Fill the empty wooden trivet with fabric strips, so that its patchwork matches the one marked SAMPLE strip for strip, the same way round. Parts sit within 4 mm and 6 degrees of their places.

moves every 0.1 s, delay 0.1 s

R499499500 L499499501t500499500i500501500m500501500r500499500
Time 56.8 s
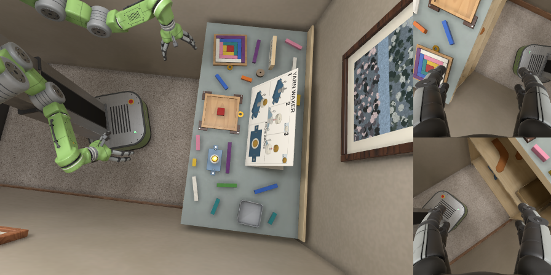C580 R397769290533588533577495436126t518426647i518574647m482574647r482426647e338727335 L467753401516598487405511471126t518574647i518426647m482426647r482574647e387723416

Rt500506500i500494500m500494500r500506500 L500502504503502499500t500494500i500506500m500506500r500494500
Rt500512500i500489500m500489500r500511500 L501507510507506497500t500488500i500512500m500512500r500488500
Rt500511500i500489500m500489500r500511500 L502511515510508495500t500489500i500512500m500512500r500488500
Rt500509499i500490499m500490499r500510499 L503512518513510494500t500491500i500511500m500511500r500489500
Rt500506500i500489500m500489500r500511500 L504510519514511493500t500494500i500511500m500511500r500489500
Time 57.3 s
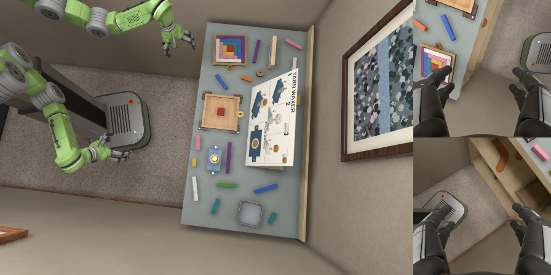C580 R397769290533588533577495436108t518438647i518562647m482562647r482438647e338727335 L469756406520598496404519481107t518562647i518439647m482439647r482561647e386725416

Rt500505500i500489500m500489500r500511500 L505509519514511493500t500495500i500511500m500511500r500489500
Rt500505500i500488500m500488500r500512500 L506507518514511494500t500495500i500511500m500511500r500489500
Rt500507500i500489500m500489500r500511500 L507505518514511494500t500493500i500511500m500511500r500489500
R499500501t500508500i500489500m500489500r500511500 L508503517514511493500t500492500i500511500m500511500r500489500
Rt500508500i500495500m500495500r500505500 L508501516514511493500t500491500i500512500m500512500r500488500
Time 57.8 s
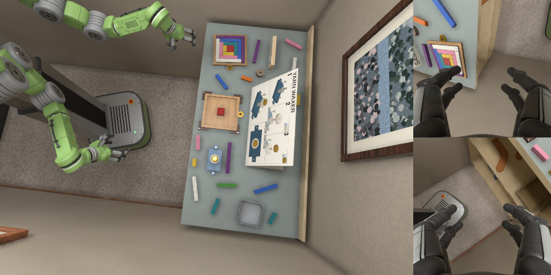C580 R397769290533588533577495436081t518448647i518545647m482545647r482455647e338727335 L473761416533593516406532509081t518552647i518455647m482455647r482545647e381729415

Rt500509500i500495500m500495500r500505500 L508499516514511494500t500491500i500512500m500512500r500488500
Rt500509500 L509498515515511494500t500491500i500512500m500512500r500488500
Rt500501500i500494499m500494499r500506499 L509496514515511493500t500492500i500505500m500505500r500495500
Rt500510498i500479496m500479496r500521496 L509495513514510493500t500489500i500505500m500505500r500495500
Rt500502500i500497500m500497500r500503500 L510493512514510494500t500488500
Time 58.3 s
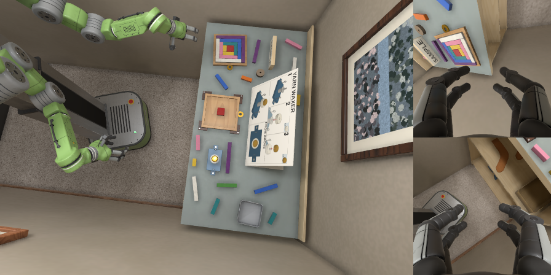C580 R397769290533588533577495436062t518458647i518537646m482537646r482463646e338727335 L479760425549582531415536538052t518538647i518470647m482470647r482530647e377733415

Rt500502500i500505501m500505501r500494501 L510490511514511494500t500493498i500513497m500513497r500487497
Ri500511502m500511502r500489502 L510489511515511493500t500498500i500501500m500501500r500499500
L510488510515510493500t500495499i500504499m500504499r500496499
Rr500498500 L510486508515510493500t500498501i500495501m500495501r500505501
L509485507515510493500
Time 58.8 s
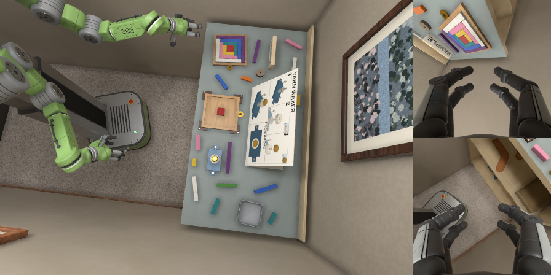C580 R397769290533588533577495436060t518462646i518538647m482538647r482462647e338727335 L486754431564565540429531563035t518527646i518476646m482476646r482524646e373735415

L509484506515509493500
L509482506515509493500
L508482504515509493500
L507481503515509492500
L507479501515509492500
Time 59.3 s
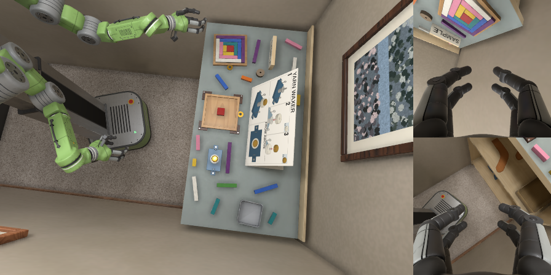C580 R397769290533588533577495436060t518462646i518538647m482538647r482462647e338727335 L492744433579544543445518582038t518527647i518473647m482473647r482527647e370738416

L506478500515509492500
L505477499515508492500
L504477498515508492500
L503475497515508492500
L502475496515508492500
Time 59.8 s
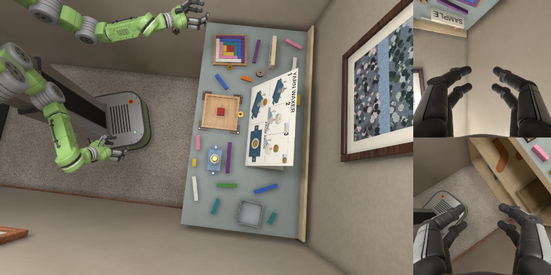C580 R397769290533588533577495436060t518462646i518538647m482538647r482462647e338727335 L496731432590520538461499592038t518527647i518473647m482473647r482527647e366740417

L501476494515508492500
L500476493515508492500
L499475491515508492500
L498476489516509491500
L496477488515509492500
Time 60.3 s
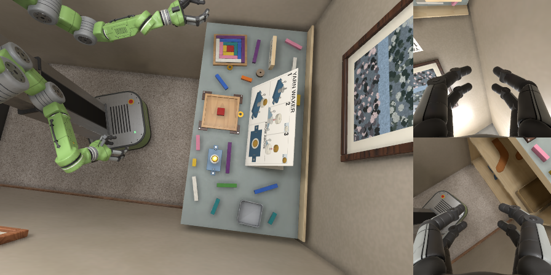C580 R397769290533588533577495436060t518462646i518538647m482538647r482462647e338727335 L497717428596497526474477594038t518527647i518473647m482473647r482527647e364741418

L495478487515508492500
L494480486515509493500
L494483484515509494500
L494486487512507495500
L496493492508505497500
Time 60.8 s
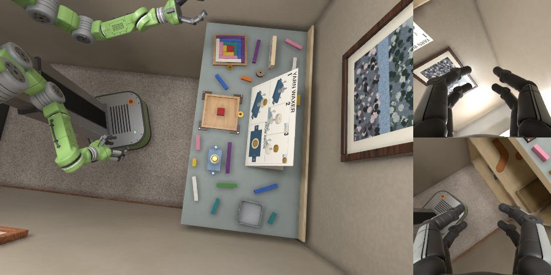C580 R397769290533588533577495436060t518462646i518538647m482538647r482462647e338727335 L495706419598479507484454587038t518527647i518473647m482473647r482527647e361742420

L497496495505503498500
L498499495504503499500
L498499495503503499500
L497497496503502499500
L498498497504502499500
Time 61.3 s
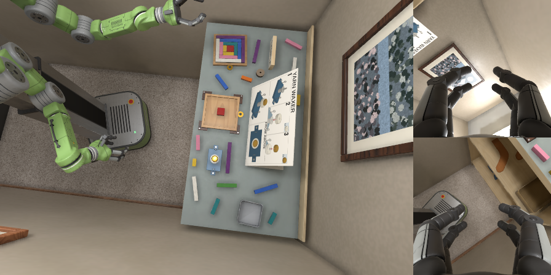C580 R397769290533588533577495436060t518462646i518538647m482538647r482462647e338727335 L494704416597476499487447584038t518527647i518473647m482473647r482527647e360742420

L499499497504502499500
R500499500 L496496496504503499500
R507496500 L494495494506505499500
R514494500501499499500 L493495491509507499500
R517493501e506509487 L492497490510508500500
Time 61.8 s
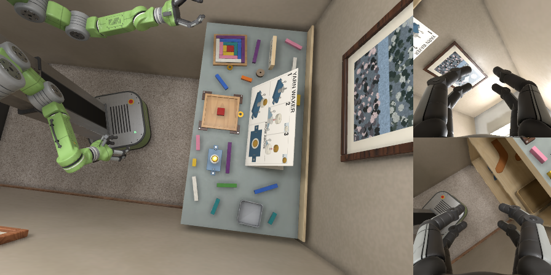C580 R400767290533588533577495436060t518462646i518538647m482538647r482462647e338724334 L493703413597474495488440579038t518527647i518473647m482473647r482527647e357735420

R525490502501500499500 L489498484513510499500
R538486506502500498500 L487497479517512499500
R545481511503499498500 L488493482517510498500
R546481515503499498500 L489498485517509498500e495490503
R545481519503499498500 L488498486517509498500
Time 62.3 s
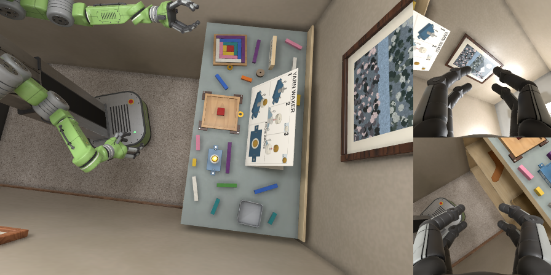C580 R419761294534586537578496437060t518462646i518538647m482538647r482462647e344726324 L488702404593477473498421562038t518527647i518473647m482473647r482527647e353712422

R542482524503499498500 L487499488517508498500e495500503
R539482528503499497500 L486499490517508497500e495507503
R537482531503499497500 L485500491517508497500e496507503
R536481534503499497500 L484500492517508497500e496505502
R533482537503499498500 L484501494517508497500e496506502
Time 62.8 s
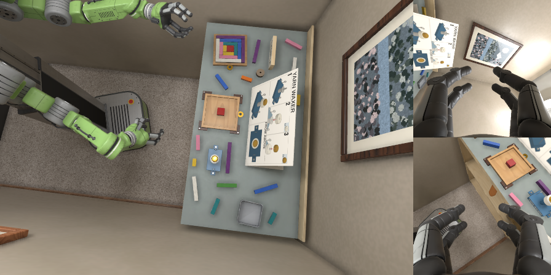C580 R442751308536583542579497439060t518462646i518538647m482538647r482462647e355725318 L481703397587485453501406533038t518527647i518473647m482473647r482527647e349713423

R529482540503499498500 L484504495517508497500e497508502
R526482542503499497500 L484504496517507497500e497510502
R523482544504499498500e510502502 L484503498517507497500e498510502
R520482546504499498500e510485508 L484504500518507497500e499510503
R517482547503499498500e509484510 L484504502518507497500
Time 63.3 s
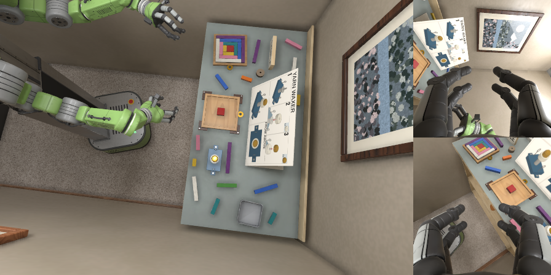C580 R458742331537580548580499440060t518462646i518538647m482538647r482462647e366725318 L472706395579498439498400501038t518527647i518473647m482473647r482527647e346717424

R513484548503499498500e509493510 L483505503517506497500
R509485549503500498500e509498511 L483506505517506497500
R505483550503499498500e506496512 L484505506518506497500e500503503
R502487538503499498500 L488504506514505498500e501504502
R500494518 L494502503e501501502
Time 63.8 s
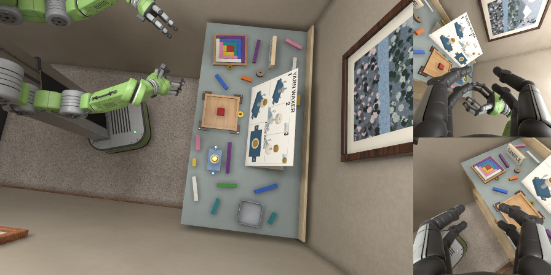C580 R464734357538576552581499442060t518462646i518538647m482538647r482462647e370720324 L464710397573515433491406468038t518527647i518473647m482473647r482527647e344719425

Le501499501
hold
hold
hold
hold
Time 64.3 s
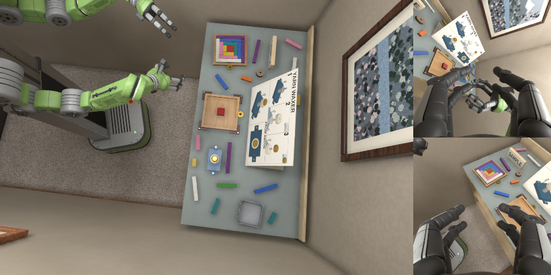C580 R464733359539575553581499442060t518462646i518538647m482538647r482462647e371720325 L463710397572517433490406466038t518527647i518473647m482473647r482527647e344719425

R498499500 L498498501
hold
L498499500
hold
hold
R498492521501500499500 L493502505508502498500
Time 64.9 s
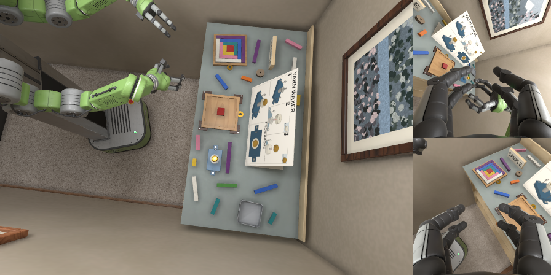C580 R464733359539575553581499442060t518462646i518538647m482538647r482462647e371720325 L463710397572517433490406466038t518527647i518473647m482473647r482527647e344719425

R496486540502499499500 L487505510516504497500
R494486541502499499500e503496507 L484505514518505497500e500500503
R494490532e502499509 L485505516518505498500
R496494518501500499500 L486505518518505498500
R498497505 L486504518518505498500
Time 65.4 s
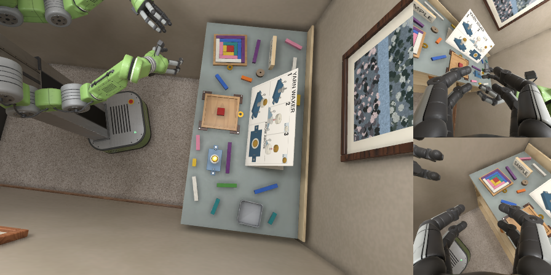C580 R463727376539574555582500442060t518462646i518538647m482538647r482462647e371719329 L456713404568533435483420442038t518527647i518473647m482473647r482527647e343719426

L487503519519504498500
L487502521519504498500
L487502524519503499500
L487501527519503499500
L488500528518503499500
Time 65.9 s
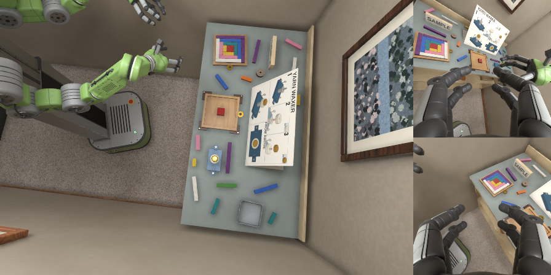C580 R462727377540573555582500442060t518462646i518538647m482538647r482462647e371719330 L449716417566552445475446420038t518527647i518473647m482473647r482527647e343716427

L488498530518502499500
L488497531519502499500
L488496532519501500500
L489494534519501500500
L489492534519501500500
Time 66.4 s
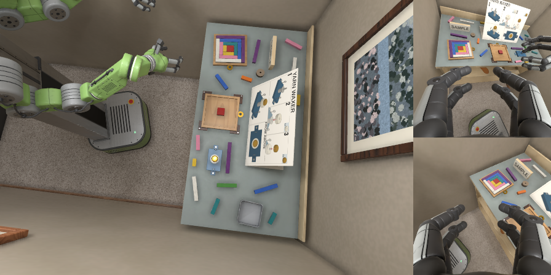C580 R462727377540573555582500442060t518462646i518538647m482538647r482462647e371719330 L443715435565567463471477407038t518527647i518473647m482473647r482527647e343714429

L490492531517500500500
L491492526513499500500
L494495515508499500500
L498498504
hold
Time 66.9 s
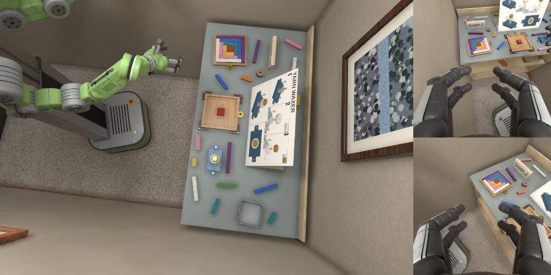C580 R462727377540573555582500442060t518462646i518538647m482538647r482462647e371719330 L440712449565573480471500404038t518527647i518473647m482473647r482527647e344712431

hold
hold
hold
B501501498
B504503491
B509506482
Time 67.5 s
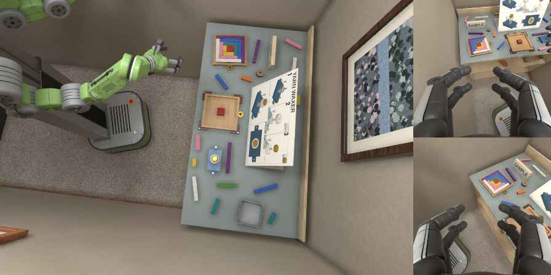C580 R463727376540573555581500442060t518462646i518538647m482538647r482462647e371719330 L440712448565573480470500404038t518527647i518473647m482473647r482527647e344712431

B514509472
B519511463
B523514455
B527516447
B530518440
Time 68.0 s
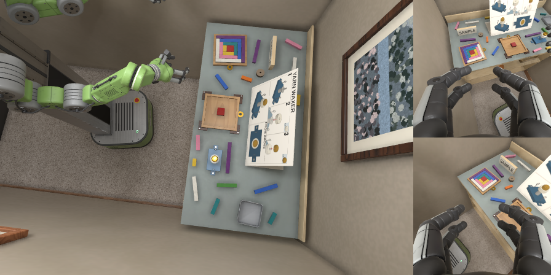C580 R471727364547573549573500431060t518462646i518538647m482538647r482462647e374719330 L459712438562573471458500409038t518527647i518473647m482473647r482527647e359712434

B533519434
B536521429
B538522425
B539523423
B540523420
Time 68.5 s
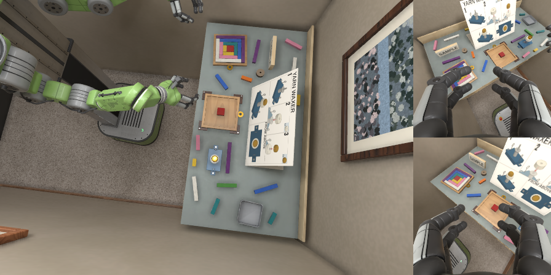C580 R482727336558573535552500415060t518462646i518538647m482538647r482462647e379719329 L490712411552573456435500424038t518527647i518473647m482473647r482527647e391712434

B541523420
B541523421
B539522423
B537521426
B535520431
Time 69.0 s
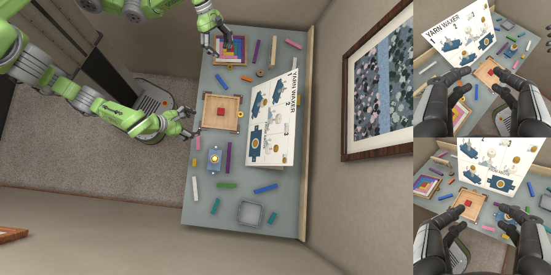C580 R486727303566573516524500403060t518462646i518538647m482538647r482462647e385719326 L515712372536573442415500447038t518527647i518473647m482473647r482527647e428712422

B532519436
B529518442
B525516449
L498499501 B521513457
B517510466
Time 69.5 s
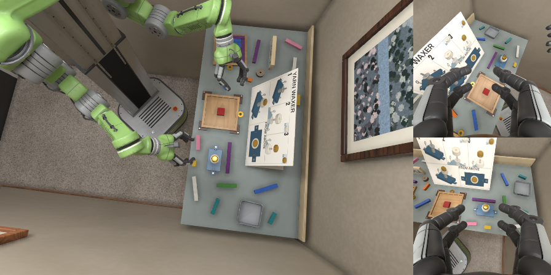C580 R481727278568573501502500400060t518462646i518538647m482538647r482462647e388719324 L526712339523573436406500467038t518527647i518473647m482473647r482527647e453712407

B513508475
B508505484
hold
hold
hold
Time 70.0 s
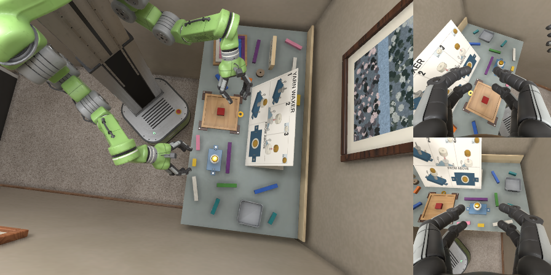C580 R479727270568573497495500400060t518462646i518538647m482538647r482462647e389719322 L527712328518573434404500473038t518527647i518473647m482473647r482527647e460712400

hold
hold
hold
hold
hold
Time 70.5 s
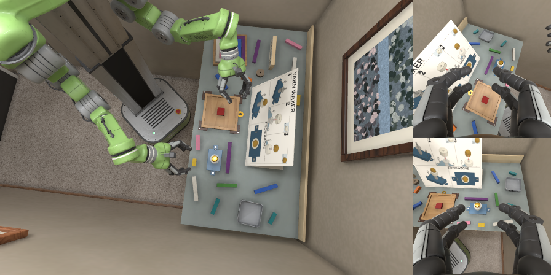C580 R478727270568573497495500400060t518462646i518538647m482538647r482462647e390719322 L527712328518573434404500473038t518527647i518473647m482473647r482527647e461712400

hold
hold
hold
R499502500 L499502500
R500507500e501507499 L500507500e501507499
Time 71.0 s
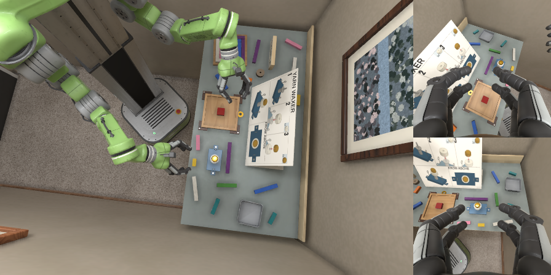C580 R478727271568573496495500400060t518462646i518538647m482538647r482462647e390719322 L527712328518573434404500473038t518527647i518473647m482473647r482527647e461712400

R500512501e501514499 L499513501e501514499
R499517501e501518499 L499517501e501518500
R499520501e500520500 L499520501e500520500
R499525501e499522501 L499524501e499523500
R499524501e500523500 L499524501e499523500
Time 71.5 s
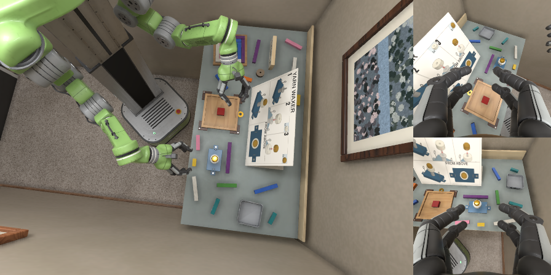C580 R478737271568573497495500400060t518462646i518538647m482538647r482462647e390726322 L527722328518573434404500473038t518527647i518473647m482473647r482527647e460719400

R499521500e500522499 L499522501e500522500
R499520500e500521499 L499521500e501522500
R499521501e500521500 L499520500e501521499
R499521501e500521500 L499521501e500521500
R499520501e500521500 L499521501e500521500
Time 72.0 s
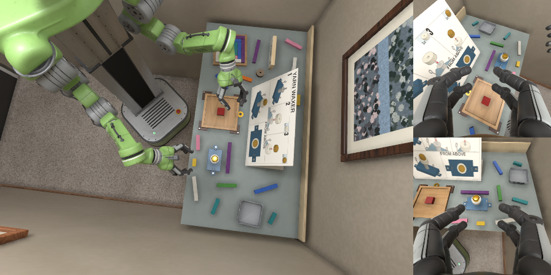C580 R478749271568573497495500400060t518462646i518538647m482538647r482462647e389739322 L527734328518573434404500473038t518527647i518473647m482473647r482527647e460732400

R499521500e500521499 L499521501e500521500
R499520500e501521499 L499519501e501521499
R499519501e501521499 L499519500e501521499
R499519501e500521500 L499520500e501521499
R499520501e500521500 L499520501e500521500
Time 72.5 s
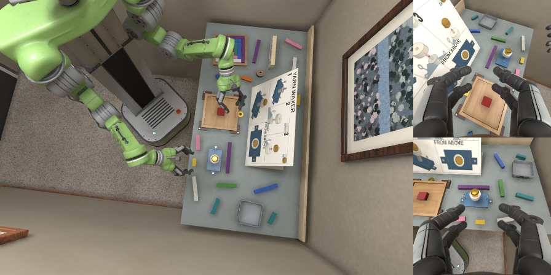C580 R478761271568573496495500400060t518462646i518538647m482538647r482462647e389750322 L527746328518573434404500473038t518527647i518473647m482473647r482527647e460743400

R499521500e500521500 L499521501e500521500
R499520500e501520499 L499520501e500520500
R499519501e500520499 L499519501e501520500
R499519501e500520500 L499519500e501520500
R499519501e500520500 L499519500e501520499
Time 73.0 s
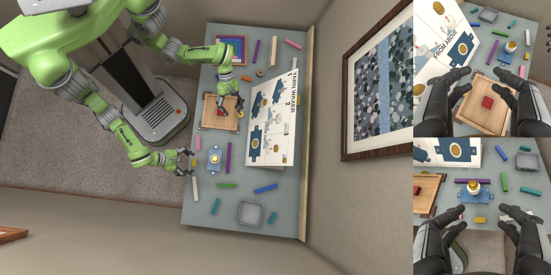C580 R478772271568573496495500400060t518462646i518538647m482538647r482462647e389762322 L527757328518573434404500473038t518527647i518473647m482473647r482527647e460755400

R499519500e501520499 L499519501e501520500
R499516500e501519499 L499516501e501518499
R499512501e502516498 L499512501e502515499
R499506501e501509499 L499506501e502509499
hold
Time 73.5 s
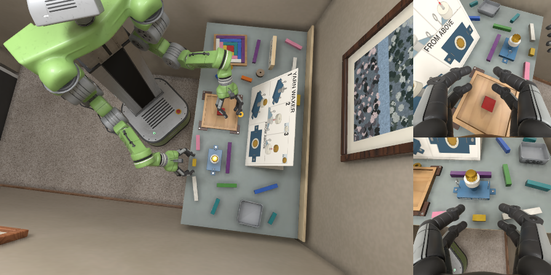C580 R478781271568573497495500400060t518462646i518538647m482538647r482462647e390772322 L527766328518573434404500473038t518527647i518473647m482473647r482527647e460765400

hold
L499500500
hold
hold
R506508503500501499500e499500500 L507500513500496500500e503506501
R513515506500503498500e500500503 L516500526500492500500e506511503
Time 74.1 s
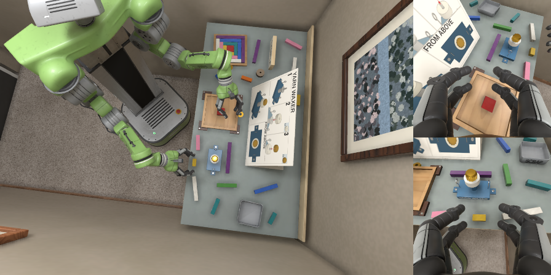C580 R479781271568573496495500400060t518462646i518538647m482538647r482462647e390773322 L527766329519573435404500472038t518527647i518473647m482473647r482527647e461766400

R514516508500503497500 L522501534500490500500
R512512507499503497500 L526501539500489500500
R506507504 L526501540500488500500
R501502502 L525501539501488500500
L521500533501489499500
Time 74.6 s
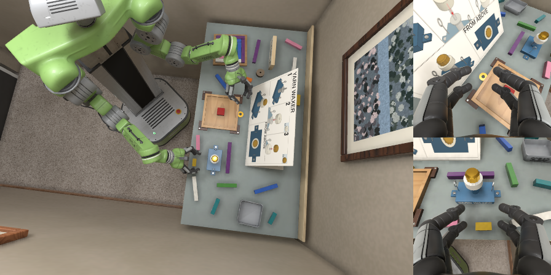C580 R485788273570571493491500400060t518462646i518538647m482538647r482462647e389775325 L541767348531573439411499454038t518527647i518473647m482473647r482527647e463768403

R499500500 L516500525500491499500
L509500514
hold
hold
hold
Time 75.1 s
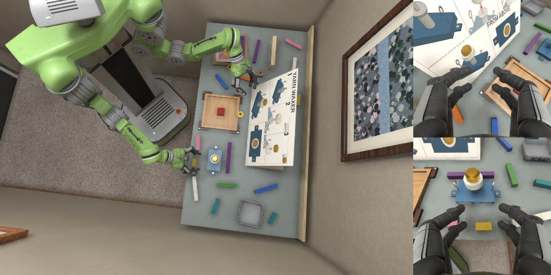C580 R485788273570571493491500400060t518462646i518538647m482538647r482462647e389775325 L548767358537573443416500445038t518527647i518473647m482473647r482527647e464768405

hold
hold
L499500500
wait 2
L498499500
Re503507497 Le515516496
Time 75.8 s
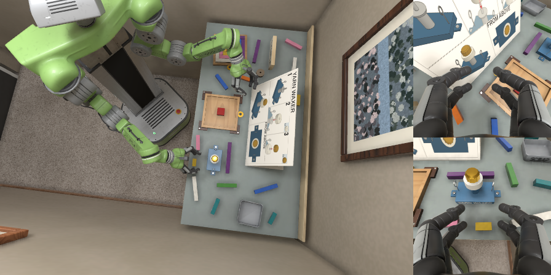C580 R485788273570571493491500400060t518462646i518538647m482538647r482462647e389775325 L547767357538573443416500445038t518527647i518473647m482473647r482527647e464768405

hold
hold
R499508499t500503500i500497500m500497500r500503500
R499516498501499499500t500508500i500492500m500492500r500508500
R499518499t500512500i500488500m500488500r500512500
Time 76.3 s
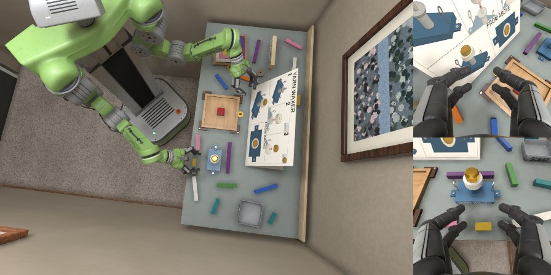C580 R485790273570571493491500400060t518462646i518538647m482538647r482462647e389777325 L547767357538573443416500445038t518527647i518473647m482473647r482527647e464768405

R499515500500500500500t500503500i500495499m500495499r500505499
R499509500t500512497i500482495m500482495r500518495
Rt500504500i500496500m500496500r500504500
Rt500507498i500491498m500490498r500509498
Rt500512496i500483494m500477493r500522493
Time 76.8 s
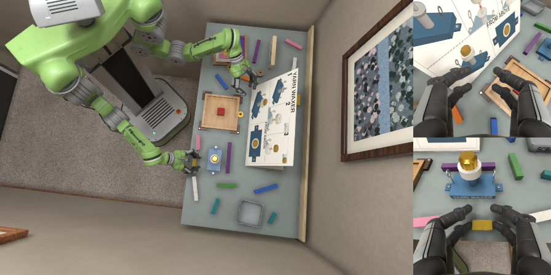C580 R485796272570571494491500400028t518477645i518521645m482526646r482474645e388780326 L547767357538573443416500445038t518527647i518473647m482473647r482527647e464768405

Rt500498501i500503501m500499500r500501500
Ri500509503m500500501r500500501
Rr500501501
hold
hold
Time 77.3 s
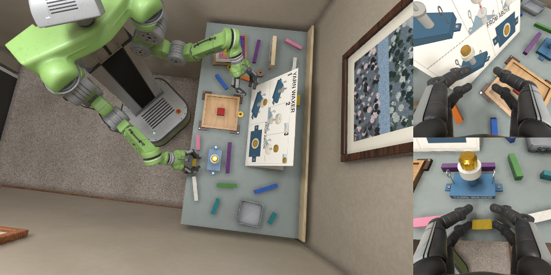C580 R485796272570571494491500400032t518476646i518523646m482526647r482473647e388780326 L547767357538573443416500445038t518527647i518473647m482473647r482527647e464768405

Rr500503500
R500491502500499500500
R501477503500498500500m500498499
R504470509500493500500m500497499
R509476518500487500500r500503499
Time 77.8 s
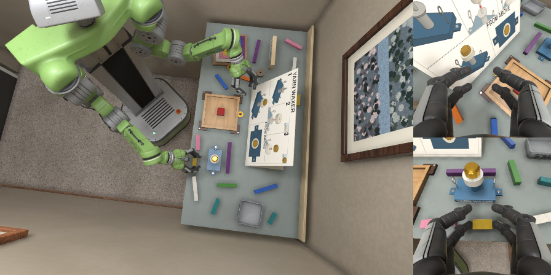C580 R485790274571571496494500400034t518475646i518525646m482527647r482474647e389778325 L547767357538573443416500445038t518527647i518473647m482473647r482527647e464768405

R512483523500483500500m500497499
R513488525500481500500r500504499
R513491526500480500500m500496499
R513493525500481499500
R513494525500481499500r500504499
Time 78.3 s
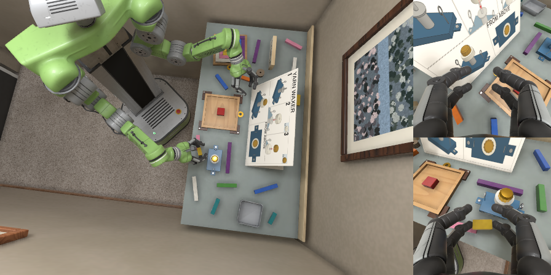C580 R493782287568571519527500404034t518475646i518525646m482526647r482474647e396771320 L547767357538573443417500445038t518527647i518473647m482473647r482527647e464768405

R513495525501481500500
R513496524501482500500m500495499
R513497525500482500500
R513498525500481500500
R512499525500481500500
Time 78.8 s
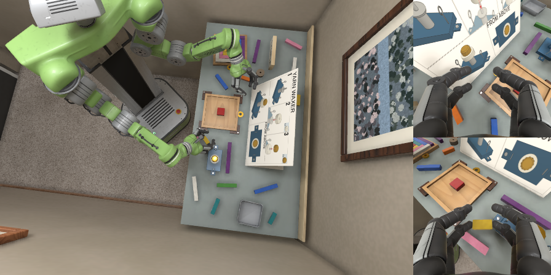C580 R500781301557571542559500419034t518475646i518525646m482526647r482474647e405766317 L547767357538573443417500445038t518527647i518473647m482473647r482527647e464768405

R512498525500481500500m500495499r500505498
R513499524500482500500
R513500524500482499500m500494499
R512501525500482499500r500505499
R512502525500481500500 L499499500
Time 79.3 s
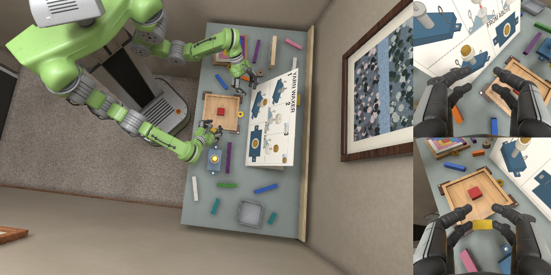C580 R508781315539571559584500445034t518475646i518525646m482526647r482474646e417758315 L547767357538573443417500445038t518527647i518473647m482473647r482527647e463768405

R513502525500481500500e528485499
R513503524500482500500m500494499e528487501 Le502500499
R512505524500483500500e528485502 Le501498500
R510508521500484499500
R508512517500487499500m500494499r500506499
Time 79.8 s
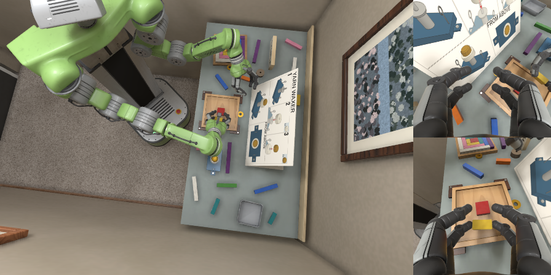C580 R515783329515570569598501478034t518475646i518525646m482526647r482474646e433750315 L548767357538573443417500445038t518527647i518473647m482473647r482527647e464768405

R505510511499492499500
R501504504
Rm500493498
hold
Rr500507499
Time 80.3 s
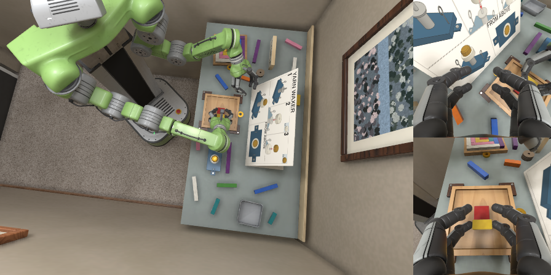C580 R517787333509571570599500488034t518475646i518525646m482526647r482474647e439747317 L547767357538573443416500445038t518527647i518473647m482473647r482527647e463768405

hold
hold
R498499500
hold
hold
Rr500508498
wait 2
R498502500501499500500
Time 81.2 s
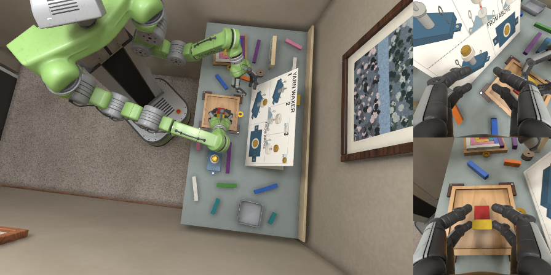C580 R517787333509571570599500488034t518475646i518525646m482525647r482474647e439747317 L547767357538573443416500445038t518527647i518473647m482473647r482527647e464768405

R498505500r500508498
R498507501500499500500
R498509501500499500500r500509498
R499509501500499500500
R499509500
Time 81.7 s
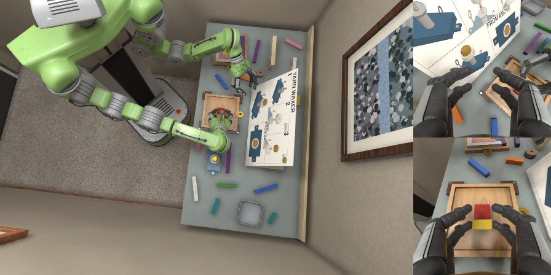C580 R516790333508570571599500489034t518475646i518525646m482526647r482474647e439748316 L547767357538573443416500445038t518527647i518473647m482473647r482527647e464768405

R499506501
R498504502
R498502502
hold
Rm500492498
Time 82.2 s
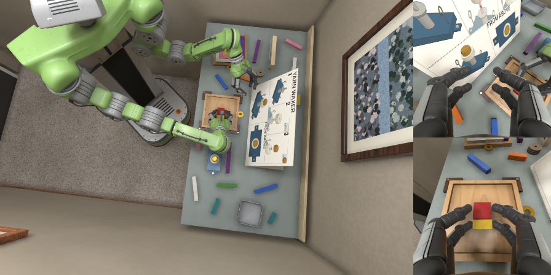C580 R517794334507570571599500490034t518475646i518525646m482526647r482475647e440750317 L547767357538573443416500445038t518527647i518473647m482473647r482527647e463768405

hold
Rt500497500i500503500m500495498r500505498
Rt500491500i500508500m500501498r500499498
Rt500492500m500503499r500497498
R498499501m500504499r500496499
Rm500504500r500496500
Ri500501500m500504501r500495501
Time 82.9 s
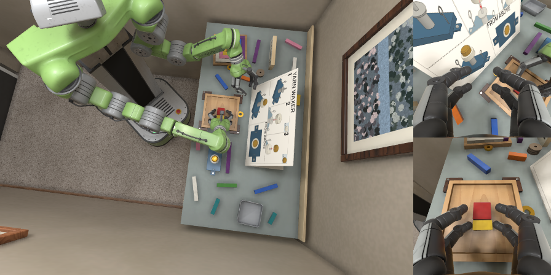C580 R517794334507570571599500490049t518467646i518532646m482529645r482472645e439750317 L547767357538573443416500445038t518527647i518473647m482473647r482527647e464768405

Rm500504501
Rr500497501
R499499500
hold
hold
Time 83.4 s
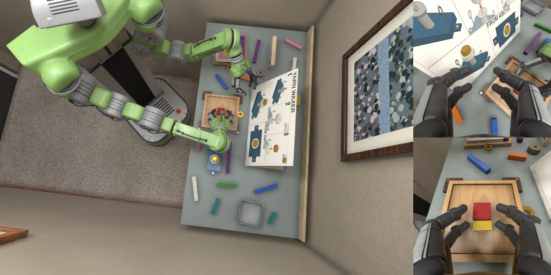C580 R517794334507570571599500490051t518466646i518533646m482533646r482467646e440750317 L547767357538573443416500445038t518527647i518473647m482473647r482527647e464768405

R497487499500501500500t500497500i500503500m500503500r500497500 L500484501e511495498
R494476497500504500500t500491500i500509500m500509500r500491500 L503467503e523490496
R488478491499509500500t500486500i500514500m500514500r500486500 L510458506
R482487487499513500500i500512500m500512500r500488500e473518500 L517457510e538479498
R480492484500516501500i500508500 L525459515499500499500e545483501
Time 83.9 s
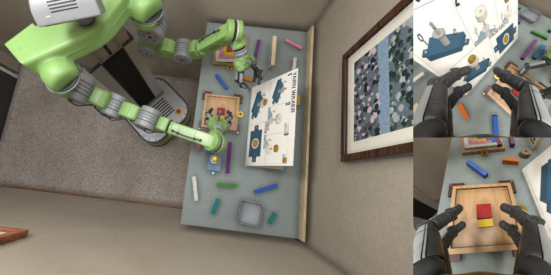C580 R514786331514571569598500480072t518455647i518543647m482544646r482457647e435749317 L551753359537573443416500445038t518527647i518473647m482473647r482527647e471763404

R480493484500516501500 L533465519498500498500
R480494483500516501500t500499500 L539474522
R480495484500517501500r500499500 L542483524498499498500
R480496484500516501500 L543492525498499497500
R480496484500516501500 L543500525498500497500e529493513
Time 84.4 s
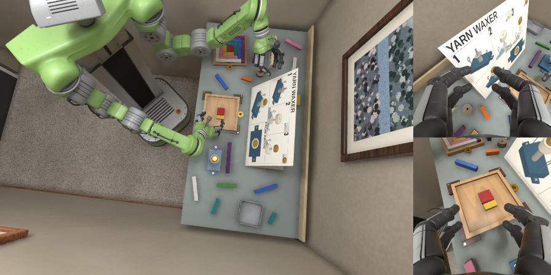C580 R504783322535572560587500450080t518452646i518548647m482548646r482452646e418759318 L572739370538571440416499445038t518527647i518473647m482473647r482527647e492750408

R480497484499516501500e487506502 L543509524498500497500e528499513
R482497484499515500500e490502502 L543517524498499497500e524503513
R484497487500513500500 L540525522498499498500
R487498491500510500500e486509504 L535531520498499498500e509504506
R492499495500505500500 L529538517498499497500
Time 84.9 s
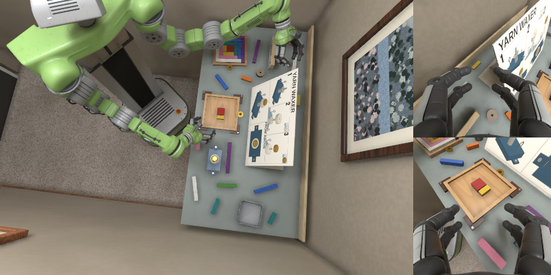C580 R495782313549573547569500428081t518452646i518548647m482548646r482452646e405764321 L596748382539568438416499446038t518527647i518473647m482473647r482527647e507747415

L524544515
L518548511
L512549507
R498499500500500500500 L506543504
L501534502500499498500
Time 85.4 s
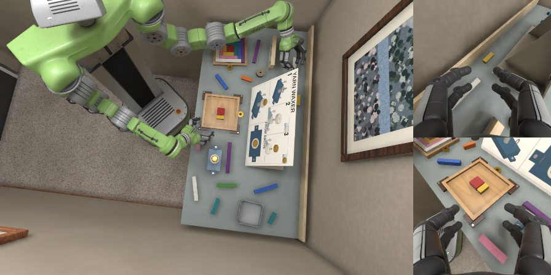C580 R495782313550573546568500426081t518452646i518548647m482548646r482452646e403766322 L607772389540566437416499446038t518527647i518473647m482473647r482527647e509754418

L499519501
hold
L499500500
hold
L499500498
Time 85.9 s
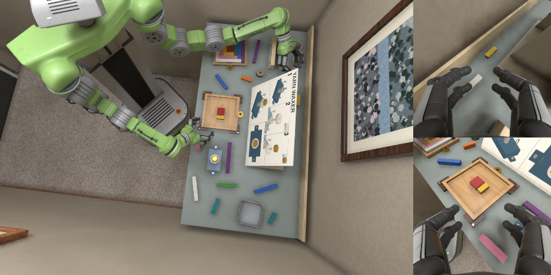C580 R494781312550573546567500426081t518452646i518548647m482548646r482452646e403766322 L607779389541566437416500446038t518527647i518473647m482473647r482527647e508759418

L500502491
L502505483
R499499500 L504507477500500500500
L505508473
L507508471500500500500
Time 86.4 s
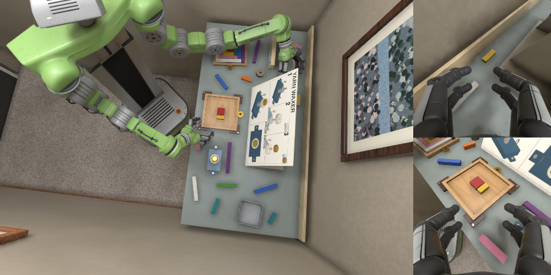C580 R494781312550573546567500426081t518452646i518548647m482548646r482452646e403766322 L609782381541566437416500446038t518527647i518473647m482473647r482527647e508759415

L507508471
L508506471
L508505472
L506504477500500500500
L504502483
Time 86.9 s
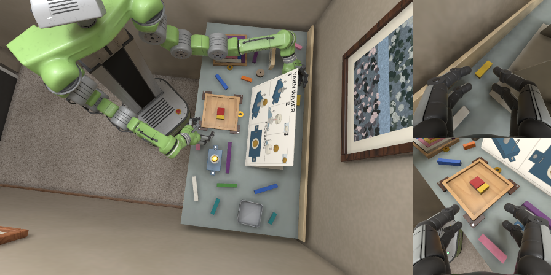C580 R494781313550573546567500426081t518452646i518548647m482548646r482452646e403766322 L614786365540566436416500446038t518527647i518473647m482473647r482527647e512758408

L502501491
hold
hold
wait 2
Li500509500
Li500510500
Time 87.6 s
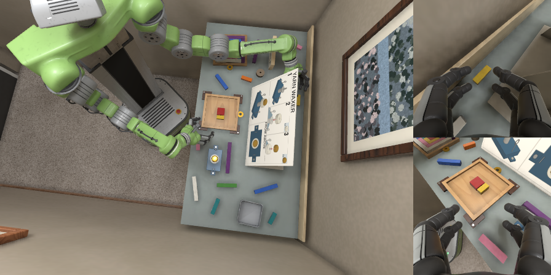C580 R494781313550573546567500426081t518452646i518548647m482548646r482452646e403766322 L615787362540566437416500446038t518527647i518473647m482473647r482527647e513757406

Li500510499
Li500511498
Li500511498
Li500510498
Li500510498
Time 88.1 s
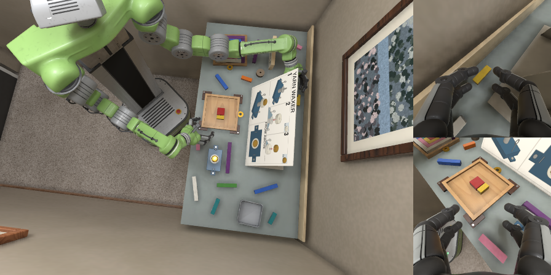C580 R494781313550573546567500426081t518452646i518548647m482548646r482452646e403766322 L615787362540566437416500446023t518527647i518488645m482473647r482527647e513757406

hold
hold
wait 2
L498498500
hold
hold
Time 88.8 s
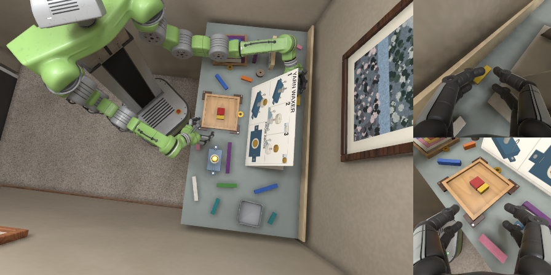C580 R494781313550573546567500426081t518452646i518548647m482548646r482452646e403766322 L615787362540566437416500446014t518527647i518498643m482473647r482527647e513757406

hold
L502500494
L505503489
L507505485
L507506483500500499500
L507508485
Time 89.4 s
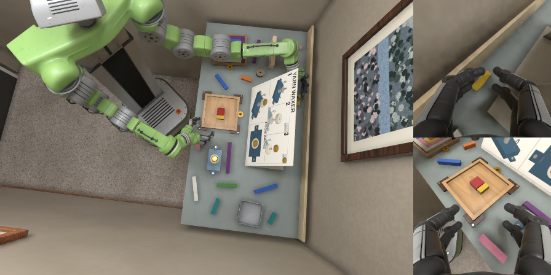C580 R494781313550573546567500426081t518452646i518548647m482548646r482452646e403766322 L618789356540566436416500446014t518527647i518498643m482473647r482527647e515755403

L505510489
L502511494
L499510498
L497506500
L496501501
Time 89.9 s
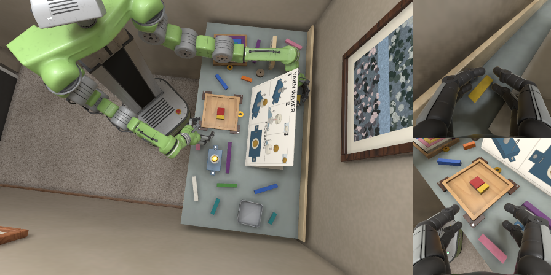C580 R494781313550573546567500426081t518452646i518548647m482548646r482452646e403766322 L620795352540566436416500446013t518527647i518498643m482473647r482527647e518753401

L496499501
hold
hold
hold
L497499500t500494500i500487504m500506500r500494500
L495499500499501500500t500488500m500511500r500489500
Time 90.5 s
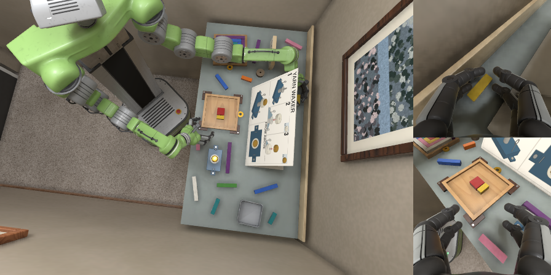C580 R494781313550573546567500426081t518452646i518548647m482548646r482452646e403766322 L620795352541566437416500446013t518527647i518498643m482473647r482527647e517754401

L495498500t500494499i500491502m500506500r500494500
L496497500t500493497i500506497m500510497r500490497
Lt500497500i500498500m500502500r500498500
Lt500497500i500503499m500505499r500495499
Lt500490496i500515493m500517493r500483493
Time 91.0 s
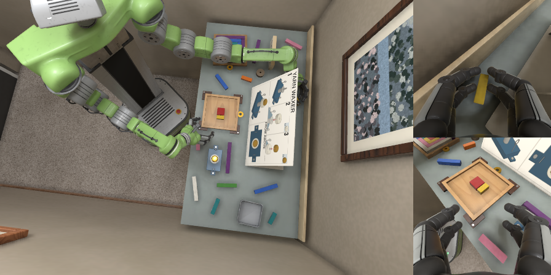C580 R494781313550573546568500426081t518452646i518548647m482548646r482452646e403766322 L618795352540565436415500447009t518516645i518490645m482483646r482517646e516756401

Lt500481490i500529484m500529485r500471485
Lt500485493i500522488m500526487r500474487
Lt500493497i500510495m500519492r500480491
Lt500501500i500499500m500509497r500490496
Lt500507502i500491504m500500501r500499500
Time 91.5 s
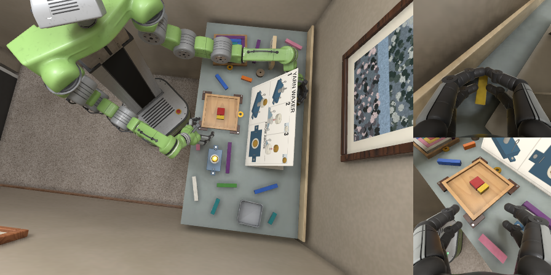C580 R494781313550573546567500426081t518452646i518548647m482548646r482452646e403766322 L618795352540565436415500447000t518509643i518499641m482485645r482515645e516756401

Lt500507502
Lt500503501i500496502m500504499r500496499
Lt500494498i500508496m500513495r500487495
L498498501t500486494i500519490m500522490r500478490
L495493507t500486493i500519489m500524488r500475488
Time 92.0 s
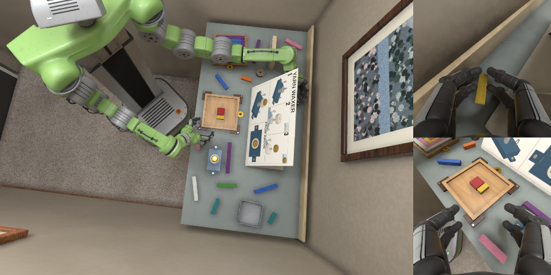C580 R494781313550573546567500426081t518452646i518548647m482548646r482452646e403766322 L618795352540565436415500447005t518514645i518493644m482484646r482516646e516756401

L493486514t500493497i500510495m500519491r500480491
L491480520501499500500t500501500i500499500m500509496r500490496
L490477524t500507502i500491504m500501500r500499500
L489479527i500491504m500501500
L490482528t500502501i500496502m500505499r500495499
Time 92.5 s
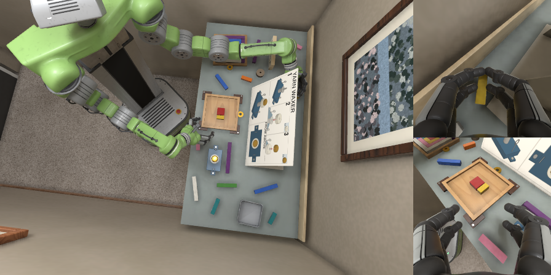C580 R494781313550573546568500426081t518452646i518548647m482548646r482452646e403766322 L615788361541566437416500446000t518512644i518497642m482484645r482516645e513757405

L490484529t500492497i500510495m500515494r500484494
L490484530t500483493i500523487m500526487r500473487
L489484530t500483492i500523486m500529484r500471484
L489484529t500491495i500513492m500524488r500476488
L490486528t500498499i500503498m500514494r500486494
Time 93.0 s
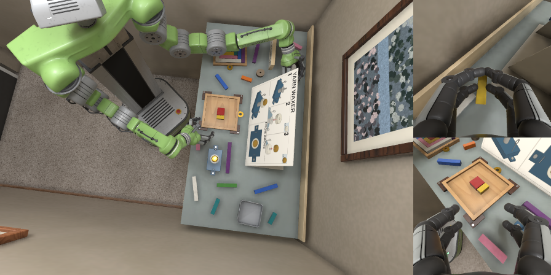C580 R494781313550573546568500426081t518452646i518548647m482548646r482452646e403766322 L610779377541566437416500446000t518509643i518499641m482485645r482515645e510757413

L492485524t500506502i500494503m500504499r500496499
L495477514t500508503i500490504m500501500r500499500
L497466503500501500500m500501500
L499455497t500497499i500503499m500510497r500490496
L499449495500502500500t500487494i500517491m500520491r500480490
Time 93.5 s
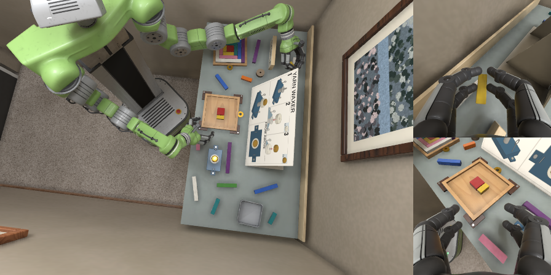C580 R494781313550573546568500426081t518452646i518548647m482548646r482452646e403766322 L608768386541566436416500446010t518517645i518491645m482484646r482516646e509752417

L499447492500503500500t500481490i500526484m500529484r500471484
L499447489500504500500t500487494i500518489m500527486r500473486
L499448485500505500500t500495498i500508496m500518492r500481492
L498450482500506500500t500502501i500498501m500508497r500491497
L494452476500507500500t500508503i500490504m500500501r500499500
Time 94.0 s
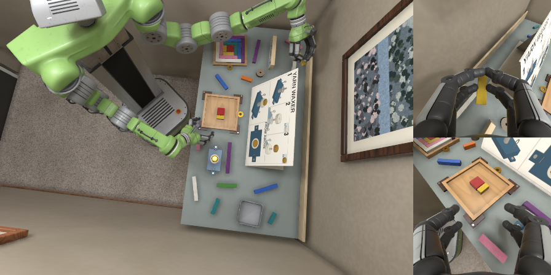C580 R494781313550573546567500426081t518452646i518548647m482548646r482452646e403766322 L608740381536566434412500452000t518510643i518499641m482485645r482515645e515732416

L490457471500508500500r500499500
L483464467500509499500t500502500i500497501m500506498r500495498
L477471464500511499500t500490496i500513494m500518492r500483493
L470480463500511500500t500481491i500525486m500529485r500472485
L464489464500511500500t500481490i500526483m500533481r500467481
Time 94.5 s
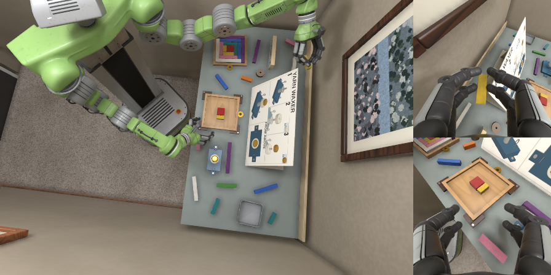C580 R494781312550573546567500426081t518452646i518548647m482548646r482452646e403766322 L601719364525566429406501467003t518513644i518494643m482485645r482516645e517714409

L460498467500511500500t500488494i500517490m500528485r500471485
L458504470500510501500t500495497i500507496m500519491r500480491
L456510473500509501500t500502500i500498501m500510496r500490496
L454514476500509500500t500508503i500489505m500500501r500499500
L454518480500509501500m500501500
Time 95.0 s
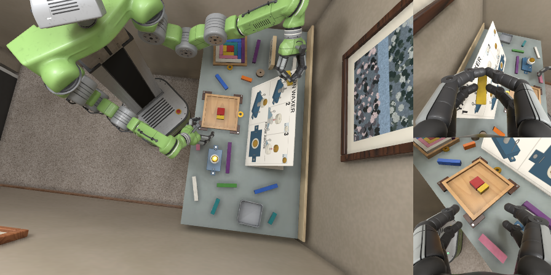C580 R494781313550573546568500426081t518452646i518548647m482548646r482452646e403766322 L580719347512566426401501484000t518511643i518499641m482485645r482515645e507719401

L455522482500509501500t500501501i500497501m500507498r500493498
L456525485500508501500t500488495i500516492m500521490r500480491
L456528488500507501500t500478489i500529482m500533481r500468482
L457531489500507501500r500468481
L460534491500506501500t500489494i500515491m500527486r500473486
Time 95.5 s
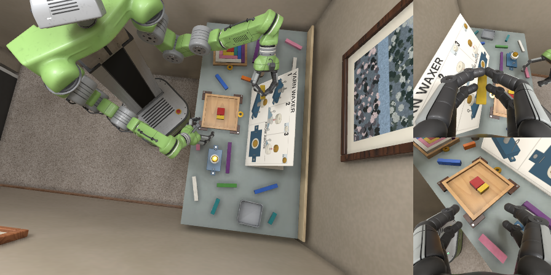C580 R494781313550573546568500426081t518452646i518548647m482548646r482452646e403766322 L555731337502566425400501498000t518510642i518499641m482485645r482515645e492733399

L462538493500506501500t500496498i500506497m500518492r500482492
L465541495501506501500t500503501i500497502m500509497r500491497
L468543496501505501500t500509503i500489505m500500501r500499500
L471545497500504501500r500499500
L475548498500504501500t500501501i500497501m500506498r500494498
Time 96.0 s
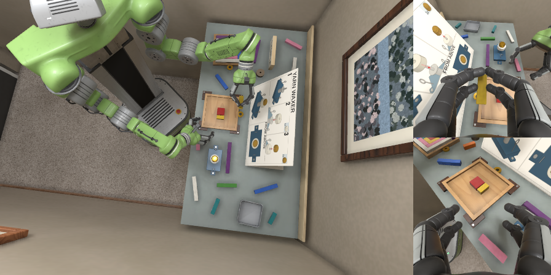C580 R494781313550573546568500426081t518452646i518548647m482548646r482452646e403766322 L536752334495566425400501507002t518513644i518496642m482484646r482516645e478755399

L479549499t500488495i500515492m500520491r500480492
L484550500500502501500t500478489i500528482m500532482r500468483
L489548500t500481490i500525483m500533481r500467481
L493543500500501500500t500488494i500516491m500528485r500472485
L496534500t500496498i500506497m500519491r500481491
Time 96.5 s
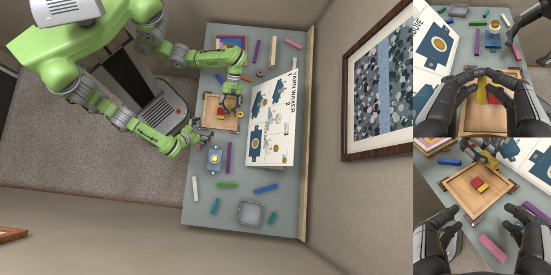C580 R494781312550573546568500426081t518452646i518548647m482548646r482452646e403766322 L526779333492566425401500511000t518509642i518499640m482485645r482514645e465770402

L497519500t500503501i500497502m500510497r500491497
Lt500509503i500489505m500501500r500500501e509523497
Lr500499500e512522496
Lt500501500i500497501m500507497r500494497e511518496
Lt500488495i500515492m500520491r500480490
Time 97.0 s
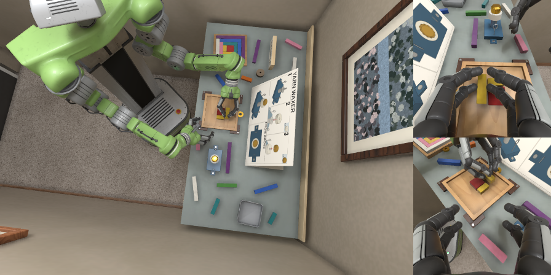C580 R494781312550573546567500426081t518452646i518548647m482548646r482452646e403766322 L525788333491566425401500512010t518517645i518491644m482484646r482516646e463776403

Lt500478489i500528482m500532482r500468482
Lt500482491i500525484m500532482
Lt500489495i500516491m500528486r500472486
Lt500496499i500507498m500519492r500481492
Lt500503501i500497502m500509497r500491497
L500500501500500501500t500509503i500489505m500501500r500500501
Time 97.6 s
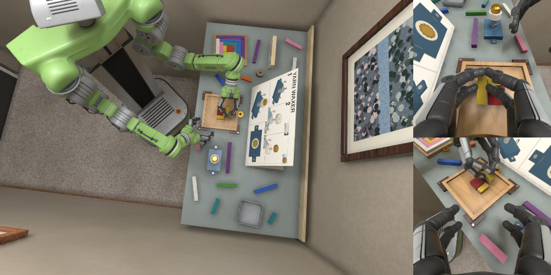C580 R494781312550573546567500426081t518452646i518548647m482548646r482452646e403766322 L525788333491566425401500512000t518510643i518499641m482485645r482515645e463776403

L502502501501499507500m500501500r500499500
L504504500502498514500t500501501i500497501m500506498r500493498
L505505500502498517500t500487495i500516492m500520491r500479491
L504505500502499518500t500478490i500529482m500532482r500468482
L503505500502500517500t500481490i500525483m500533481r500467480
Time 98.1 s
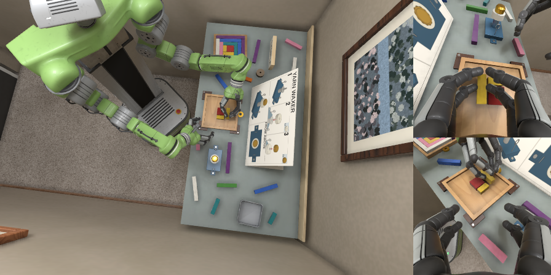C580 R494781312550573546567500426081t518452646i518548647m482548646r482452646e403766322 L527791333479565427403479509000t518510642i518498641m482485645r482515646e468773401

L503505500502500515500t500489494i500516490m500528485r500472485
L500503500502500509500t500496498i500506497m500519492r500482492
L498501500501500503500t500503501i500497502m500510497r500491497
Lt500509503i500488505m500501500r500501500
Lr500499500
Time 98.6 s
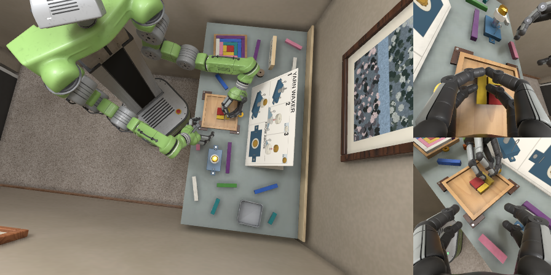C580 R494781313550573546567500426081t518452646i518548647m482548646r482452646e403766322 L527793333467562429409461509000t518512643i518497641m482485646r482515646e476768400

L498499501t500502501i500497501m500506498r500494498
Lt500488495i500515492m500519491r500480491
Lt500478490i500528483m500531483r500469483
Lt500480490i500526483m500533481r500467481
Lt500488494i500516490m500528485r500472485
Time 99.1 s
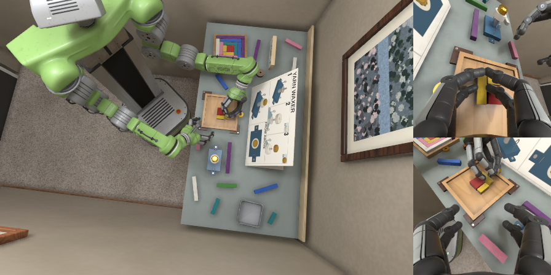C580 R494781312550573546567500426081t518452646i518548647m482548646r482452646e403766322 L527793333467562429408461509000t518509642i518499640m482486645r482515645e475768400

Lt500493496i500510494m500523489r500477489
Lt500499499i500502499m500516493r500484493
Lt500510502i500486504m500502499r500498499
Lt500517504i500474507m500491502r500508502
Lm500490502r500510502
Lt500508502m500490501r500510501
L498499500i500495500m500496500r500505500
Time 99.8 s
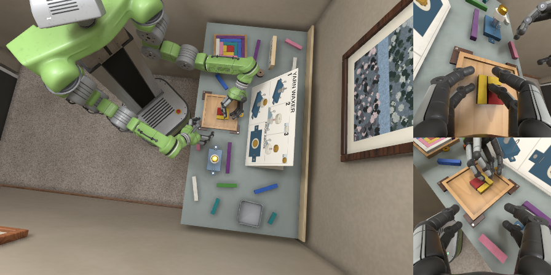C580 R494781313550573546567500426081t518452646i518548647m482548646r482452646e403766322 L527793333467562429408461509034t518526646i518476647m482478647r482522647e475768400

L497499500i500499500m500499500r500501500
L496499500t500499500
L495499500i500501500r500499500
L494499501
L494500501t500499500
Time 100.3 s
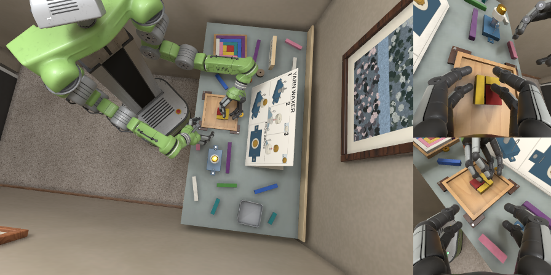C580 R494781312550573546568500426081t518452646i518548647m482548646r482452646e403766322 L526793333467562428408461509036t518526646i518474647m482475647r482525647e474769400

L495499501t500499500i500501500
L496499500
hold
L500499500
L501498500
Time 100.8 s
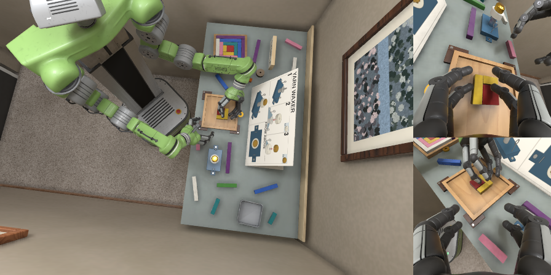C580 R494781312550573546567500426081t518452646i518548647m482548646r482452646e403766322 L524793333467562428408461509034t518525646i518475647m482475647r482525647e472769400

hold
hold
hold
L500489502500499499500
L503479504500499497500e502496500
L508481510501498493500
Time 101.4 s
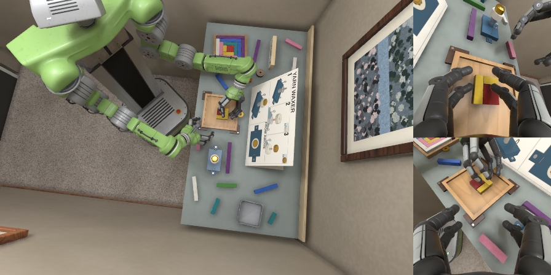C580 R494781312550573546567500426081t518452646i518548647m482548646r482452646e403766322 L525791333468562428408461508034t518525646i518475647m482475647r482525647e473768400

L513488516502496488500
L515490518503495486500
L516491518503495485500
L516493518503495486500
L515493517503495487500
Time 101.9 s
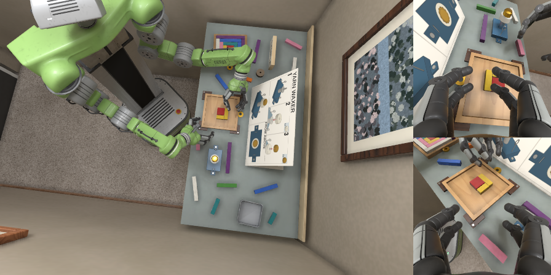C580 R494781313550573546568500426081t518452646i518548647m482548646r482452646e403766322 L533784341487569429402482500034t518525646i518475647m482475647r482525647e471768402

L512494514503496489500
L508496510502497491500
L504497505
hold
L499499500501500500500
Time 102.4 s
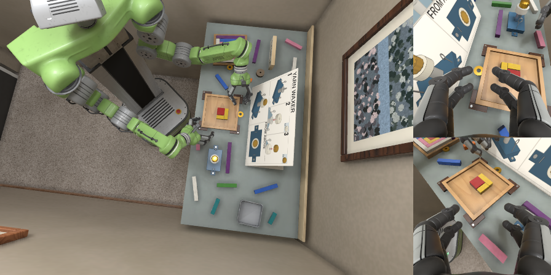C580 R494781313550573546568500426081t518452646i518548647m482548646r482452646e403766322 L540782348504573431400500494034t518525646i518475647m482475647r482525647e470770404

Le503507499
hold
hold
B500500501
B504496508
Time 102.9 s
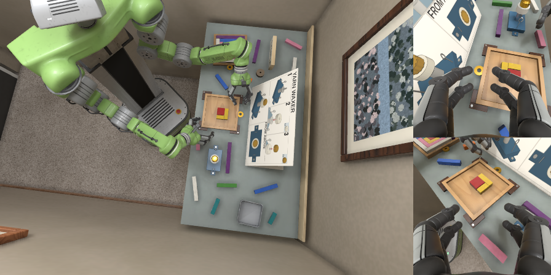C580 R494781312550573546567500426081t518452646i518548647m482548646r482452646e403766322 L540781348504573432400500494034t518525646i518475647m482475647r482525647e470771404

B510490521
L499500499 B517484535
B523478548
B529473558
B533470565
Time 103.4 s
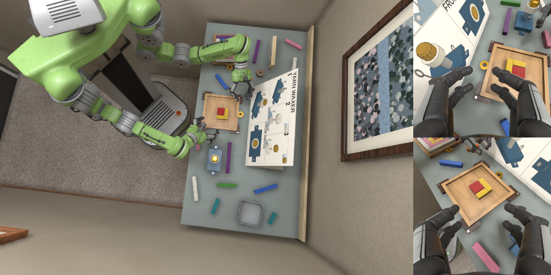C580 R501781314545573551575500433081t518452646i518548647m482548646r482452646e410766313 L543781354511573433401500484034t518525646i518475647m482475647r482525647e469771402

B535469570
B535469571
B534470568
B531472563
B526476555
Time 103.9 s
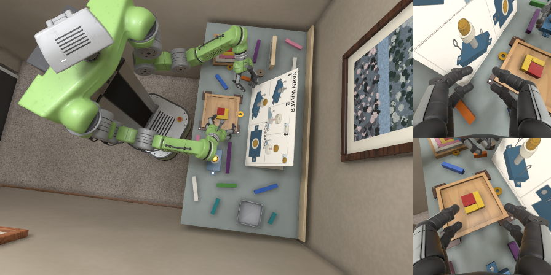C580 R520782319531573561589500455081t518452646i518548647m482548646r482452646e431766295 L550782368528573438409500459034t518525646i518475647m482475647r482525647e465771396

B521480544
B514486530
B507493516
hold
hold
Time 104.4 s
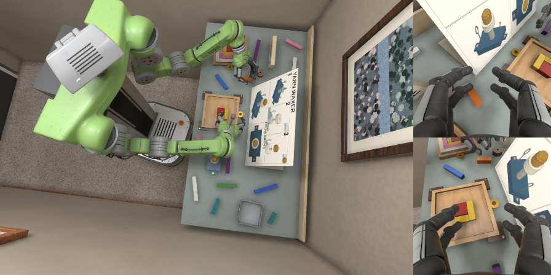C580 R529782324521573565595500468081t518452646i518548647m482548646r482452646e445766288 L552782377536573443416500446034t518525646i518475647m482475647r482525647e463771393

hold
hold
hold
hold
hold
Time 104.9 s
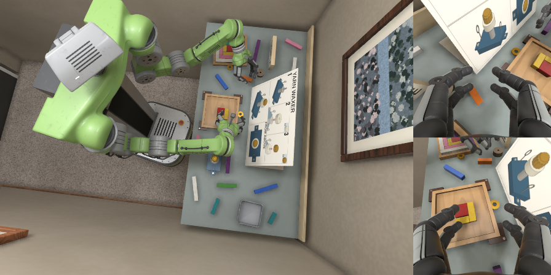C580 R529781325521573565595500468081t518452646i518548647m482548646r482452646e445766288 L552782378536573442416500446034t518525646i518475647m482475647r482525647e464771393

hold
R500491489500505500500 Le498495499
R501484477500510500500
R502484468500514500500
R504489462501517500500
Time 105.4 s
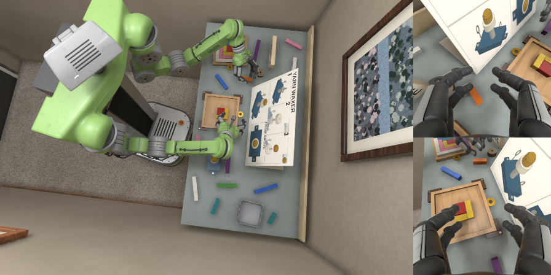C580 R530778320526573563592500461081t518452646i518548647m482548646r482452646e443764287 L552781378536573442416500446034t518525646i518475647m482475647r482525647e463770393

R506491460501518499500
R507493460500518499500
R509495461500518500500
R510495461500518500500
R510497460499519499500
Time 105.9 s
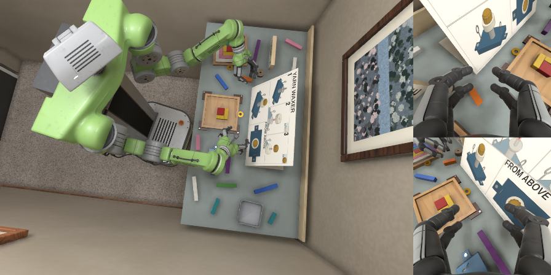C580 R534774298546572552574501433081t518452646i518548647m482548646r482452646e439764282 L552782378536573442416500446034t518525646i518475647m482475647r482525647e463770393

R511498460499519499500
R512498460500518499500
R514498460500518499500
R515500460500519500500
R516500460499519499500
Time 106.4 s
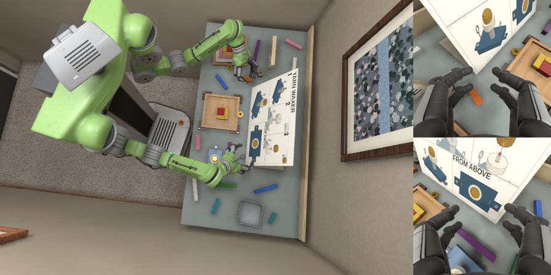C580 R541773275561572533547501412081t518452646i518548647m482548646r482452646e440765278 L552782378537573442416500446034t518525646i518475647m482475647r482525647e463770393

R517501460499519499500
R518501460500519499500e513502491 Le501499500
R519502460500519499500
R520503459499519499500
R522502458499519499500
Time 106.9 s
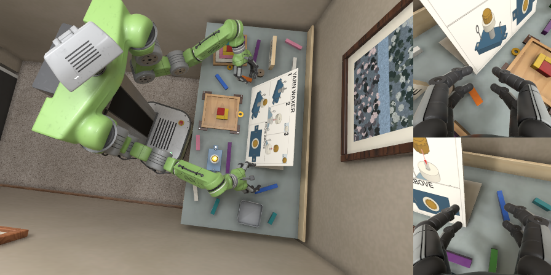C580 R552774252569572511514501401081t518452646i518548647m482548646r482452646e446764273 L552782378537573442416500446034t518525646i518475647m482475647r482525647e463770393

R523504458499519499500
R523505458499518499500
R524506457499519499500
R524507457499519499500
R525509458499518499500
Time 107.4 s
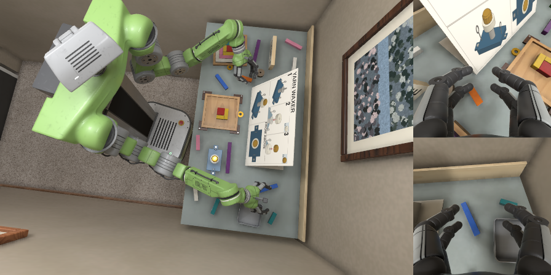C580 R565776227568572486479501402081t518452646i518548647m482548646r482452646e457759267 L552782378537573443416500446034t518525646i518475647m482475647r482525647e463770392

R525512459499517499500
R523515462498516499500
R518518471498512499500
R512518482499508499500
R505512493
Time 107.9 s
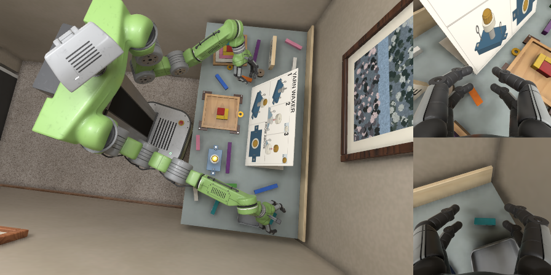C580 R577784205561571466452500412081t518452646i518548647m482548646r482452646e469750260 L552782377537573443416500446034t518525646i518475647m482475647r482525647e463770393

hold
R499500502
R499499501
hold
hold
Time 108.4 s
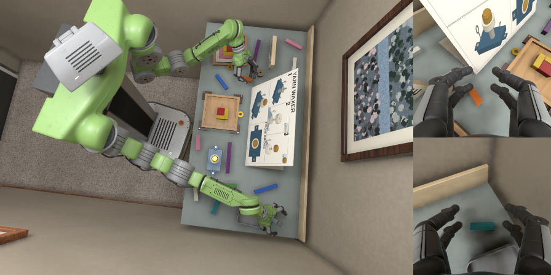C580 R579787203561571464449500414081t518452646i518548647m482548646r482452646e471750259 L552782378537573442416500446034t518525646i518475647m482475647r482525647e463770393

R499500501500501500500
hold
R499499501
hold
hold
R499505500t500503500i500497500m500497500r500503500
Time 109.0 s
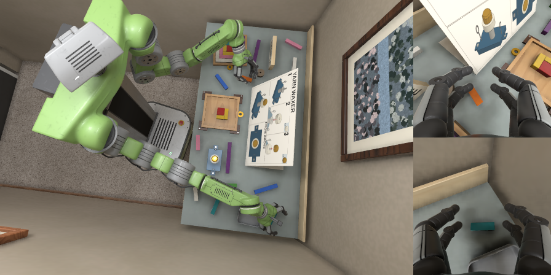C580 R579787203560571463448500414081t518452646i518548647m482548646r482452646e471750260 L552782378537573442416500446034t518525646i518475647m482475647r482525647e463770393

R499510500t500509500i500492500m500491500r500509500
R499513500t500512500i500488500m500487500r500512500
R499514500t500501500i500499500m500499500r500501500
R499513500t500507499i500488499m500488499r500512499
R498509500t500502500i500498500m500498500r500502500
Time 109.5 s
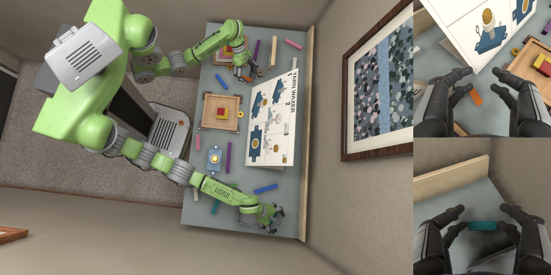C580 R579794203560571463448500415065t518460647i518541647m482540646r482460646e471752260 L552782377537573443416500446034t518525646i518475647m482475647r482525647e463770393

R498505500t500504500i500496500m500496500r500504500
Rt500508499i500488498m500487498r500514498
Rt500517496i500475493m500474493r500527493
Rt500499500i500502500m500500501r500501500
Rm500500501
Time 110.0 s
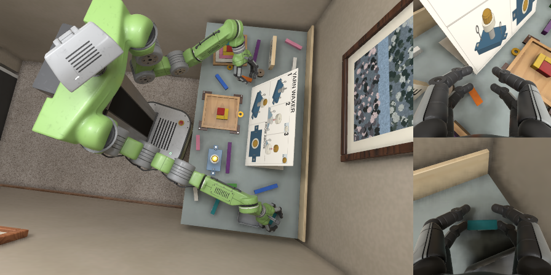C580 R579796203560571463448500415029t518475644i518520643m482535646r482465646e471753260 L552782378537573442416500446034t518525646i518475647m482475647r482525647e463770393

hold
Rt500497501i500506501
hold
hold
R496485504500499500500m500497499
R492472510500497500500r500502500
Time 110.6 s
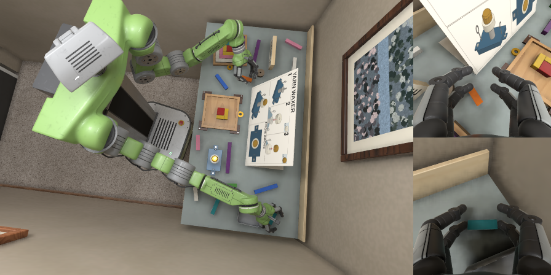C580 R579796203560571463448500415054t518465647i518535646m482537647r482464646e471753260 L552782377537573442416500446034t518525646i518475647m482475647r482525647e463770393

R482474523500493499500
R471482535500488500500m500497500r500503500
R466488541500486500500
R467491542501485500500r500504500
R467494543501485501500m500496500
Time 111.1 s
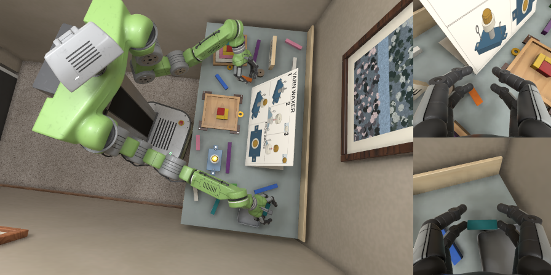C580 R568785218566570473462499407054t518465647i518535646m482536647r482463647e459760266 L552782378536573442416500446034t518525646i518475647m482475647r482525647e463770393

R467495543500484501500
R468496543501483500500r500504500
R468496544501483501500
R468496544501483501500
R469497545501482501500
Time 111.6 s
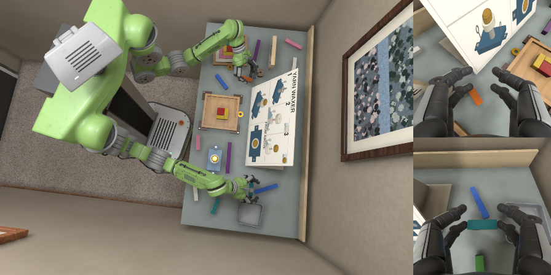C580 R551782242571570493491499400054t518465647i518535646m482536647r482464647e441769275 L552782378536573442416500446034t518525646i518475647m482475647r482525647e463770393

R470497545501481501500r500505500
R470498545501480500500m500495499
R472498545501480500500r500505499
R474498545500480501500
R476499544500480501500
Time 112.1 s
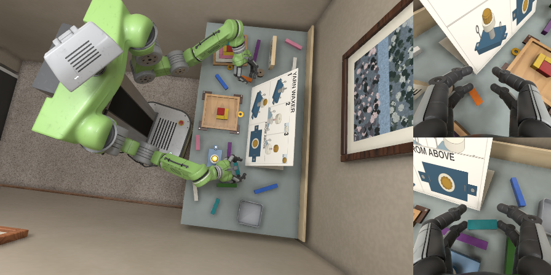C580 R535781267569570517525499403054t518465647i518535646m482536647r482464647e428772282 L552782378536573442416500446034t518525646i518475647m482475647r482525647e463770393

R478500543501480501500m500495499r500505499
R480500544501479501500
R483500543501480501500
R485500543501480500500r500506499
R487501543501480500500m500494499
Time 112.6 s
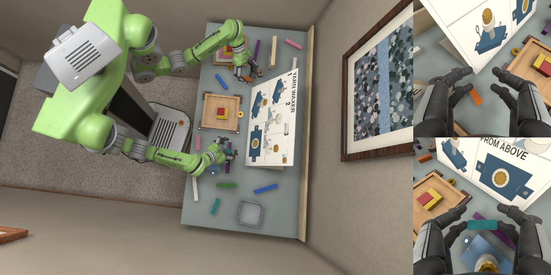C580 R524781291558571540558499418054t518465647i518535646m482536646r482464647e422771286 L552782378536573442416500446034t518525646i518475647m482475647r482525647e463770393

R489502543501480501500
R491501544501480501500
R494502544500480500500
R496503545500480500500m500494500
R498504545501480500500r500506499
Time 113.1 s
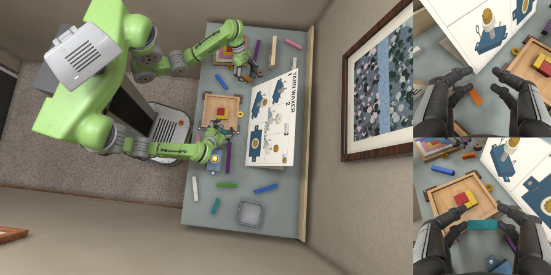C580 R519782316540571558583499444054t518465647i518535646m482536646r482464647e425770288 L552782378537573443416500446034t518525646i518475647m482475647r482525647e463770392

R500504545501481500500
R502506546501481500500m500493499
R504508545500482500500r500506499
R504511538500485500500
R503513528501489500500
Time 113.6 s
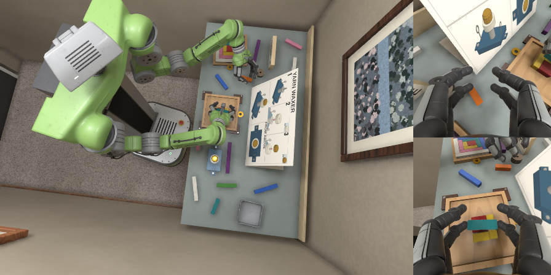C580 R519785341516571568598500478054t518465647i518535646m482536647r482464647e437767293 L552782378537573443416500446034t518525646i518475647m482475647r482525647e463770392

R501508514
R500502504m500493499r500507499
R499499499500500499500
hold
hold
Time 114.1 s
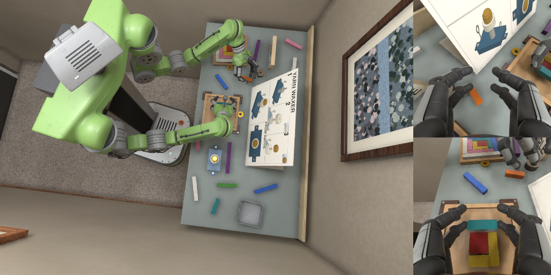C580 R521789349509571570599500488054t518465647i518535646m482536647r482464647e442767295 L552782378537573442416500446034t518525646i518475647m482475647r482525647e463770392

R500503500
R500506499
R500508499m500492499
R500509499
R499508498
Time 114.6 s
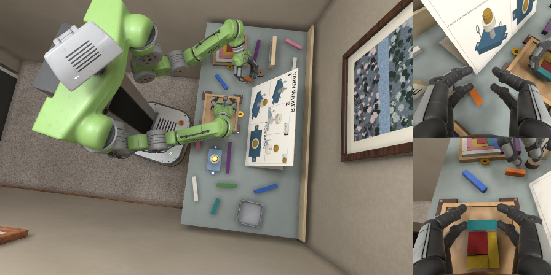C580 R521792349509571570599500488054t518465647i518535646m482536647r482464647e442768295 L552782378536573442416500446034t518525646i518475647m482475647r482525647e463770393

R498506497r500508499
hold
R499500499
hold
hold
hold
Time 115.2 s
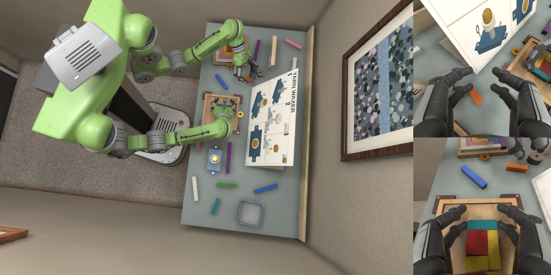C580 R521794348509571570599500488054t518465647i518535646m482536647r482464647e441769295 L552782378536573442416500446034t518525646i518475647m482475647r482525647e463770393

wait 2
R499499499
hold
Rm500491499r500509499
R498499499
hold
Rt500494500i500506500m500497499r500503500
R499499500t500491500i500508500m500501499r500498500
Rt500493500m500503499r500497500
Ri500504500m500504500r500496500
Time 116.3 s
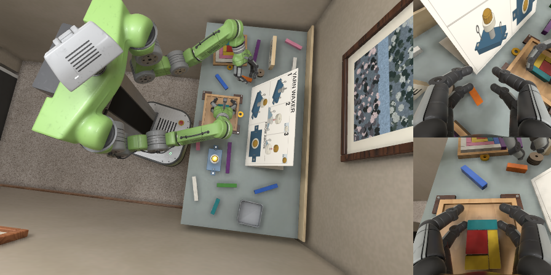C580 R521794348509571570599499488066t518458647i518541647m482537646r482463647e441769295 L552782378536573442416500446034t518525646i518475647m482475647r482525647e463770393

Rm500505500r500496500
Rm500505501r500495500
hold
hold
Rm500501500
hold
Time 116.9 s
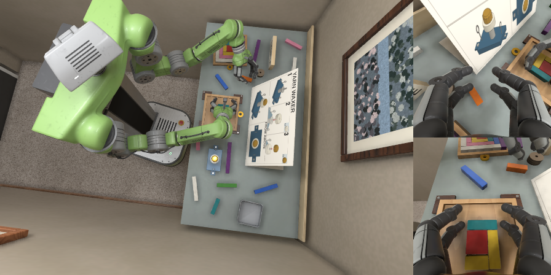C580 R521794348509571570599500488070t518457647i518543646m482543647r482457647e441769295 L552782378536573442416500446034t518525646i518475647m482475647r482525647e463770393

hold
R499486495500502500500t500494500i500506500m500505500r500494500 L499499498
R501473489500505500500t500489500i500511500m500511500r500489500
R503474474500510500500t500486500i500514500m500514500r500486500 L498499498
R505483459500515500500e491502488 Le500499500
R507489452500518500500i500506500e490509487 Le500498500
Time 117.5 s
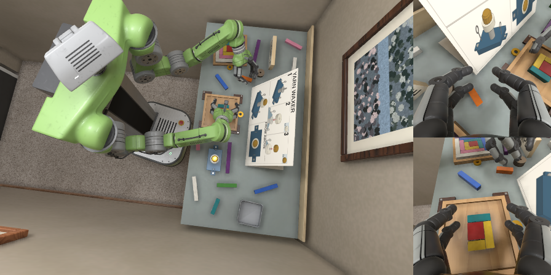C580 R522785340517571569597500476094t518444647i518555647m482555647r482445647e440766293 L552782377536573442416500446034t518525646i518475647m482475647r482525647e463770392

R507492452500518500500
R507494453500518500500 L499499500
R508496453500519500500 L499499500500501499500
R508496452500519500500 L499499500
R507497452500518500500
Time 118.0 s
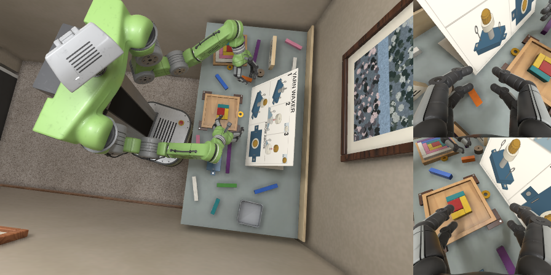C580 R527782313540570559583500444100t518442647i518558647m482558647r482442647e433769287 L552782377536573442415500447034t518525646i518475647m482475647r482525647e462769392

R507497452500518500500
R507497452499519500500
R507497452499519500500
R507498453499519500500
R508498453500519499500
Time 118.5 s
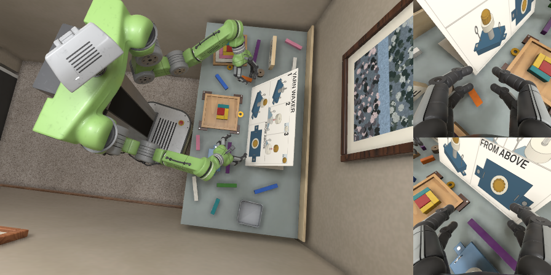C580 R532780286557571542559501419100t518442647i518558647m482558647r482442647e430769283 L552782377536573442415500447034t518525646i518475647m482475647r482525647e463769392

R508498453500519499500
R507499452499519500500
R507499452499519500500
R507499452499519500500
R507500453499519500500
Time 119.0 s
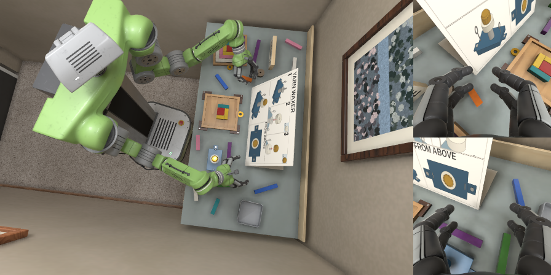C580 R537780259568571520527501404101t518442647i518558647m482558647r482442647e432769278 L552782377536573442415500447034t518525646i518475647m482475647r482525647e463769392

R508500453499519499500
R508500453499519499500
R507500454499519500500
R507501455500518500500
R506502462500516499500
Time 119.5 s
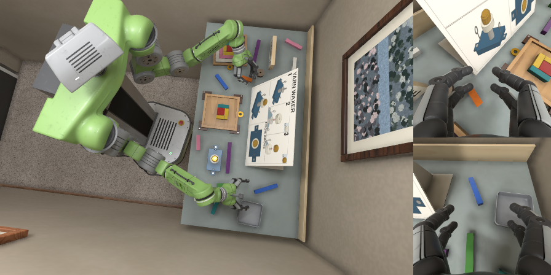C580 R541781232570571495492501400101t518442647i518558647m482558647r482442647e436767273 L552782377536573442415500447034t518525646i518475647m482475647r482525647e462769392

R504503471499512499500
R502502484499507500500
hold
hold
hold
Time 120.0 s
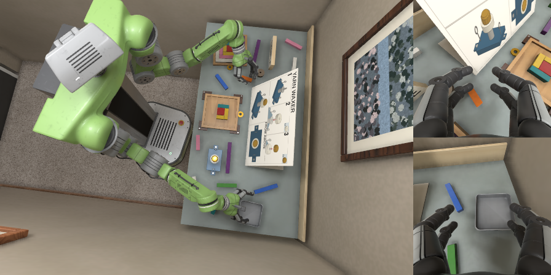C580 R543782221569571485477501403101t518442647i518558647m482558647r482442647e439766269 L552782377536573442415500447034t518525646i518475647m482475647r482525647e462769392

hold
hold
L499500501
hold
R499499501
hold
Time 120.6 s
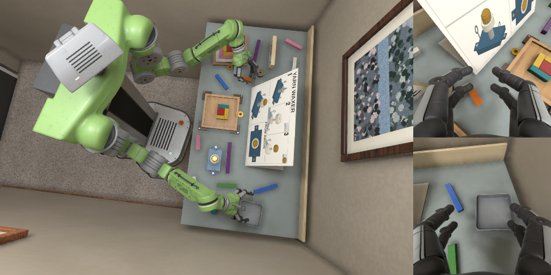C580 R543782221569571484477501403101t518442647i518558647m482558647r482442647e439766269 L552782377536573442415500447034t518525646i518475647m482475647r482525647e462769392

hold
hold
B497503495
B490511481
B480522464
R497496504 B474530451
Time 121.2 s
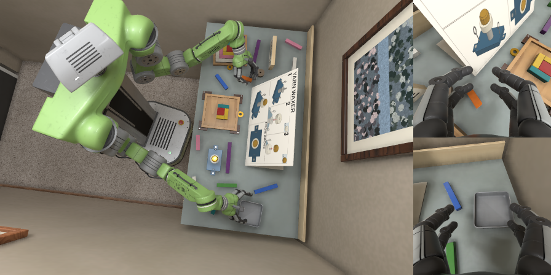C580 R539782220568571483475501403101t518442647i518558647m482558647r482442647e436766271 L552782375535573441414500449034t518525646i518475647m482475647r482525647e462769393

R497495506 B472532449
B476528456
B484518471
B494507488
hold
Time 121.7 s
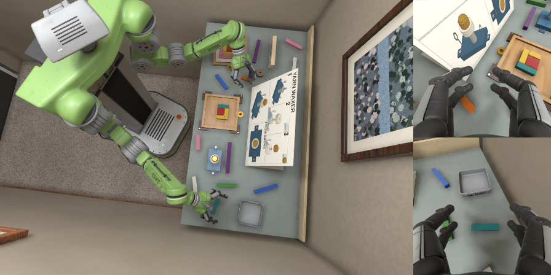C580 R510780220565570471460500408101t518442647i518558647m482558647r482442647e418767285 L547781371525572436407500464034t518525646i518475647m482475647r482525647e463769401

hold
hold
hold
hold
hold
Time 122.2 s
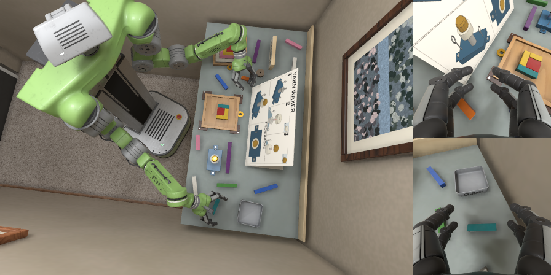C580 R510782218565571472459501409101t518442647i518558647m482558647r482442647e417767285 L548782369525573436407500464034t518525646i518475647m482475647r482525647e463769401

hold
hold
hold
R499510500e497499502 L508490507500497500500
R500519500499500500500e497504503 L518481514499493500500
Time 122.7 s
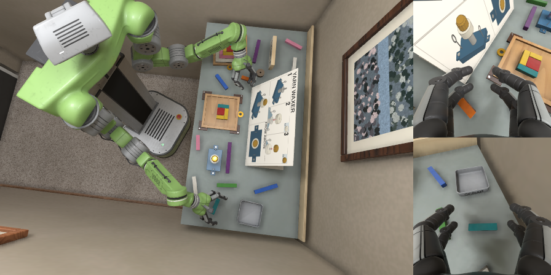C580 R510782218565571472459501409101t518442647i518558647m482558647r482442647e417767285 L548782369525573436407500464034t518525646i518475647m482475647r482525647e463769401

R500514500 L529482521499490499500
R500505500 L536487527499487499500
L539489530499486499500
L540493532499485498500
L539495533499485498500
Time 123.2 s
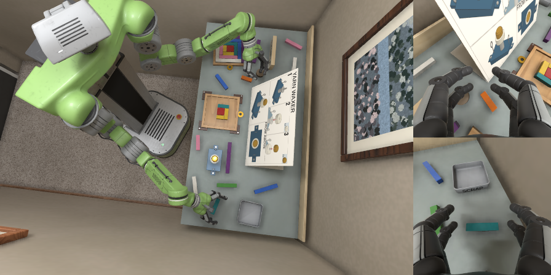C580 R510787218564571471460500409101t518442647i518558647m482558647r482442647e416768286 L565774381536572441415499447034t518525646i518475647m482475647r482525647e474763405

L538496533499485498500
L538498533499485498500
L538500534499485497500
L537501535500485497500
L536502536500484498500
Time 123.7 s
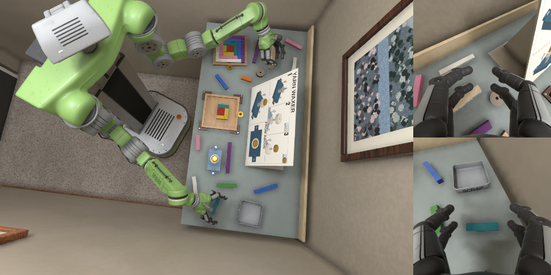C580 R510787218565571471459500409101t518442647i518558647m482558647r482442647e416768286 L587773399552569450432499427034t518525646i518475647m482475647r482525647e486759412

L535503536500485498500
L534504537500485497500
L534506537500485497500
L533510537500485497500
L531513536500486498500
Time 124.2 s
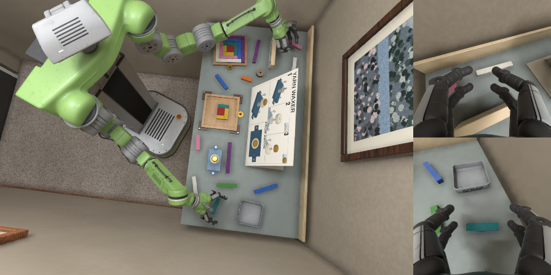C580 R510787218565571471459500409101t518442647i518558647m482558647r482442647e416768286 L608776419565568465454499411034t518525646i518475647m482475647r482525647e497754418

L527517534500487498500
L520520526501489498500
L511521516501493498500
L504513507501496498500
L500504502
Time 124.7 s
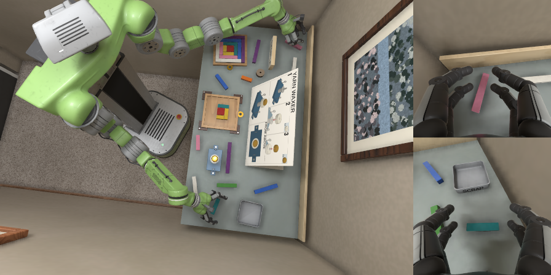C580 R511787218564571471459500409101t518442647i518558647m482558647r482442647e416768286 L622786435572566478472499404034t518525646i518475647m482475647r482525647e504751422

hold
hold
hold
R499505500t500504500i500498500m500498500r500502500
R499511500t500510500i500492500m500492500r500508500
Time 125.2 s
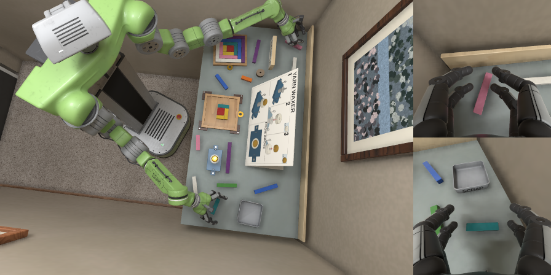C580 R510787218564571471459500409101t518442647i518558647m482558647r482442647e416768286 L622787436573565480474500404034t518525646i518475647m482475647r482525647e504752422

R498514500500499499500t500512500i500489500m500489500r500511500
R498514499t500504500i500499500m500500499r500501500
R498513499t500503500i500490500m500491500r500510500
R499511500t500494500i500498500m500498500r500502500
R499506500t500499500i500496500m500495500r500504500
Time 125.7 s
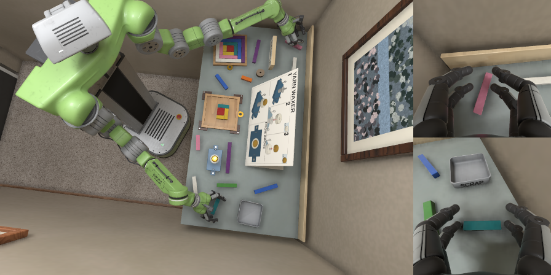C580 R510794218565570472460500408083t518452647i518550647m482551647r482450647e415771287 L622787436573565480474500404034t518525646i518475647m482475647r482525647e504752422

Rt500502500i500499500m500500499r500501500
Rt500505500m500500499r500500499
Rt500505500i500492500m500492500r500508500
Rt500514499i500477497m500476498r500524497
Rt500523496i500465492m500463493r500536492
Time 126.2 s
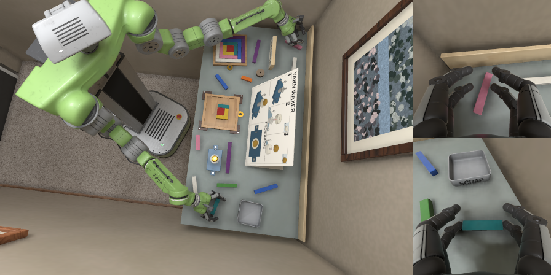C580 R510796218565570472460500408075t518454647i518545647m482547646r482454646e415771287 L622787436573565480474500404034t518525646i518475647m482475647r482525647e504752422

Rt500497500i500507500m500499500r500499500
Rr500499500
Ri500523503
hold
Rm500499501
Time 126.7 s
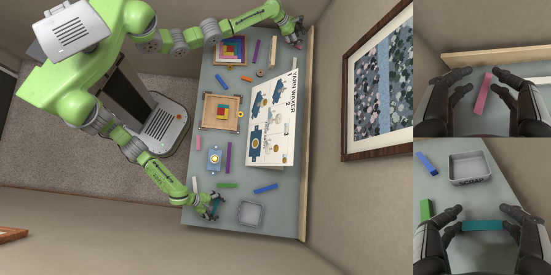C580 R510796218565570472460500408070t518456647i518542647m482546646r482453646e415771287 L622787436573565480474500404034t518525646i518475647m482475647r482525647e504752422

Rr500502500
Rm500498501r500503500
hold
Rm500497500
Rr500503501
R498499499r500504501
Rm500497500
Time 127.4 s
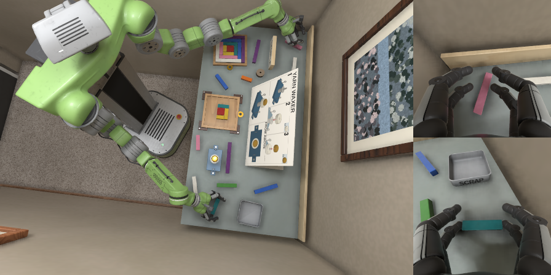C580 R510796218565570472460500408074t518455647i518545646m482546647r482453647e415771287 L622787436573565480474500404034t518525646i518475647m482475647r482525647e504752422

R499491500r500504500
R500476502m500496499
R505467511
R512466525501498500500r500504499
R517472536501497500500
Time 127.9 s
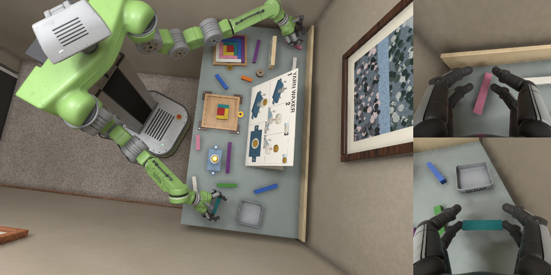C580 R512786221565570472461500408074t518455647i518545646m482546646r482454647e416768287 L622787436573565480474500404034t518525646i518475647m482475647r482525647e504752422

R519478542500497500500m500496500r500505500
R518484546500497500500r500505500
R516487548500497500500m500495500
R514490549501497500500
R512491550501496500500
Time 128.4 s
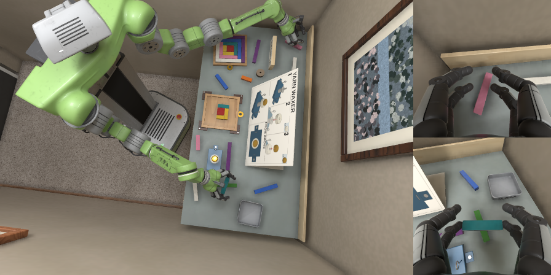C580 R523776246567570475466500406074t518455647i518545646m482546646r482454647e419764294 L622787436573565480474500404034t518525646i518475647m482475647r482525647e504752422

R510493551500496500500
R507494552500496500500
R504496552501497500500m500494501
R502497551501497500500r500506500
R499498551501496500500
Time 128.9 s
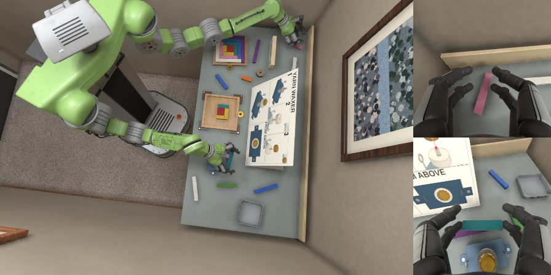C580 R528773275568570480471500404074t518455647i518545646m482546647r482454647e419764303 L622787436573565480474500404034t518525646i518475647m482475647r482525647e504752422

R497498552500496500500m500494500
R494501552500496500500
R491502552501496500500
R488503551501496500500
R486504550500496500500m500493499
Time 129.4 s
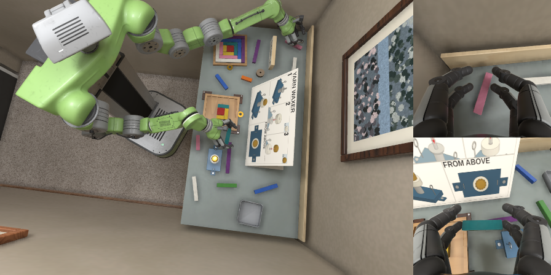C580 R526773304569570484478500402074t518455647i518545646m482546647r482454647e414765312 L622787436573565480474500404034t518525646i518475647m482475647r482525647e504752422

R483507549500496501500r500507500
R480510548501496501500
R479513546501496500500
R478518542501496500500
R480523534501497500500
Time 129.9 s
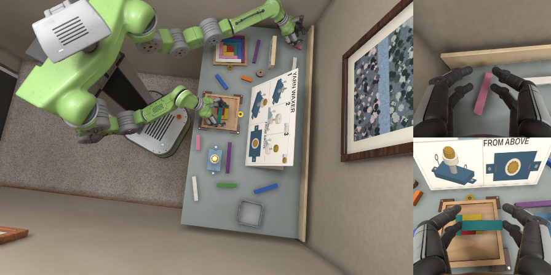C580 R516779331570571489485500401074t518455647i518545646m482546646r482454647e406767317 L622787436573565480474500404034t518525646i518475647m482475647r482525647e504752422

R486525522500498500500
R492520511m500493500
R496510504r500508500
hold
hold
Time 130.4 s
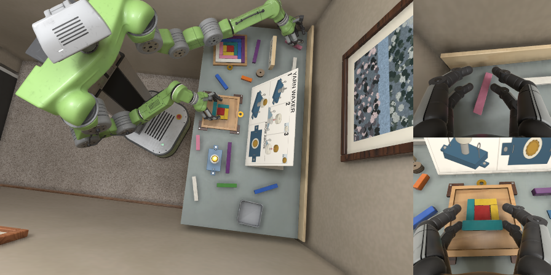C580 R511788340570571491487500401074t518455647i518545646m482546646r482454647e401771317 L622787436573566480474500404034t518525646i518475647m482475647r482525647e504752422

hold
R499503499500499500500
R500507498r500508500e501506500 Le501498500
R500510498500499500500e502509500 Le501497500
R500510499
R500509500
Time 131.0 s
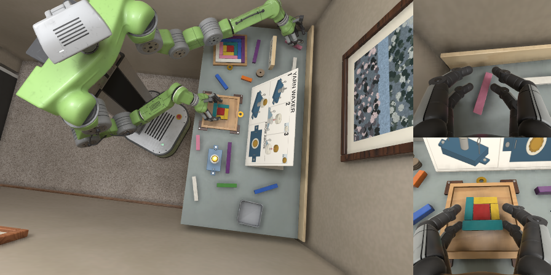C580 R512792339570571492488500401074t518455647i518545646m482546646r482454647e400774317 L622787436573566480474500404034t518525646i518475647m482475647r482525647e504752422

R501506500m500492500
R500503500r500509500
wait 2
Rt500497500i500504500m500495501r500505500
Rt500492500i500509500m500501501r500499500
Rm500502501r500497501
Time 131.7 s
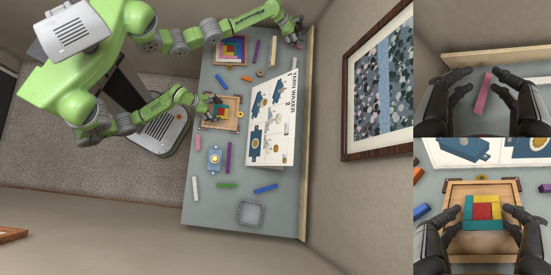C580 R512794339570571492488500401075t518454647i518545646m482546647r482455647e400775317 L622787436573565480474500404034t518525646i518475647m482475647r482525647e504752422

Rm500503501r500496501
Rm500504500r500495500
Rm500504499r500495499
R499500499m500504499
hold
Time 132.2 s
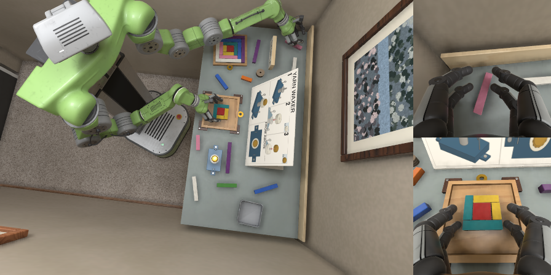C580 R512794339570571492488500401090t518447647i518553646m482551647r482449647e400775317 L622787436573565480474500404034t518525646i518475647m482475647r482525647e504752422

hold
R499499500
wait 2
R498486498t500498500i500502500m500502500r500498500
R496473494500499500500t500495500i500505500m500505500r500495500
R488474480500498501500t500495500
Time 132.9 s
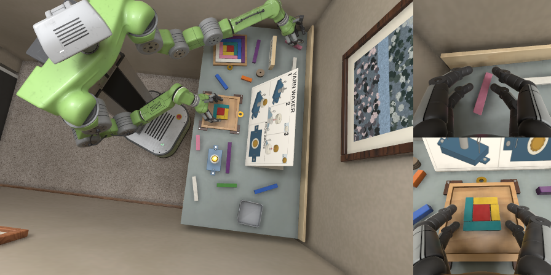C580 R512790339570571492489500401092t518446647i518554646m482554647r482446647e401774317 L622787436573565480474500404034t518525646i518475647m482475647r482525647e504752422

R481482466500498502500
R477488459500497502500
R476493457500496502500
R476497456500497503500
R477500456500497503500
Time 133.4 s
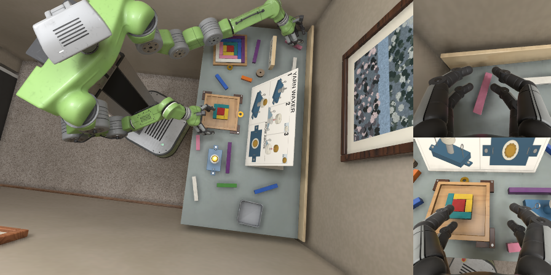C580 R502783320569573497495501400100t518442647i518558646m482558647r482442647e392772312 L622787436573565480474500404034t518525646i518475647m482475647r482525647e504752422

R477503457500497502500
R478506460500497502500
R482510468499498502500
R487512477499499502500
R492508488
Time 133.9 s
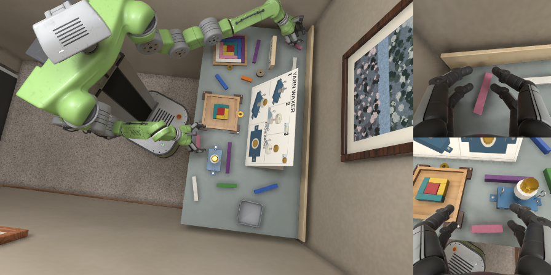C580 R491786300566575500500500400100t518442647i518558646m482558647r482442647e382772313 L622787436573565480474500404034t518525646i518475647m482475647r482525647e504752422

hold
R499500500500500500500
R499500500
hold
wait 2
R499505500t500508500i500494500m500495500r500506500
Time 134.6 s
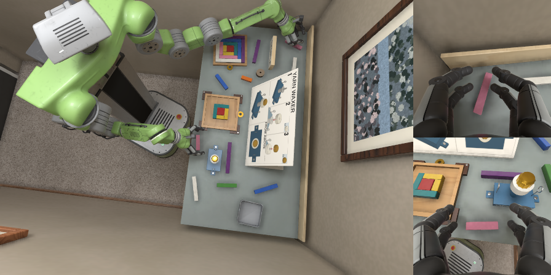C580 R490787298565576500500500400100t518442647i518558646m482558647r482442647e380772314 L622787436573565480474500404034t518525646i518475647m482475647r482525647e504752422

R499510500t500513500i500488500m500490500r500511500
R499513500i500488500m500489500r500512500
R498514500500501499500t500499500i500496500m500497500r500504500
R498513500t500507500i500484500m500484500r500516500
R499510500t500496500i500498500m500497500r500502500
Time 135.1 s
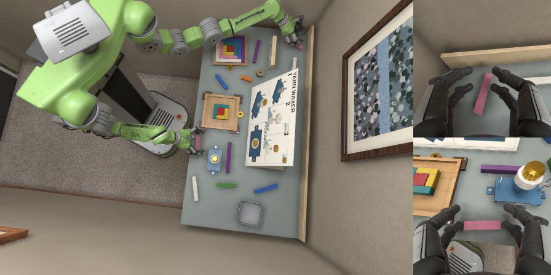C580 R490794298566575500500500400079t518451647i518547646m482549647r482453647e379774314 L622787436573565480474500404034t518525646i518475647m482475647r482525647e504752422

R499506500t500501500m500501500r500499500
Rt500500499i500495500m500494500r500506500
Rt500512499i500479497m500480498r500520498
Rt500519498i500468493m500468495r500532495
Rt500498500i500510500m500499500r500499500
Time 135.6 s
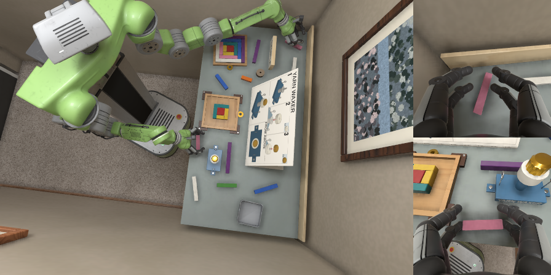C580 R490796298566575500500500400054t518460646i518530645m482546647r482456647e378775314 L622787436573566480474500404034t518525646i518475647m482475647r482525647e504752422

Rm500499500
hold
hold
hold
Rr500502500
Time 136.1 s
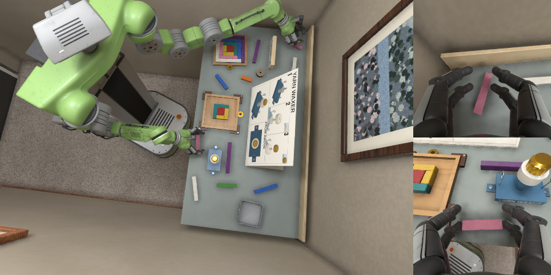C580 R490796298566575500500500400074t518455646i518544646m482546647r482453647e378775314 L622787436573565480474500404034t518525646i518475647m482475647r482525647e504752422

R499497500m500497499
R500485500500499500500r500503500
R501473502500496500500
R505474506500491500500
R509481510500485500500m500497500r500504500
R511487511500482500500
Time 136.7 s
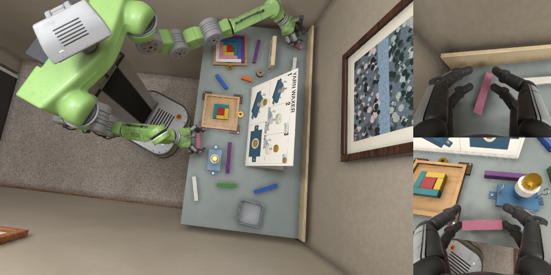C580 R491788300566575504507500400074t518454646i518545646m482546646r482453647e382772314 L622787436573565480474500404034t518525646i518475647m482475647r482525647e504752422

R510491511500482500500m500497501
R510493512500482500500r500505500
R510494512500482500500
R511495511500483500500m500496500
R511496511501483500500
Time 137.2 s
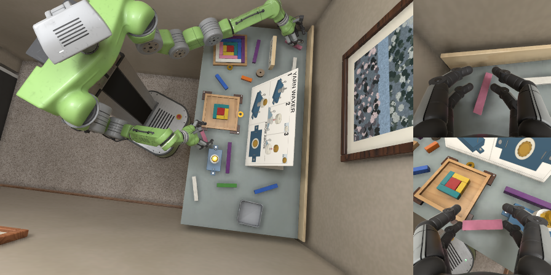C580 R497783307560576526540500408074t518454646i518545646m482547647r482454647e394771310 L622787436573565480474500404034t518525646i518475647m482475647r482525647e504752422

R510497512501482500500m500495500
R510498512500482500500r500505500
R510499512500482500500
R510499511500482499500m500495500
R510499511500483499500
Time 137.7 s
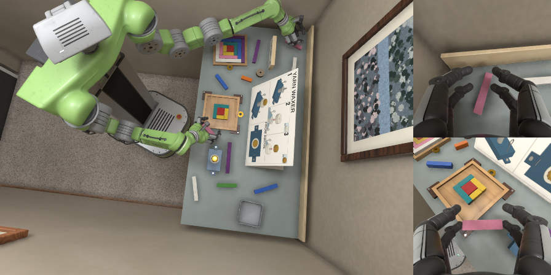C580 R504782314547576544568500427074t518454646i518545646m482546647r482454647e407767306 L622787436573565480474500403034t518525646i518475647m482475647r482525647e504752422

R510500511500483500500m500494500
R510501511500482500500
R510502512500482500500r500506500
R510503512500483500500
R510503511500483500500
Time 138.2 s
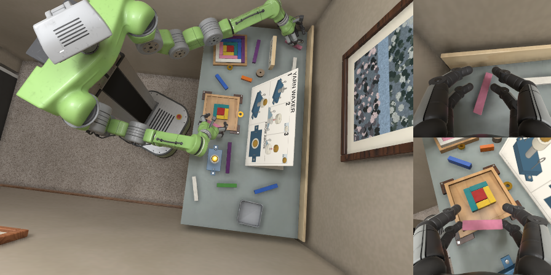C580 R510783321530576558589500454074t518454646i518545646m482546647r482454647e421762303 L622787436573565480474500403034t518525646i518475647m482475647r482525647e504752422

R510505511500483500500m500494500
R509507511500484499500
R507510509500487499500m500493500
R505512506500490500500
R502508503
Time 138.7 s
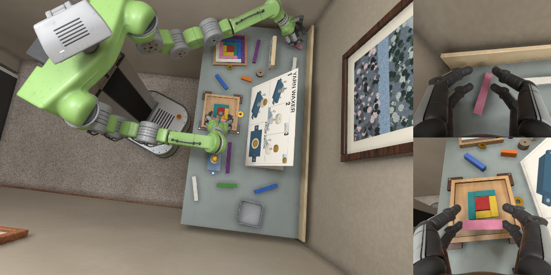C580 R515787327511576564599500483074t518454646i518545646m482546647r482454647e435758302 L622787436573566480474500403034t518525646i518475647m482475647r482525647e504752422

R499502500500499499500r500507500
Rm500493499
hold
hold
hold
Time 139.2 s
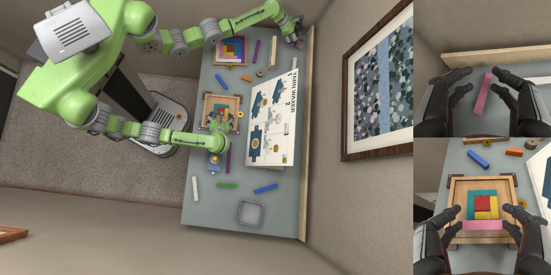C580 R516789328508576565599500488074t518454646i518545646m482546646r482454647e436758302 L622787436573565480474500404034t518525646i518475647m482475647r482525647e504752422

R499503501501500500500m500493500
R499506501
R499509501
R499510501
R499508502
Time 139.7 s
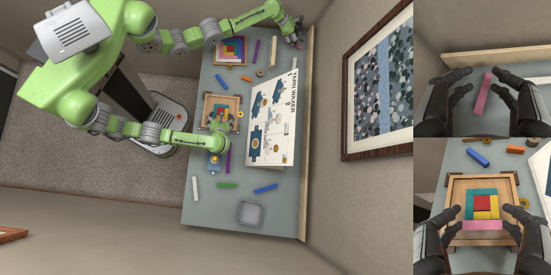C580 R516792329508575565599500488074t518454646i518545646m482546646r482454647e436759302 L622787436573565480474500404034t518525646i518475647m482475647r482525647e504752422

R499505502r500508499
Rm500492500
hold
Rr500508500
hold
R499500500t500498500i500503500m500495501r500505501
Rt500492500i500509500m500501501r500499501
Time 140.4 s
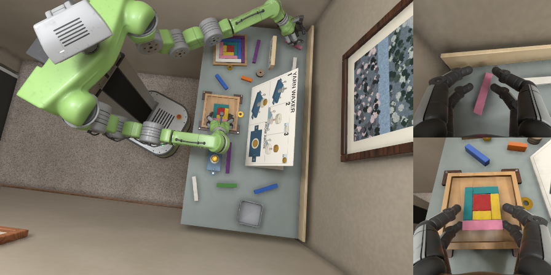C580 R516794329508575565599500488074t518454646i518545646m482546646r482454646e436761303 L622787436573565480474500404034t518525646i518475647m482475647r482525647e504752422

Rm500503501r500497501
Rm500503501r500496501
Ri500502500m500504500r500496500
Rm500504499r500496499
Rm500504499r500496499
hold
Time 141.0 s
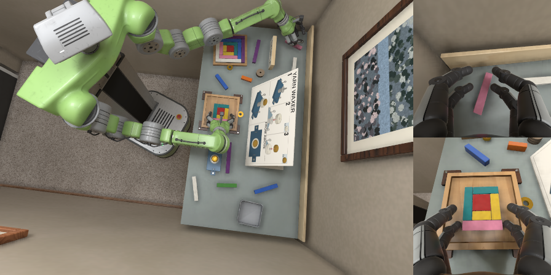C580 R516795330508575565599500488091t518447646i518553646m482551647r482449647e436761303 L622787436573565480474500404034t518525646i518475647m482475647r482525647e504752422

hold
hold
R498484497500501500500t500495500i500504500m500505500r500495500 L498503498
R498470492500504500500t500490500i500510500m500510500r500490500 L497508496500501500500
R497468479501509499500t500489500i500511500m500511500r500489500 L496512496
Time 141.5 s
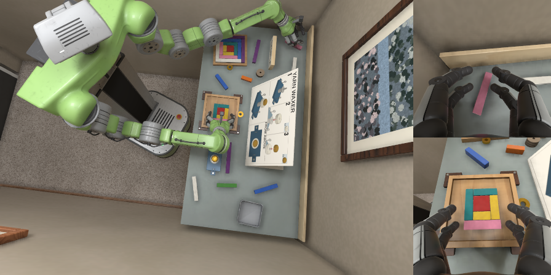C580 R516790329509575565599500486096t518444647i518555647m482556647r482444647e436759303 L622789435573566480473500404034t518525646i518475647m482475647r482525647e503752422

R496472467501515500500i500508500 L496513497
R496476461501517500500 L497511497500500500500
R496478461501518500500 L498509498
R496480461501518500500m500501500 L499505500
R496481461501518499500
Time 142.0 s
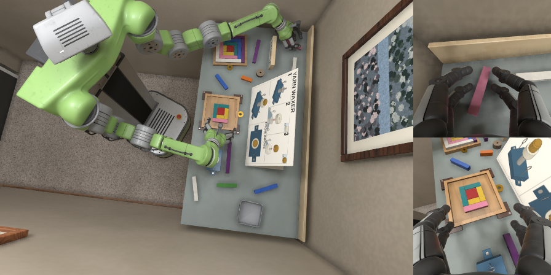C580 R515776310528574561591500458115t518434646i518565647m482565647r482435647e430755297 L621795434572566479473500404034t518525646i518475647m482475647r482525647e503755421

R496482462501517499500
R496483464500517500500
R496486468500515500500
R497490476500511499500
R498494487500506499500
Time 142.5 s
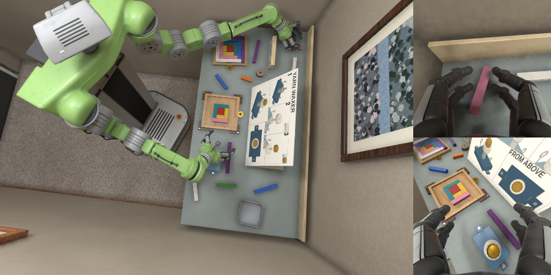C580 R514768290546573550574500432115t518434646i518565647m482566647r482435647e423753293 L621795434573566479473500404034t518525646i518475647m482475647r482525647e503755421

hold
hold
hold
hold
R498499499 L498498499
hold
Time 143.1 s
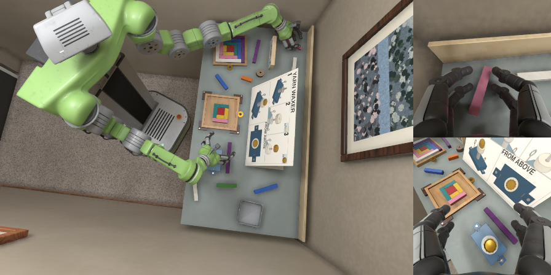C580 R514767288548573549571500430115t518434646i518565647m482566647r482435647e423753292 L621795435573566479473500404034t518525646i518475647m482475647r482525647e503755421

L498498499
L498498499
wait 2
L499499500t500495500i500505500m500505500r500495500
Lt500490500
Lt500496500i500505500m500505500r500495500
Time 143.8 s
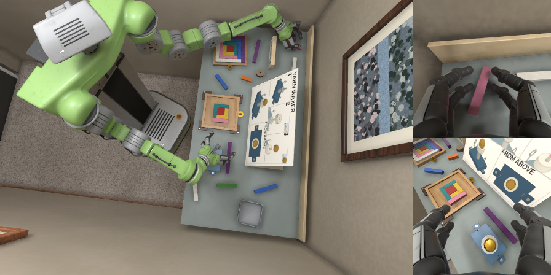C580 R514767288548573549571500430115t518434646i518565647m482566647r482435647e423753292 L621795434573566479473500404029t518522646i518477647m482477647r482523647e503755421

L498499500t500495500i500505500m500505500r500495500
Li500505500m500505500r500495500
Lt500497499i500504499m500504499r500496499
Lt500490496i500515494m500515494r500485494
Lt500484493i500523489m500524489r500476489
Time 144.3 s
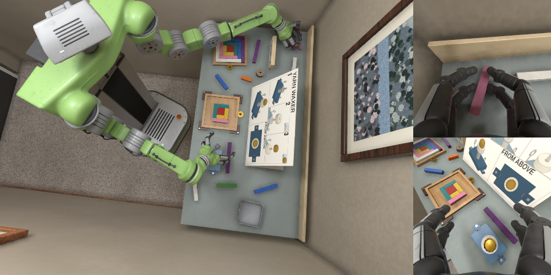C580 R514767288548573549571500430115t518434646i518565647m482566647r482435647e423753292 L621795434573566479473500404014t518515646i518485646m482483647r482517647e503756421

Lm500523489r500477489
Lt500508504i500490505m500500501r500499501
hold
hold
Lm500501501
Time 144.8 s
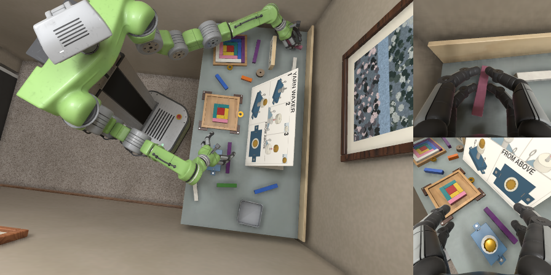C580 R514767288548573549571500430115t518434646i518565647m482566647r482435647e423753292 L621795434573566479473500404010t518514646i518487646m482484647r482517647e503755421

Li500499500m500502500r500497499
Lr500496499
Lm500503499
hold
Lr500496499
Lm500504499
Lr500495498
hold
hold
Lm500505498
Lr500495498
hold
Lm500505498
Lm500506498r500494498
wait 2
L498483499
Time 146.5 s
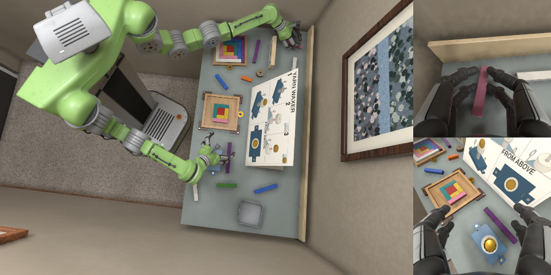C580 R514767288548573549571500430115t518434646i518565647m482566647r482435647e423753292 L621795434573566479473500404014t518515647i518485646m482484647r482516647e503756421

L495467497r500493498
L485461489500503500500m500507498
L473463480500506500500
L466468475500508500500
L462475472500510500500
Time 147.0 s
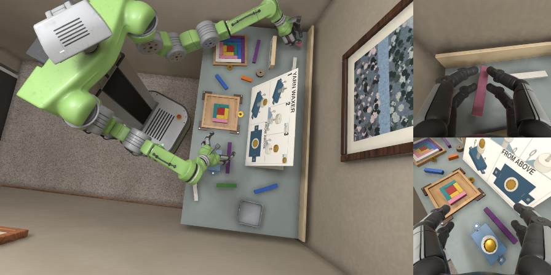C580 R514767288548573549571500430115t518434646i518565647m482566647r482435647e423753292 L615781430572566477469500405014t518515647i518485646m482484647r482516647e498754419

L460480470499511500500
L460483470499512501500m500507497r500492497
L459485469500512501500
L458487469500512500500m500508497
L458489468499513501500
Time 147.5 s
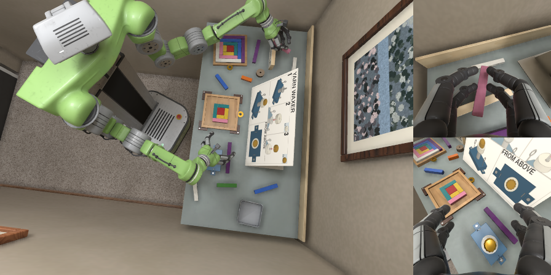C580 R514767288548573549571500430115t518434646i518565647m482566647r482435647e423753292 L594770414567565464452501412014t518515647i518485646m482484647r482516647e484759414

L458490468499514501500
L458492467499515501500r500492497
L458493467499515501500
L459494466500515501500r500491497
L459495465500516501500
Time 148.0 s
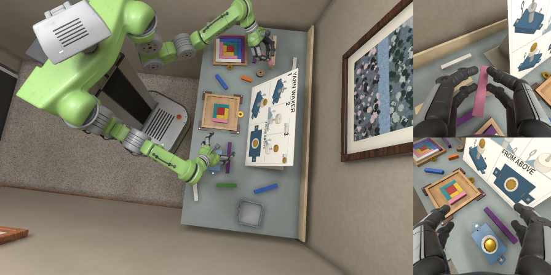C580 R514767288548573549571500430115t518434646i518565647m482566647r482435647e423753292 L571765397556565449432501426014t518515647i518485646m482484646r482516647e470761408

L460497465499517501500m500509498
L461498464499518501500
L463500462500519501500
L465502460500519501500m500509497
L469504459499519501500
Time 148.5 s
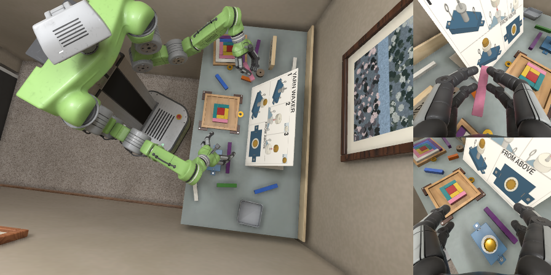C580 R514767288548573549571500430115t518434646i518565647m482566647r482435647e423753292 L549764377539566435414501450014t518515647i518485646m482484647r482516647e462764403

L472506459499520501500r500490497
L476509458500520501500
L480512456500520500500
L484516455499520500500
L488520456499519500500m500509496r500490496
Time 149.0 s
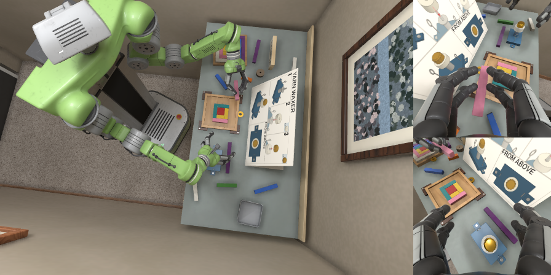C580 R514767288548573549571500430115t518434646i518565647m482566647r482435647e423753292 L535769354513566426401501483014t518515647i518485646m482484647r482516647e460766399

L492527459499516501500
L495533464500514500500
L498533476500509500500m500510496r500490496
L499529487499505500500
L499517495
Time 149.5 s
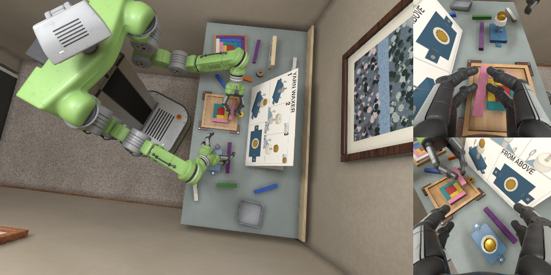C580 R514767288548573549571500430115t518434646i518565647m482566647r482435647e423753292 L531784334492566425401500511014t518515647i518485646m482484646r482515647e465770393

Lm500510497r500489496
hold
hold
hold
hold
L499500501
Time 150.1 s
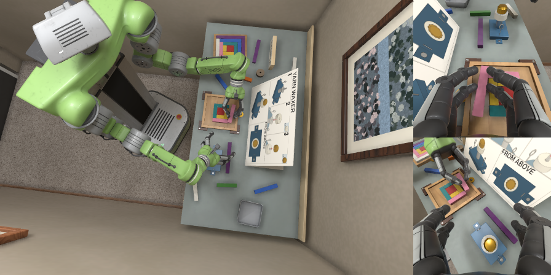C580 R514767288548573549571500430115t518434646i518565647m482566647r482435647e423753292 L530788332491565425401500512014t518515647i518485646m482484647r482516647e465772393

L500500501m500511497
hold
Lm500511496
hold
hold
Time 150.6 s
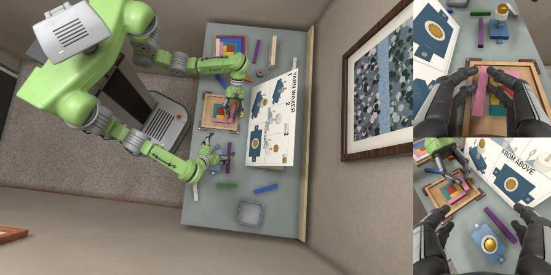C580 R514767288548573549571500430115t518434646i518565647m482566647r482435647e423753292 L531788332491565425401500512014t518515647i518485646m482485647r482516647e465773393

L498499501500494500500r500488496
L498499501501489501500
L498500501501490504500
L499502501501493509500r500488495
L501504500502496511500
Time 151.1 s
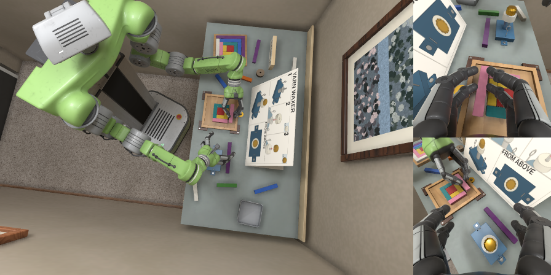C580 R514766288548573549571500430115t518434646i518565647m482566647r482435647e423753292 L531789333497566425400495499014t518515647i518485646m482485647r482516647e461774393

L503505500502498511500
L503505500501500511500r500488495
L501504500501500510500
L499503500501500506500
L497501500m500512495
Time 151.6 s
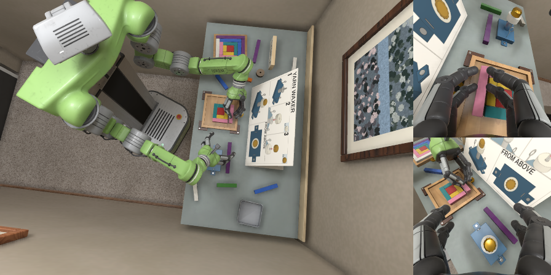C580 R514767288548573549571500430115t518434646i518565647m482566647r482435647e423753292 L532792333486567427403475497014t518515647i518485646m482484647r482515647e467770392

hold
L498500501500500500500r500488495
L499500501
Lr500487495
Lt500503500i500497500m500509496r500490496
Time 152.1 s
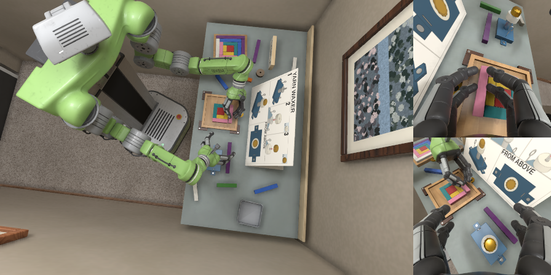C580 R514767288548573549571500430115t518434646i518565647m482566647r482435647e423753292 L531792333485567427403475497014t518515647i518485646m482485646r482516647e467770392

L499499499t500508500i500491501m500502497r500496497
Lt500509500i500491500m500499497r500499497
Lm500498498r500501497
Lm500498499r500503499
Lm500497500r500504500
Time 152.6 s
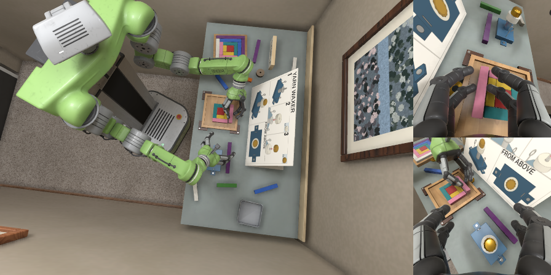C580 R514767288548573549571500430115t518434646i518565647m482566647r482435647e423753292 L531792332485567427403475497032t518524647i518477646m482482644r482517644e467770392

Lm500496501r500506501
Lm500495502r500506502
Lm500496502
L498499500r500503502
L497499501
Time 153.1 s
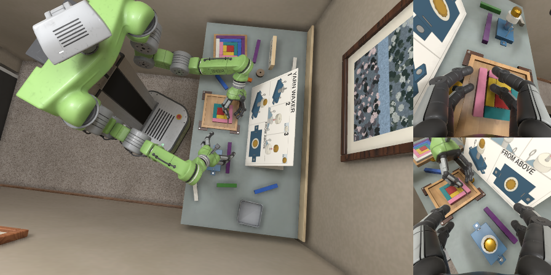C580 R514767288548573549571500430115t518434646i518565647m482566647r482435647e423753292 L531792332485567427403475497033t518525647i518476646m482477646r482524646e467770392

L496500501
L495500501
L495499500
L495499500
hold
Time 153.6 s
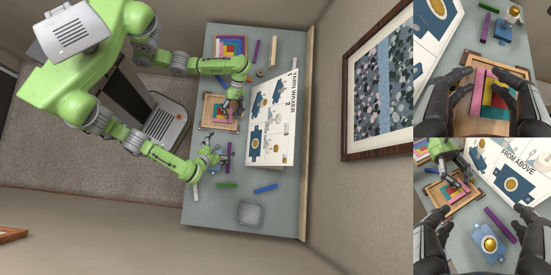C580 R514767288548573549571500430115t518434646i518565647m482566647r482435647e423753292 L529792333485567427403475497033t518525647i518476646m482476646r482525647e465770393

L498499501
L499499501
L501499500
hold
L500499500
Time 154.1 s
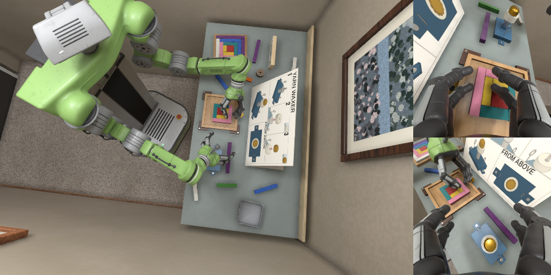C580 R514767288548573549571500430115t518434646i518565647m482566647r482435647e423753292 L529792333485567427403475497033t518525647i518476646m482476646r482525647e465770393

hold
hold
R500502516500501500500 L500485504500499500500t500502500i500497500m500497500r500502500
R501504533500502500500 L501474510500496499500t500503500
R501506545500502500500e497507510 L504476525501490498500e495501507
R502506551500502500500e497505511 L507485538501485497500e490510511
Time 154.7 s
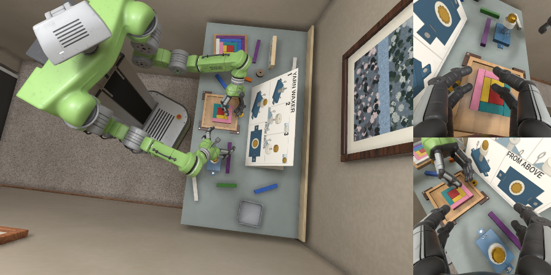C580 R515768297549573548570500429115t518434646i518565647m482566647r482435647e421755296 L530785336489567427403476492037t518527647i518474646m482474646r482526647e465767393

R502507553500503499500e497505511 L509491543501483496500e486509511
R501509553501503499500 L509495544502483497500
R501509552501503498500 L509496543503483497500
R502509552501503499500e494508510 L509497542503483497500e490508507
R502508552 L509497542503483497500
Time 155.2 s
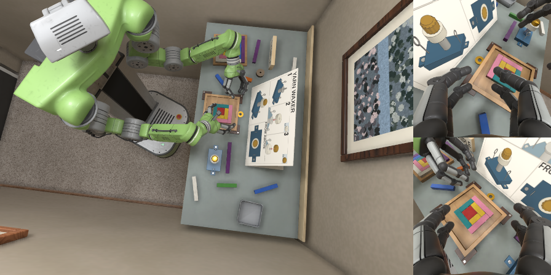C580 R517773327552572546566500425115t518434646i518565647m482566647r482435647e416761307 L537781360517569430410482461039t518528647i518473646m482473646r482527647e457771399

R502508552501502499500 L510498543503482497500
R502508552501503499500 L510498543503482497500
R502509552501503499500 L509498543503483498500
R502510551500502499500 L509498543504483498500
R502512551500502499500 L509499542504482498500
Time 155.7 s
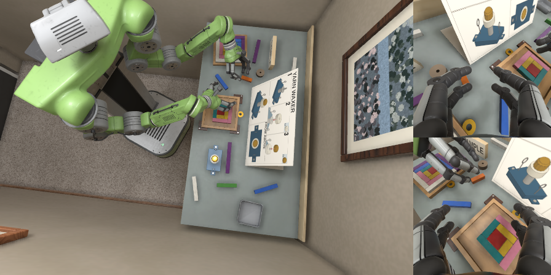C580 R519778355554572544563500422115t518434646i518565647m482566647r482435647e415764316 L543780384542571443427489433039t518528647i518473646m482473646r482527647e453774402

R501513550501502499500 L509500542504482498500
R501514548501502499500e502502508 L510500542504482498500e501507504
R501515539501502500500e501498508 L510500541505482498500e503508505
R501514527501502500500 L509501539505483498500
R500509513 L507502533504486499500
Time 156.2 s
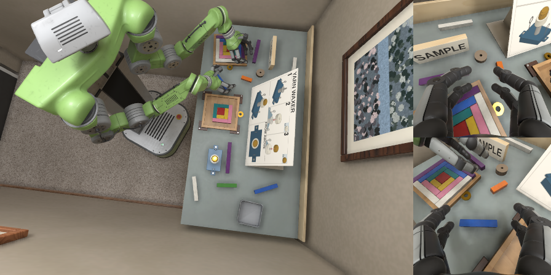C580 R521786380556571542559500420115t518434646i518565647m482566647r482435647e418764324 L550781408559573465453497412039t518528647i518473646m482473646r482527647e453777404

R499503503 L506502526503489500500
L503501514502493500500
hold
hold
hold
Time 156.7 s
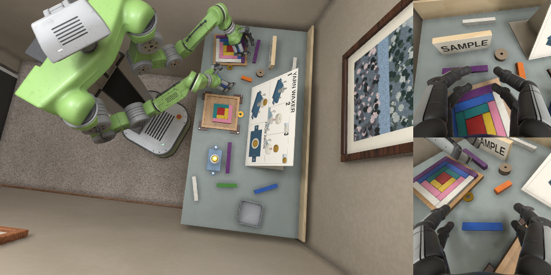C580 R521788382557571542559500419115t518434646i518565647m482566647r482435647e418765325 L552782418564573476465500406039t518528647i518473646m482473646r482527647e454778406

hold
hold
hold
L498499499
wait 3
R499508500
R499516500500500499500
R499518500
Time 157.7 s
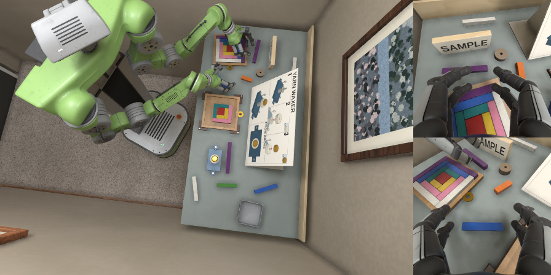C580 R521789382557571542559500419115t518434646i518565647m482566647r482435647e418765325 L552782417564573476465500406039t518528647i518473646m482473646r482527647e453778405

R499516499
R499509499
Re501509501 Le500499500
R498500500
hold
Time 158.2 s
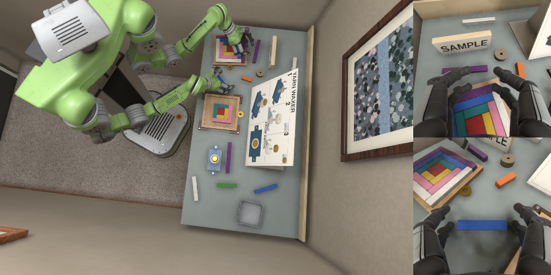C580 R521796382557571542559500419115t518434646i518565647m482566647r482435647e417769325 L552782417564573476465500406039t518528647i518473646m482473646r482527647e453777405

Rt500503500i500497500m500498500r500502500
Rt500506500i500491500m500492500r500508500
R499498500t500505500i500495500m500490500r500505500
Rt500503500i500495500m500496500r500505500
Ri500496500m500496500r500504500
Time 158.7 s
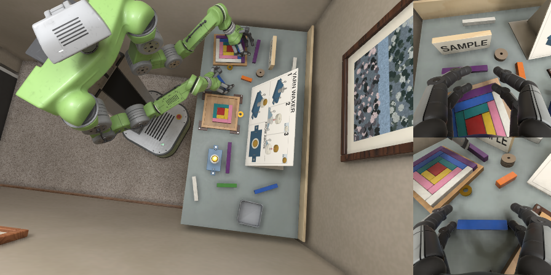C580 R521796382557571542559500419104t518439647i518559647m482559647r482440647e417770325 L552782417564573476465500406039t518528647i518473646m482473646r482527647e453777405

Rt500502500m500498500r500504500
Rt500503500
Rt500501500m500499500r500501500
R499497499500499500500t500506501i500489501m500489501r500511501
R499485497500498500500t500513501i500477500m500477500r500523500
R499474494500495500500t500517501i500473499m500471499r500529499
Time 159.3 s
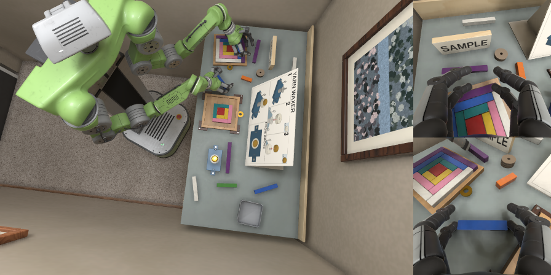C580 R521795382557571542560500420089t518445647i518550647m482556647r482444647e417770325 L552782417564573476465500406039t518528647i518473646m482473646r482527647e453777405

R499477487500489500500t500496499i500510499m500500499r500501500
R500486480500484500500t500490499i500519500m500501500r500499500
R501491477500482500500
R502494476500481501500m500498500r500501500
R501497476500480501500
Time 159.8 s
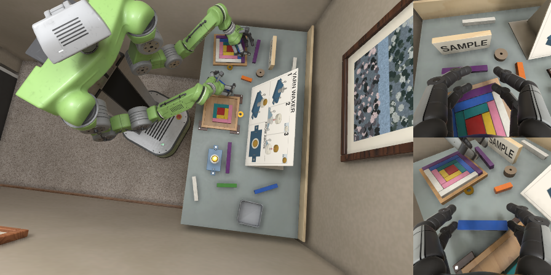C580 R521786374544571555578500437093t518445647i518554647m482557646r482443647e421765321 L552782417564573476465500406039t518528647i518473646m482473646r482527647e453777405

R501498477500480500500m500497500r500502500
R501499477500481500500
R501500477500481500500r500503500
R500501477500481500500m500497501
R500503478500482501500
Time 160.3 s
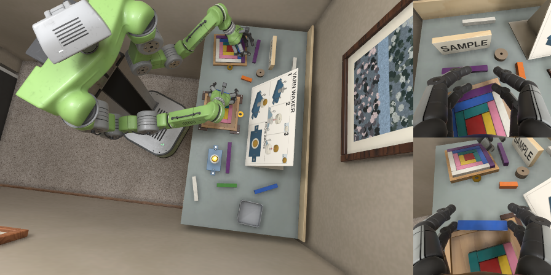C580 R521785361521571568596500471094t518445647i518555647m482556646r482443646e432760315 L552782417564573476465500406039t518528647i518473646m482473646r482527647e453777405

R500506481500485501500r500503501
R500508485500489500500m500496501r500504501
R499505492499494500500
R499501498
hold
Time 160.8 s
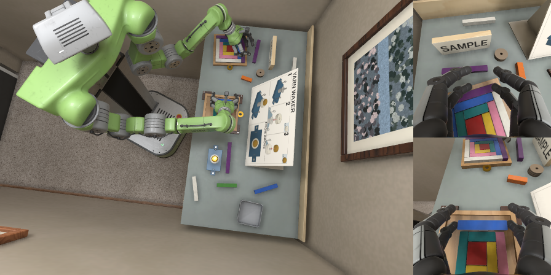C580 R522788354506571570600500491094t518445647i518555647m482556647r482444647e441756311 L552782417564573476465500406039t518528647i518473646m482473646r482527647e453777405

Rm500496500
Rm500495500r500504500
Rr500505500
R498503499501500499500
R498506500501501499500
R499509500r500505501
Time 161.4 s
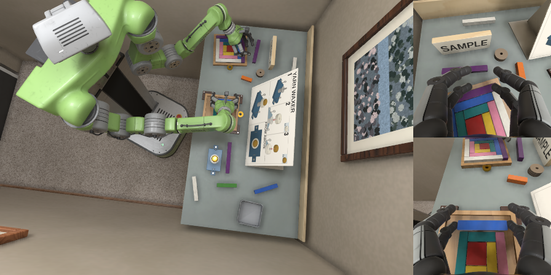C580 R522789354506571570600500491094t518445647i518555647m482556646r482444646e441756311 L552782417564573476465500406039t518528647i518473646m482473646r482527647e453777405

R499509500
R499508498
R499505497m500495501r500506501
R498502498
Rm500494501
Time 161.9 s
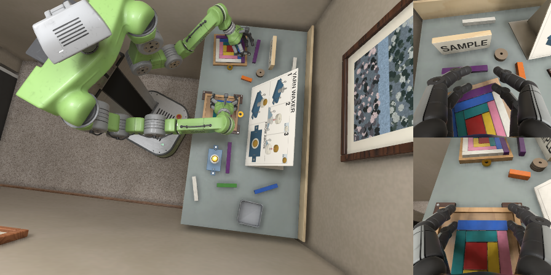C580 R522794353507571571600500490094t518445647i518555647m482556646r482444647e440758311 L552782417564573476465500406039t518528647i518473646m482473646r482527647e453777405

hold
Rm500493500
Rt500497500i500504500m500497501r500502501
Rt500491500i500509500m500504501r500496501
Rt500491500i500510500m500507501r500493501
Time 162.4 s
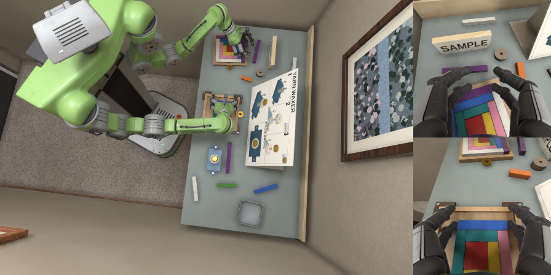C580 R521794353507571571600500490098t518443647i518557647m482556647r482443647e440759311 L552782417564573476465500406039t518528647i518473646m482473646r482527647e453777405

Rm500508500r500492500
hold
Rt500499500m500503499r500497499
hold
Rm500502499
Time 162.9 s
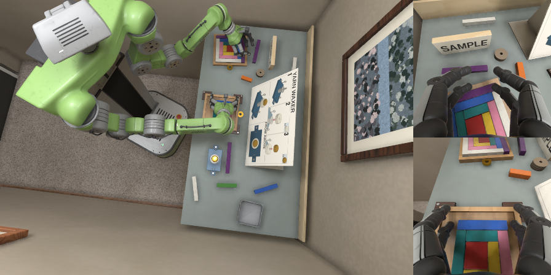C580 R521794353507571571600500490115t518434647i518565647m482564647r482435647e440759311 L552782417564573476465500406039t518528647i518473646m482473646r482527647e453777405

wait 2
R499484499t500507500i500495500m500495500r500505500
R500467499t500512500i500490500m500490500r500511500
R500455498500501500500t500511500i500489500m500488500r500511500
R500450496t500507500i500489500m500489500r500511500
R501447493500503500500t500504500i500489500m500488500r500511500
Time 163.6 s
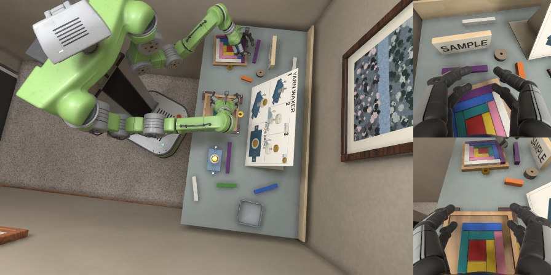C580 R522782353508571570599500489096t518445647i518557647m482556647r482444647e441753311 L552782417564573476465500406039t518528647i518473646m482473646r482527647e453777405

R503448490500504500500t500504500i500489500m500488500r500512500e505475496
R504449486500505500500t500506500i500489500m500488500r500512500e509481494 Le500498500
R505450483500507500500t500507500i500489500m500488500r500512500e509480493
R507452480501509500500t500508500i500488500m500488500r500512500e507476491 Le501502501
R509454477501510500500t500509500i500488500m500489500r500512500e507478490
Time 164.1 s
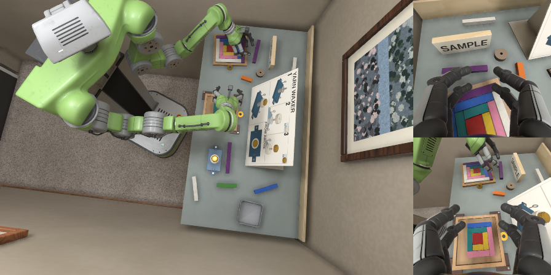C580 R524754347514571569598500480071t518453647i518540647m482538647r482460647e445740308 L552782417564573476465500406039t518528647i518473646m482473646r482527647e453777405

R510457473500512500500t500509500i500494500m500495500r500505500e508481489
R511459469500514499500t500512500i500494500m500496500r500505500
R513463466501515499500t500508500i500499500m500499500r500501500
R514467463501516499500t500506499i500487497m500487497r500513497
R515471461500518499500t500502500i500498500m500499500r500502500
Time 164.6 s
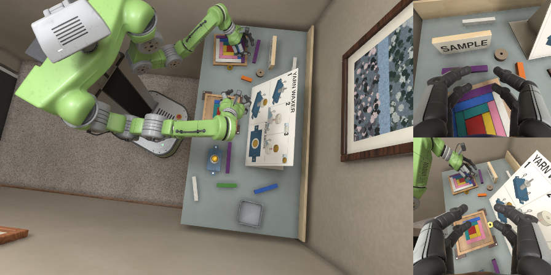C580 R532731331530570565591500458045t518469647i518529647m482528647r482471647e448728301 L552782417564573476465500406039t518528647i518473646m482473646r482527647e453777405

R515475460500519499500t500505499i500494499m500494499r500506499
R515480459500519499500t500503500i500504501m500505501r500496501
R516484458500519499500
R516489459501519499500
R516493458500519498500
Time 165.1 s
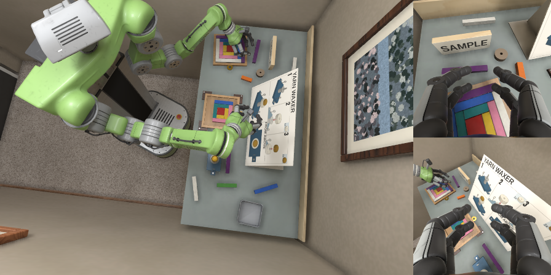C580 R541718308551569552571500430036t518473646i518525646m482525646r482475646e449720294 L552782417564573476465500406039t518528647i518473646m482473646r482527647e453777405

R516497458500519498500e505504488
R516499459500519499500e506505489
R516504459500519499500
R516507459500519498500
R515512459500519498500
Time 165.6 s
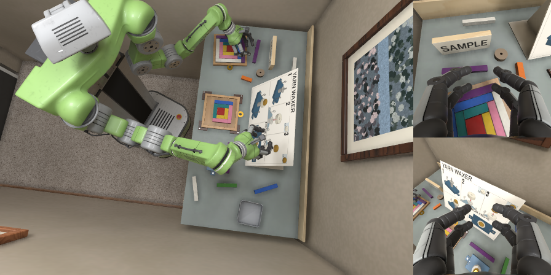C580 R551717285566568532543501410037t518473646i518527647m482527646r482473646e452720287 L552782417564573476465500406039t518528647i518473646m482473646r482527647e453777405

R515516459499519499500
R516521460499519499500
R516525460499519498500
R515531462499518498500
R514535464499517499500
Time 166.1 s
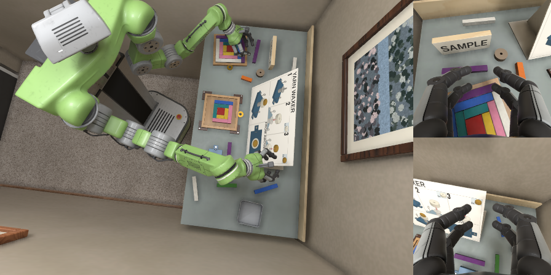C580 R561727262574567507509501400037t518473646i518527647m482527646r482473646e454725283 L552782417564573476465500406039t518528647i518473646m482473646r482527647e453777405

R513539467499515499500
R511542471499514498500
R509546475499512499500
R508548479499510499500
R506549483499509499500
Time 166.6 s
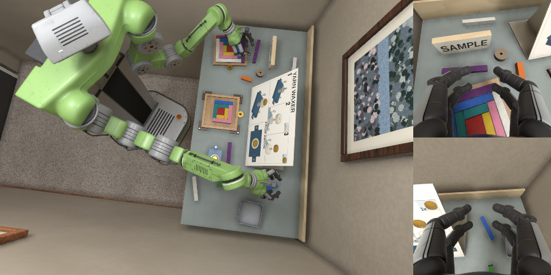C580 R568748244573567487482500402037t518473646i518527647m482527646r482473646e456734281 L552782417564573476465500406039t518528647i518473646m482473646r482527647e453777405

R505551486499507499500
R503552491499505499500
R502552494499503499500
R500546497500502500500
R499536499500501500500
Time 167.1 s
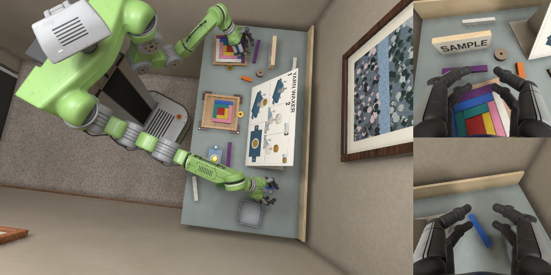C580 R571775236572566478471500404037t518473646i518527647m482527646r482473646e456746281 L552782417564573476465500406039t518528647i518473646m482473646r482527647e453777405

R499520500
hold
R498500501
hold
hold
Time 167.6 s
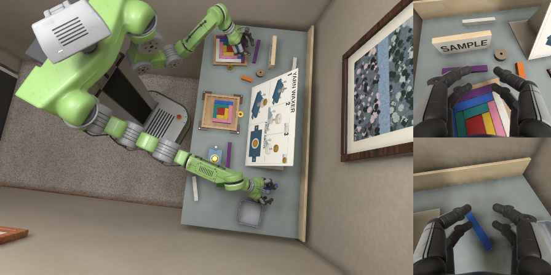C580 R571785236572566477470500405037t518473646i518527647m482527646r482473646e456750282 L552782417564573476465500406039t518528647i518473646m482473646r482527647e453777405

R499502503
R499504506
R500504508
R502502507
R502500504
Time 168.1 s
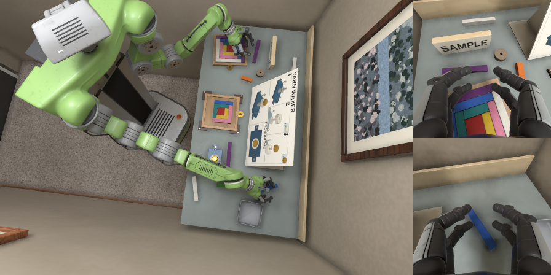C580 R571787238572566478470500405037t518473646i518527647m482527646r482473646e455751283 L552782417564573476465500406039t518528647i518473646m482473646r482527647e453777405

hold
hold
hold
R499504500
R500510500500501499500
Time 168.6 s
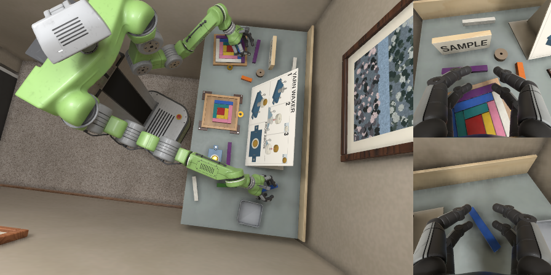C580 R572787239572566477470500405037t518473646i518527647m482527646r482473646e456751283 L552782417564573476465500406039t518528647i518473646m482473646r482527647e453777405

R500513500
R500514500
R499512500
R498510500
hold
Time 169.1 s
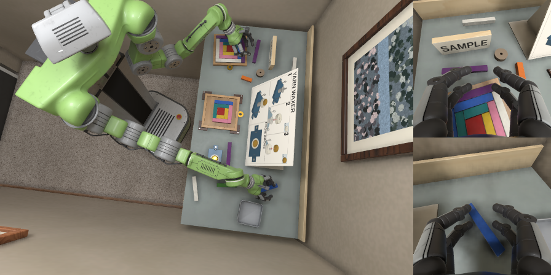C580 R573794239572565477469500405037t518473646i518527647m482527646r482473646e456753283 L552782417564573476465500406039t518528647i518473646m482473646r482527647e453777405

hold
R499499500
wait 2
Rt500502500i500497500m500497500r500503500
R499498500t500508500i500491500m500492500r500508500
R499498500500500501500t500511500i500488500m500488500r500511500
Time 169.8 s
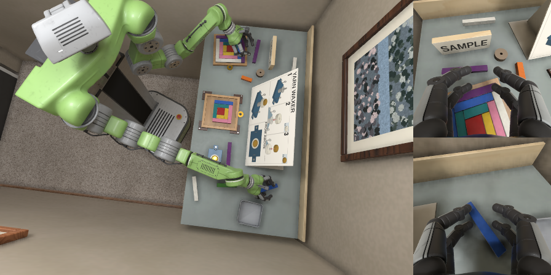C580 R573795239572565477469500405035t518475646i518526647m482526646r482475647e456753283 L552782417564573476465500406039t518528647i518473646m482473646r482527647e453777405

Rt500506498i500490497m500490497r500510497
Rt500501500i500499500m500499500r500501500
Rt500501500i500498499m500498499r500502499
Rt500511497i500485495m500484495r500516495
Rt500521491i500471486m500470486r500530486
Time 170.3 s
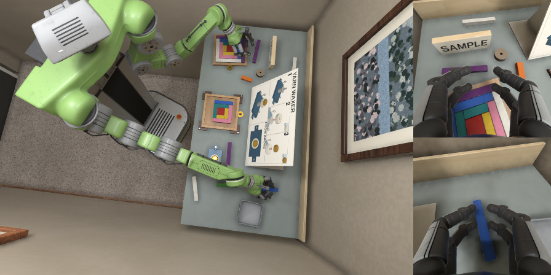C580 R573795239571566477469500405016t518483646i518516646m482517646r482483646e457752283 L552782417564573476465500406039t518528647i518473646m482473646r482527647e453777405

Rt500523488i500468481m500465480r500535480
Rt500513493i500481489m500470484r500531483
Rt500505497i500492496m500479490r500522490
Rt500498500i500501500m500488495r500512495
Rt500491503i500511505m500498500r500502500
Ri500511504m500498500
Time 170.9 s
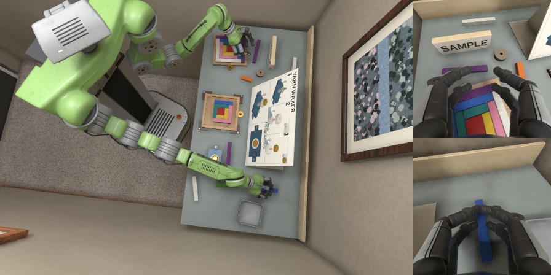C580 R573795239571566477469500405000t518491643i518503641m482515645r482485646e457752283 L552782417564573476465500406039t518528647i518473646m482473646r482527647e453777405

Rt500497501i500504502m500494498r500507498
Rt500508497i500490495m500484493r500517493
Rt500516493i500479489m500474488r500526487
Rt500515493i500479489m500472486r500528486
Rt500509495i500488493m500475487r500526487
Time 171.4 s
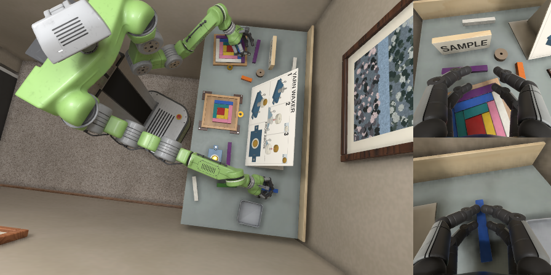C580 R573795239571566477469500405000t518492643i518504641m482515645r482485646e457752283 L552782417564573476465500406039t518528647i518473646m482473646r482527647e453777405

R498496500t500501499i500498499m500484494r500517493
R498488500500500499500t500494502i500507503m500494498r500507498
R497479500t500491503i500512505m500499500r500502499
R495475496i500510504
R492476493500499500500t500503499i500497499m500489496r500512495e497497496
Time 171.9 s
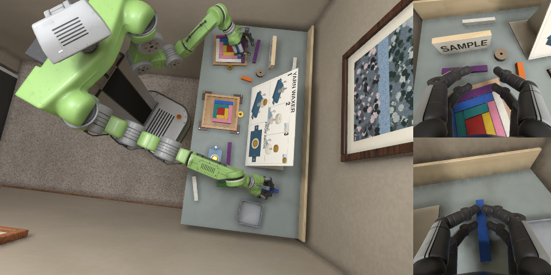C580 R573791239572565477469500405005t518487644i518508643m482516646r482484646e456752283 L552782417564573476465500406039t518528647i518473646m482473646r482527647e453777405

R487474500500498500500t500514494i500482491m500478489r500523489e493503498
R481473510500496500500t500522489i500471483m500467481r500534481
R473474521500493500500t500515492i500479487m500468482r500532482
R465478528501491500500t500509496i500488493m500474487r500527487
R460482531501490500500t500502499i500497499m500483493r500517493
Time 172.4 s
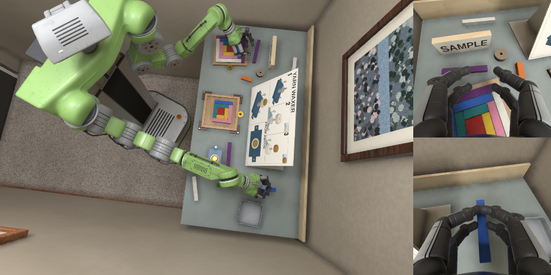C580 R564777242574565481475500403000t518492642i518503640m482514645r482485645e450755285 L552782417564573476465500406039t518528647i518473646m482473646r482527647e453777405

R459485531500489501500t500495502i500507503m500493498r500508498
R460488532500488501500t500491503i500512505m500499500r500502500
R460490533501487501500
R459491533501486501500t500502499i500497499m500488496r500513495
R459492533501486501500t500514494i500481490m500476489r500524488e474511509
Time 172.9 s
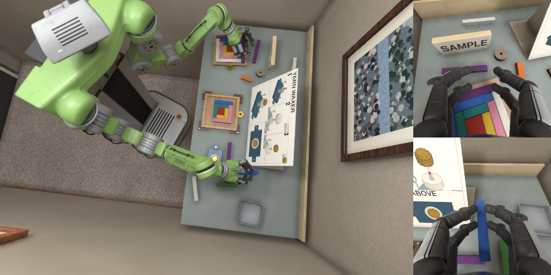C580 R543769260576565496495499400012t518484645i518512645m482516646r482484646e433764291 L552782417564573476465500406039t518528647i518473646m482473646r482527647e453777405

R459493533501486501500t500522489i500471482m500466481r500534480e475509509
R460494534501485501500t500515492i500479487m500468482r500532481e475506509
R461494535501484501500t500506497i500491496m500477489r500524489e476505509
R461496536500483501500t500499500i500500501m500486494r500514494
R462497536500482501500t500492503i500510504m500496499r500504499
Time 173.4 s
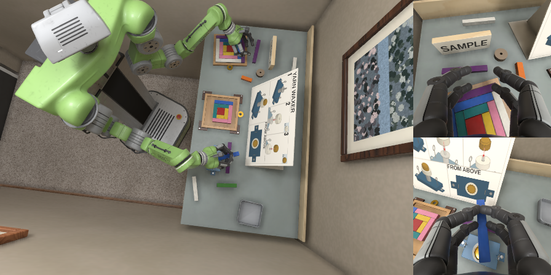C580 R521765279574565516521499402000t518492642i518503640m482514645r482485645e418769297 L552782417564573476465500406039t518528647i518473646m482473646r482527647e453777405

R464497537501481501500t500491504i500512505m500499500r500502500e483504507 Le500499500
R467498536501481501500t500494503i500510504e487504506
R470500535501480501500t500506498i500493497m500486494r500515494e491505505 Le500499500
R474501534501480501500t500517492i500477488m500474487r500527486e495504503 Le500498500
R478502533501480501500t500519490i500474485m500469483r500531483
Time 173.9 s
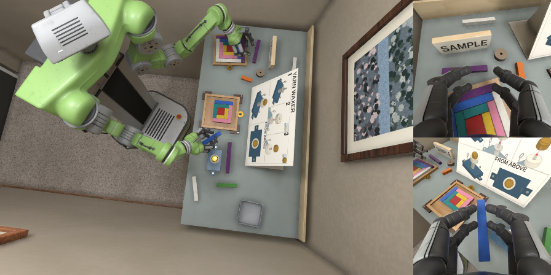C580 R502764300565565539552499415011t518485645i518512645m482516646r482484646e409772302 L552782417564573476465500406039t518528647i518473646m482473646r482527647e453777405

R483503533501480501500t500511494i500484491m500472485r500528485
R487505532501480501500t500503499i500495498m500481492r500519492
R492506531500481500500t500496502i500505503m500491497r500509497
R496508531500481500500t500491503i500512505m500499500r500502499
R500509530501481501500r500502499
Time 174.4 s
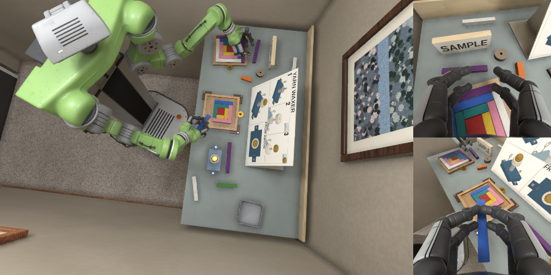C580 R494766318547565559579499439000t518491643i518504641m482515645r482485646e408771304 L552782417564573476465500406039t518528647i518473646m482473646r482527647e453777405

R504511529501481501500t500498501i500503501m500493498r500507498
R509515528500481500500t500509496i500487494m500482492r500518492
R514518528500481500500t500519491i500474485m500470484r500530484
R517525527500482500500t500519490i500474484m500467481r500534481
R518531524500485499500t500510496i500486493m500472486r500528486
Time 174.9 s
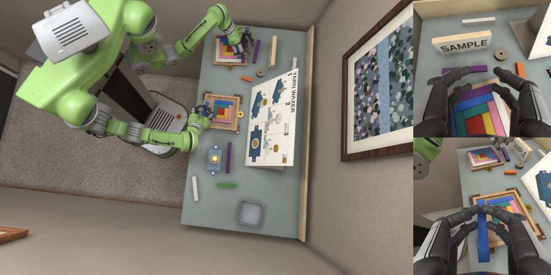C580 R497774335522566572596500471000t518492642i518503640m482515645r482485645e418769305 L552782417564573476465500406039t518528647i518473646m482473646r482527647e453777405

R513532517500490499500t500503499i500496499m500481492r500519492
R507527509500495499500t500496502i500505503m500491497r500509497
R502515502t500491503i500512505m500499500r500502500
R499504499i500511504
Rt500498500i500503500m500493497r500507497
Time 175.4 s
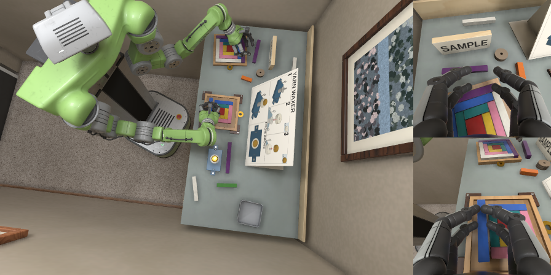C580 R504788343509566575599500488003t518488644i518507643m482516646r482484646e426772306 L552782417564573476465500406039t518528647i518473646m482473646r482527647e453777405

Rt500509496i500488494m500482492r500518492
Rt500518492i500475487m500471485r500529485
R499499500t500520490i500473484m500466480r500534480
R499499500500500499500t500513493i500482489m500468482r500532482
R498500500500501495500t500506497i500492496m500477489r500523489
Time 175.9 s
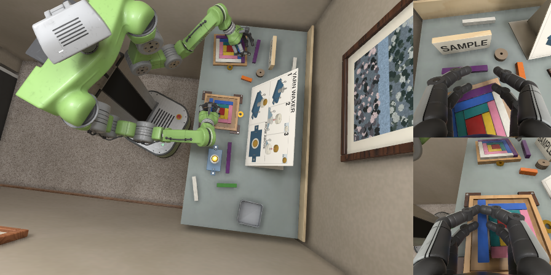C580 R504788343510566575599499488000t518492642i518502640m482515645r482486645e426773306 L552782417564573476465500406039t518528647i518473646m482473646r482527647e453777405

R498502500499503491500t500499500i500501501m500486495r500514494
R497504500498502489500t500492503i500510505m500496500r500504499
R496505500499500489500t500491503i500512505m500498500r500502500
R496505500499500488500t500497501i500505501m500492497r500507497
R497505500499500489500t500509497i500489495m500481492r500519492
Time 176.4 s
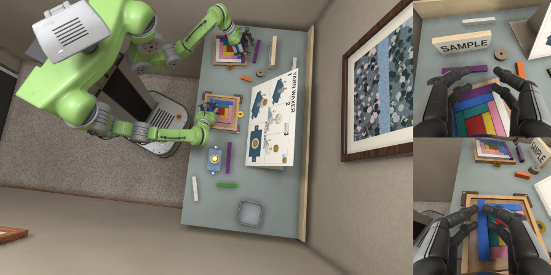C580 R503790343521565573598484486008t518485644i518510644m482516646r482484646e419778307 L552782417564573476465500406039t518528647i518473646m482473646r482527647e453777405

R498503500t500519491i500475486m500470484r500530484
R500502499t500519490i500474484m500466480r500534480
Rt500510495i500486492m500471485r500528485
Rt500503498i500495498m500481491r500519491
Rt500496501i500505502m500490496r500510496
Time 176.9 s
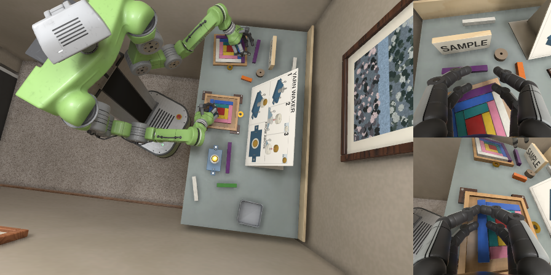C580 R503792343527563573596475486000t518492642i518502640m482515645r482485645e416782308 L552782417564573476465500406039t518528647i518473646m482473646r482527647e453777405

Rt500490503i500513505m500498500r500502500
Rm500498500r500502500
Rt500492503i500511504m500501500r500499500
Rt500493502i500511502m500505500r500495500
Rt500492501i500511501m500508500r500492500
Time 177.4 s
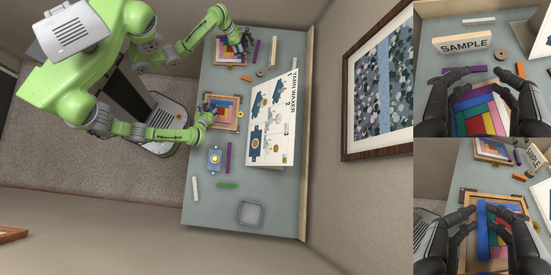C580 R503792343527563573596475486017t518482645i518515645m482516646r482483646e416782308 L552782417564573476465500406039t518528647i518473646m482473646r482527647e453777405

Ri500508501
Rt500497500
hold
Rt500501500
Ri500499500
R500499500
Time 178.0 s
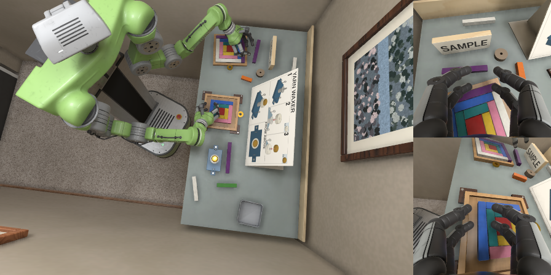C580 R503792343527563573596475486035t518475646i518525647m482524646r482476646e416782308 L552782417564573476465500406039t518528647i518473646m482473646r482527647e453777405

R501499499
R502500499
R503500499
R503499499
R502499499
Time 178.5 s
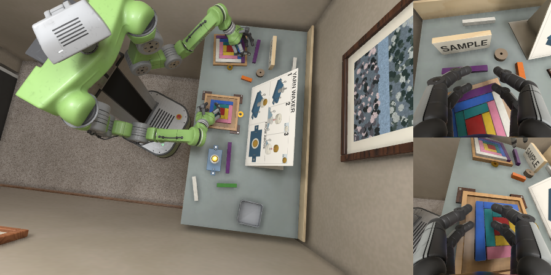C580 R505792342527563573596475486033t518475646i518524647m482524646r482476646e417781308 L552782417564573476465500406039t518528647i518473646m482473646r482527647e453777405

R501500500
R500500500
R498499500
R497498500
hold
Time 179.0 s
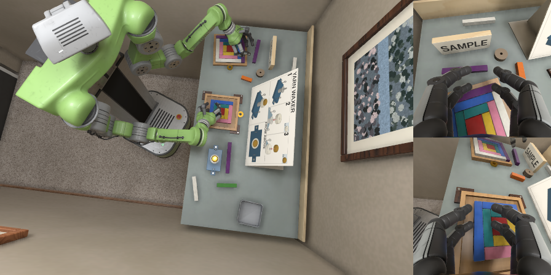C580 R506792342527563573596475486033t518475646i518524647m482524646r482475646e418781307 L552782417564573476465500406039t518528647i518473646m482473646r482527647e453777405

hold
R498498499t500499500i500501500m500502500r500499500
R498489499t500493500i500507500m500507500r500493500
R498480498500501499500t500488500i500513500m500512500r500488500
R497474492500504500500t500484500i500517500m500516500r500484500
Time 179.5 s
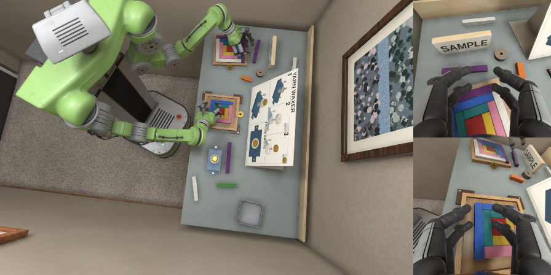C580 R505788342528563573596474486041t518471646i518528647m482528646r482472646e418780307 L552782417564573476465500406039t518528647i518473646m482473646r482527647e453777405

R495474483499507501500t500483500i500518500m500518500r500482500
R494478475499509502500t500483500i500518500m500519500r500481500
R493483470500511503500t500483500i500518500m500519500r500481500e494496494 Le500499500
R492487467500513503500t500483500i500518500m500518500r500482500e493498494
R492490467499513503500t500483500i500518499m500518499r500482499
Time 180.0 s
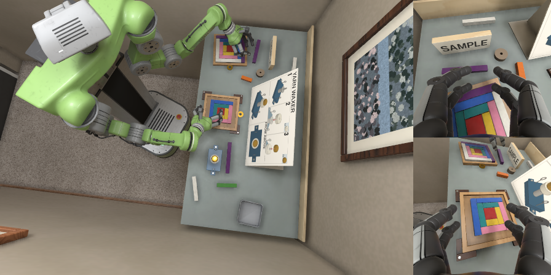C580 R503777330537565567593477470095t518444647i518555647m482556647r482444647e416776305 L552782417564573476465500406039t518528647i518473646m482473646r482527647e453777405

R493492467499513503500t500485500i500516499m500515499r500485499
R493494468500512503500t500492501m500510500r500490500
R492495468500512503500t500496500
R492496467500513503500
R493497467500513503500
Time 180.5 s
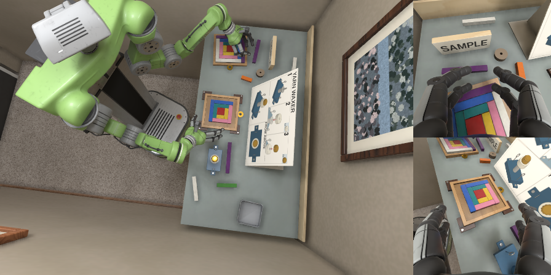C580 R499773312549567556584482449126t518427647i518574646m482574647r482425647e411775302 L552782417564573476465500406039t518528647i518473646m482473646r482527647e453777405

R493498468500513503500
R493498467500513503500
R493498467500512502500
R493499467500512502500
R492500467501513503500
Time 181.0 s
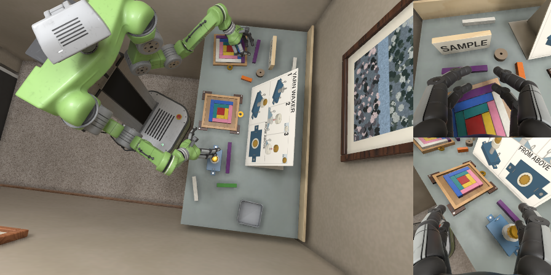C580 R496773293557569544570487430126t518426647i518574646m482574647r482426647e407773300 L552782417564573476465500406039t518528647i518473646m482473646r482527647e453777405

R492501467501513503500
R493501467500513503500
R493502467500513502500
R493503467501513502500
R492504467501513503500
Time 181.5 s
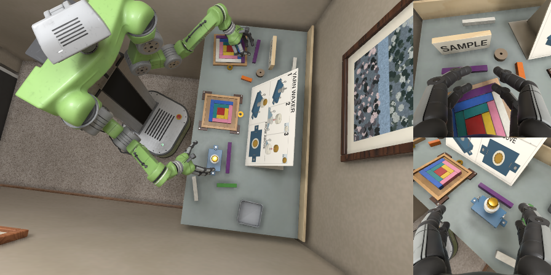C580 R492774274563572530551491414126t518426647i518574646m482574647r482426647e405772297 L552782417564573476465500406039t518528647i518473646m482473646r482527647e453777405

R492504467501513502500
R493505467501513502500
R493507466502513502500
R493508466502513502500
R492511467501513502500
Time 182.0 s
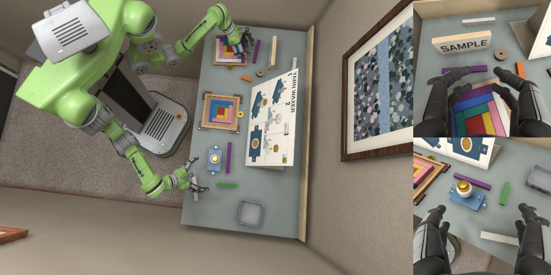C580 R489777255565574518529497404126t518426647i518574646m482574647r482426647e405772294 L552782417564573476465500406039t518528647i518473646m482473646r482527647e453777405

R493514470501512502500
R494516475501510501500
R495517483500507501500
R497516490500505500500
R498510496
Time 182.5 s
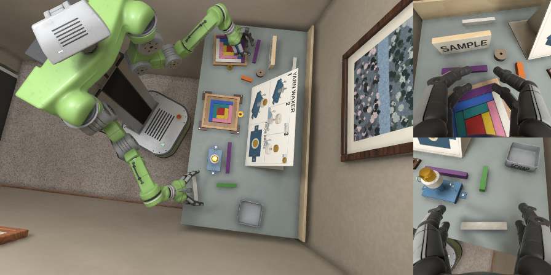C580 R486786241565575508512500401126t518426647i518574646m482574647r482426647e404774291 L552782417564573476465500406039t518528647i518473646m482473646r482527647e453777405

hold
R499499501
hold
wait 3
R500499501
hold
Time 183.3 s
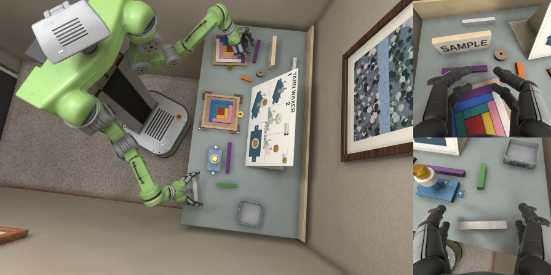C580 R486787241566575507510500401126t518426647i518574646m482574647r482426647e404775291 L552782417564573476465500406039t518528647i518473646m482473646r482527647e453777405

hold
R499499500
hold
R499502500
R499507500500500501500
R499512500
R499515500
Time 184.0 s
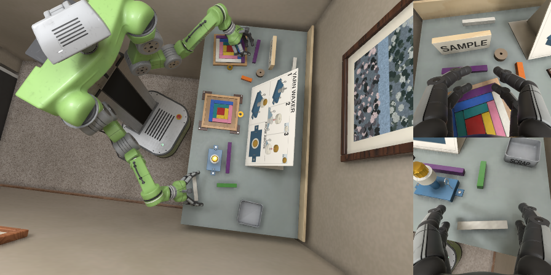C580 R486790241565576507510500401126t518426647i518574646m482574647r482426647e404776292 L552782417564573476465500406039t518528647i518473646m482473646r482527647e453777405

R499514501
R499511500
R499508500
hold
hold
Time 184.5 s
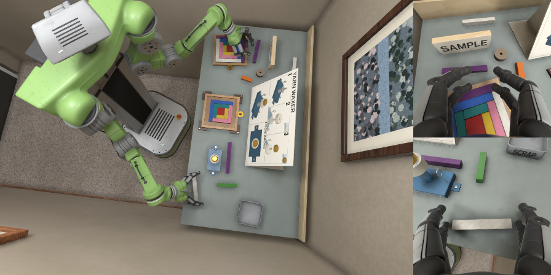C580 R486796240565576507510500401126t518426647i518574646m482574647r482426647e403779293 L552782417564573476465500406039t518528647i518473646m482473646r482527647e453777405

R499500501
hold
Rt500505500i500494500m500495500r500505500
R500500501500499500500
Rt500505500i500495500
Rt500503500i500496500m500496499r500503499
Rt500503500m500496500r500504500
Rt500503500
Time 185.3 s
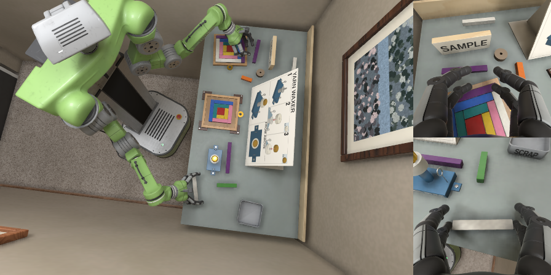C580 R486796241565576507511500401117t518433647i518566647m482567647r482432647e403779293 L552782417564573476465500406039t518528647i518473646m482473646r482527647e453777405

Rt500501501i500495502m500495502r500505502
R499491500t500509503i500482503m500482504r500518504
R499476500t500518503i500469502m500469503r500531503
R503463502t500518503i500471501m500467503r500533503
R511456506500498500500t500510501i500485500m500470503r500529503 Le502505501
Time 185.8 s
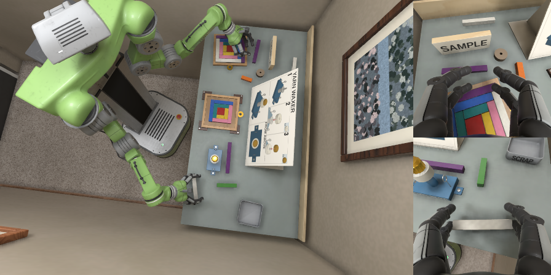C580 R486789241565576507511500401080t518447650i518543650m482565648r482435648e403777292 L552782417564573476465500406039t518528647i518473646m482473646r482527647e453777405

R519456512500495500500t500485496i500526497m500500499r500500499
R527461518500493500500 L500500500
R531469525500491500500
R532476531500488500500m500498499r500502499
R532482535500486499500t500499500
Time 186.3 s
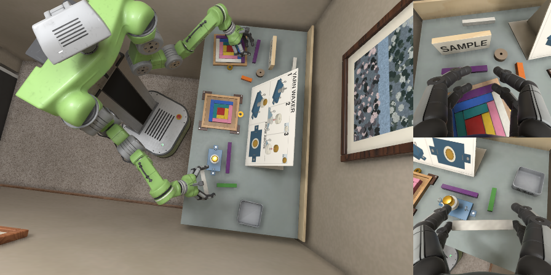C580 R500769251563576515524500403111t518436646i518563647m482567646r482433646e413765287 L552782417564573476465500406039t518528647i518473646m482473646r482527647e454778405

R530487539500485499500m500497500r500503500
R526492542500483499500m500497501r500503501
R523495543500482499500
R519498543500482500500r500504501
R514500543501482500500m500496502r500504502
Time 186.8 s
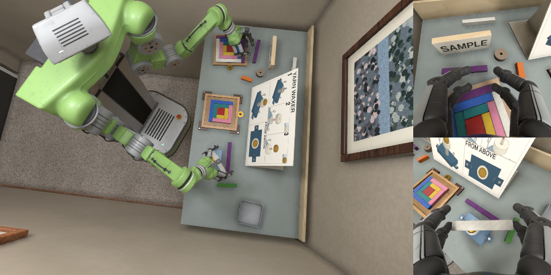C580 R516764273556576534553499415113t518435647i518564647m482566646r482434645e424757288 L552782417564573476465500406039t518528647i518473646m482473646r482527647e454778405

R510502541501482499500
R507503539500482499500m500495502r500504502
R504505538500482499500r500505501
R502507537500481500500m500495501r500505501
R500509536501482500500
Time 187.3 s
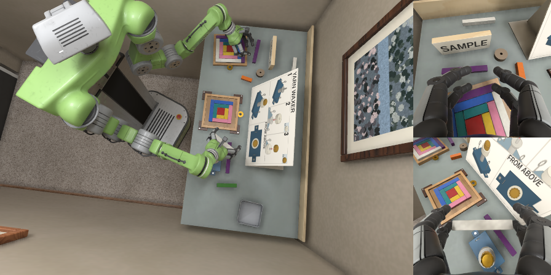C580 R520767296541576551578499438113t518435647i518564647m482566646r482434646e432754292 L552782417564573476465500406039t518528647i518473646m482473646r482527647e453778405

R497510534501482500500m500494501r500505501
R495513533500482500500r500506501
R494515531500482500500
R492520529500482500500
R490528527500482500500r500506502
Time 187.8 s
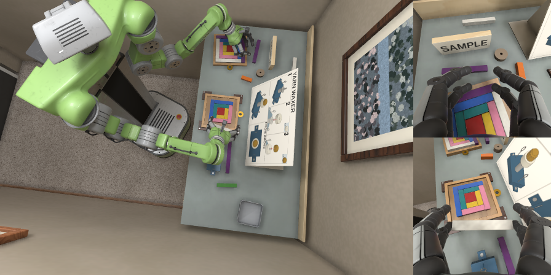C580 R519774315521576562595500469113t518435647i518564647m482566646r482434646e436754297 L552782417564573476465500406039t518528647i518473646m482473646r482527647e453778405

R491531521501485500500m500493502
R494530512501491500500r500507502
R496522505500496500500
R498510501
R499501500m500493501
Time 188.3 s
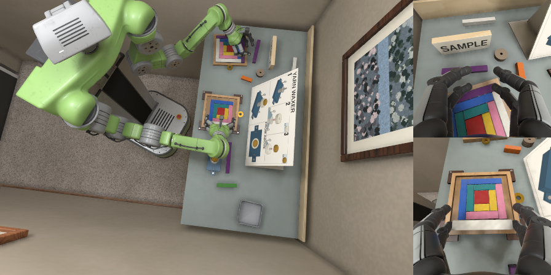C580 R515789323508576565599500487113t518435647i518564647m482566647r482434647e437759300 L552782417564573476465500406039t518528647i518473646m482473646r482527647e453778405

Rr500508501
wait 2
Rm500492502r500508502
R498501500
R498505501500499499500m500491502
R498508502
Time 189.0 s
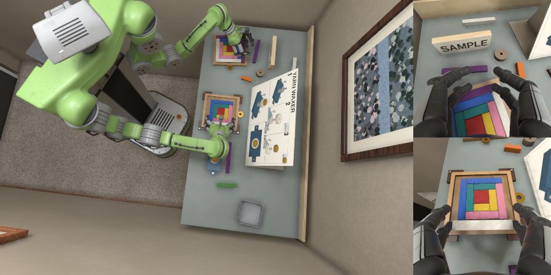C580 R515789323508576565599500487113t518435647i518564647m482566646r482434646e437760300 L552782417564573476465500406039t518528647i518473646m482473646r482527647e453778405

R498509502500499500500r500509502
R499509502
R499508501m500491502
R499505500
Rm500490502
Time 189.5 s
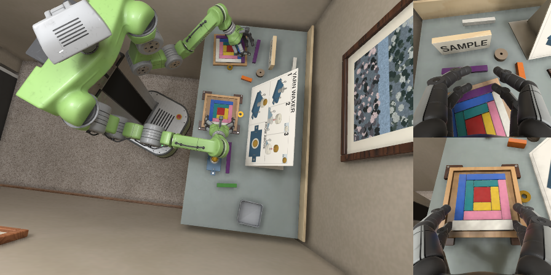C580 R515794324507576565599500489113t518435647i518564647m482566646r482434646e437763301 L552782417564573476465500406039t518528647i518473646m482473646r482527647e454778405

hold
Rr500510502
R498500499
hold
Rt500494500i500506500m500496503r500504503
R499499500t500492500i500510500m500501503r500499503
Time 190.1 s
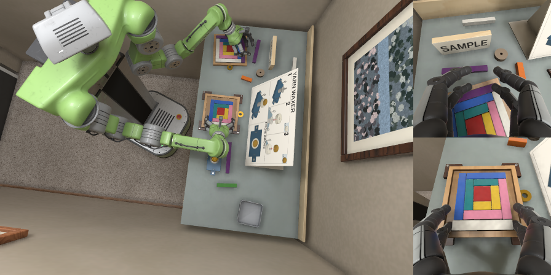C580 R515795324508576565599500489113t518435647i518564647m482566646r482434646e437763301 L552782417564573476465500406039t518528647i518473646m482473646r482527647e453778405

Rt500492500m500502503r500497503
Rm500503501r500497501
Rm500504499r500496499
Rm500505498r500496498
Rm500504498r500496498
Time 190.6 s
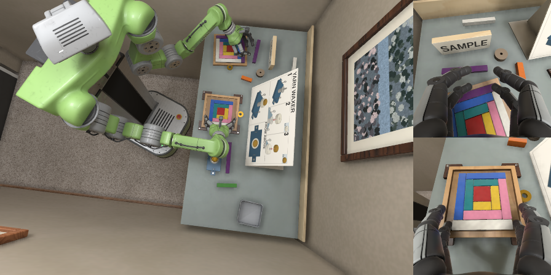C580 R515795324508576565599500489126t518426647i518574646m482571648r482429648e437763301 L552782417564573476465500406039t518528647i518473646m482473646r482527647e453778405

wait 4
R498499499
hold
hold
hold
R498490500t500506500i500494500m500495500r500504499 L499495486500501499500
R498480498500501500500t500512500i500488500m500489500r500510499 L501491471500502499500
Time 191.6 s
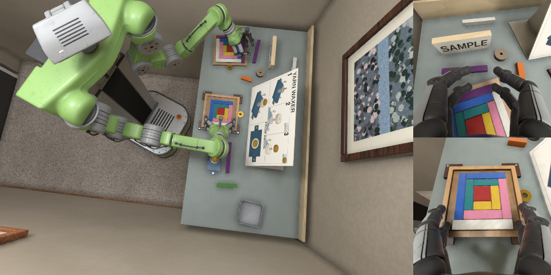C580 R515795324508576565599500489126t518426647i518574646m482574647r482427647e437763301 L552782417564573476465500406039t518528647i518473646m482473646r482527647e453778405

R498475490501504500500t500512500i500488500m500489500r500510500 L502488461500502500500
R497475481501508500500t500509500i500489500m500490500r500511500 L502486455500503500500
R496478475500511500500t500506500i500489500m500490500r500511500 L502485452500503500500
R496481473500512500500t500505500i500489500m500490500r500511500 L502485452499503500500
R496483472501513500500t500505500i500489500m500490500r500511500 L502486453499503500500
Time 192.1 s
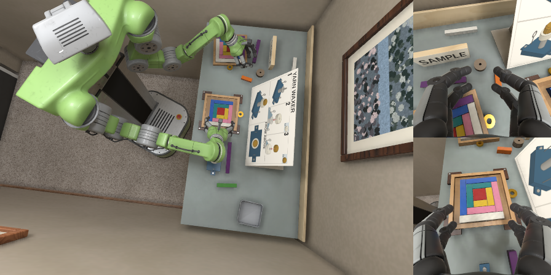C580 R515783317515575564597500478100t518441647i518557647m482558647r482443647e434758298 L554776396563573474461500408039t518528647i518473646m482473646r482527647e454776401

R496484472501513500500t500507500i500489500m500490500r500511500 L503486453500503499500
R496486472500513500500t500507500i500488500m500489500r500511500 L503486454500503499500e511495489
R496486472500512500500t500508500i500488500m500489500r500511500 L502486456499503500500e514496489
R496487473500512500500t500508500i500488500m500489500r500512500 L501488463499502500500
R496487473500513500500t500509500i500488500m500488500r500512500e493500492 L501491471500502500500
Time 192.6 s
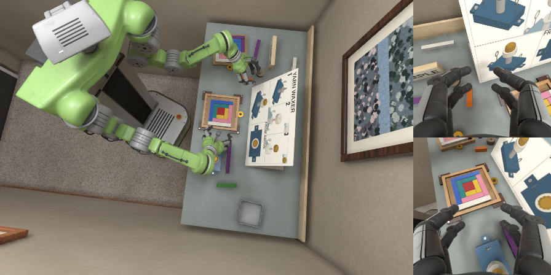C580 R513775301530575559589500455072t518451647i518540647m482542647r482459647e429756294 L555769370562573471457500410039t518528647i518473646m482473646r482527647e459773395

R495488473500513500500t500509500i500488500m500488500r500512500e495503492 L500495484e505497496
R496488473500513500500t500510500i500489500m500487500r500512500
R496487473500513500500t500512500i500494500m500494500r500506500
R496487473500513500500t500512500i500496500m500494500r500505500
R496488473500512500500t500506499m500497499r500502499
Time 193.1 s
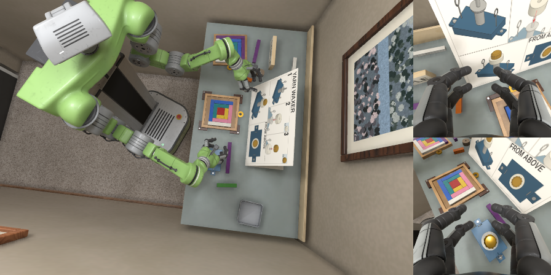C580 R512768286544574550575500434041t518467647i518524647m482525647r482476647e425755290 L556766362561573470455500411039t518528647i518473646m482473646r482527647e461771393

R496489472500512500500t500507498i500488496m500486496r500513496
R496489472500513499500t500503500i500499500m500499500r500501500
R496488473500513499500t500504500i500495499m500495499r500505499
R496488473500513500500t500511497i500488496m500488496r500512496
R496489473500513500500t500501500i500504501m500504501r500496501
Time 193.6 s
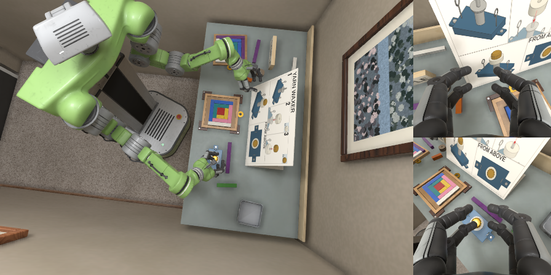C580 R510762270555574539557501418025t518477646i518518646m482518646r482482646e422754286 L556766362561573470455500411039t518528647i518473646m482473646r482527647e461771393

R496489473500513499500
R496489473500513499500
R495489473499513500500
R495489473499513500500
R496489473500513500500
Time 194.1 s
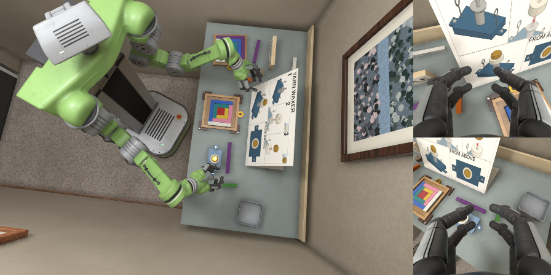C580 R509756254563574524535501406027t518478646i518521647m482522647r482479647e421751283 L556766362561573470455500411039t518528647i518473646m482473646r482527647e461771393

R496490473500513499500
R496490473500513499500
R496489473500513500500
R496489474499513500500
R496491477499512499500
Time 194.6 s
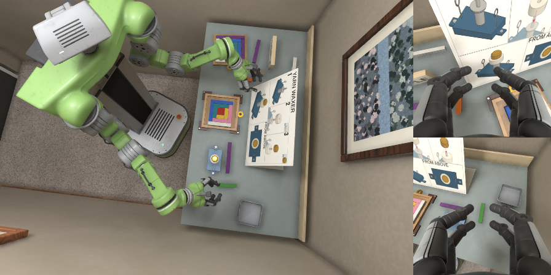C580 R507750238567574509512501401028t518478646i518522647m482522647r482478647e421748278 L556766362561573470455500411039t518528647i518473646m482473646r482527647e461771393

R496493481499510499500
R497494486499507500500
R499496493500504500500
hold
hold
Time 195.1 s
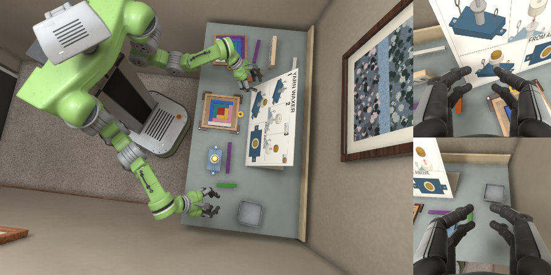C580 R506747229568573498496501400028t518478646i518522647m482522647r482478647e421747276 L556766362561573470455500411039t518528647i518473646m482473646r482527647e461771393

hold
hold
hold
R499499502 L500499502
hold
hold
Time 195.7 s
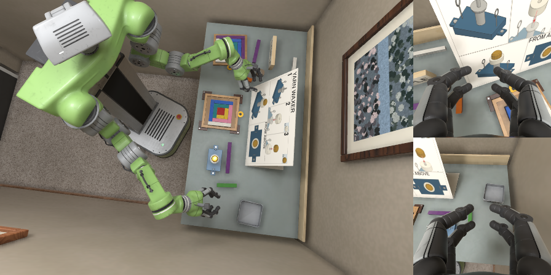C580 R506747229568573498496501400028t518478646i518522647m482522647r482478647e421747276 L556766363561573470455500411039t518528647i518473646m482473646r482527647e461771393

hold
B500504505
B502516518
B503531536
L503502507499500500500 B504543550
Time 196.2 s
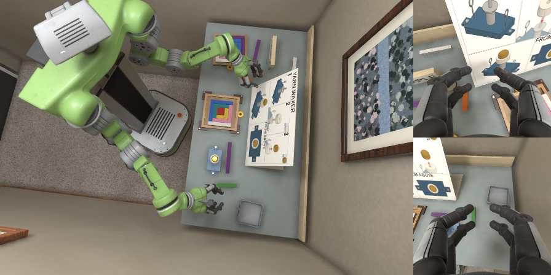C580 R512747235569573501499502400028t518478646i518522647m482522647r482478647e425747279 L558765371563573473459501409039t518528647i518473646m482473646r482527647e462771397

B504550558
B504551558
B503543550
B502530536
L495496493 B501514518
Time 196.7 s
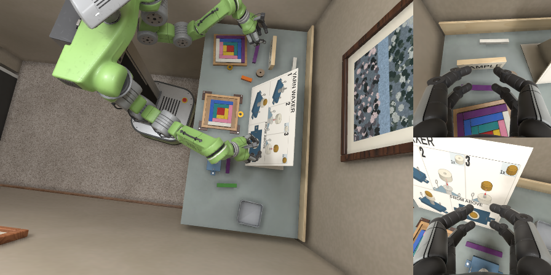C580 R551747287566574513519500402028t518478646i518522647m482522647r482478647e454747308 L568767428566573484478499403039t518528647i518473646m482473646r482527647e467772431

hold
hold
hold
hold
hold
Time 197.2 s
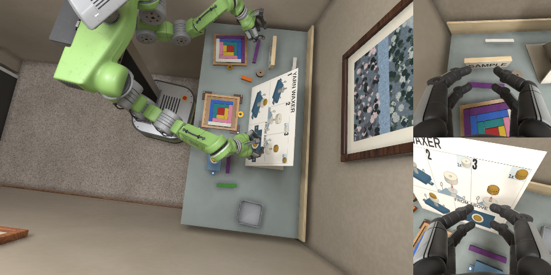C580 R552747287567573515521501402028t518478646i518522647m482522647r482478647e458747313 L566766430567573486479501402039t518528647i518473646m482473646r482527647e467772436

hold
hold
hold
hold
L512502493500505499500e506495500
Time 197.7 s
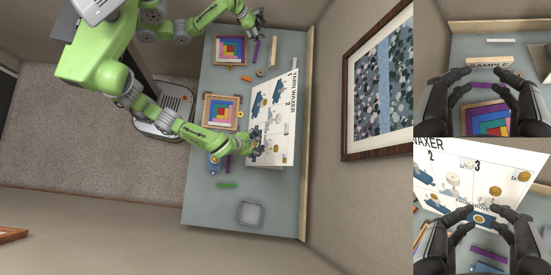C580 R552747289567573515521501402028t518478646i518522647m482522647r482478647e458747313 L567766431567573486480500402039t518528647i518473646m482473646r482527647e467772436

L525506486499511499500
L534509481499515498500
L539510477499517498500
L540509475499518497500
L539510475499518497500
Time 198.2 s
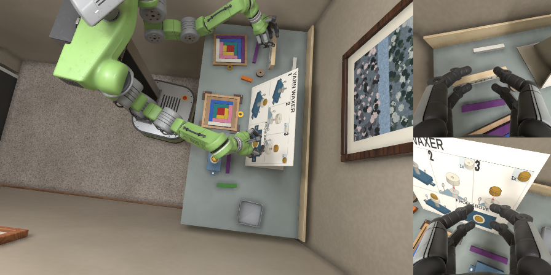C580 R552747289567573515521501402028t518478646i518522647m482522647r482478647e458746313 L583771420563572469457500410039t518528647i518473646m482473646r482527647e477769437

L537511476499518497500
L536511476498518497500
L536511476498518497500
L536512476498518497500
L534515477498518497500
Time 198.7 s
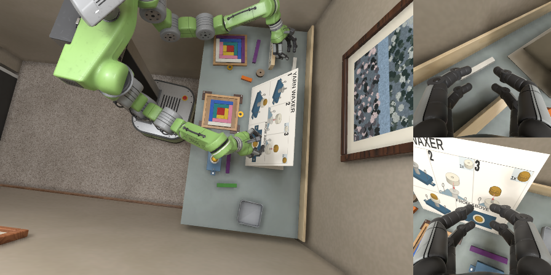C580 R552747289567573515521501402028t518478646i518522647m482522647r482478647e457746313 L604777406551568448428500430039t518528647i518473646m482473646r482527647e497762437

L532516478498517498500
L525517483498513498500
L517516488499509498500
L508510494500505498500
L502502499
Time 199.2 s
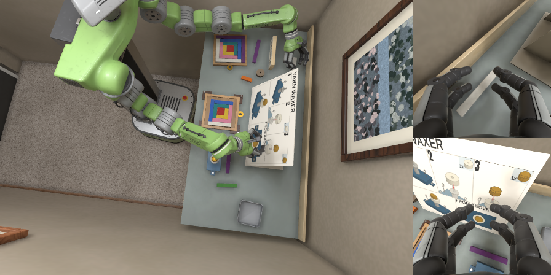C580 R552747289567573515521501402028t518478646i518522647m482522647r482478647e457746313 L618786396537566434413499451039t518528647i518473646m482473646r482527647e516750436

hold
hold
L498505500
L499510500499499500500
L499513500
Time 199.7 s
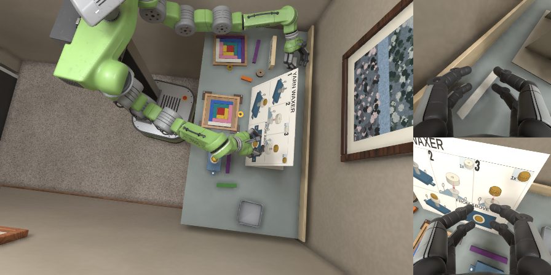C580 R552747289567573515521501402028t518478646i518522647m482522647r482478647e457746313 L618788396537566434413500451039t518528647i518473646m482473646r482527647e517749436

L499514501500499500500
L498512501
L498510500
hold
hold
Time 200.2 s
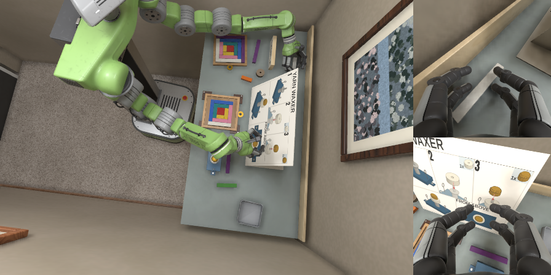C580 R552747289567573515521501402028t518478646i518522647m482522647r482478647e457746313 L618795396538565434413500450039t518528647i518473646m482473646r482527647e516752436

L498499500
hold
Lt500496500i500502500m500502500r500497500
L499499501t500491500i500508500m500508500r500491500
Lt500488500i500512500m500512500r500489500
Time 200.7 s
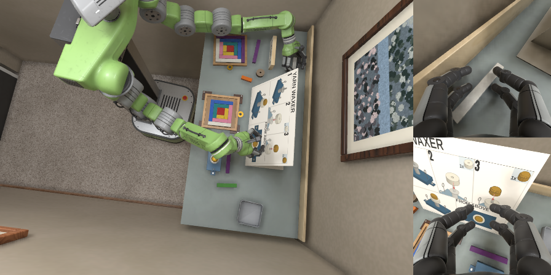C580 R552747289567573515521501402028t518478646i518522647m482522647r482478647e457746313 L618795396538565434413500450036t518525647i518474646m482474646r482526647e516753436

Lt500496499i500506499m500506499r500493498
Lt500490495i500515494m500516494r500483493
Lt500483491i500525487m500526487r500473486
Lt500479489i500529484m500531483r500469483
Lt500487493i500519489r500470483
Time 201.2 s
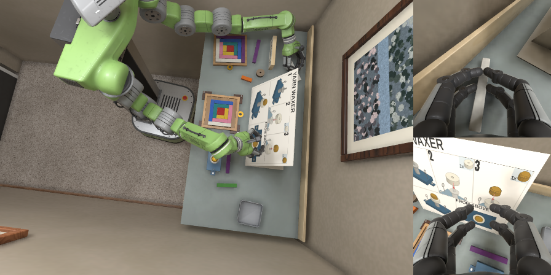C580 R552747289567573515521501402028t518478646i518522647m482522647r482478647e457746313 L618796396538565434413500450000t518507641i518496640m482484644r482514644e516752436

Lt500492496i500512494m500525487r500474487
Lt500499499i500502499m500517493r500483492
Lt500506502i500493503m500507498r500492497
Lt500512504i500484506m500497501r500502501
hold
Lt500498499i500502499m500510496r500489496
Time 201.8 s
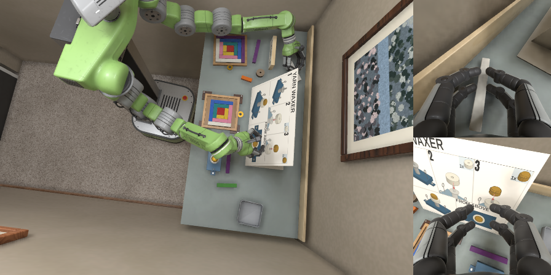C580 R552747289567573515521501402028t518478646i518522647m482522647r482478647e457746313 L618796396538565434413500450013t518516644i518487644m482482645r482516645e516752436

Lt500483493i500522489m500525488r500475488
Lt500478489i500530483m500532483r500469482
Lt500485493i500521489
Lt500493496i500511494m500526487r500474486
Lt500499499i500501500m500517493r500483492
Lt500506502i500492503m500507498r500492497
Lt500512504i500483506m500497501r500502501
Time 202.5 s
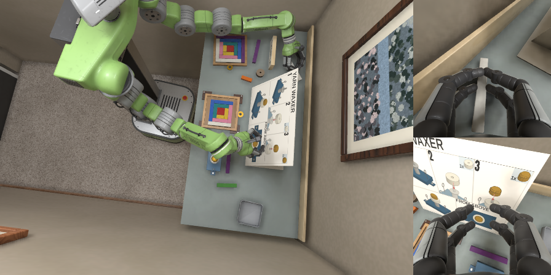C580 R552747289567573515521501402028t518478646i518522647m482522647r482478647e457746313 L618796396538565434413500450000t518508641i518497639m482485644r482514644e516752436

Lt500510503i500486505m500499500r500501500
Lt500495498i500506498m500515494r500485494
Lt500481491i500525487m500529486r500472485
Lt500479490i500529484m500531483r500469482
Lt500488494i500518490m500530484r500470483
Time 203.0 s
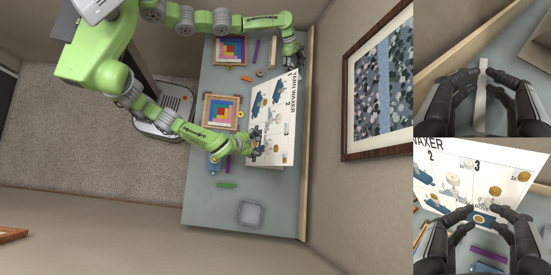C580 R552747289567573515521501402028t518478646i518522647m482522647r482478647e457746313 L618796396538565434413500450000t518509641i518494640m482484644r482514644e516752436

Lt500494497i500510495m500525488r500475487
Lt500500501i500501500m500516493r500484493
Lt500507503i500491504m500506498r500493498
Lt500513504i500483506m500497501r500502501
Lt500510503i500487505m500499501r500501500
Lt500495498i500507497m500515494r500485494
Lt500480491i500526486m500529485r500472485
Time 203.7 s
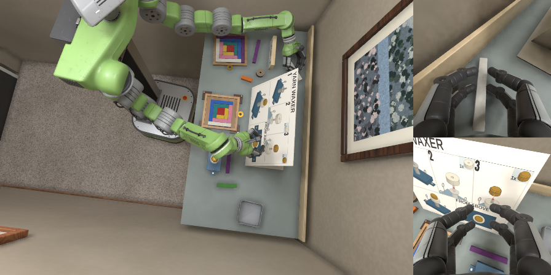C580 R552747289567573515521501402028t518478646i518522647m482522647r482478647e457746313 L618796396538565434413500450019t518518645i518483645m482482645r482516645e516752436

Lt500479490i500529484m500531483r500469483
Lt500488494i500517490
Lt500493497i500509496m500525488r500475487
L498496500t500499500i500500501m500516494r500484493
L498482500t500507503i500491504m500506498r500493498
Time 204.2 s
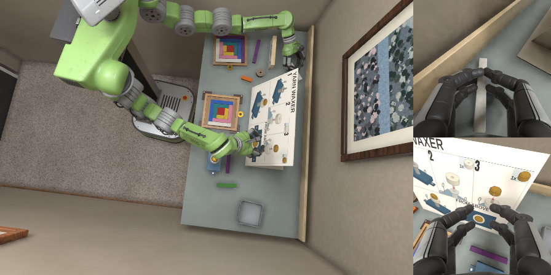C580 R552747289567573515521501402028t518478646i518522647m482522647r482478647e457746313 L618795396538565434413500450000t518508641i518497639m482485644r482514644e516752436

L499466500t500513504i500483506m500498501r500502501
L498454499t500511504
L496448497t500497498i500504498m500512495r500488495e504479498
L495446496500501501500t500482492i500524488m500526487r500474487e505476498
L495446494500502500500t500478489i500530483m500532483r500469482e508473498
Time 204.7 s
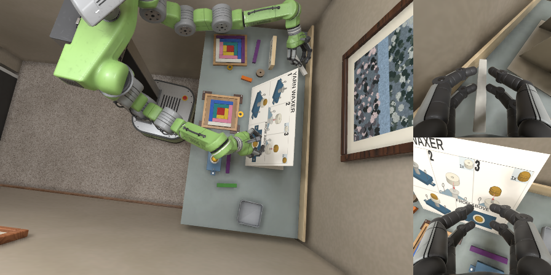C580 R552747289567573515521501402028t518478646i518522647m482522647r482478647e457746313 L617774395538565435414500450012t518515643i518487643m482484644r482515645e517746436

L494446492500503500500t500486493i500520489m500530484r500470483
L492446490500503500500t500492497i500511495m500526487r500473486
L489448487500504500500t500499500i500502500m500518493r500482492
L487449484500505500500t500506503i500493504m500508498r500491497
L484451481500506501500t500512504i500484506m500498501r500501501
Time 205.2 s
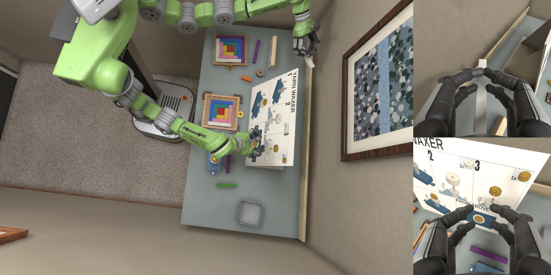C580 R552747289566573515521501402028t518478646i518522647m482522647r482478647e457746314 L613745390534565433411500455000t518509641i518496640m482484644r482514644e518731434

L481454478500506501500i500484506m500498501r500502501
L477458474500507500500t500497499i500502499m500512495r500488495
L474463471500508500500t500483492i500523488m500526487r500474486e500485486
L470469468500509500500t500478489i500530483m500532482r500469482e499491485
L466476466500509500500t500486493i500520488m500531483e495492484
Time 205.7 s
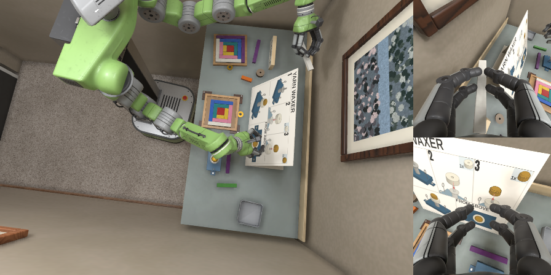C580 R552747289567573515521501402028t518478646i518522647m482522647r482478647e457746313 L602722376525566429406500467000t518508641i518496639m482484644r482514644e518717428

L463483465500510500500t500492496i500511494m500527486r500474486
L460491465500510500500t500499500i500502500m500518493r500482493
L458499466500510501500t500506502i500493503m500509497r500492497
L457505468500510501500t500513505i500484506m500499501r500501501
L458512470500509501500i500484506m500498501r500502501
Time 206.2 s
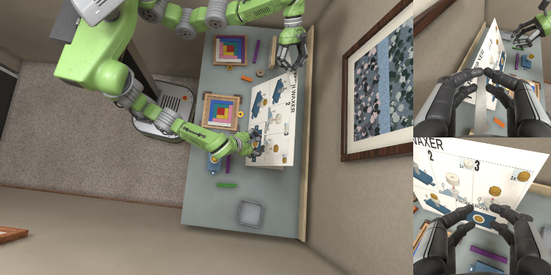C580 R552747289567573515521501402028t518478646i518522647m482522647r482478647e457746313 L580717356513566426401500484002t518511642i518493641m482484645r482515645e511717419

L458518472500509501500t500498499i500502499m500512495r500488495
L459524475500509501500t500482492i500523489m500526487r500474487
L460528477500508501500t500478489i500530483m500531482r500469482
L462533480500507500500t500486493i500520489m500530484
L465537482500507500500t500493497i500511495m500526487r500473486
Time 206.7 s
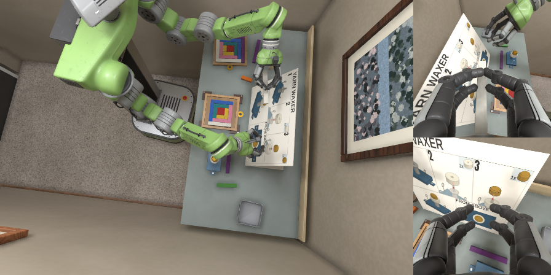C580 R552747289566573515521501402028t518478646i518522647m482522647r482478647e457746313 L558729342502566425400500498000t518507640i518497639m482485644r482514644e499730413

L468541485500507501500t500499500i500502500m500518493r500482492
L471545487500506501500t500506502i500493503m500508497r500491497
L475547490500505501500t500512504i500484506m500498501r500501501
L478549492500504501500t500511504i500484506m500498501r500502501
L481551494500503501500t500498499i500502499m500512496r500488495
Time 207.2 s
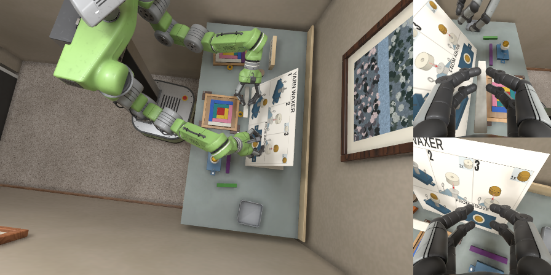C580 R552747288566573515521501402028t518478646i518522647m482522647r482478647e457746313 L542752334494566425400500508013t518516644i518487644m482483645r482515645e488748412

L485551496500503500500t500483492i500523488m500526487r500474486
L489551497t500478489i500530483m500532482r500469482
L492550498t500486493i500520488m500531483
L495544500500501500500t500492496i500511494m500527486r500474486
L497536501t500499500i500502500m500518492r500482492
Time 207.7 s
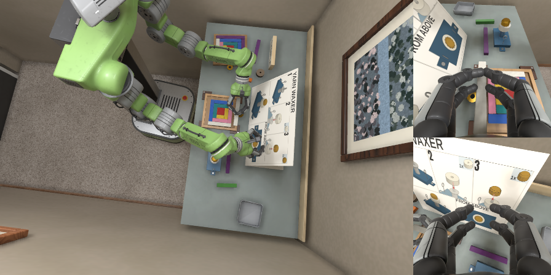C580 R552747289567573515521501402028t518478646i518522647m482522647r482478647e457746313 L536781332491566426401500512000t518507640i518497639m482485644r482514644e479764414

L498519501t500506503i500493504m500509497r500492497
L499505501t500512505i500484506m500499501r500502501
L499499501t500511504i500484506m500498501r500502501
L499499501t500498499i500502499m500511496r500488496
Lt500483492i500523488m500526487r500474487
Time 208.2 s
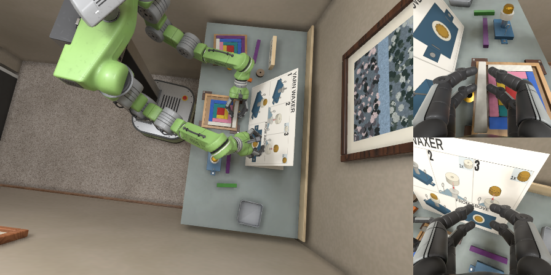C580 R552747289567573515521501402028t518478646i518522647m482522647r482478647e457746313 L535788332491566426401500512020t518519645i518482645m482483645r482516645e477768415

Lt500478489i500530483m500532482r500468482
Lt500486493i500520488m500530483
Lt500493497i500510495m500526487r500474486
Lt500499500i500501500m500517493r500483492
Lt500506502i500492504m500507497r500492497
Lt500513505i500483507m500497501r500502501
Lt500509504i500487505m500501500r500499500
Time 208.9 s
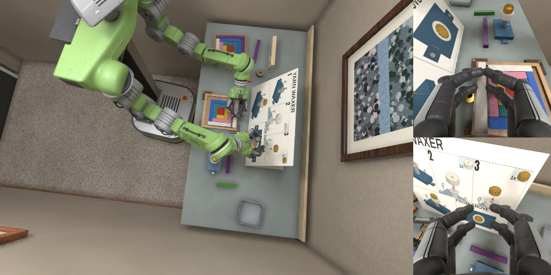C580 R552747289567573515521501402028t518478646i518522647m482522647r482478647e457746313 L535788332491566426401500512000t518509642i518495640m482484644r482514645e477768415

L500500501499500501500t500495498i500507497m500516494r500484493
L501501504498500504500t500480490i500527485m500530485r500471484
L501502506496499507500t500480489i500528484m500531483r500469482
L502504506496499509500t500489494i500516491r500470483
L502505506496500510500t500496499i500506498m500522490r500479490
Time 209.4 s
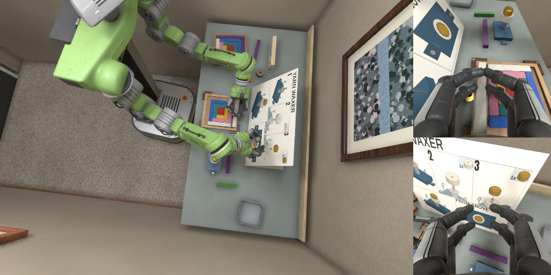C580 R552747288567573515521501402028t518478646i518522647m482522647r482478647e457746313 L536788333488563424401495512000t518507640i518497638m482485644r482514644e478768416

L503505505494499513500t500503501i500497502m500513495r500488495
L503505503494498515500t500510504i500487505m500503499r500498499
L499504503496499510500t500512504i500483506m500498501r500502501
L496501502t500504501i500494502m500505498r500494498
L496501501501500500500t500489495i500515493m500520491r500480491
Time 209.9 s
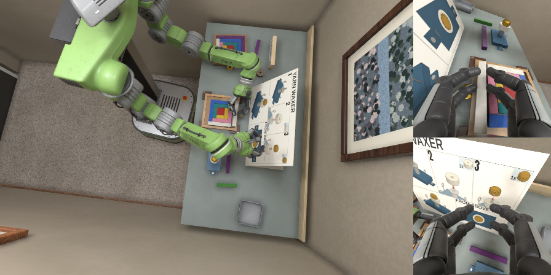C580 R552747289567573515521501402028t518478646i518522647m482522647r482478647e457746313 L537791334476552418404474511014t518516644i518487643m482483645r482516645e482768417

L499499500502501499500t500478489i500530483m500532482r500468482
L500499500504501499500t500482492i500524487
L500500499505501499500t500490495i500514492m500530484r500470483
L499500496t500497499i500505498m500521490r500479490
L498499494501501500500t500503501i500496502m500512495r500488495
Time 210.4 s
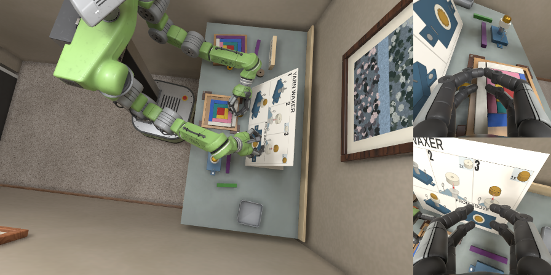C580 R552747289567573515521501402028t518478646i518522647m482522647r482478647e457746313 L536792334476557421404474511000t518507640i518497638m482485644r482514644e482767416

L498499496t500510504i500487506m500503500r500497500
Lt500512504i500483506m500498501r500502501
Lt500504502i500494502m500506498r500495498
Lt500489496i500515493m500521491r500480491
Lt500478489i500530483m500532482r500468482
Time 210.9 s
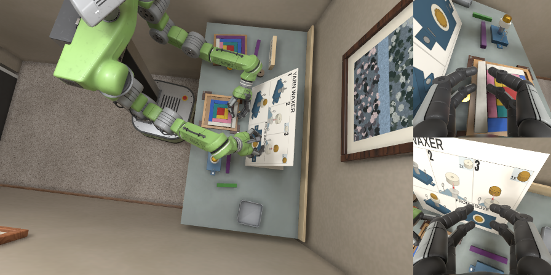C580 R552747289567573515521501402028t518478646i518522647m482522647r482478647e457746313 L536791332475557422404474512019t518518645i518483644m482483645r482515645e483766415

Lt500482491i500525486m500531483r500469483
Lt500490495i500513493m500529484r500471484
Lt500494497i500508496m500525487r500475487
Lt500501500i500500501m500517493r500484493
Lt500512504i500486506m500502500r500499500
Lt500519505i500477508m500492502r500510502
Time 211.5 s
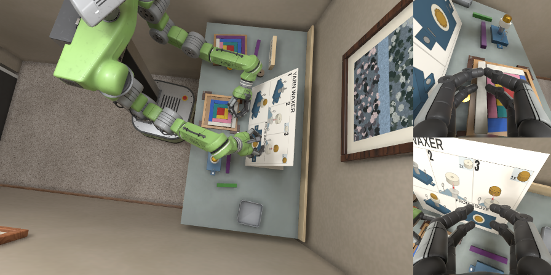C580 R552747289567573515521501402028t518478646i518522647m482522647r482478647e457746313 L536792332475557422404474512000t518509641i518496639m482484645r482514645e483766415

Lm500490502r500511502
Lt500508502m500490502r500511502
Li500496501m500496501r500504501
Li500499500
Lt500499501
Li500501500
Lt500499500
L499496501t500497500i500503500m500503500r500497500
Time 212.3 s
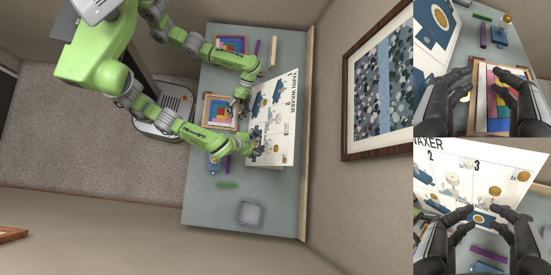C580 R552747289567573515521501402028t518478646i518522647m482522647r482478647e457746313 L536791332475557422404474512036t518526647i518474647m482475647r482525647e483766415

L500484502500499500500t500495498i500506498m500506498r500494498
L503471507500497499500t500489496i500514495m500515495r500485495
L511467519501493498500t500497499i500504499m500504499r500496499
R499499505500499500500 L518470530502488498500t500502502i500497502m500496502r500504502
R501502519500496500500 L522474536502486498500
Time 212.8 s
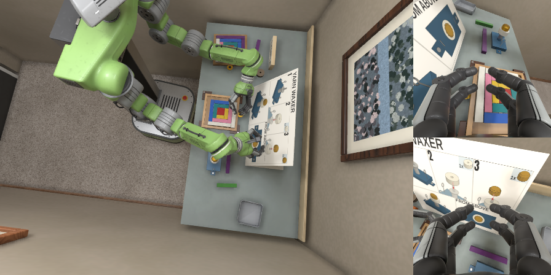C580 R552747288567573515521501402028t518478646i518522647m482522647r482478647e457746313 L539782336480558421403475506017t518517644i518484644m482485644r482515644e483763417

R503505534500493500500 L524478538502485497500t500503501
R505507545499490500500 L525480539502484497500
R506508551499488500500 L525482540502484498500
R506509553500488501500 L525483540503484498500
R506510553500488501500 L526484539503483497500
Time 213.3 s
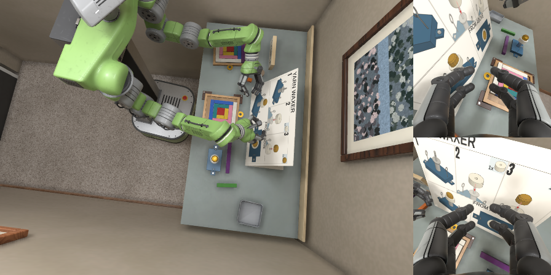C580 R554750307564573524535500406028t518478646i518522647m482522647r482478647e457749320 L553770356506562421405480477028t518522647i518478647m482478647r482522647e480760425

R505509552500488500500 L526485539503483497500
R505509552501488500500 L525485539503483498500
R506510553501487500500 L526485539504483498500
R506510553500487500500 L526486539504483498500
R505511552500488500500 L526487539504483499500
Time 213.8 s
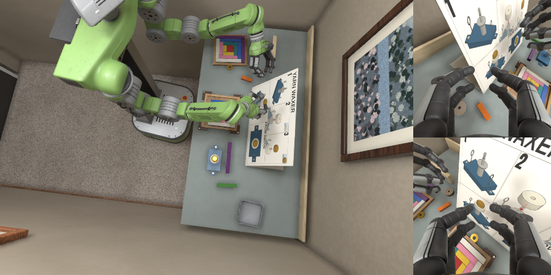C580 R558756337556574538556500417028t518478646i518522647m482522647r482478647e460751329 L569762378532565431416486447028t518522647i518478647m482478647r482522647e481757430

R505511552500488500500 L526487540504483499500
R505511552500488500500 L526487539504483499500
R505510551500488500500 L526487539504483499500
R505512551500487500500 L527487539504483499500
R505512552500488500500 L527488539504483499500
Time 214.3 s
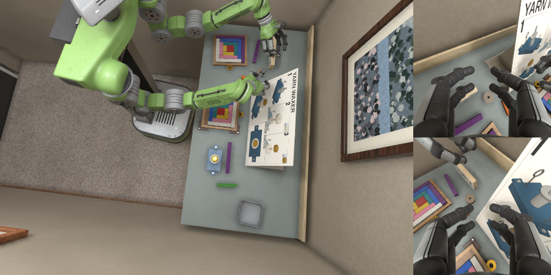C580 R562763366545575548573500432028t518478646i518522647m482522647r482478647e465752338 L585755401552569450437491423028t518522647i518478647m482478647r482522647e486752434

R505513551500488500500 L527488538504483500500
R505513551501488500500 L527489538504482500500
R505513551501488500500 L526489538504483500500
R505514551500488499500 L525489536504484500500
R505516550500489499500 L521490530504486500500
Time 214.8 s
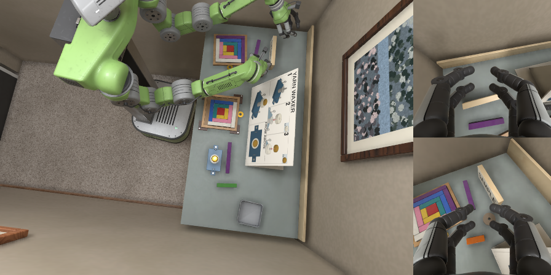C580 R565770395532575557587501451028t518478646i518522647m482522647r482478647e473750348 L601749423564572473464496407028t518522647i518478647m482478647r482522647e495745437

R505517548500489499500 L515493522503489500500
R505519547500489499500 L507496511
R504521544500490499500
R503523533501492499500
R501521520501495499500
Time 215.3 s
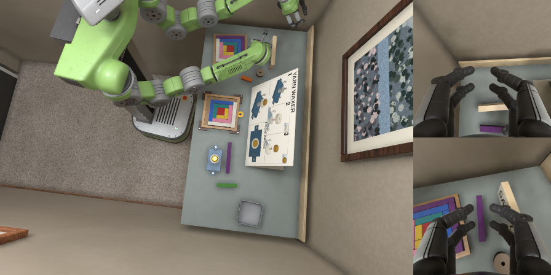C580 R568781423519576562596500471028t518478646i518522647m482522647r482478647e483746360 L608746434567573486479500402028t518522647i518478647m482478647r482522647e500740439

R500512508
hold
R499499498
hold
hold
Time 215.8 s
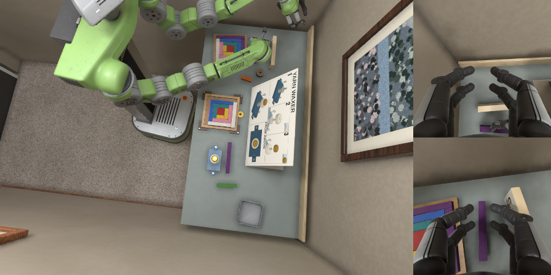C580 R569787428516575564597500475028t518478646i518522647m482522647r482478647e485746363 L608746434567573486479500402028t518522647i518478647m482478647r482522647e500740438

hold
R499499498
hold
hold
R498500499
R497507498
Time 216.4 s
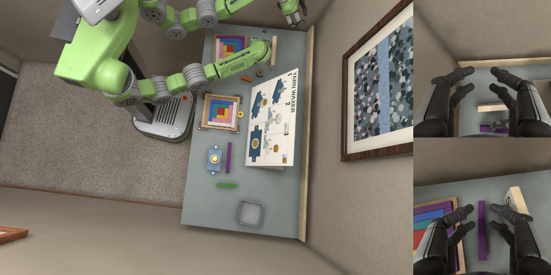C580 R569787428517575564597500475028t518478646i518522647m482522647r482478647e485746363 L608746434567573486479500402028t518522647i518478647m482478647r482522647e500740438

R497515497
R498519497500500501500
R498516499
R498509499
hold
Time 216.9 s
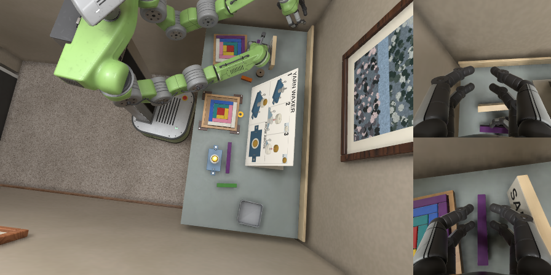C580 R569795427516576563597501475028t518478646i518522647m482522647r482478647e485749363 L608746434567573486479500402028t518522647i518478647m482478647r482522647e500740438

hold
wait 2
R499499500500500499500t500502500i500497500m500497500r500503500
Rt500504500i500495500m500494500r500505500
R499499500t500504500i500495500r500505500
Rt500504500i500496500m500495500r500505500
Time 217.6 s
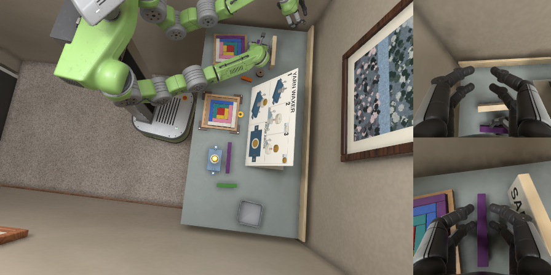C580 R569796428516576563597500475024t518480646i518519647m482520647r482480647e485750363 L608746434567573486479500402028t518522647i518478647m482478647r482522647e500740438

Ri500496499m500495499r500504499
Rt500509497i500485494m500485494r500515494
R498497499t500515493i500477489m500475488r500524488
R497485497m500477489r500523489
R495472494501503500500t500494503i500511505m500500501r500500501
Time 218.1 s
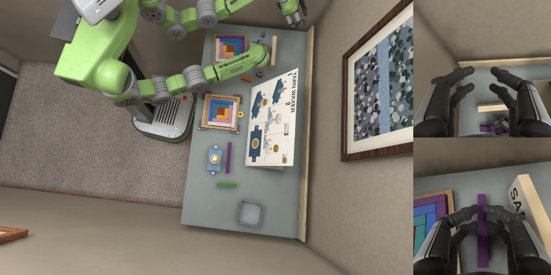C580 R569795428516576563597500475000t518491643i518504642m482515646r482485646e485750363 L608746434567573486479500402028t518522647i518478647m482478647r482522647e500740438

R489472484501509500500
R482480475500514500500
R479486470500517500500r500502500
R480490469500518500500m500498499
R480493469500518501500r500503499
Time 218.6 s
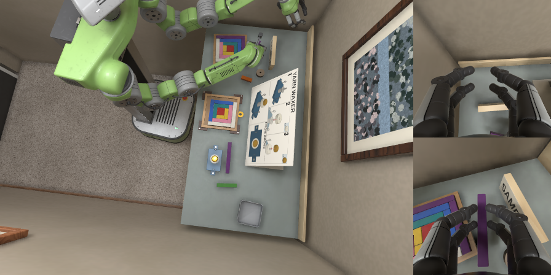C580 R563784418529575560590499457013t518485646i518514647m482517648r482483647e473755357 L608746434567573486479500402028t518522647i518478647m482478647r482522647e500740438

R480495470500518501500
R480496470499518501500m500497499r500504499
R480497470499517501500
R480498470500517500500m500497498
R480499469500518500500m500496498
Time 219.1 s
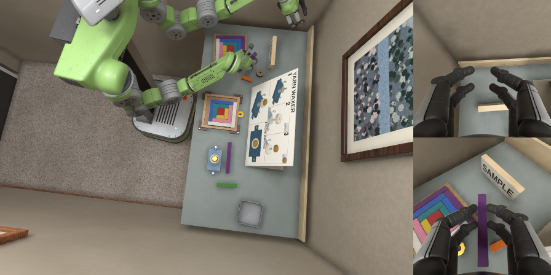C580 R553781401547575547571500429014t518485646i518515647m482517647r482484647e454762351 L608746434567573486479500402028t518522647i518478647m482478647r482522647e500740438

R480499469500518501500
R480500470500518501500r500504498
R480501470499518501500m500496499
R480502469499518500500r500505498
R480503469499518500500
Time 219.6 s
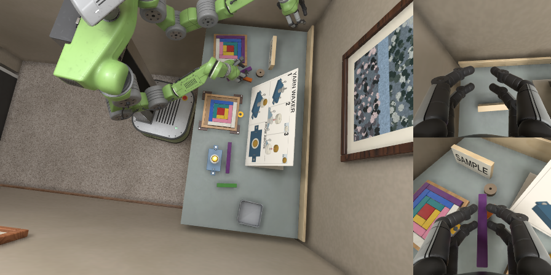C580 R542780385559575529543501410014t518485646i518515647m482516647r482484647e438766346 L608746434567573486479500402028t518522647i518478647m482478647r482522647e500740438

R480504470500518501500m500495499
R480505470500518501500
R480506469499519500500
R480508470499518500500m500494498
R481510472500517501500r500505498
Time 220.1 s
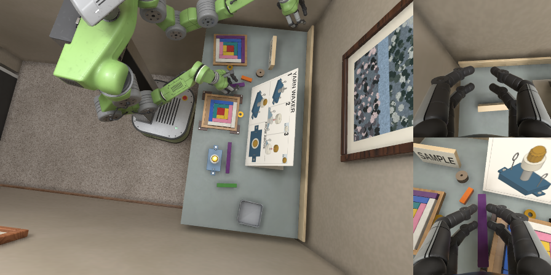C580 R532782367566575508511501401014t518485646i518515647m482516647r482484647e425770342 L608746434567573486479500402028t518522647i518478647m482478647r482522647e500740438

R484513476500514501500
R488515482499511500500m500494498r500506498
R493510490499506500500
hold
Rm500493498
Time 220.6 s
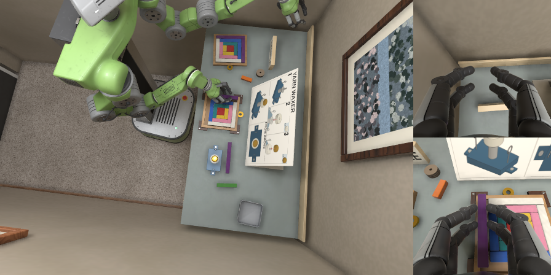C580 R525788356565575493489501401014t518485646i518515647m482516647r482484647e416772339 L608746434567573486479500402028t518522647i518478647m482478647r482522647e500740438

hold
hold
Rr500507498
R498501501496501500500
R497505504489501501500
R498506506484501502500
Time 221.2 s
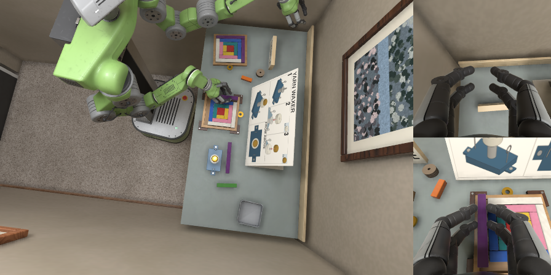C580 R524789356565575490488498401014t518485646i518515647m482516647r482484647e417772339 L608746434567573486479500402028t518522647i518478647m482478647r482522647e500740438

R499506505483501502500
R499505502487500501500m500492497
R498503499494500501500r500508498
R498501497
R499500498500500501500
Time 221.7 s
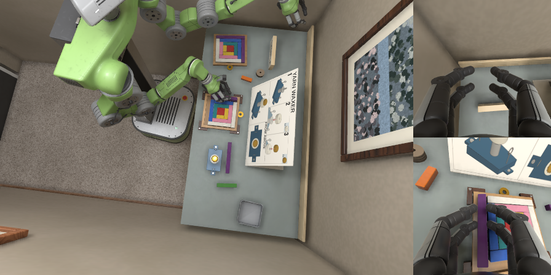C580 R524792358563573472487474404014t518485646i518515647m482515647r482484647e421772341 L608746434567573486479500402028t518522647i518478647m482478647r482522647e500740438

R500500499500500503500
R501500500501501505500
R502500500501502504500
R503500499r500508497
R502500498
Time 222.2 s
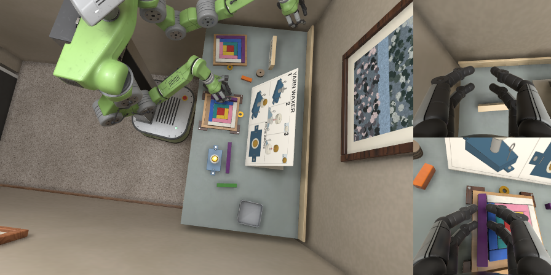C580 R525792357558576472487474404014t518485646i518515647m482516647r482484647e424771342 L608746434567573486479500402028t518522647i518478647m482478647r482522647e500740438

Rr500509497
hold
hold
R501500500t500497500i500503500m500495498r500505497
Rt500491500i500509500m500501498r500499497
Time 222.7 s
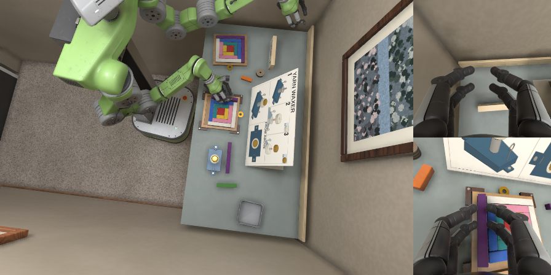C580 R525792357558577471487474404014t518485646i518515647m482516647r482484647e424771343 L608746434567573486479500402028t518522647i518478647m482478647r482522647e500740438

R501500499t500491500i500509500m500504498r500496498e502503501
Rm500505499r500495499e502504501
Rm500506500r500494500
Rm500505501r500495501
R498499500m500504502r500496502
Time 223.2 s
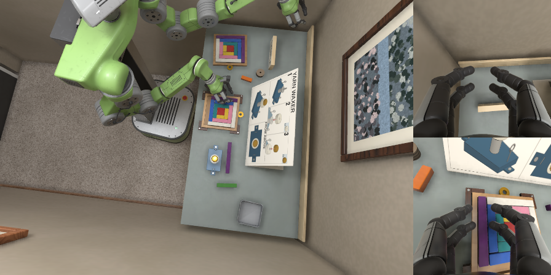C580 R526792357558577471487474404033t518475646i518524647m482522645r482479645e425772343 L608746434567573486479500402028t518522647i518478647m482478647r482522647e500740438

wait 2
R498500500r500498501
hold
Rr500497501
R499501500
hold
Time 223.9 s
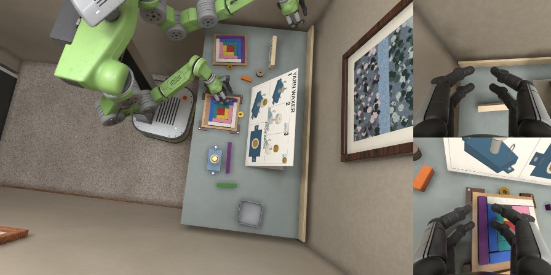C580 R526792357558577471487474404033t518475646i518524647m482525647r482476647e425771343 L608746434567573486479500402028t518522647i518478647m482478647r482522647e500740438

R499491499r500499500 L494500492500501500500
R499475498r500501500 L485503480500505500500
R501465489 L476506469500509500500
R503461476501501500500 L471507461500511500500
R504466464502502499500 L469508457500512501500
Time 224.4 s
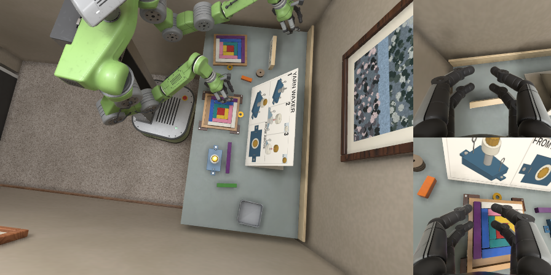C580 R526782354558577472487474404033t518475646i518524647m482525647r482475647e427770344 L601749424566573480471500404028t518522647i518478647m482478647r482522647e496744436

R504472456503503498500 L468509456501513501500
R502478451503503499500 L468509455500514501500
R500482449502503499500 L469509455500514501500
R497486449502504498500 L469510456500514501500
R494489449502504498500 L470510456500514501500
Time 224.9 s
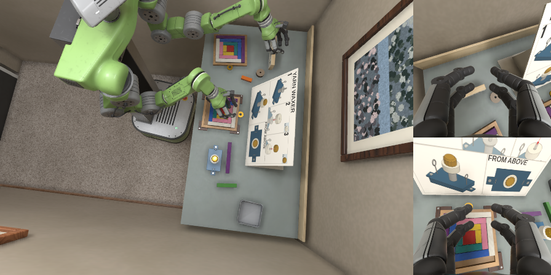C580 R528769329558577473482480404033t518475646i518524647m482525647r482476647e432769341 L584754400559573465448501414028t518522647i518478647m482478647r482522647e485750430

R492491448502504498500 L470510455500515501500
R490492449502504498500 L471510455500515501500
R488494450503504498500 L472511455500514501500
R485496450503504498500 L473511454500515501500
R482498450502504497500 L474511454500515501500
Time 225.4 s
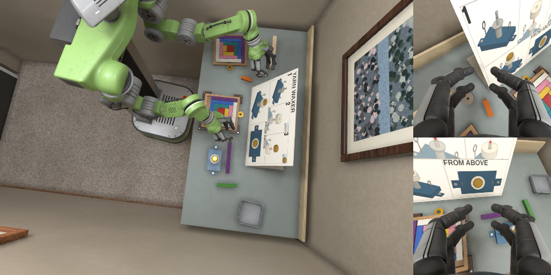C580 R523765301559576474475486404033t518475646i518524647m482525647r482476647e432769335 L568760374547574452428501431028t518522647i518478647m482478647r482522647e478755425

R480500451502504497500 L474511454500515501500
R478501452502504498500 L474511454500515501500
R475502453502503498500 L476511454499514500500
R473505455502503498500 L477511453499514500500
R471507457502504498500 L478511453500515500500
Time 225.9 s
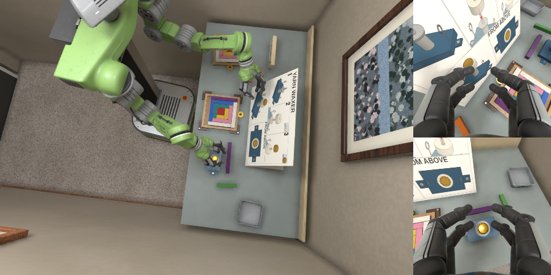C580 R511766274561575474468493405033t518475646i518524647m482525647r482476647e430769329 L554766348531575441412500453028t518522647i518478647m482478647r482522647e475757418

R470508459502504498500 L479511453500515501500
R468511460502504498500 L480511452500514501500
R467515464502504498500 L480511453500514500500
R467519467501503498500 L481512453499514500500
R471522474501502499500 L482512452499514500500
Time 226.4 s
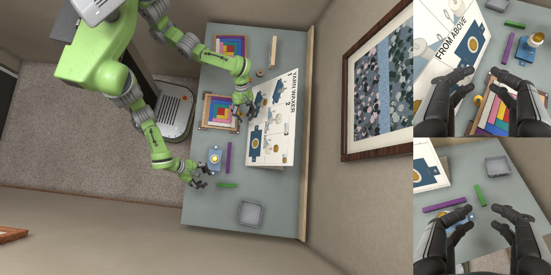C580 R494772252562574474462499407033t518475646i518524647m482525647r482476647e426770325 L542773321514576436402500479028t518522647i518478647m482478647r482522647e478756407

R480525484 L482511451499513500500
R490520493500502500500 L483511451500513500500
R496509498 L484512452500513500500
L485512452499513499500
L485513452499512499500
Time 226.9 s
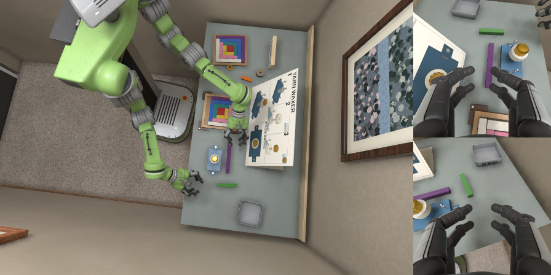C580 R486782245562574473460500408033t518475646i518524647m482525647r482476647e423774325 L532780293496576435400499505028t518522647i518478647m482478647r482522647e483751391

L487513458499510500500
L490513467499508500500
L494510480499505499500
L498504493
hold
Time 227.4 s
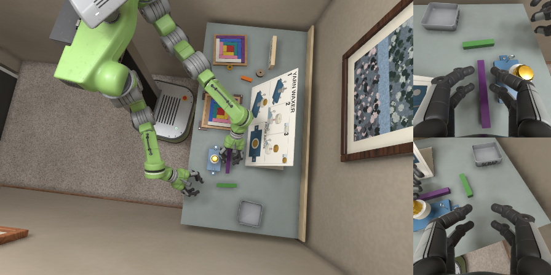C580 R486782245562574473460500408033t518475646i518524647m482525647r482476647e423774325 L526787275486576437402499521028t518522647i518478647m482478647r482522647e488744377

hold
hold
hold
hold
R500499502
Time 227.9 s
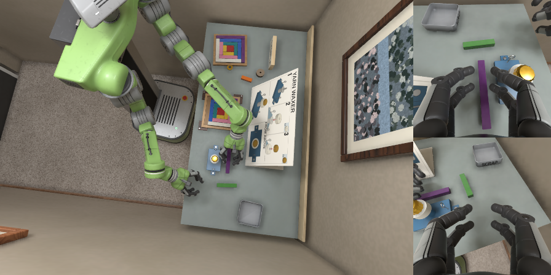C580 R486782245562574473460500408033t518475646i518524647m482525647r482476647e423774325 L527787275487576436402500520028t518522647i518478647m482478647r482522647e488744376

L500498502
hold
hold
hold
Re500495502 L499505502
L498510503500501500500
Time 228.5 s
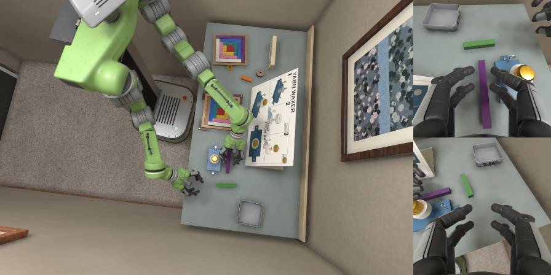C580 R487782245562574473460500408033t518475646i518524647m482525647r482476647e423774325 L527787275487576436402500520028t518522647i518478647m482478647r482522647e488744376

L498513504499501500500
L498514504
L499512502
L499509501
L499505501
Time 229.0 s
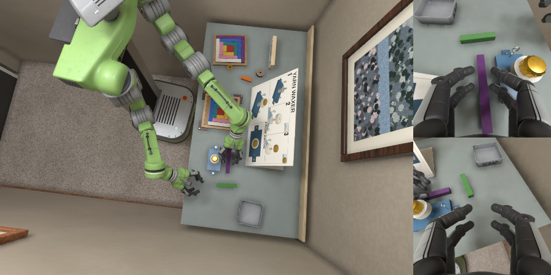C580 R487782245562574473460500408033t518475646i518524647m482525647r482476647e423772325 L526794276486575436402500521028t518522647i518478647m482478647r482522647e487747377

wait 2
L499499502
hold
Lt500495500i500505500m500506500r500494500
hold
Lt500495500i500506500m500506500r500494500
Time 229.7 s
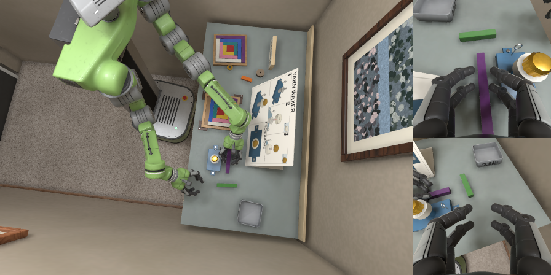C580 R487782245562574473460500408033t518475646i518524647m482525647r482476647e423772325 L526796276486575436402500521024t518520647i518480647m482480647r482520647e487748377

L498498502t500497499i500505498m500505498r500495498
Lt500491496i500514494m500515494r500485494
L499499501t500485494i500522490m500523489r500476489
Lt500487494i500519491m500524489r500476489
Lt500493497i500510495m500522490r500478490
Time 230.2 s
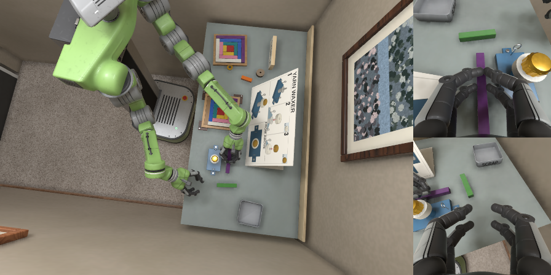C580 R487782245562574473460500408033t518475646i518524647m482525647r482476647e423772325 L526796276486575436402500521000t518508643i518496641m482485646r482515646e487748378

Lt500507504i500488506m500500501r500501501
L499491502
L499477503
Re500499499 L499468513i500496501m500502500r500499500e499502507
L499469529500499500500r500498500
L496477542500498500500m500503499
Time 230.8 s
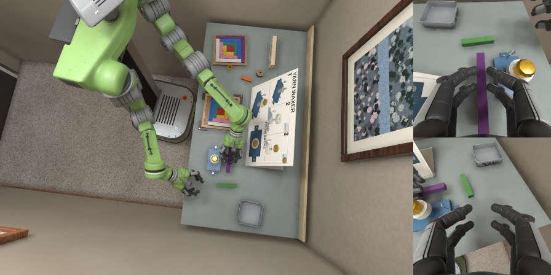C580 R487782245562574473460500408033t518475646i518524647m482525647r482476647e423772326 L526788278486575436402500521013t518515647i518485647m482483647r482517647e487747379

L491485548500498500500r500497499
L486492549501498500500m500503499
L482496549501498501500m500503499
L478499547r500497499
L477502546501499501500m500504498r500496498
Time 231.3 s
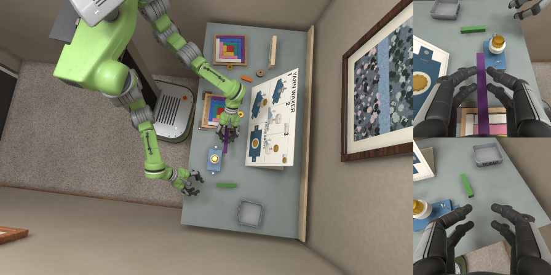C580 R487782245562574473460500408033t518475646i518524647m482525647r482476647e423772325 L521780303490575435401501516013t518515647i518485646m482484647r482516647e477758397

R500499501 L475503546
L473505545501500501500
L471507543501499501500
L470509541m500505499r500496499
L474512535r500495499
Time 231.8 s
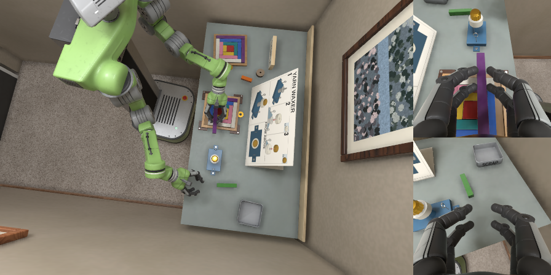C580 R487782245562574473460500408033t518475646i518524647m482525647r482476647e423772325 L507782327492575435401501513013t518515647i518485646m482484647r482516647e461765417

L480515526500500501500
L487513516m500505498
L494507507
hold
Lm500505498r500494498
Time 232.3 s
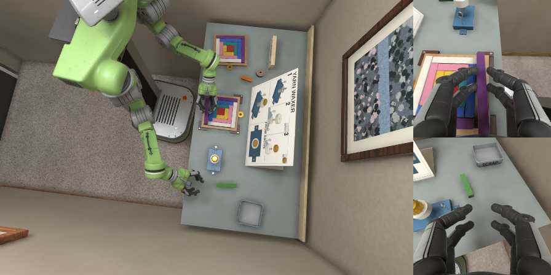C580 R487782245562574473460500408033t518475646i518524647m482525647r482476647e423772325 L498788339492575434401500512013t518515647i518485646m482484647r482516647e450770428

hold
Lm500506498
L499500502500501498500
L498502502500503494500r500493498
L497504503500505492500
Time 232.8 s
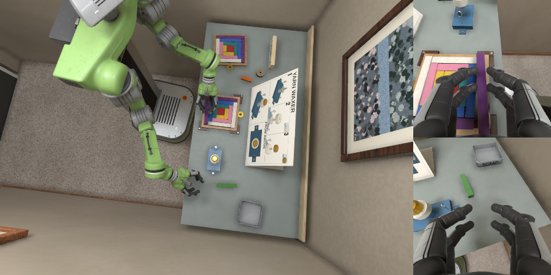C580 R487782245562574473460500408033t518475646i518524647m482525647r482476647e423772325 L499788339493576435401502514013t518515647i518485646m482484647r482516647e451770428

L497504503500505491500
L496504502499504489500
L495506502498502486500
L497505502498500488500m500507498r500493497
L500502501499500494500
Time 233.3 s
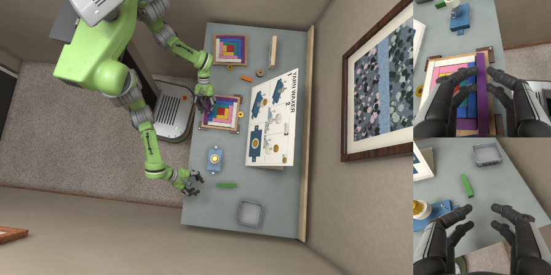C580 R487782245562574473460500408033t518475646i518524647m482525647r482476647e423772325 L497792340504575434405523520013t518515647i518485646m482484647r482516647e446774431

L502500500
L501500500501500500500
L499500500503499500500r500493498
L499500499504499499500m500508498
L498500498504499499500r500492498
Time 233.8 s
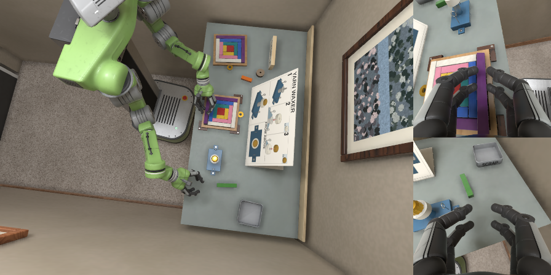C580 R487782245562574473460500408033t518475646i518524647m482525647r482476647e423772325 L498792339507576436405526520013t518515647i518485646m482484647r482516647e445775432

L499499498
L499499498
Lm500508497r500492497e505518494
hold
hold
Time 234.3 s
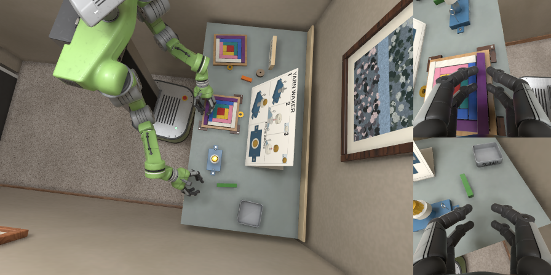C580 R487782245562574473460500408033t518475646i518524647m482525647r482476647e423772325 L498792338508578438406526520013t518515647i518485646m482484647r482516647e447776430

Lr500492497
L499499500t500505500i500494500m500503497r500497497
L499499499t500510500i500490500m500497498r500503498
L499499499m500496498r500505498
Lm500495499r500505499
Lm500494501r500506501
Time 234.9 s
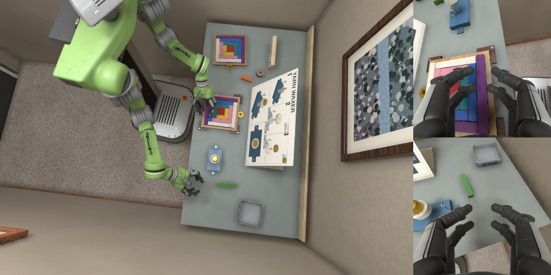C580 R487782245562574473460500408033t518475646i518524647m482525647r482476647e423772325 L498792338508578438405526520031t518524647i518477646m482482645r482519645e447776429

hold
Lr500503502
L500493502t500505500i500494500m500493501r500507501
L502480503t500511500i500489500m500488501r500512501
L512473507499499502500t500515500i500484500m500483500r500516500
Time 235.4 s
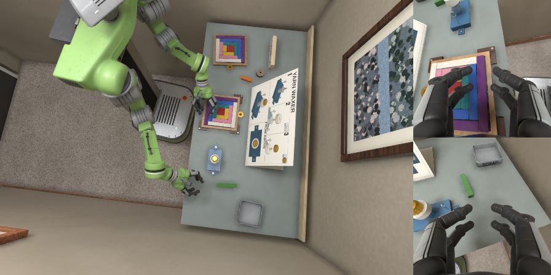C580 R487782245562574473460500408033t518475646i518524647m482525647r482476647e423772325 L498790338508578438406526520039t518527647i518473647m482474646r482527647e447776429

L526474514499497505500t500513500i500486500m500486500r500514500
L536478520499496506500m500491500
L539482522498495506500
L540484523498495506500m500498500
L541484523498495506500
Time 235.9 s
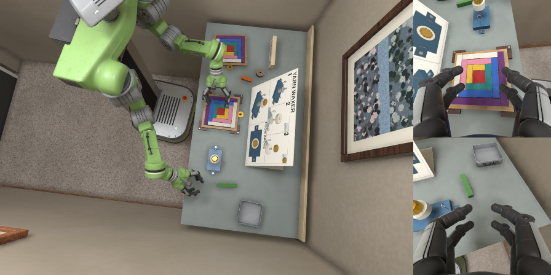C580 R487782245562574473460500408033t518475646i518524647m482525647r482476647e423772325 L514778346505577436402517513069t518542647i518457647m482458647r482542647e455768425

L541484523498495506500
L541486523498495506500
L540486523498495505500
L539487523497495505500
L535488521498496505500
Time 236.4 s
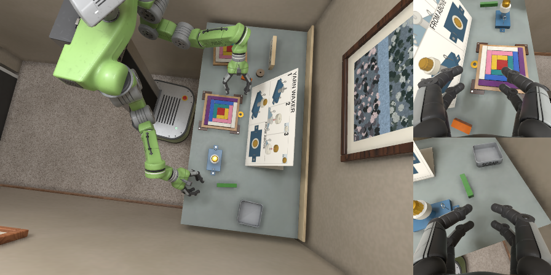C580 R487782245562574473460500408033t518475646i518524647m482525647r482476647e423772325 L537770358501575434400505504070t518542647i518457647m482457647r482542647e471760423

L529491517498496504500
L519494511
L507497505
L500498502
hold
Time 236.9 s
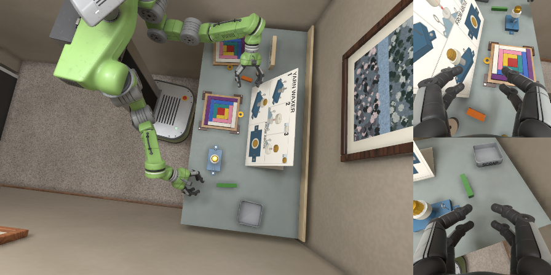C580 R487782245562574473460500408033t518475646i518524647m482525647r482476647e423772325 L549767364500573432400500500070t518542647i518457647m482457647r482542647e481754425

hold
hold
hold
L499500500
hold
hold
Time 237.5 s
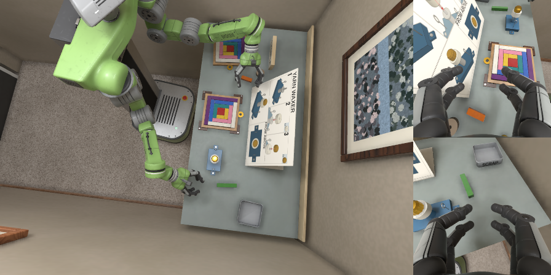C580 R487782245562574473460500408033t518475646i518524647m482525647r482476647e423772325 L549767364500573432400500500070t518542647i518457647m482457647r482542647e481754425

L499500501
hold
hold
hold
hold
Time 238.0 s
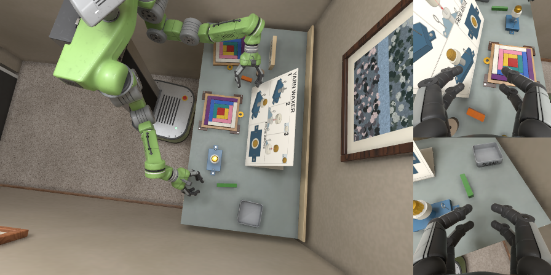C580 R487782245562574473460500408033t518475646i518524647m482525647r482476647e423772325 L548767364500573432400500500070t518542647i518457647m482457647r482542647e481754425

hold
hold
hold
hold
hold
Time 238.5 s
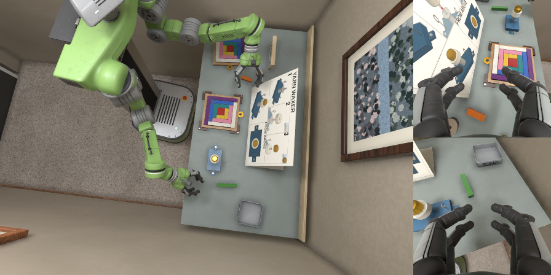C580 R487782245562574473460500408033t518475646i518524647m482525647r482476647e423772325 L548767364500573432400500500070t518542647i518457647m482457647r482542647e481754425

done
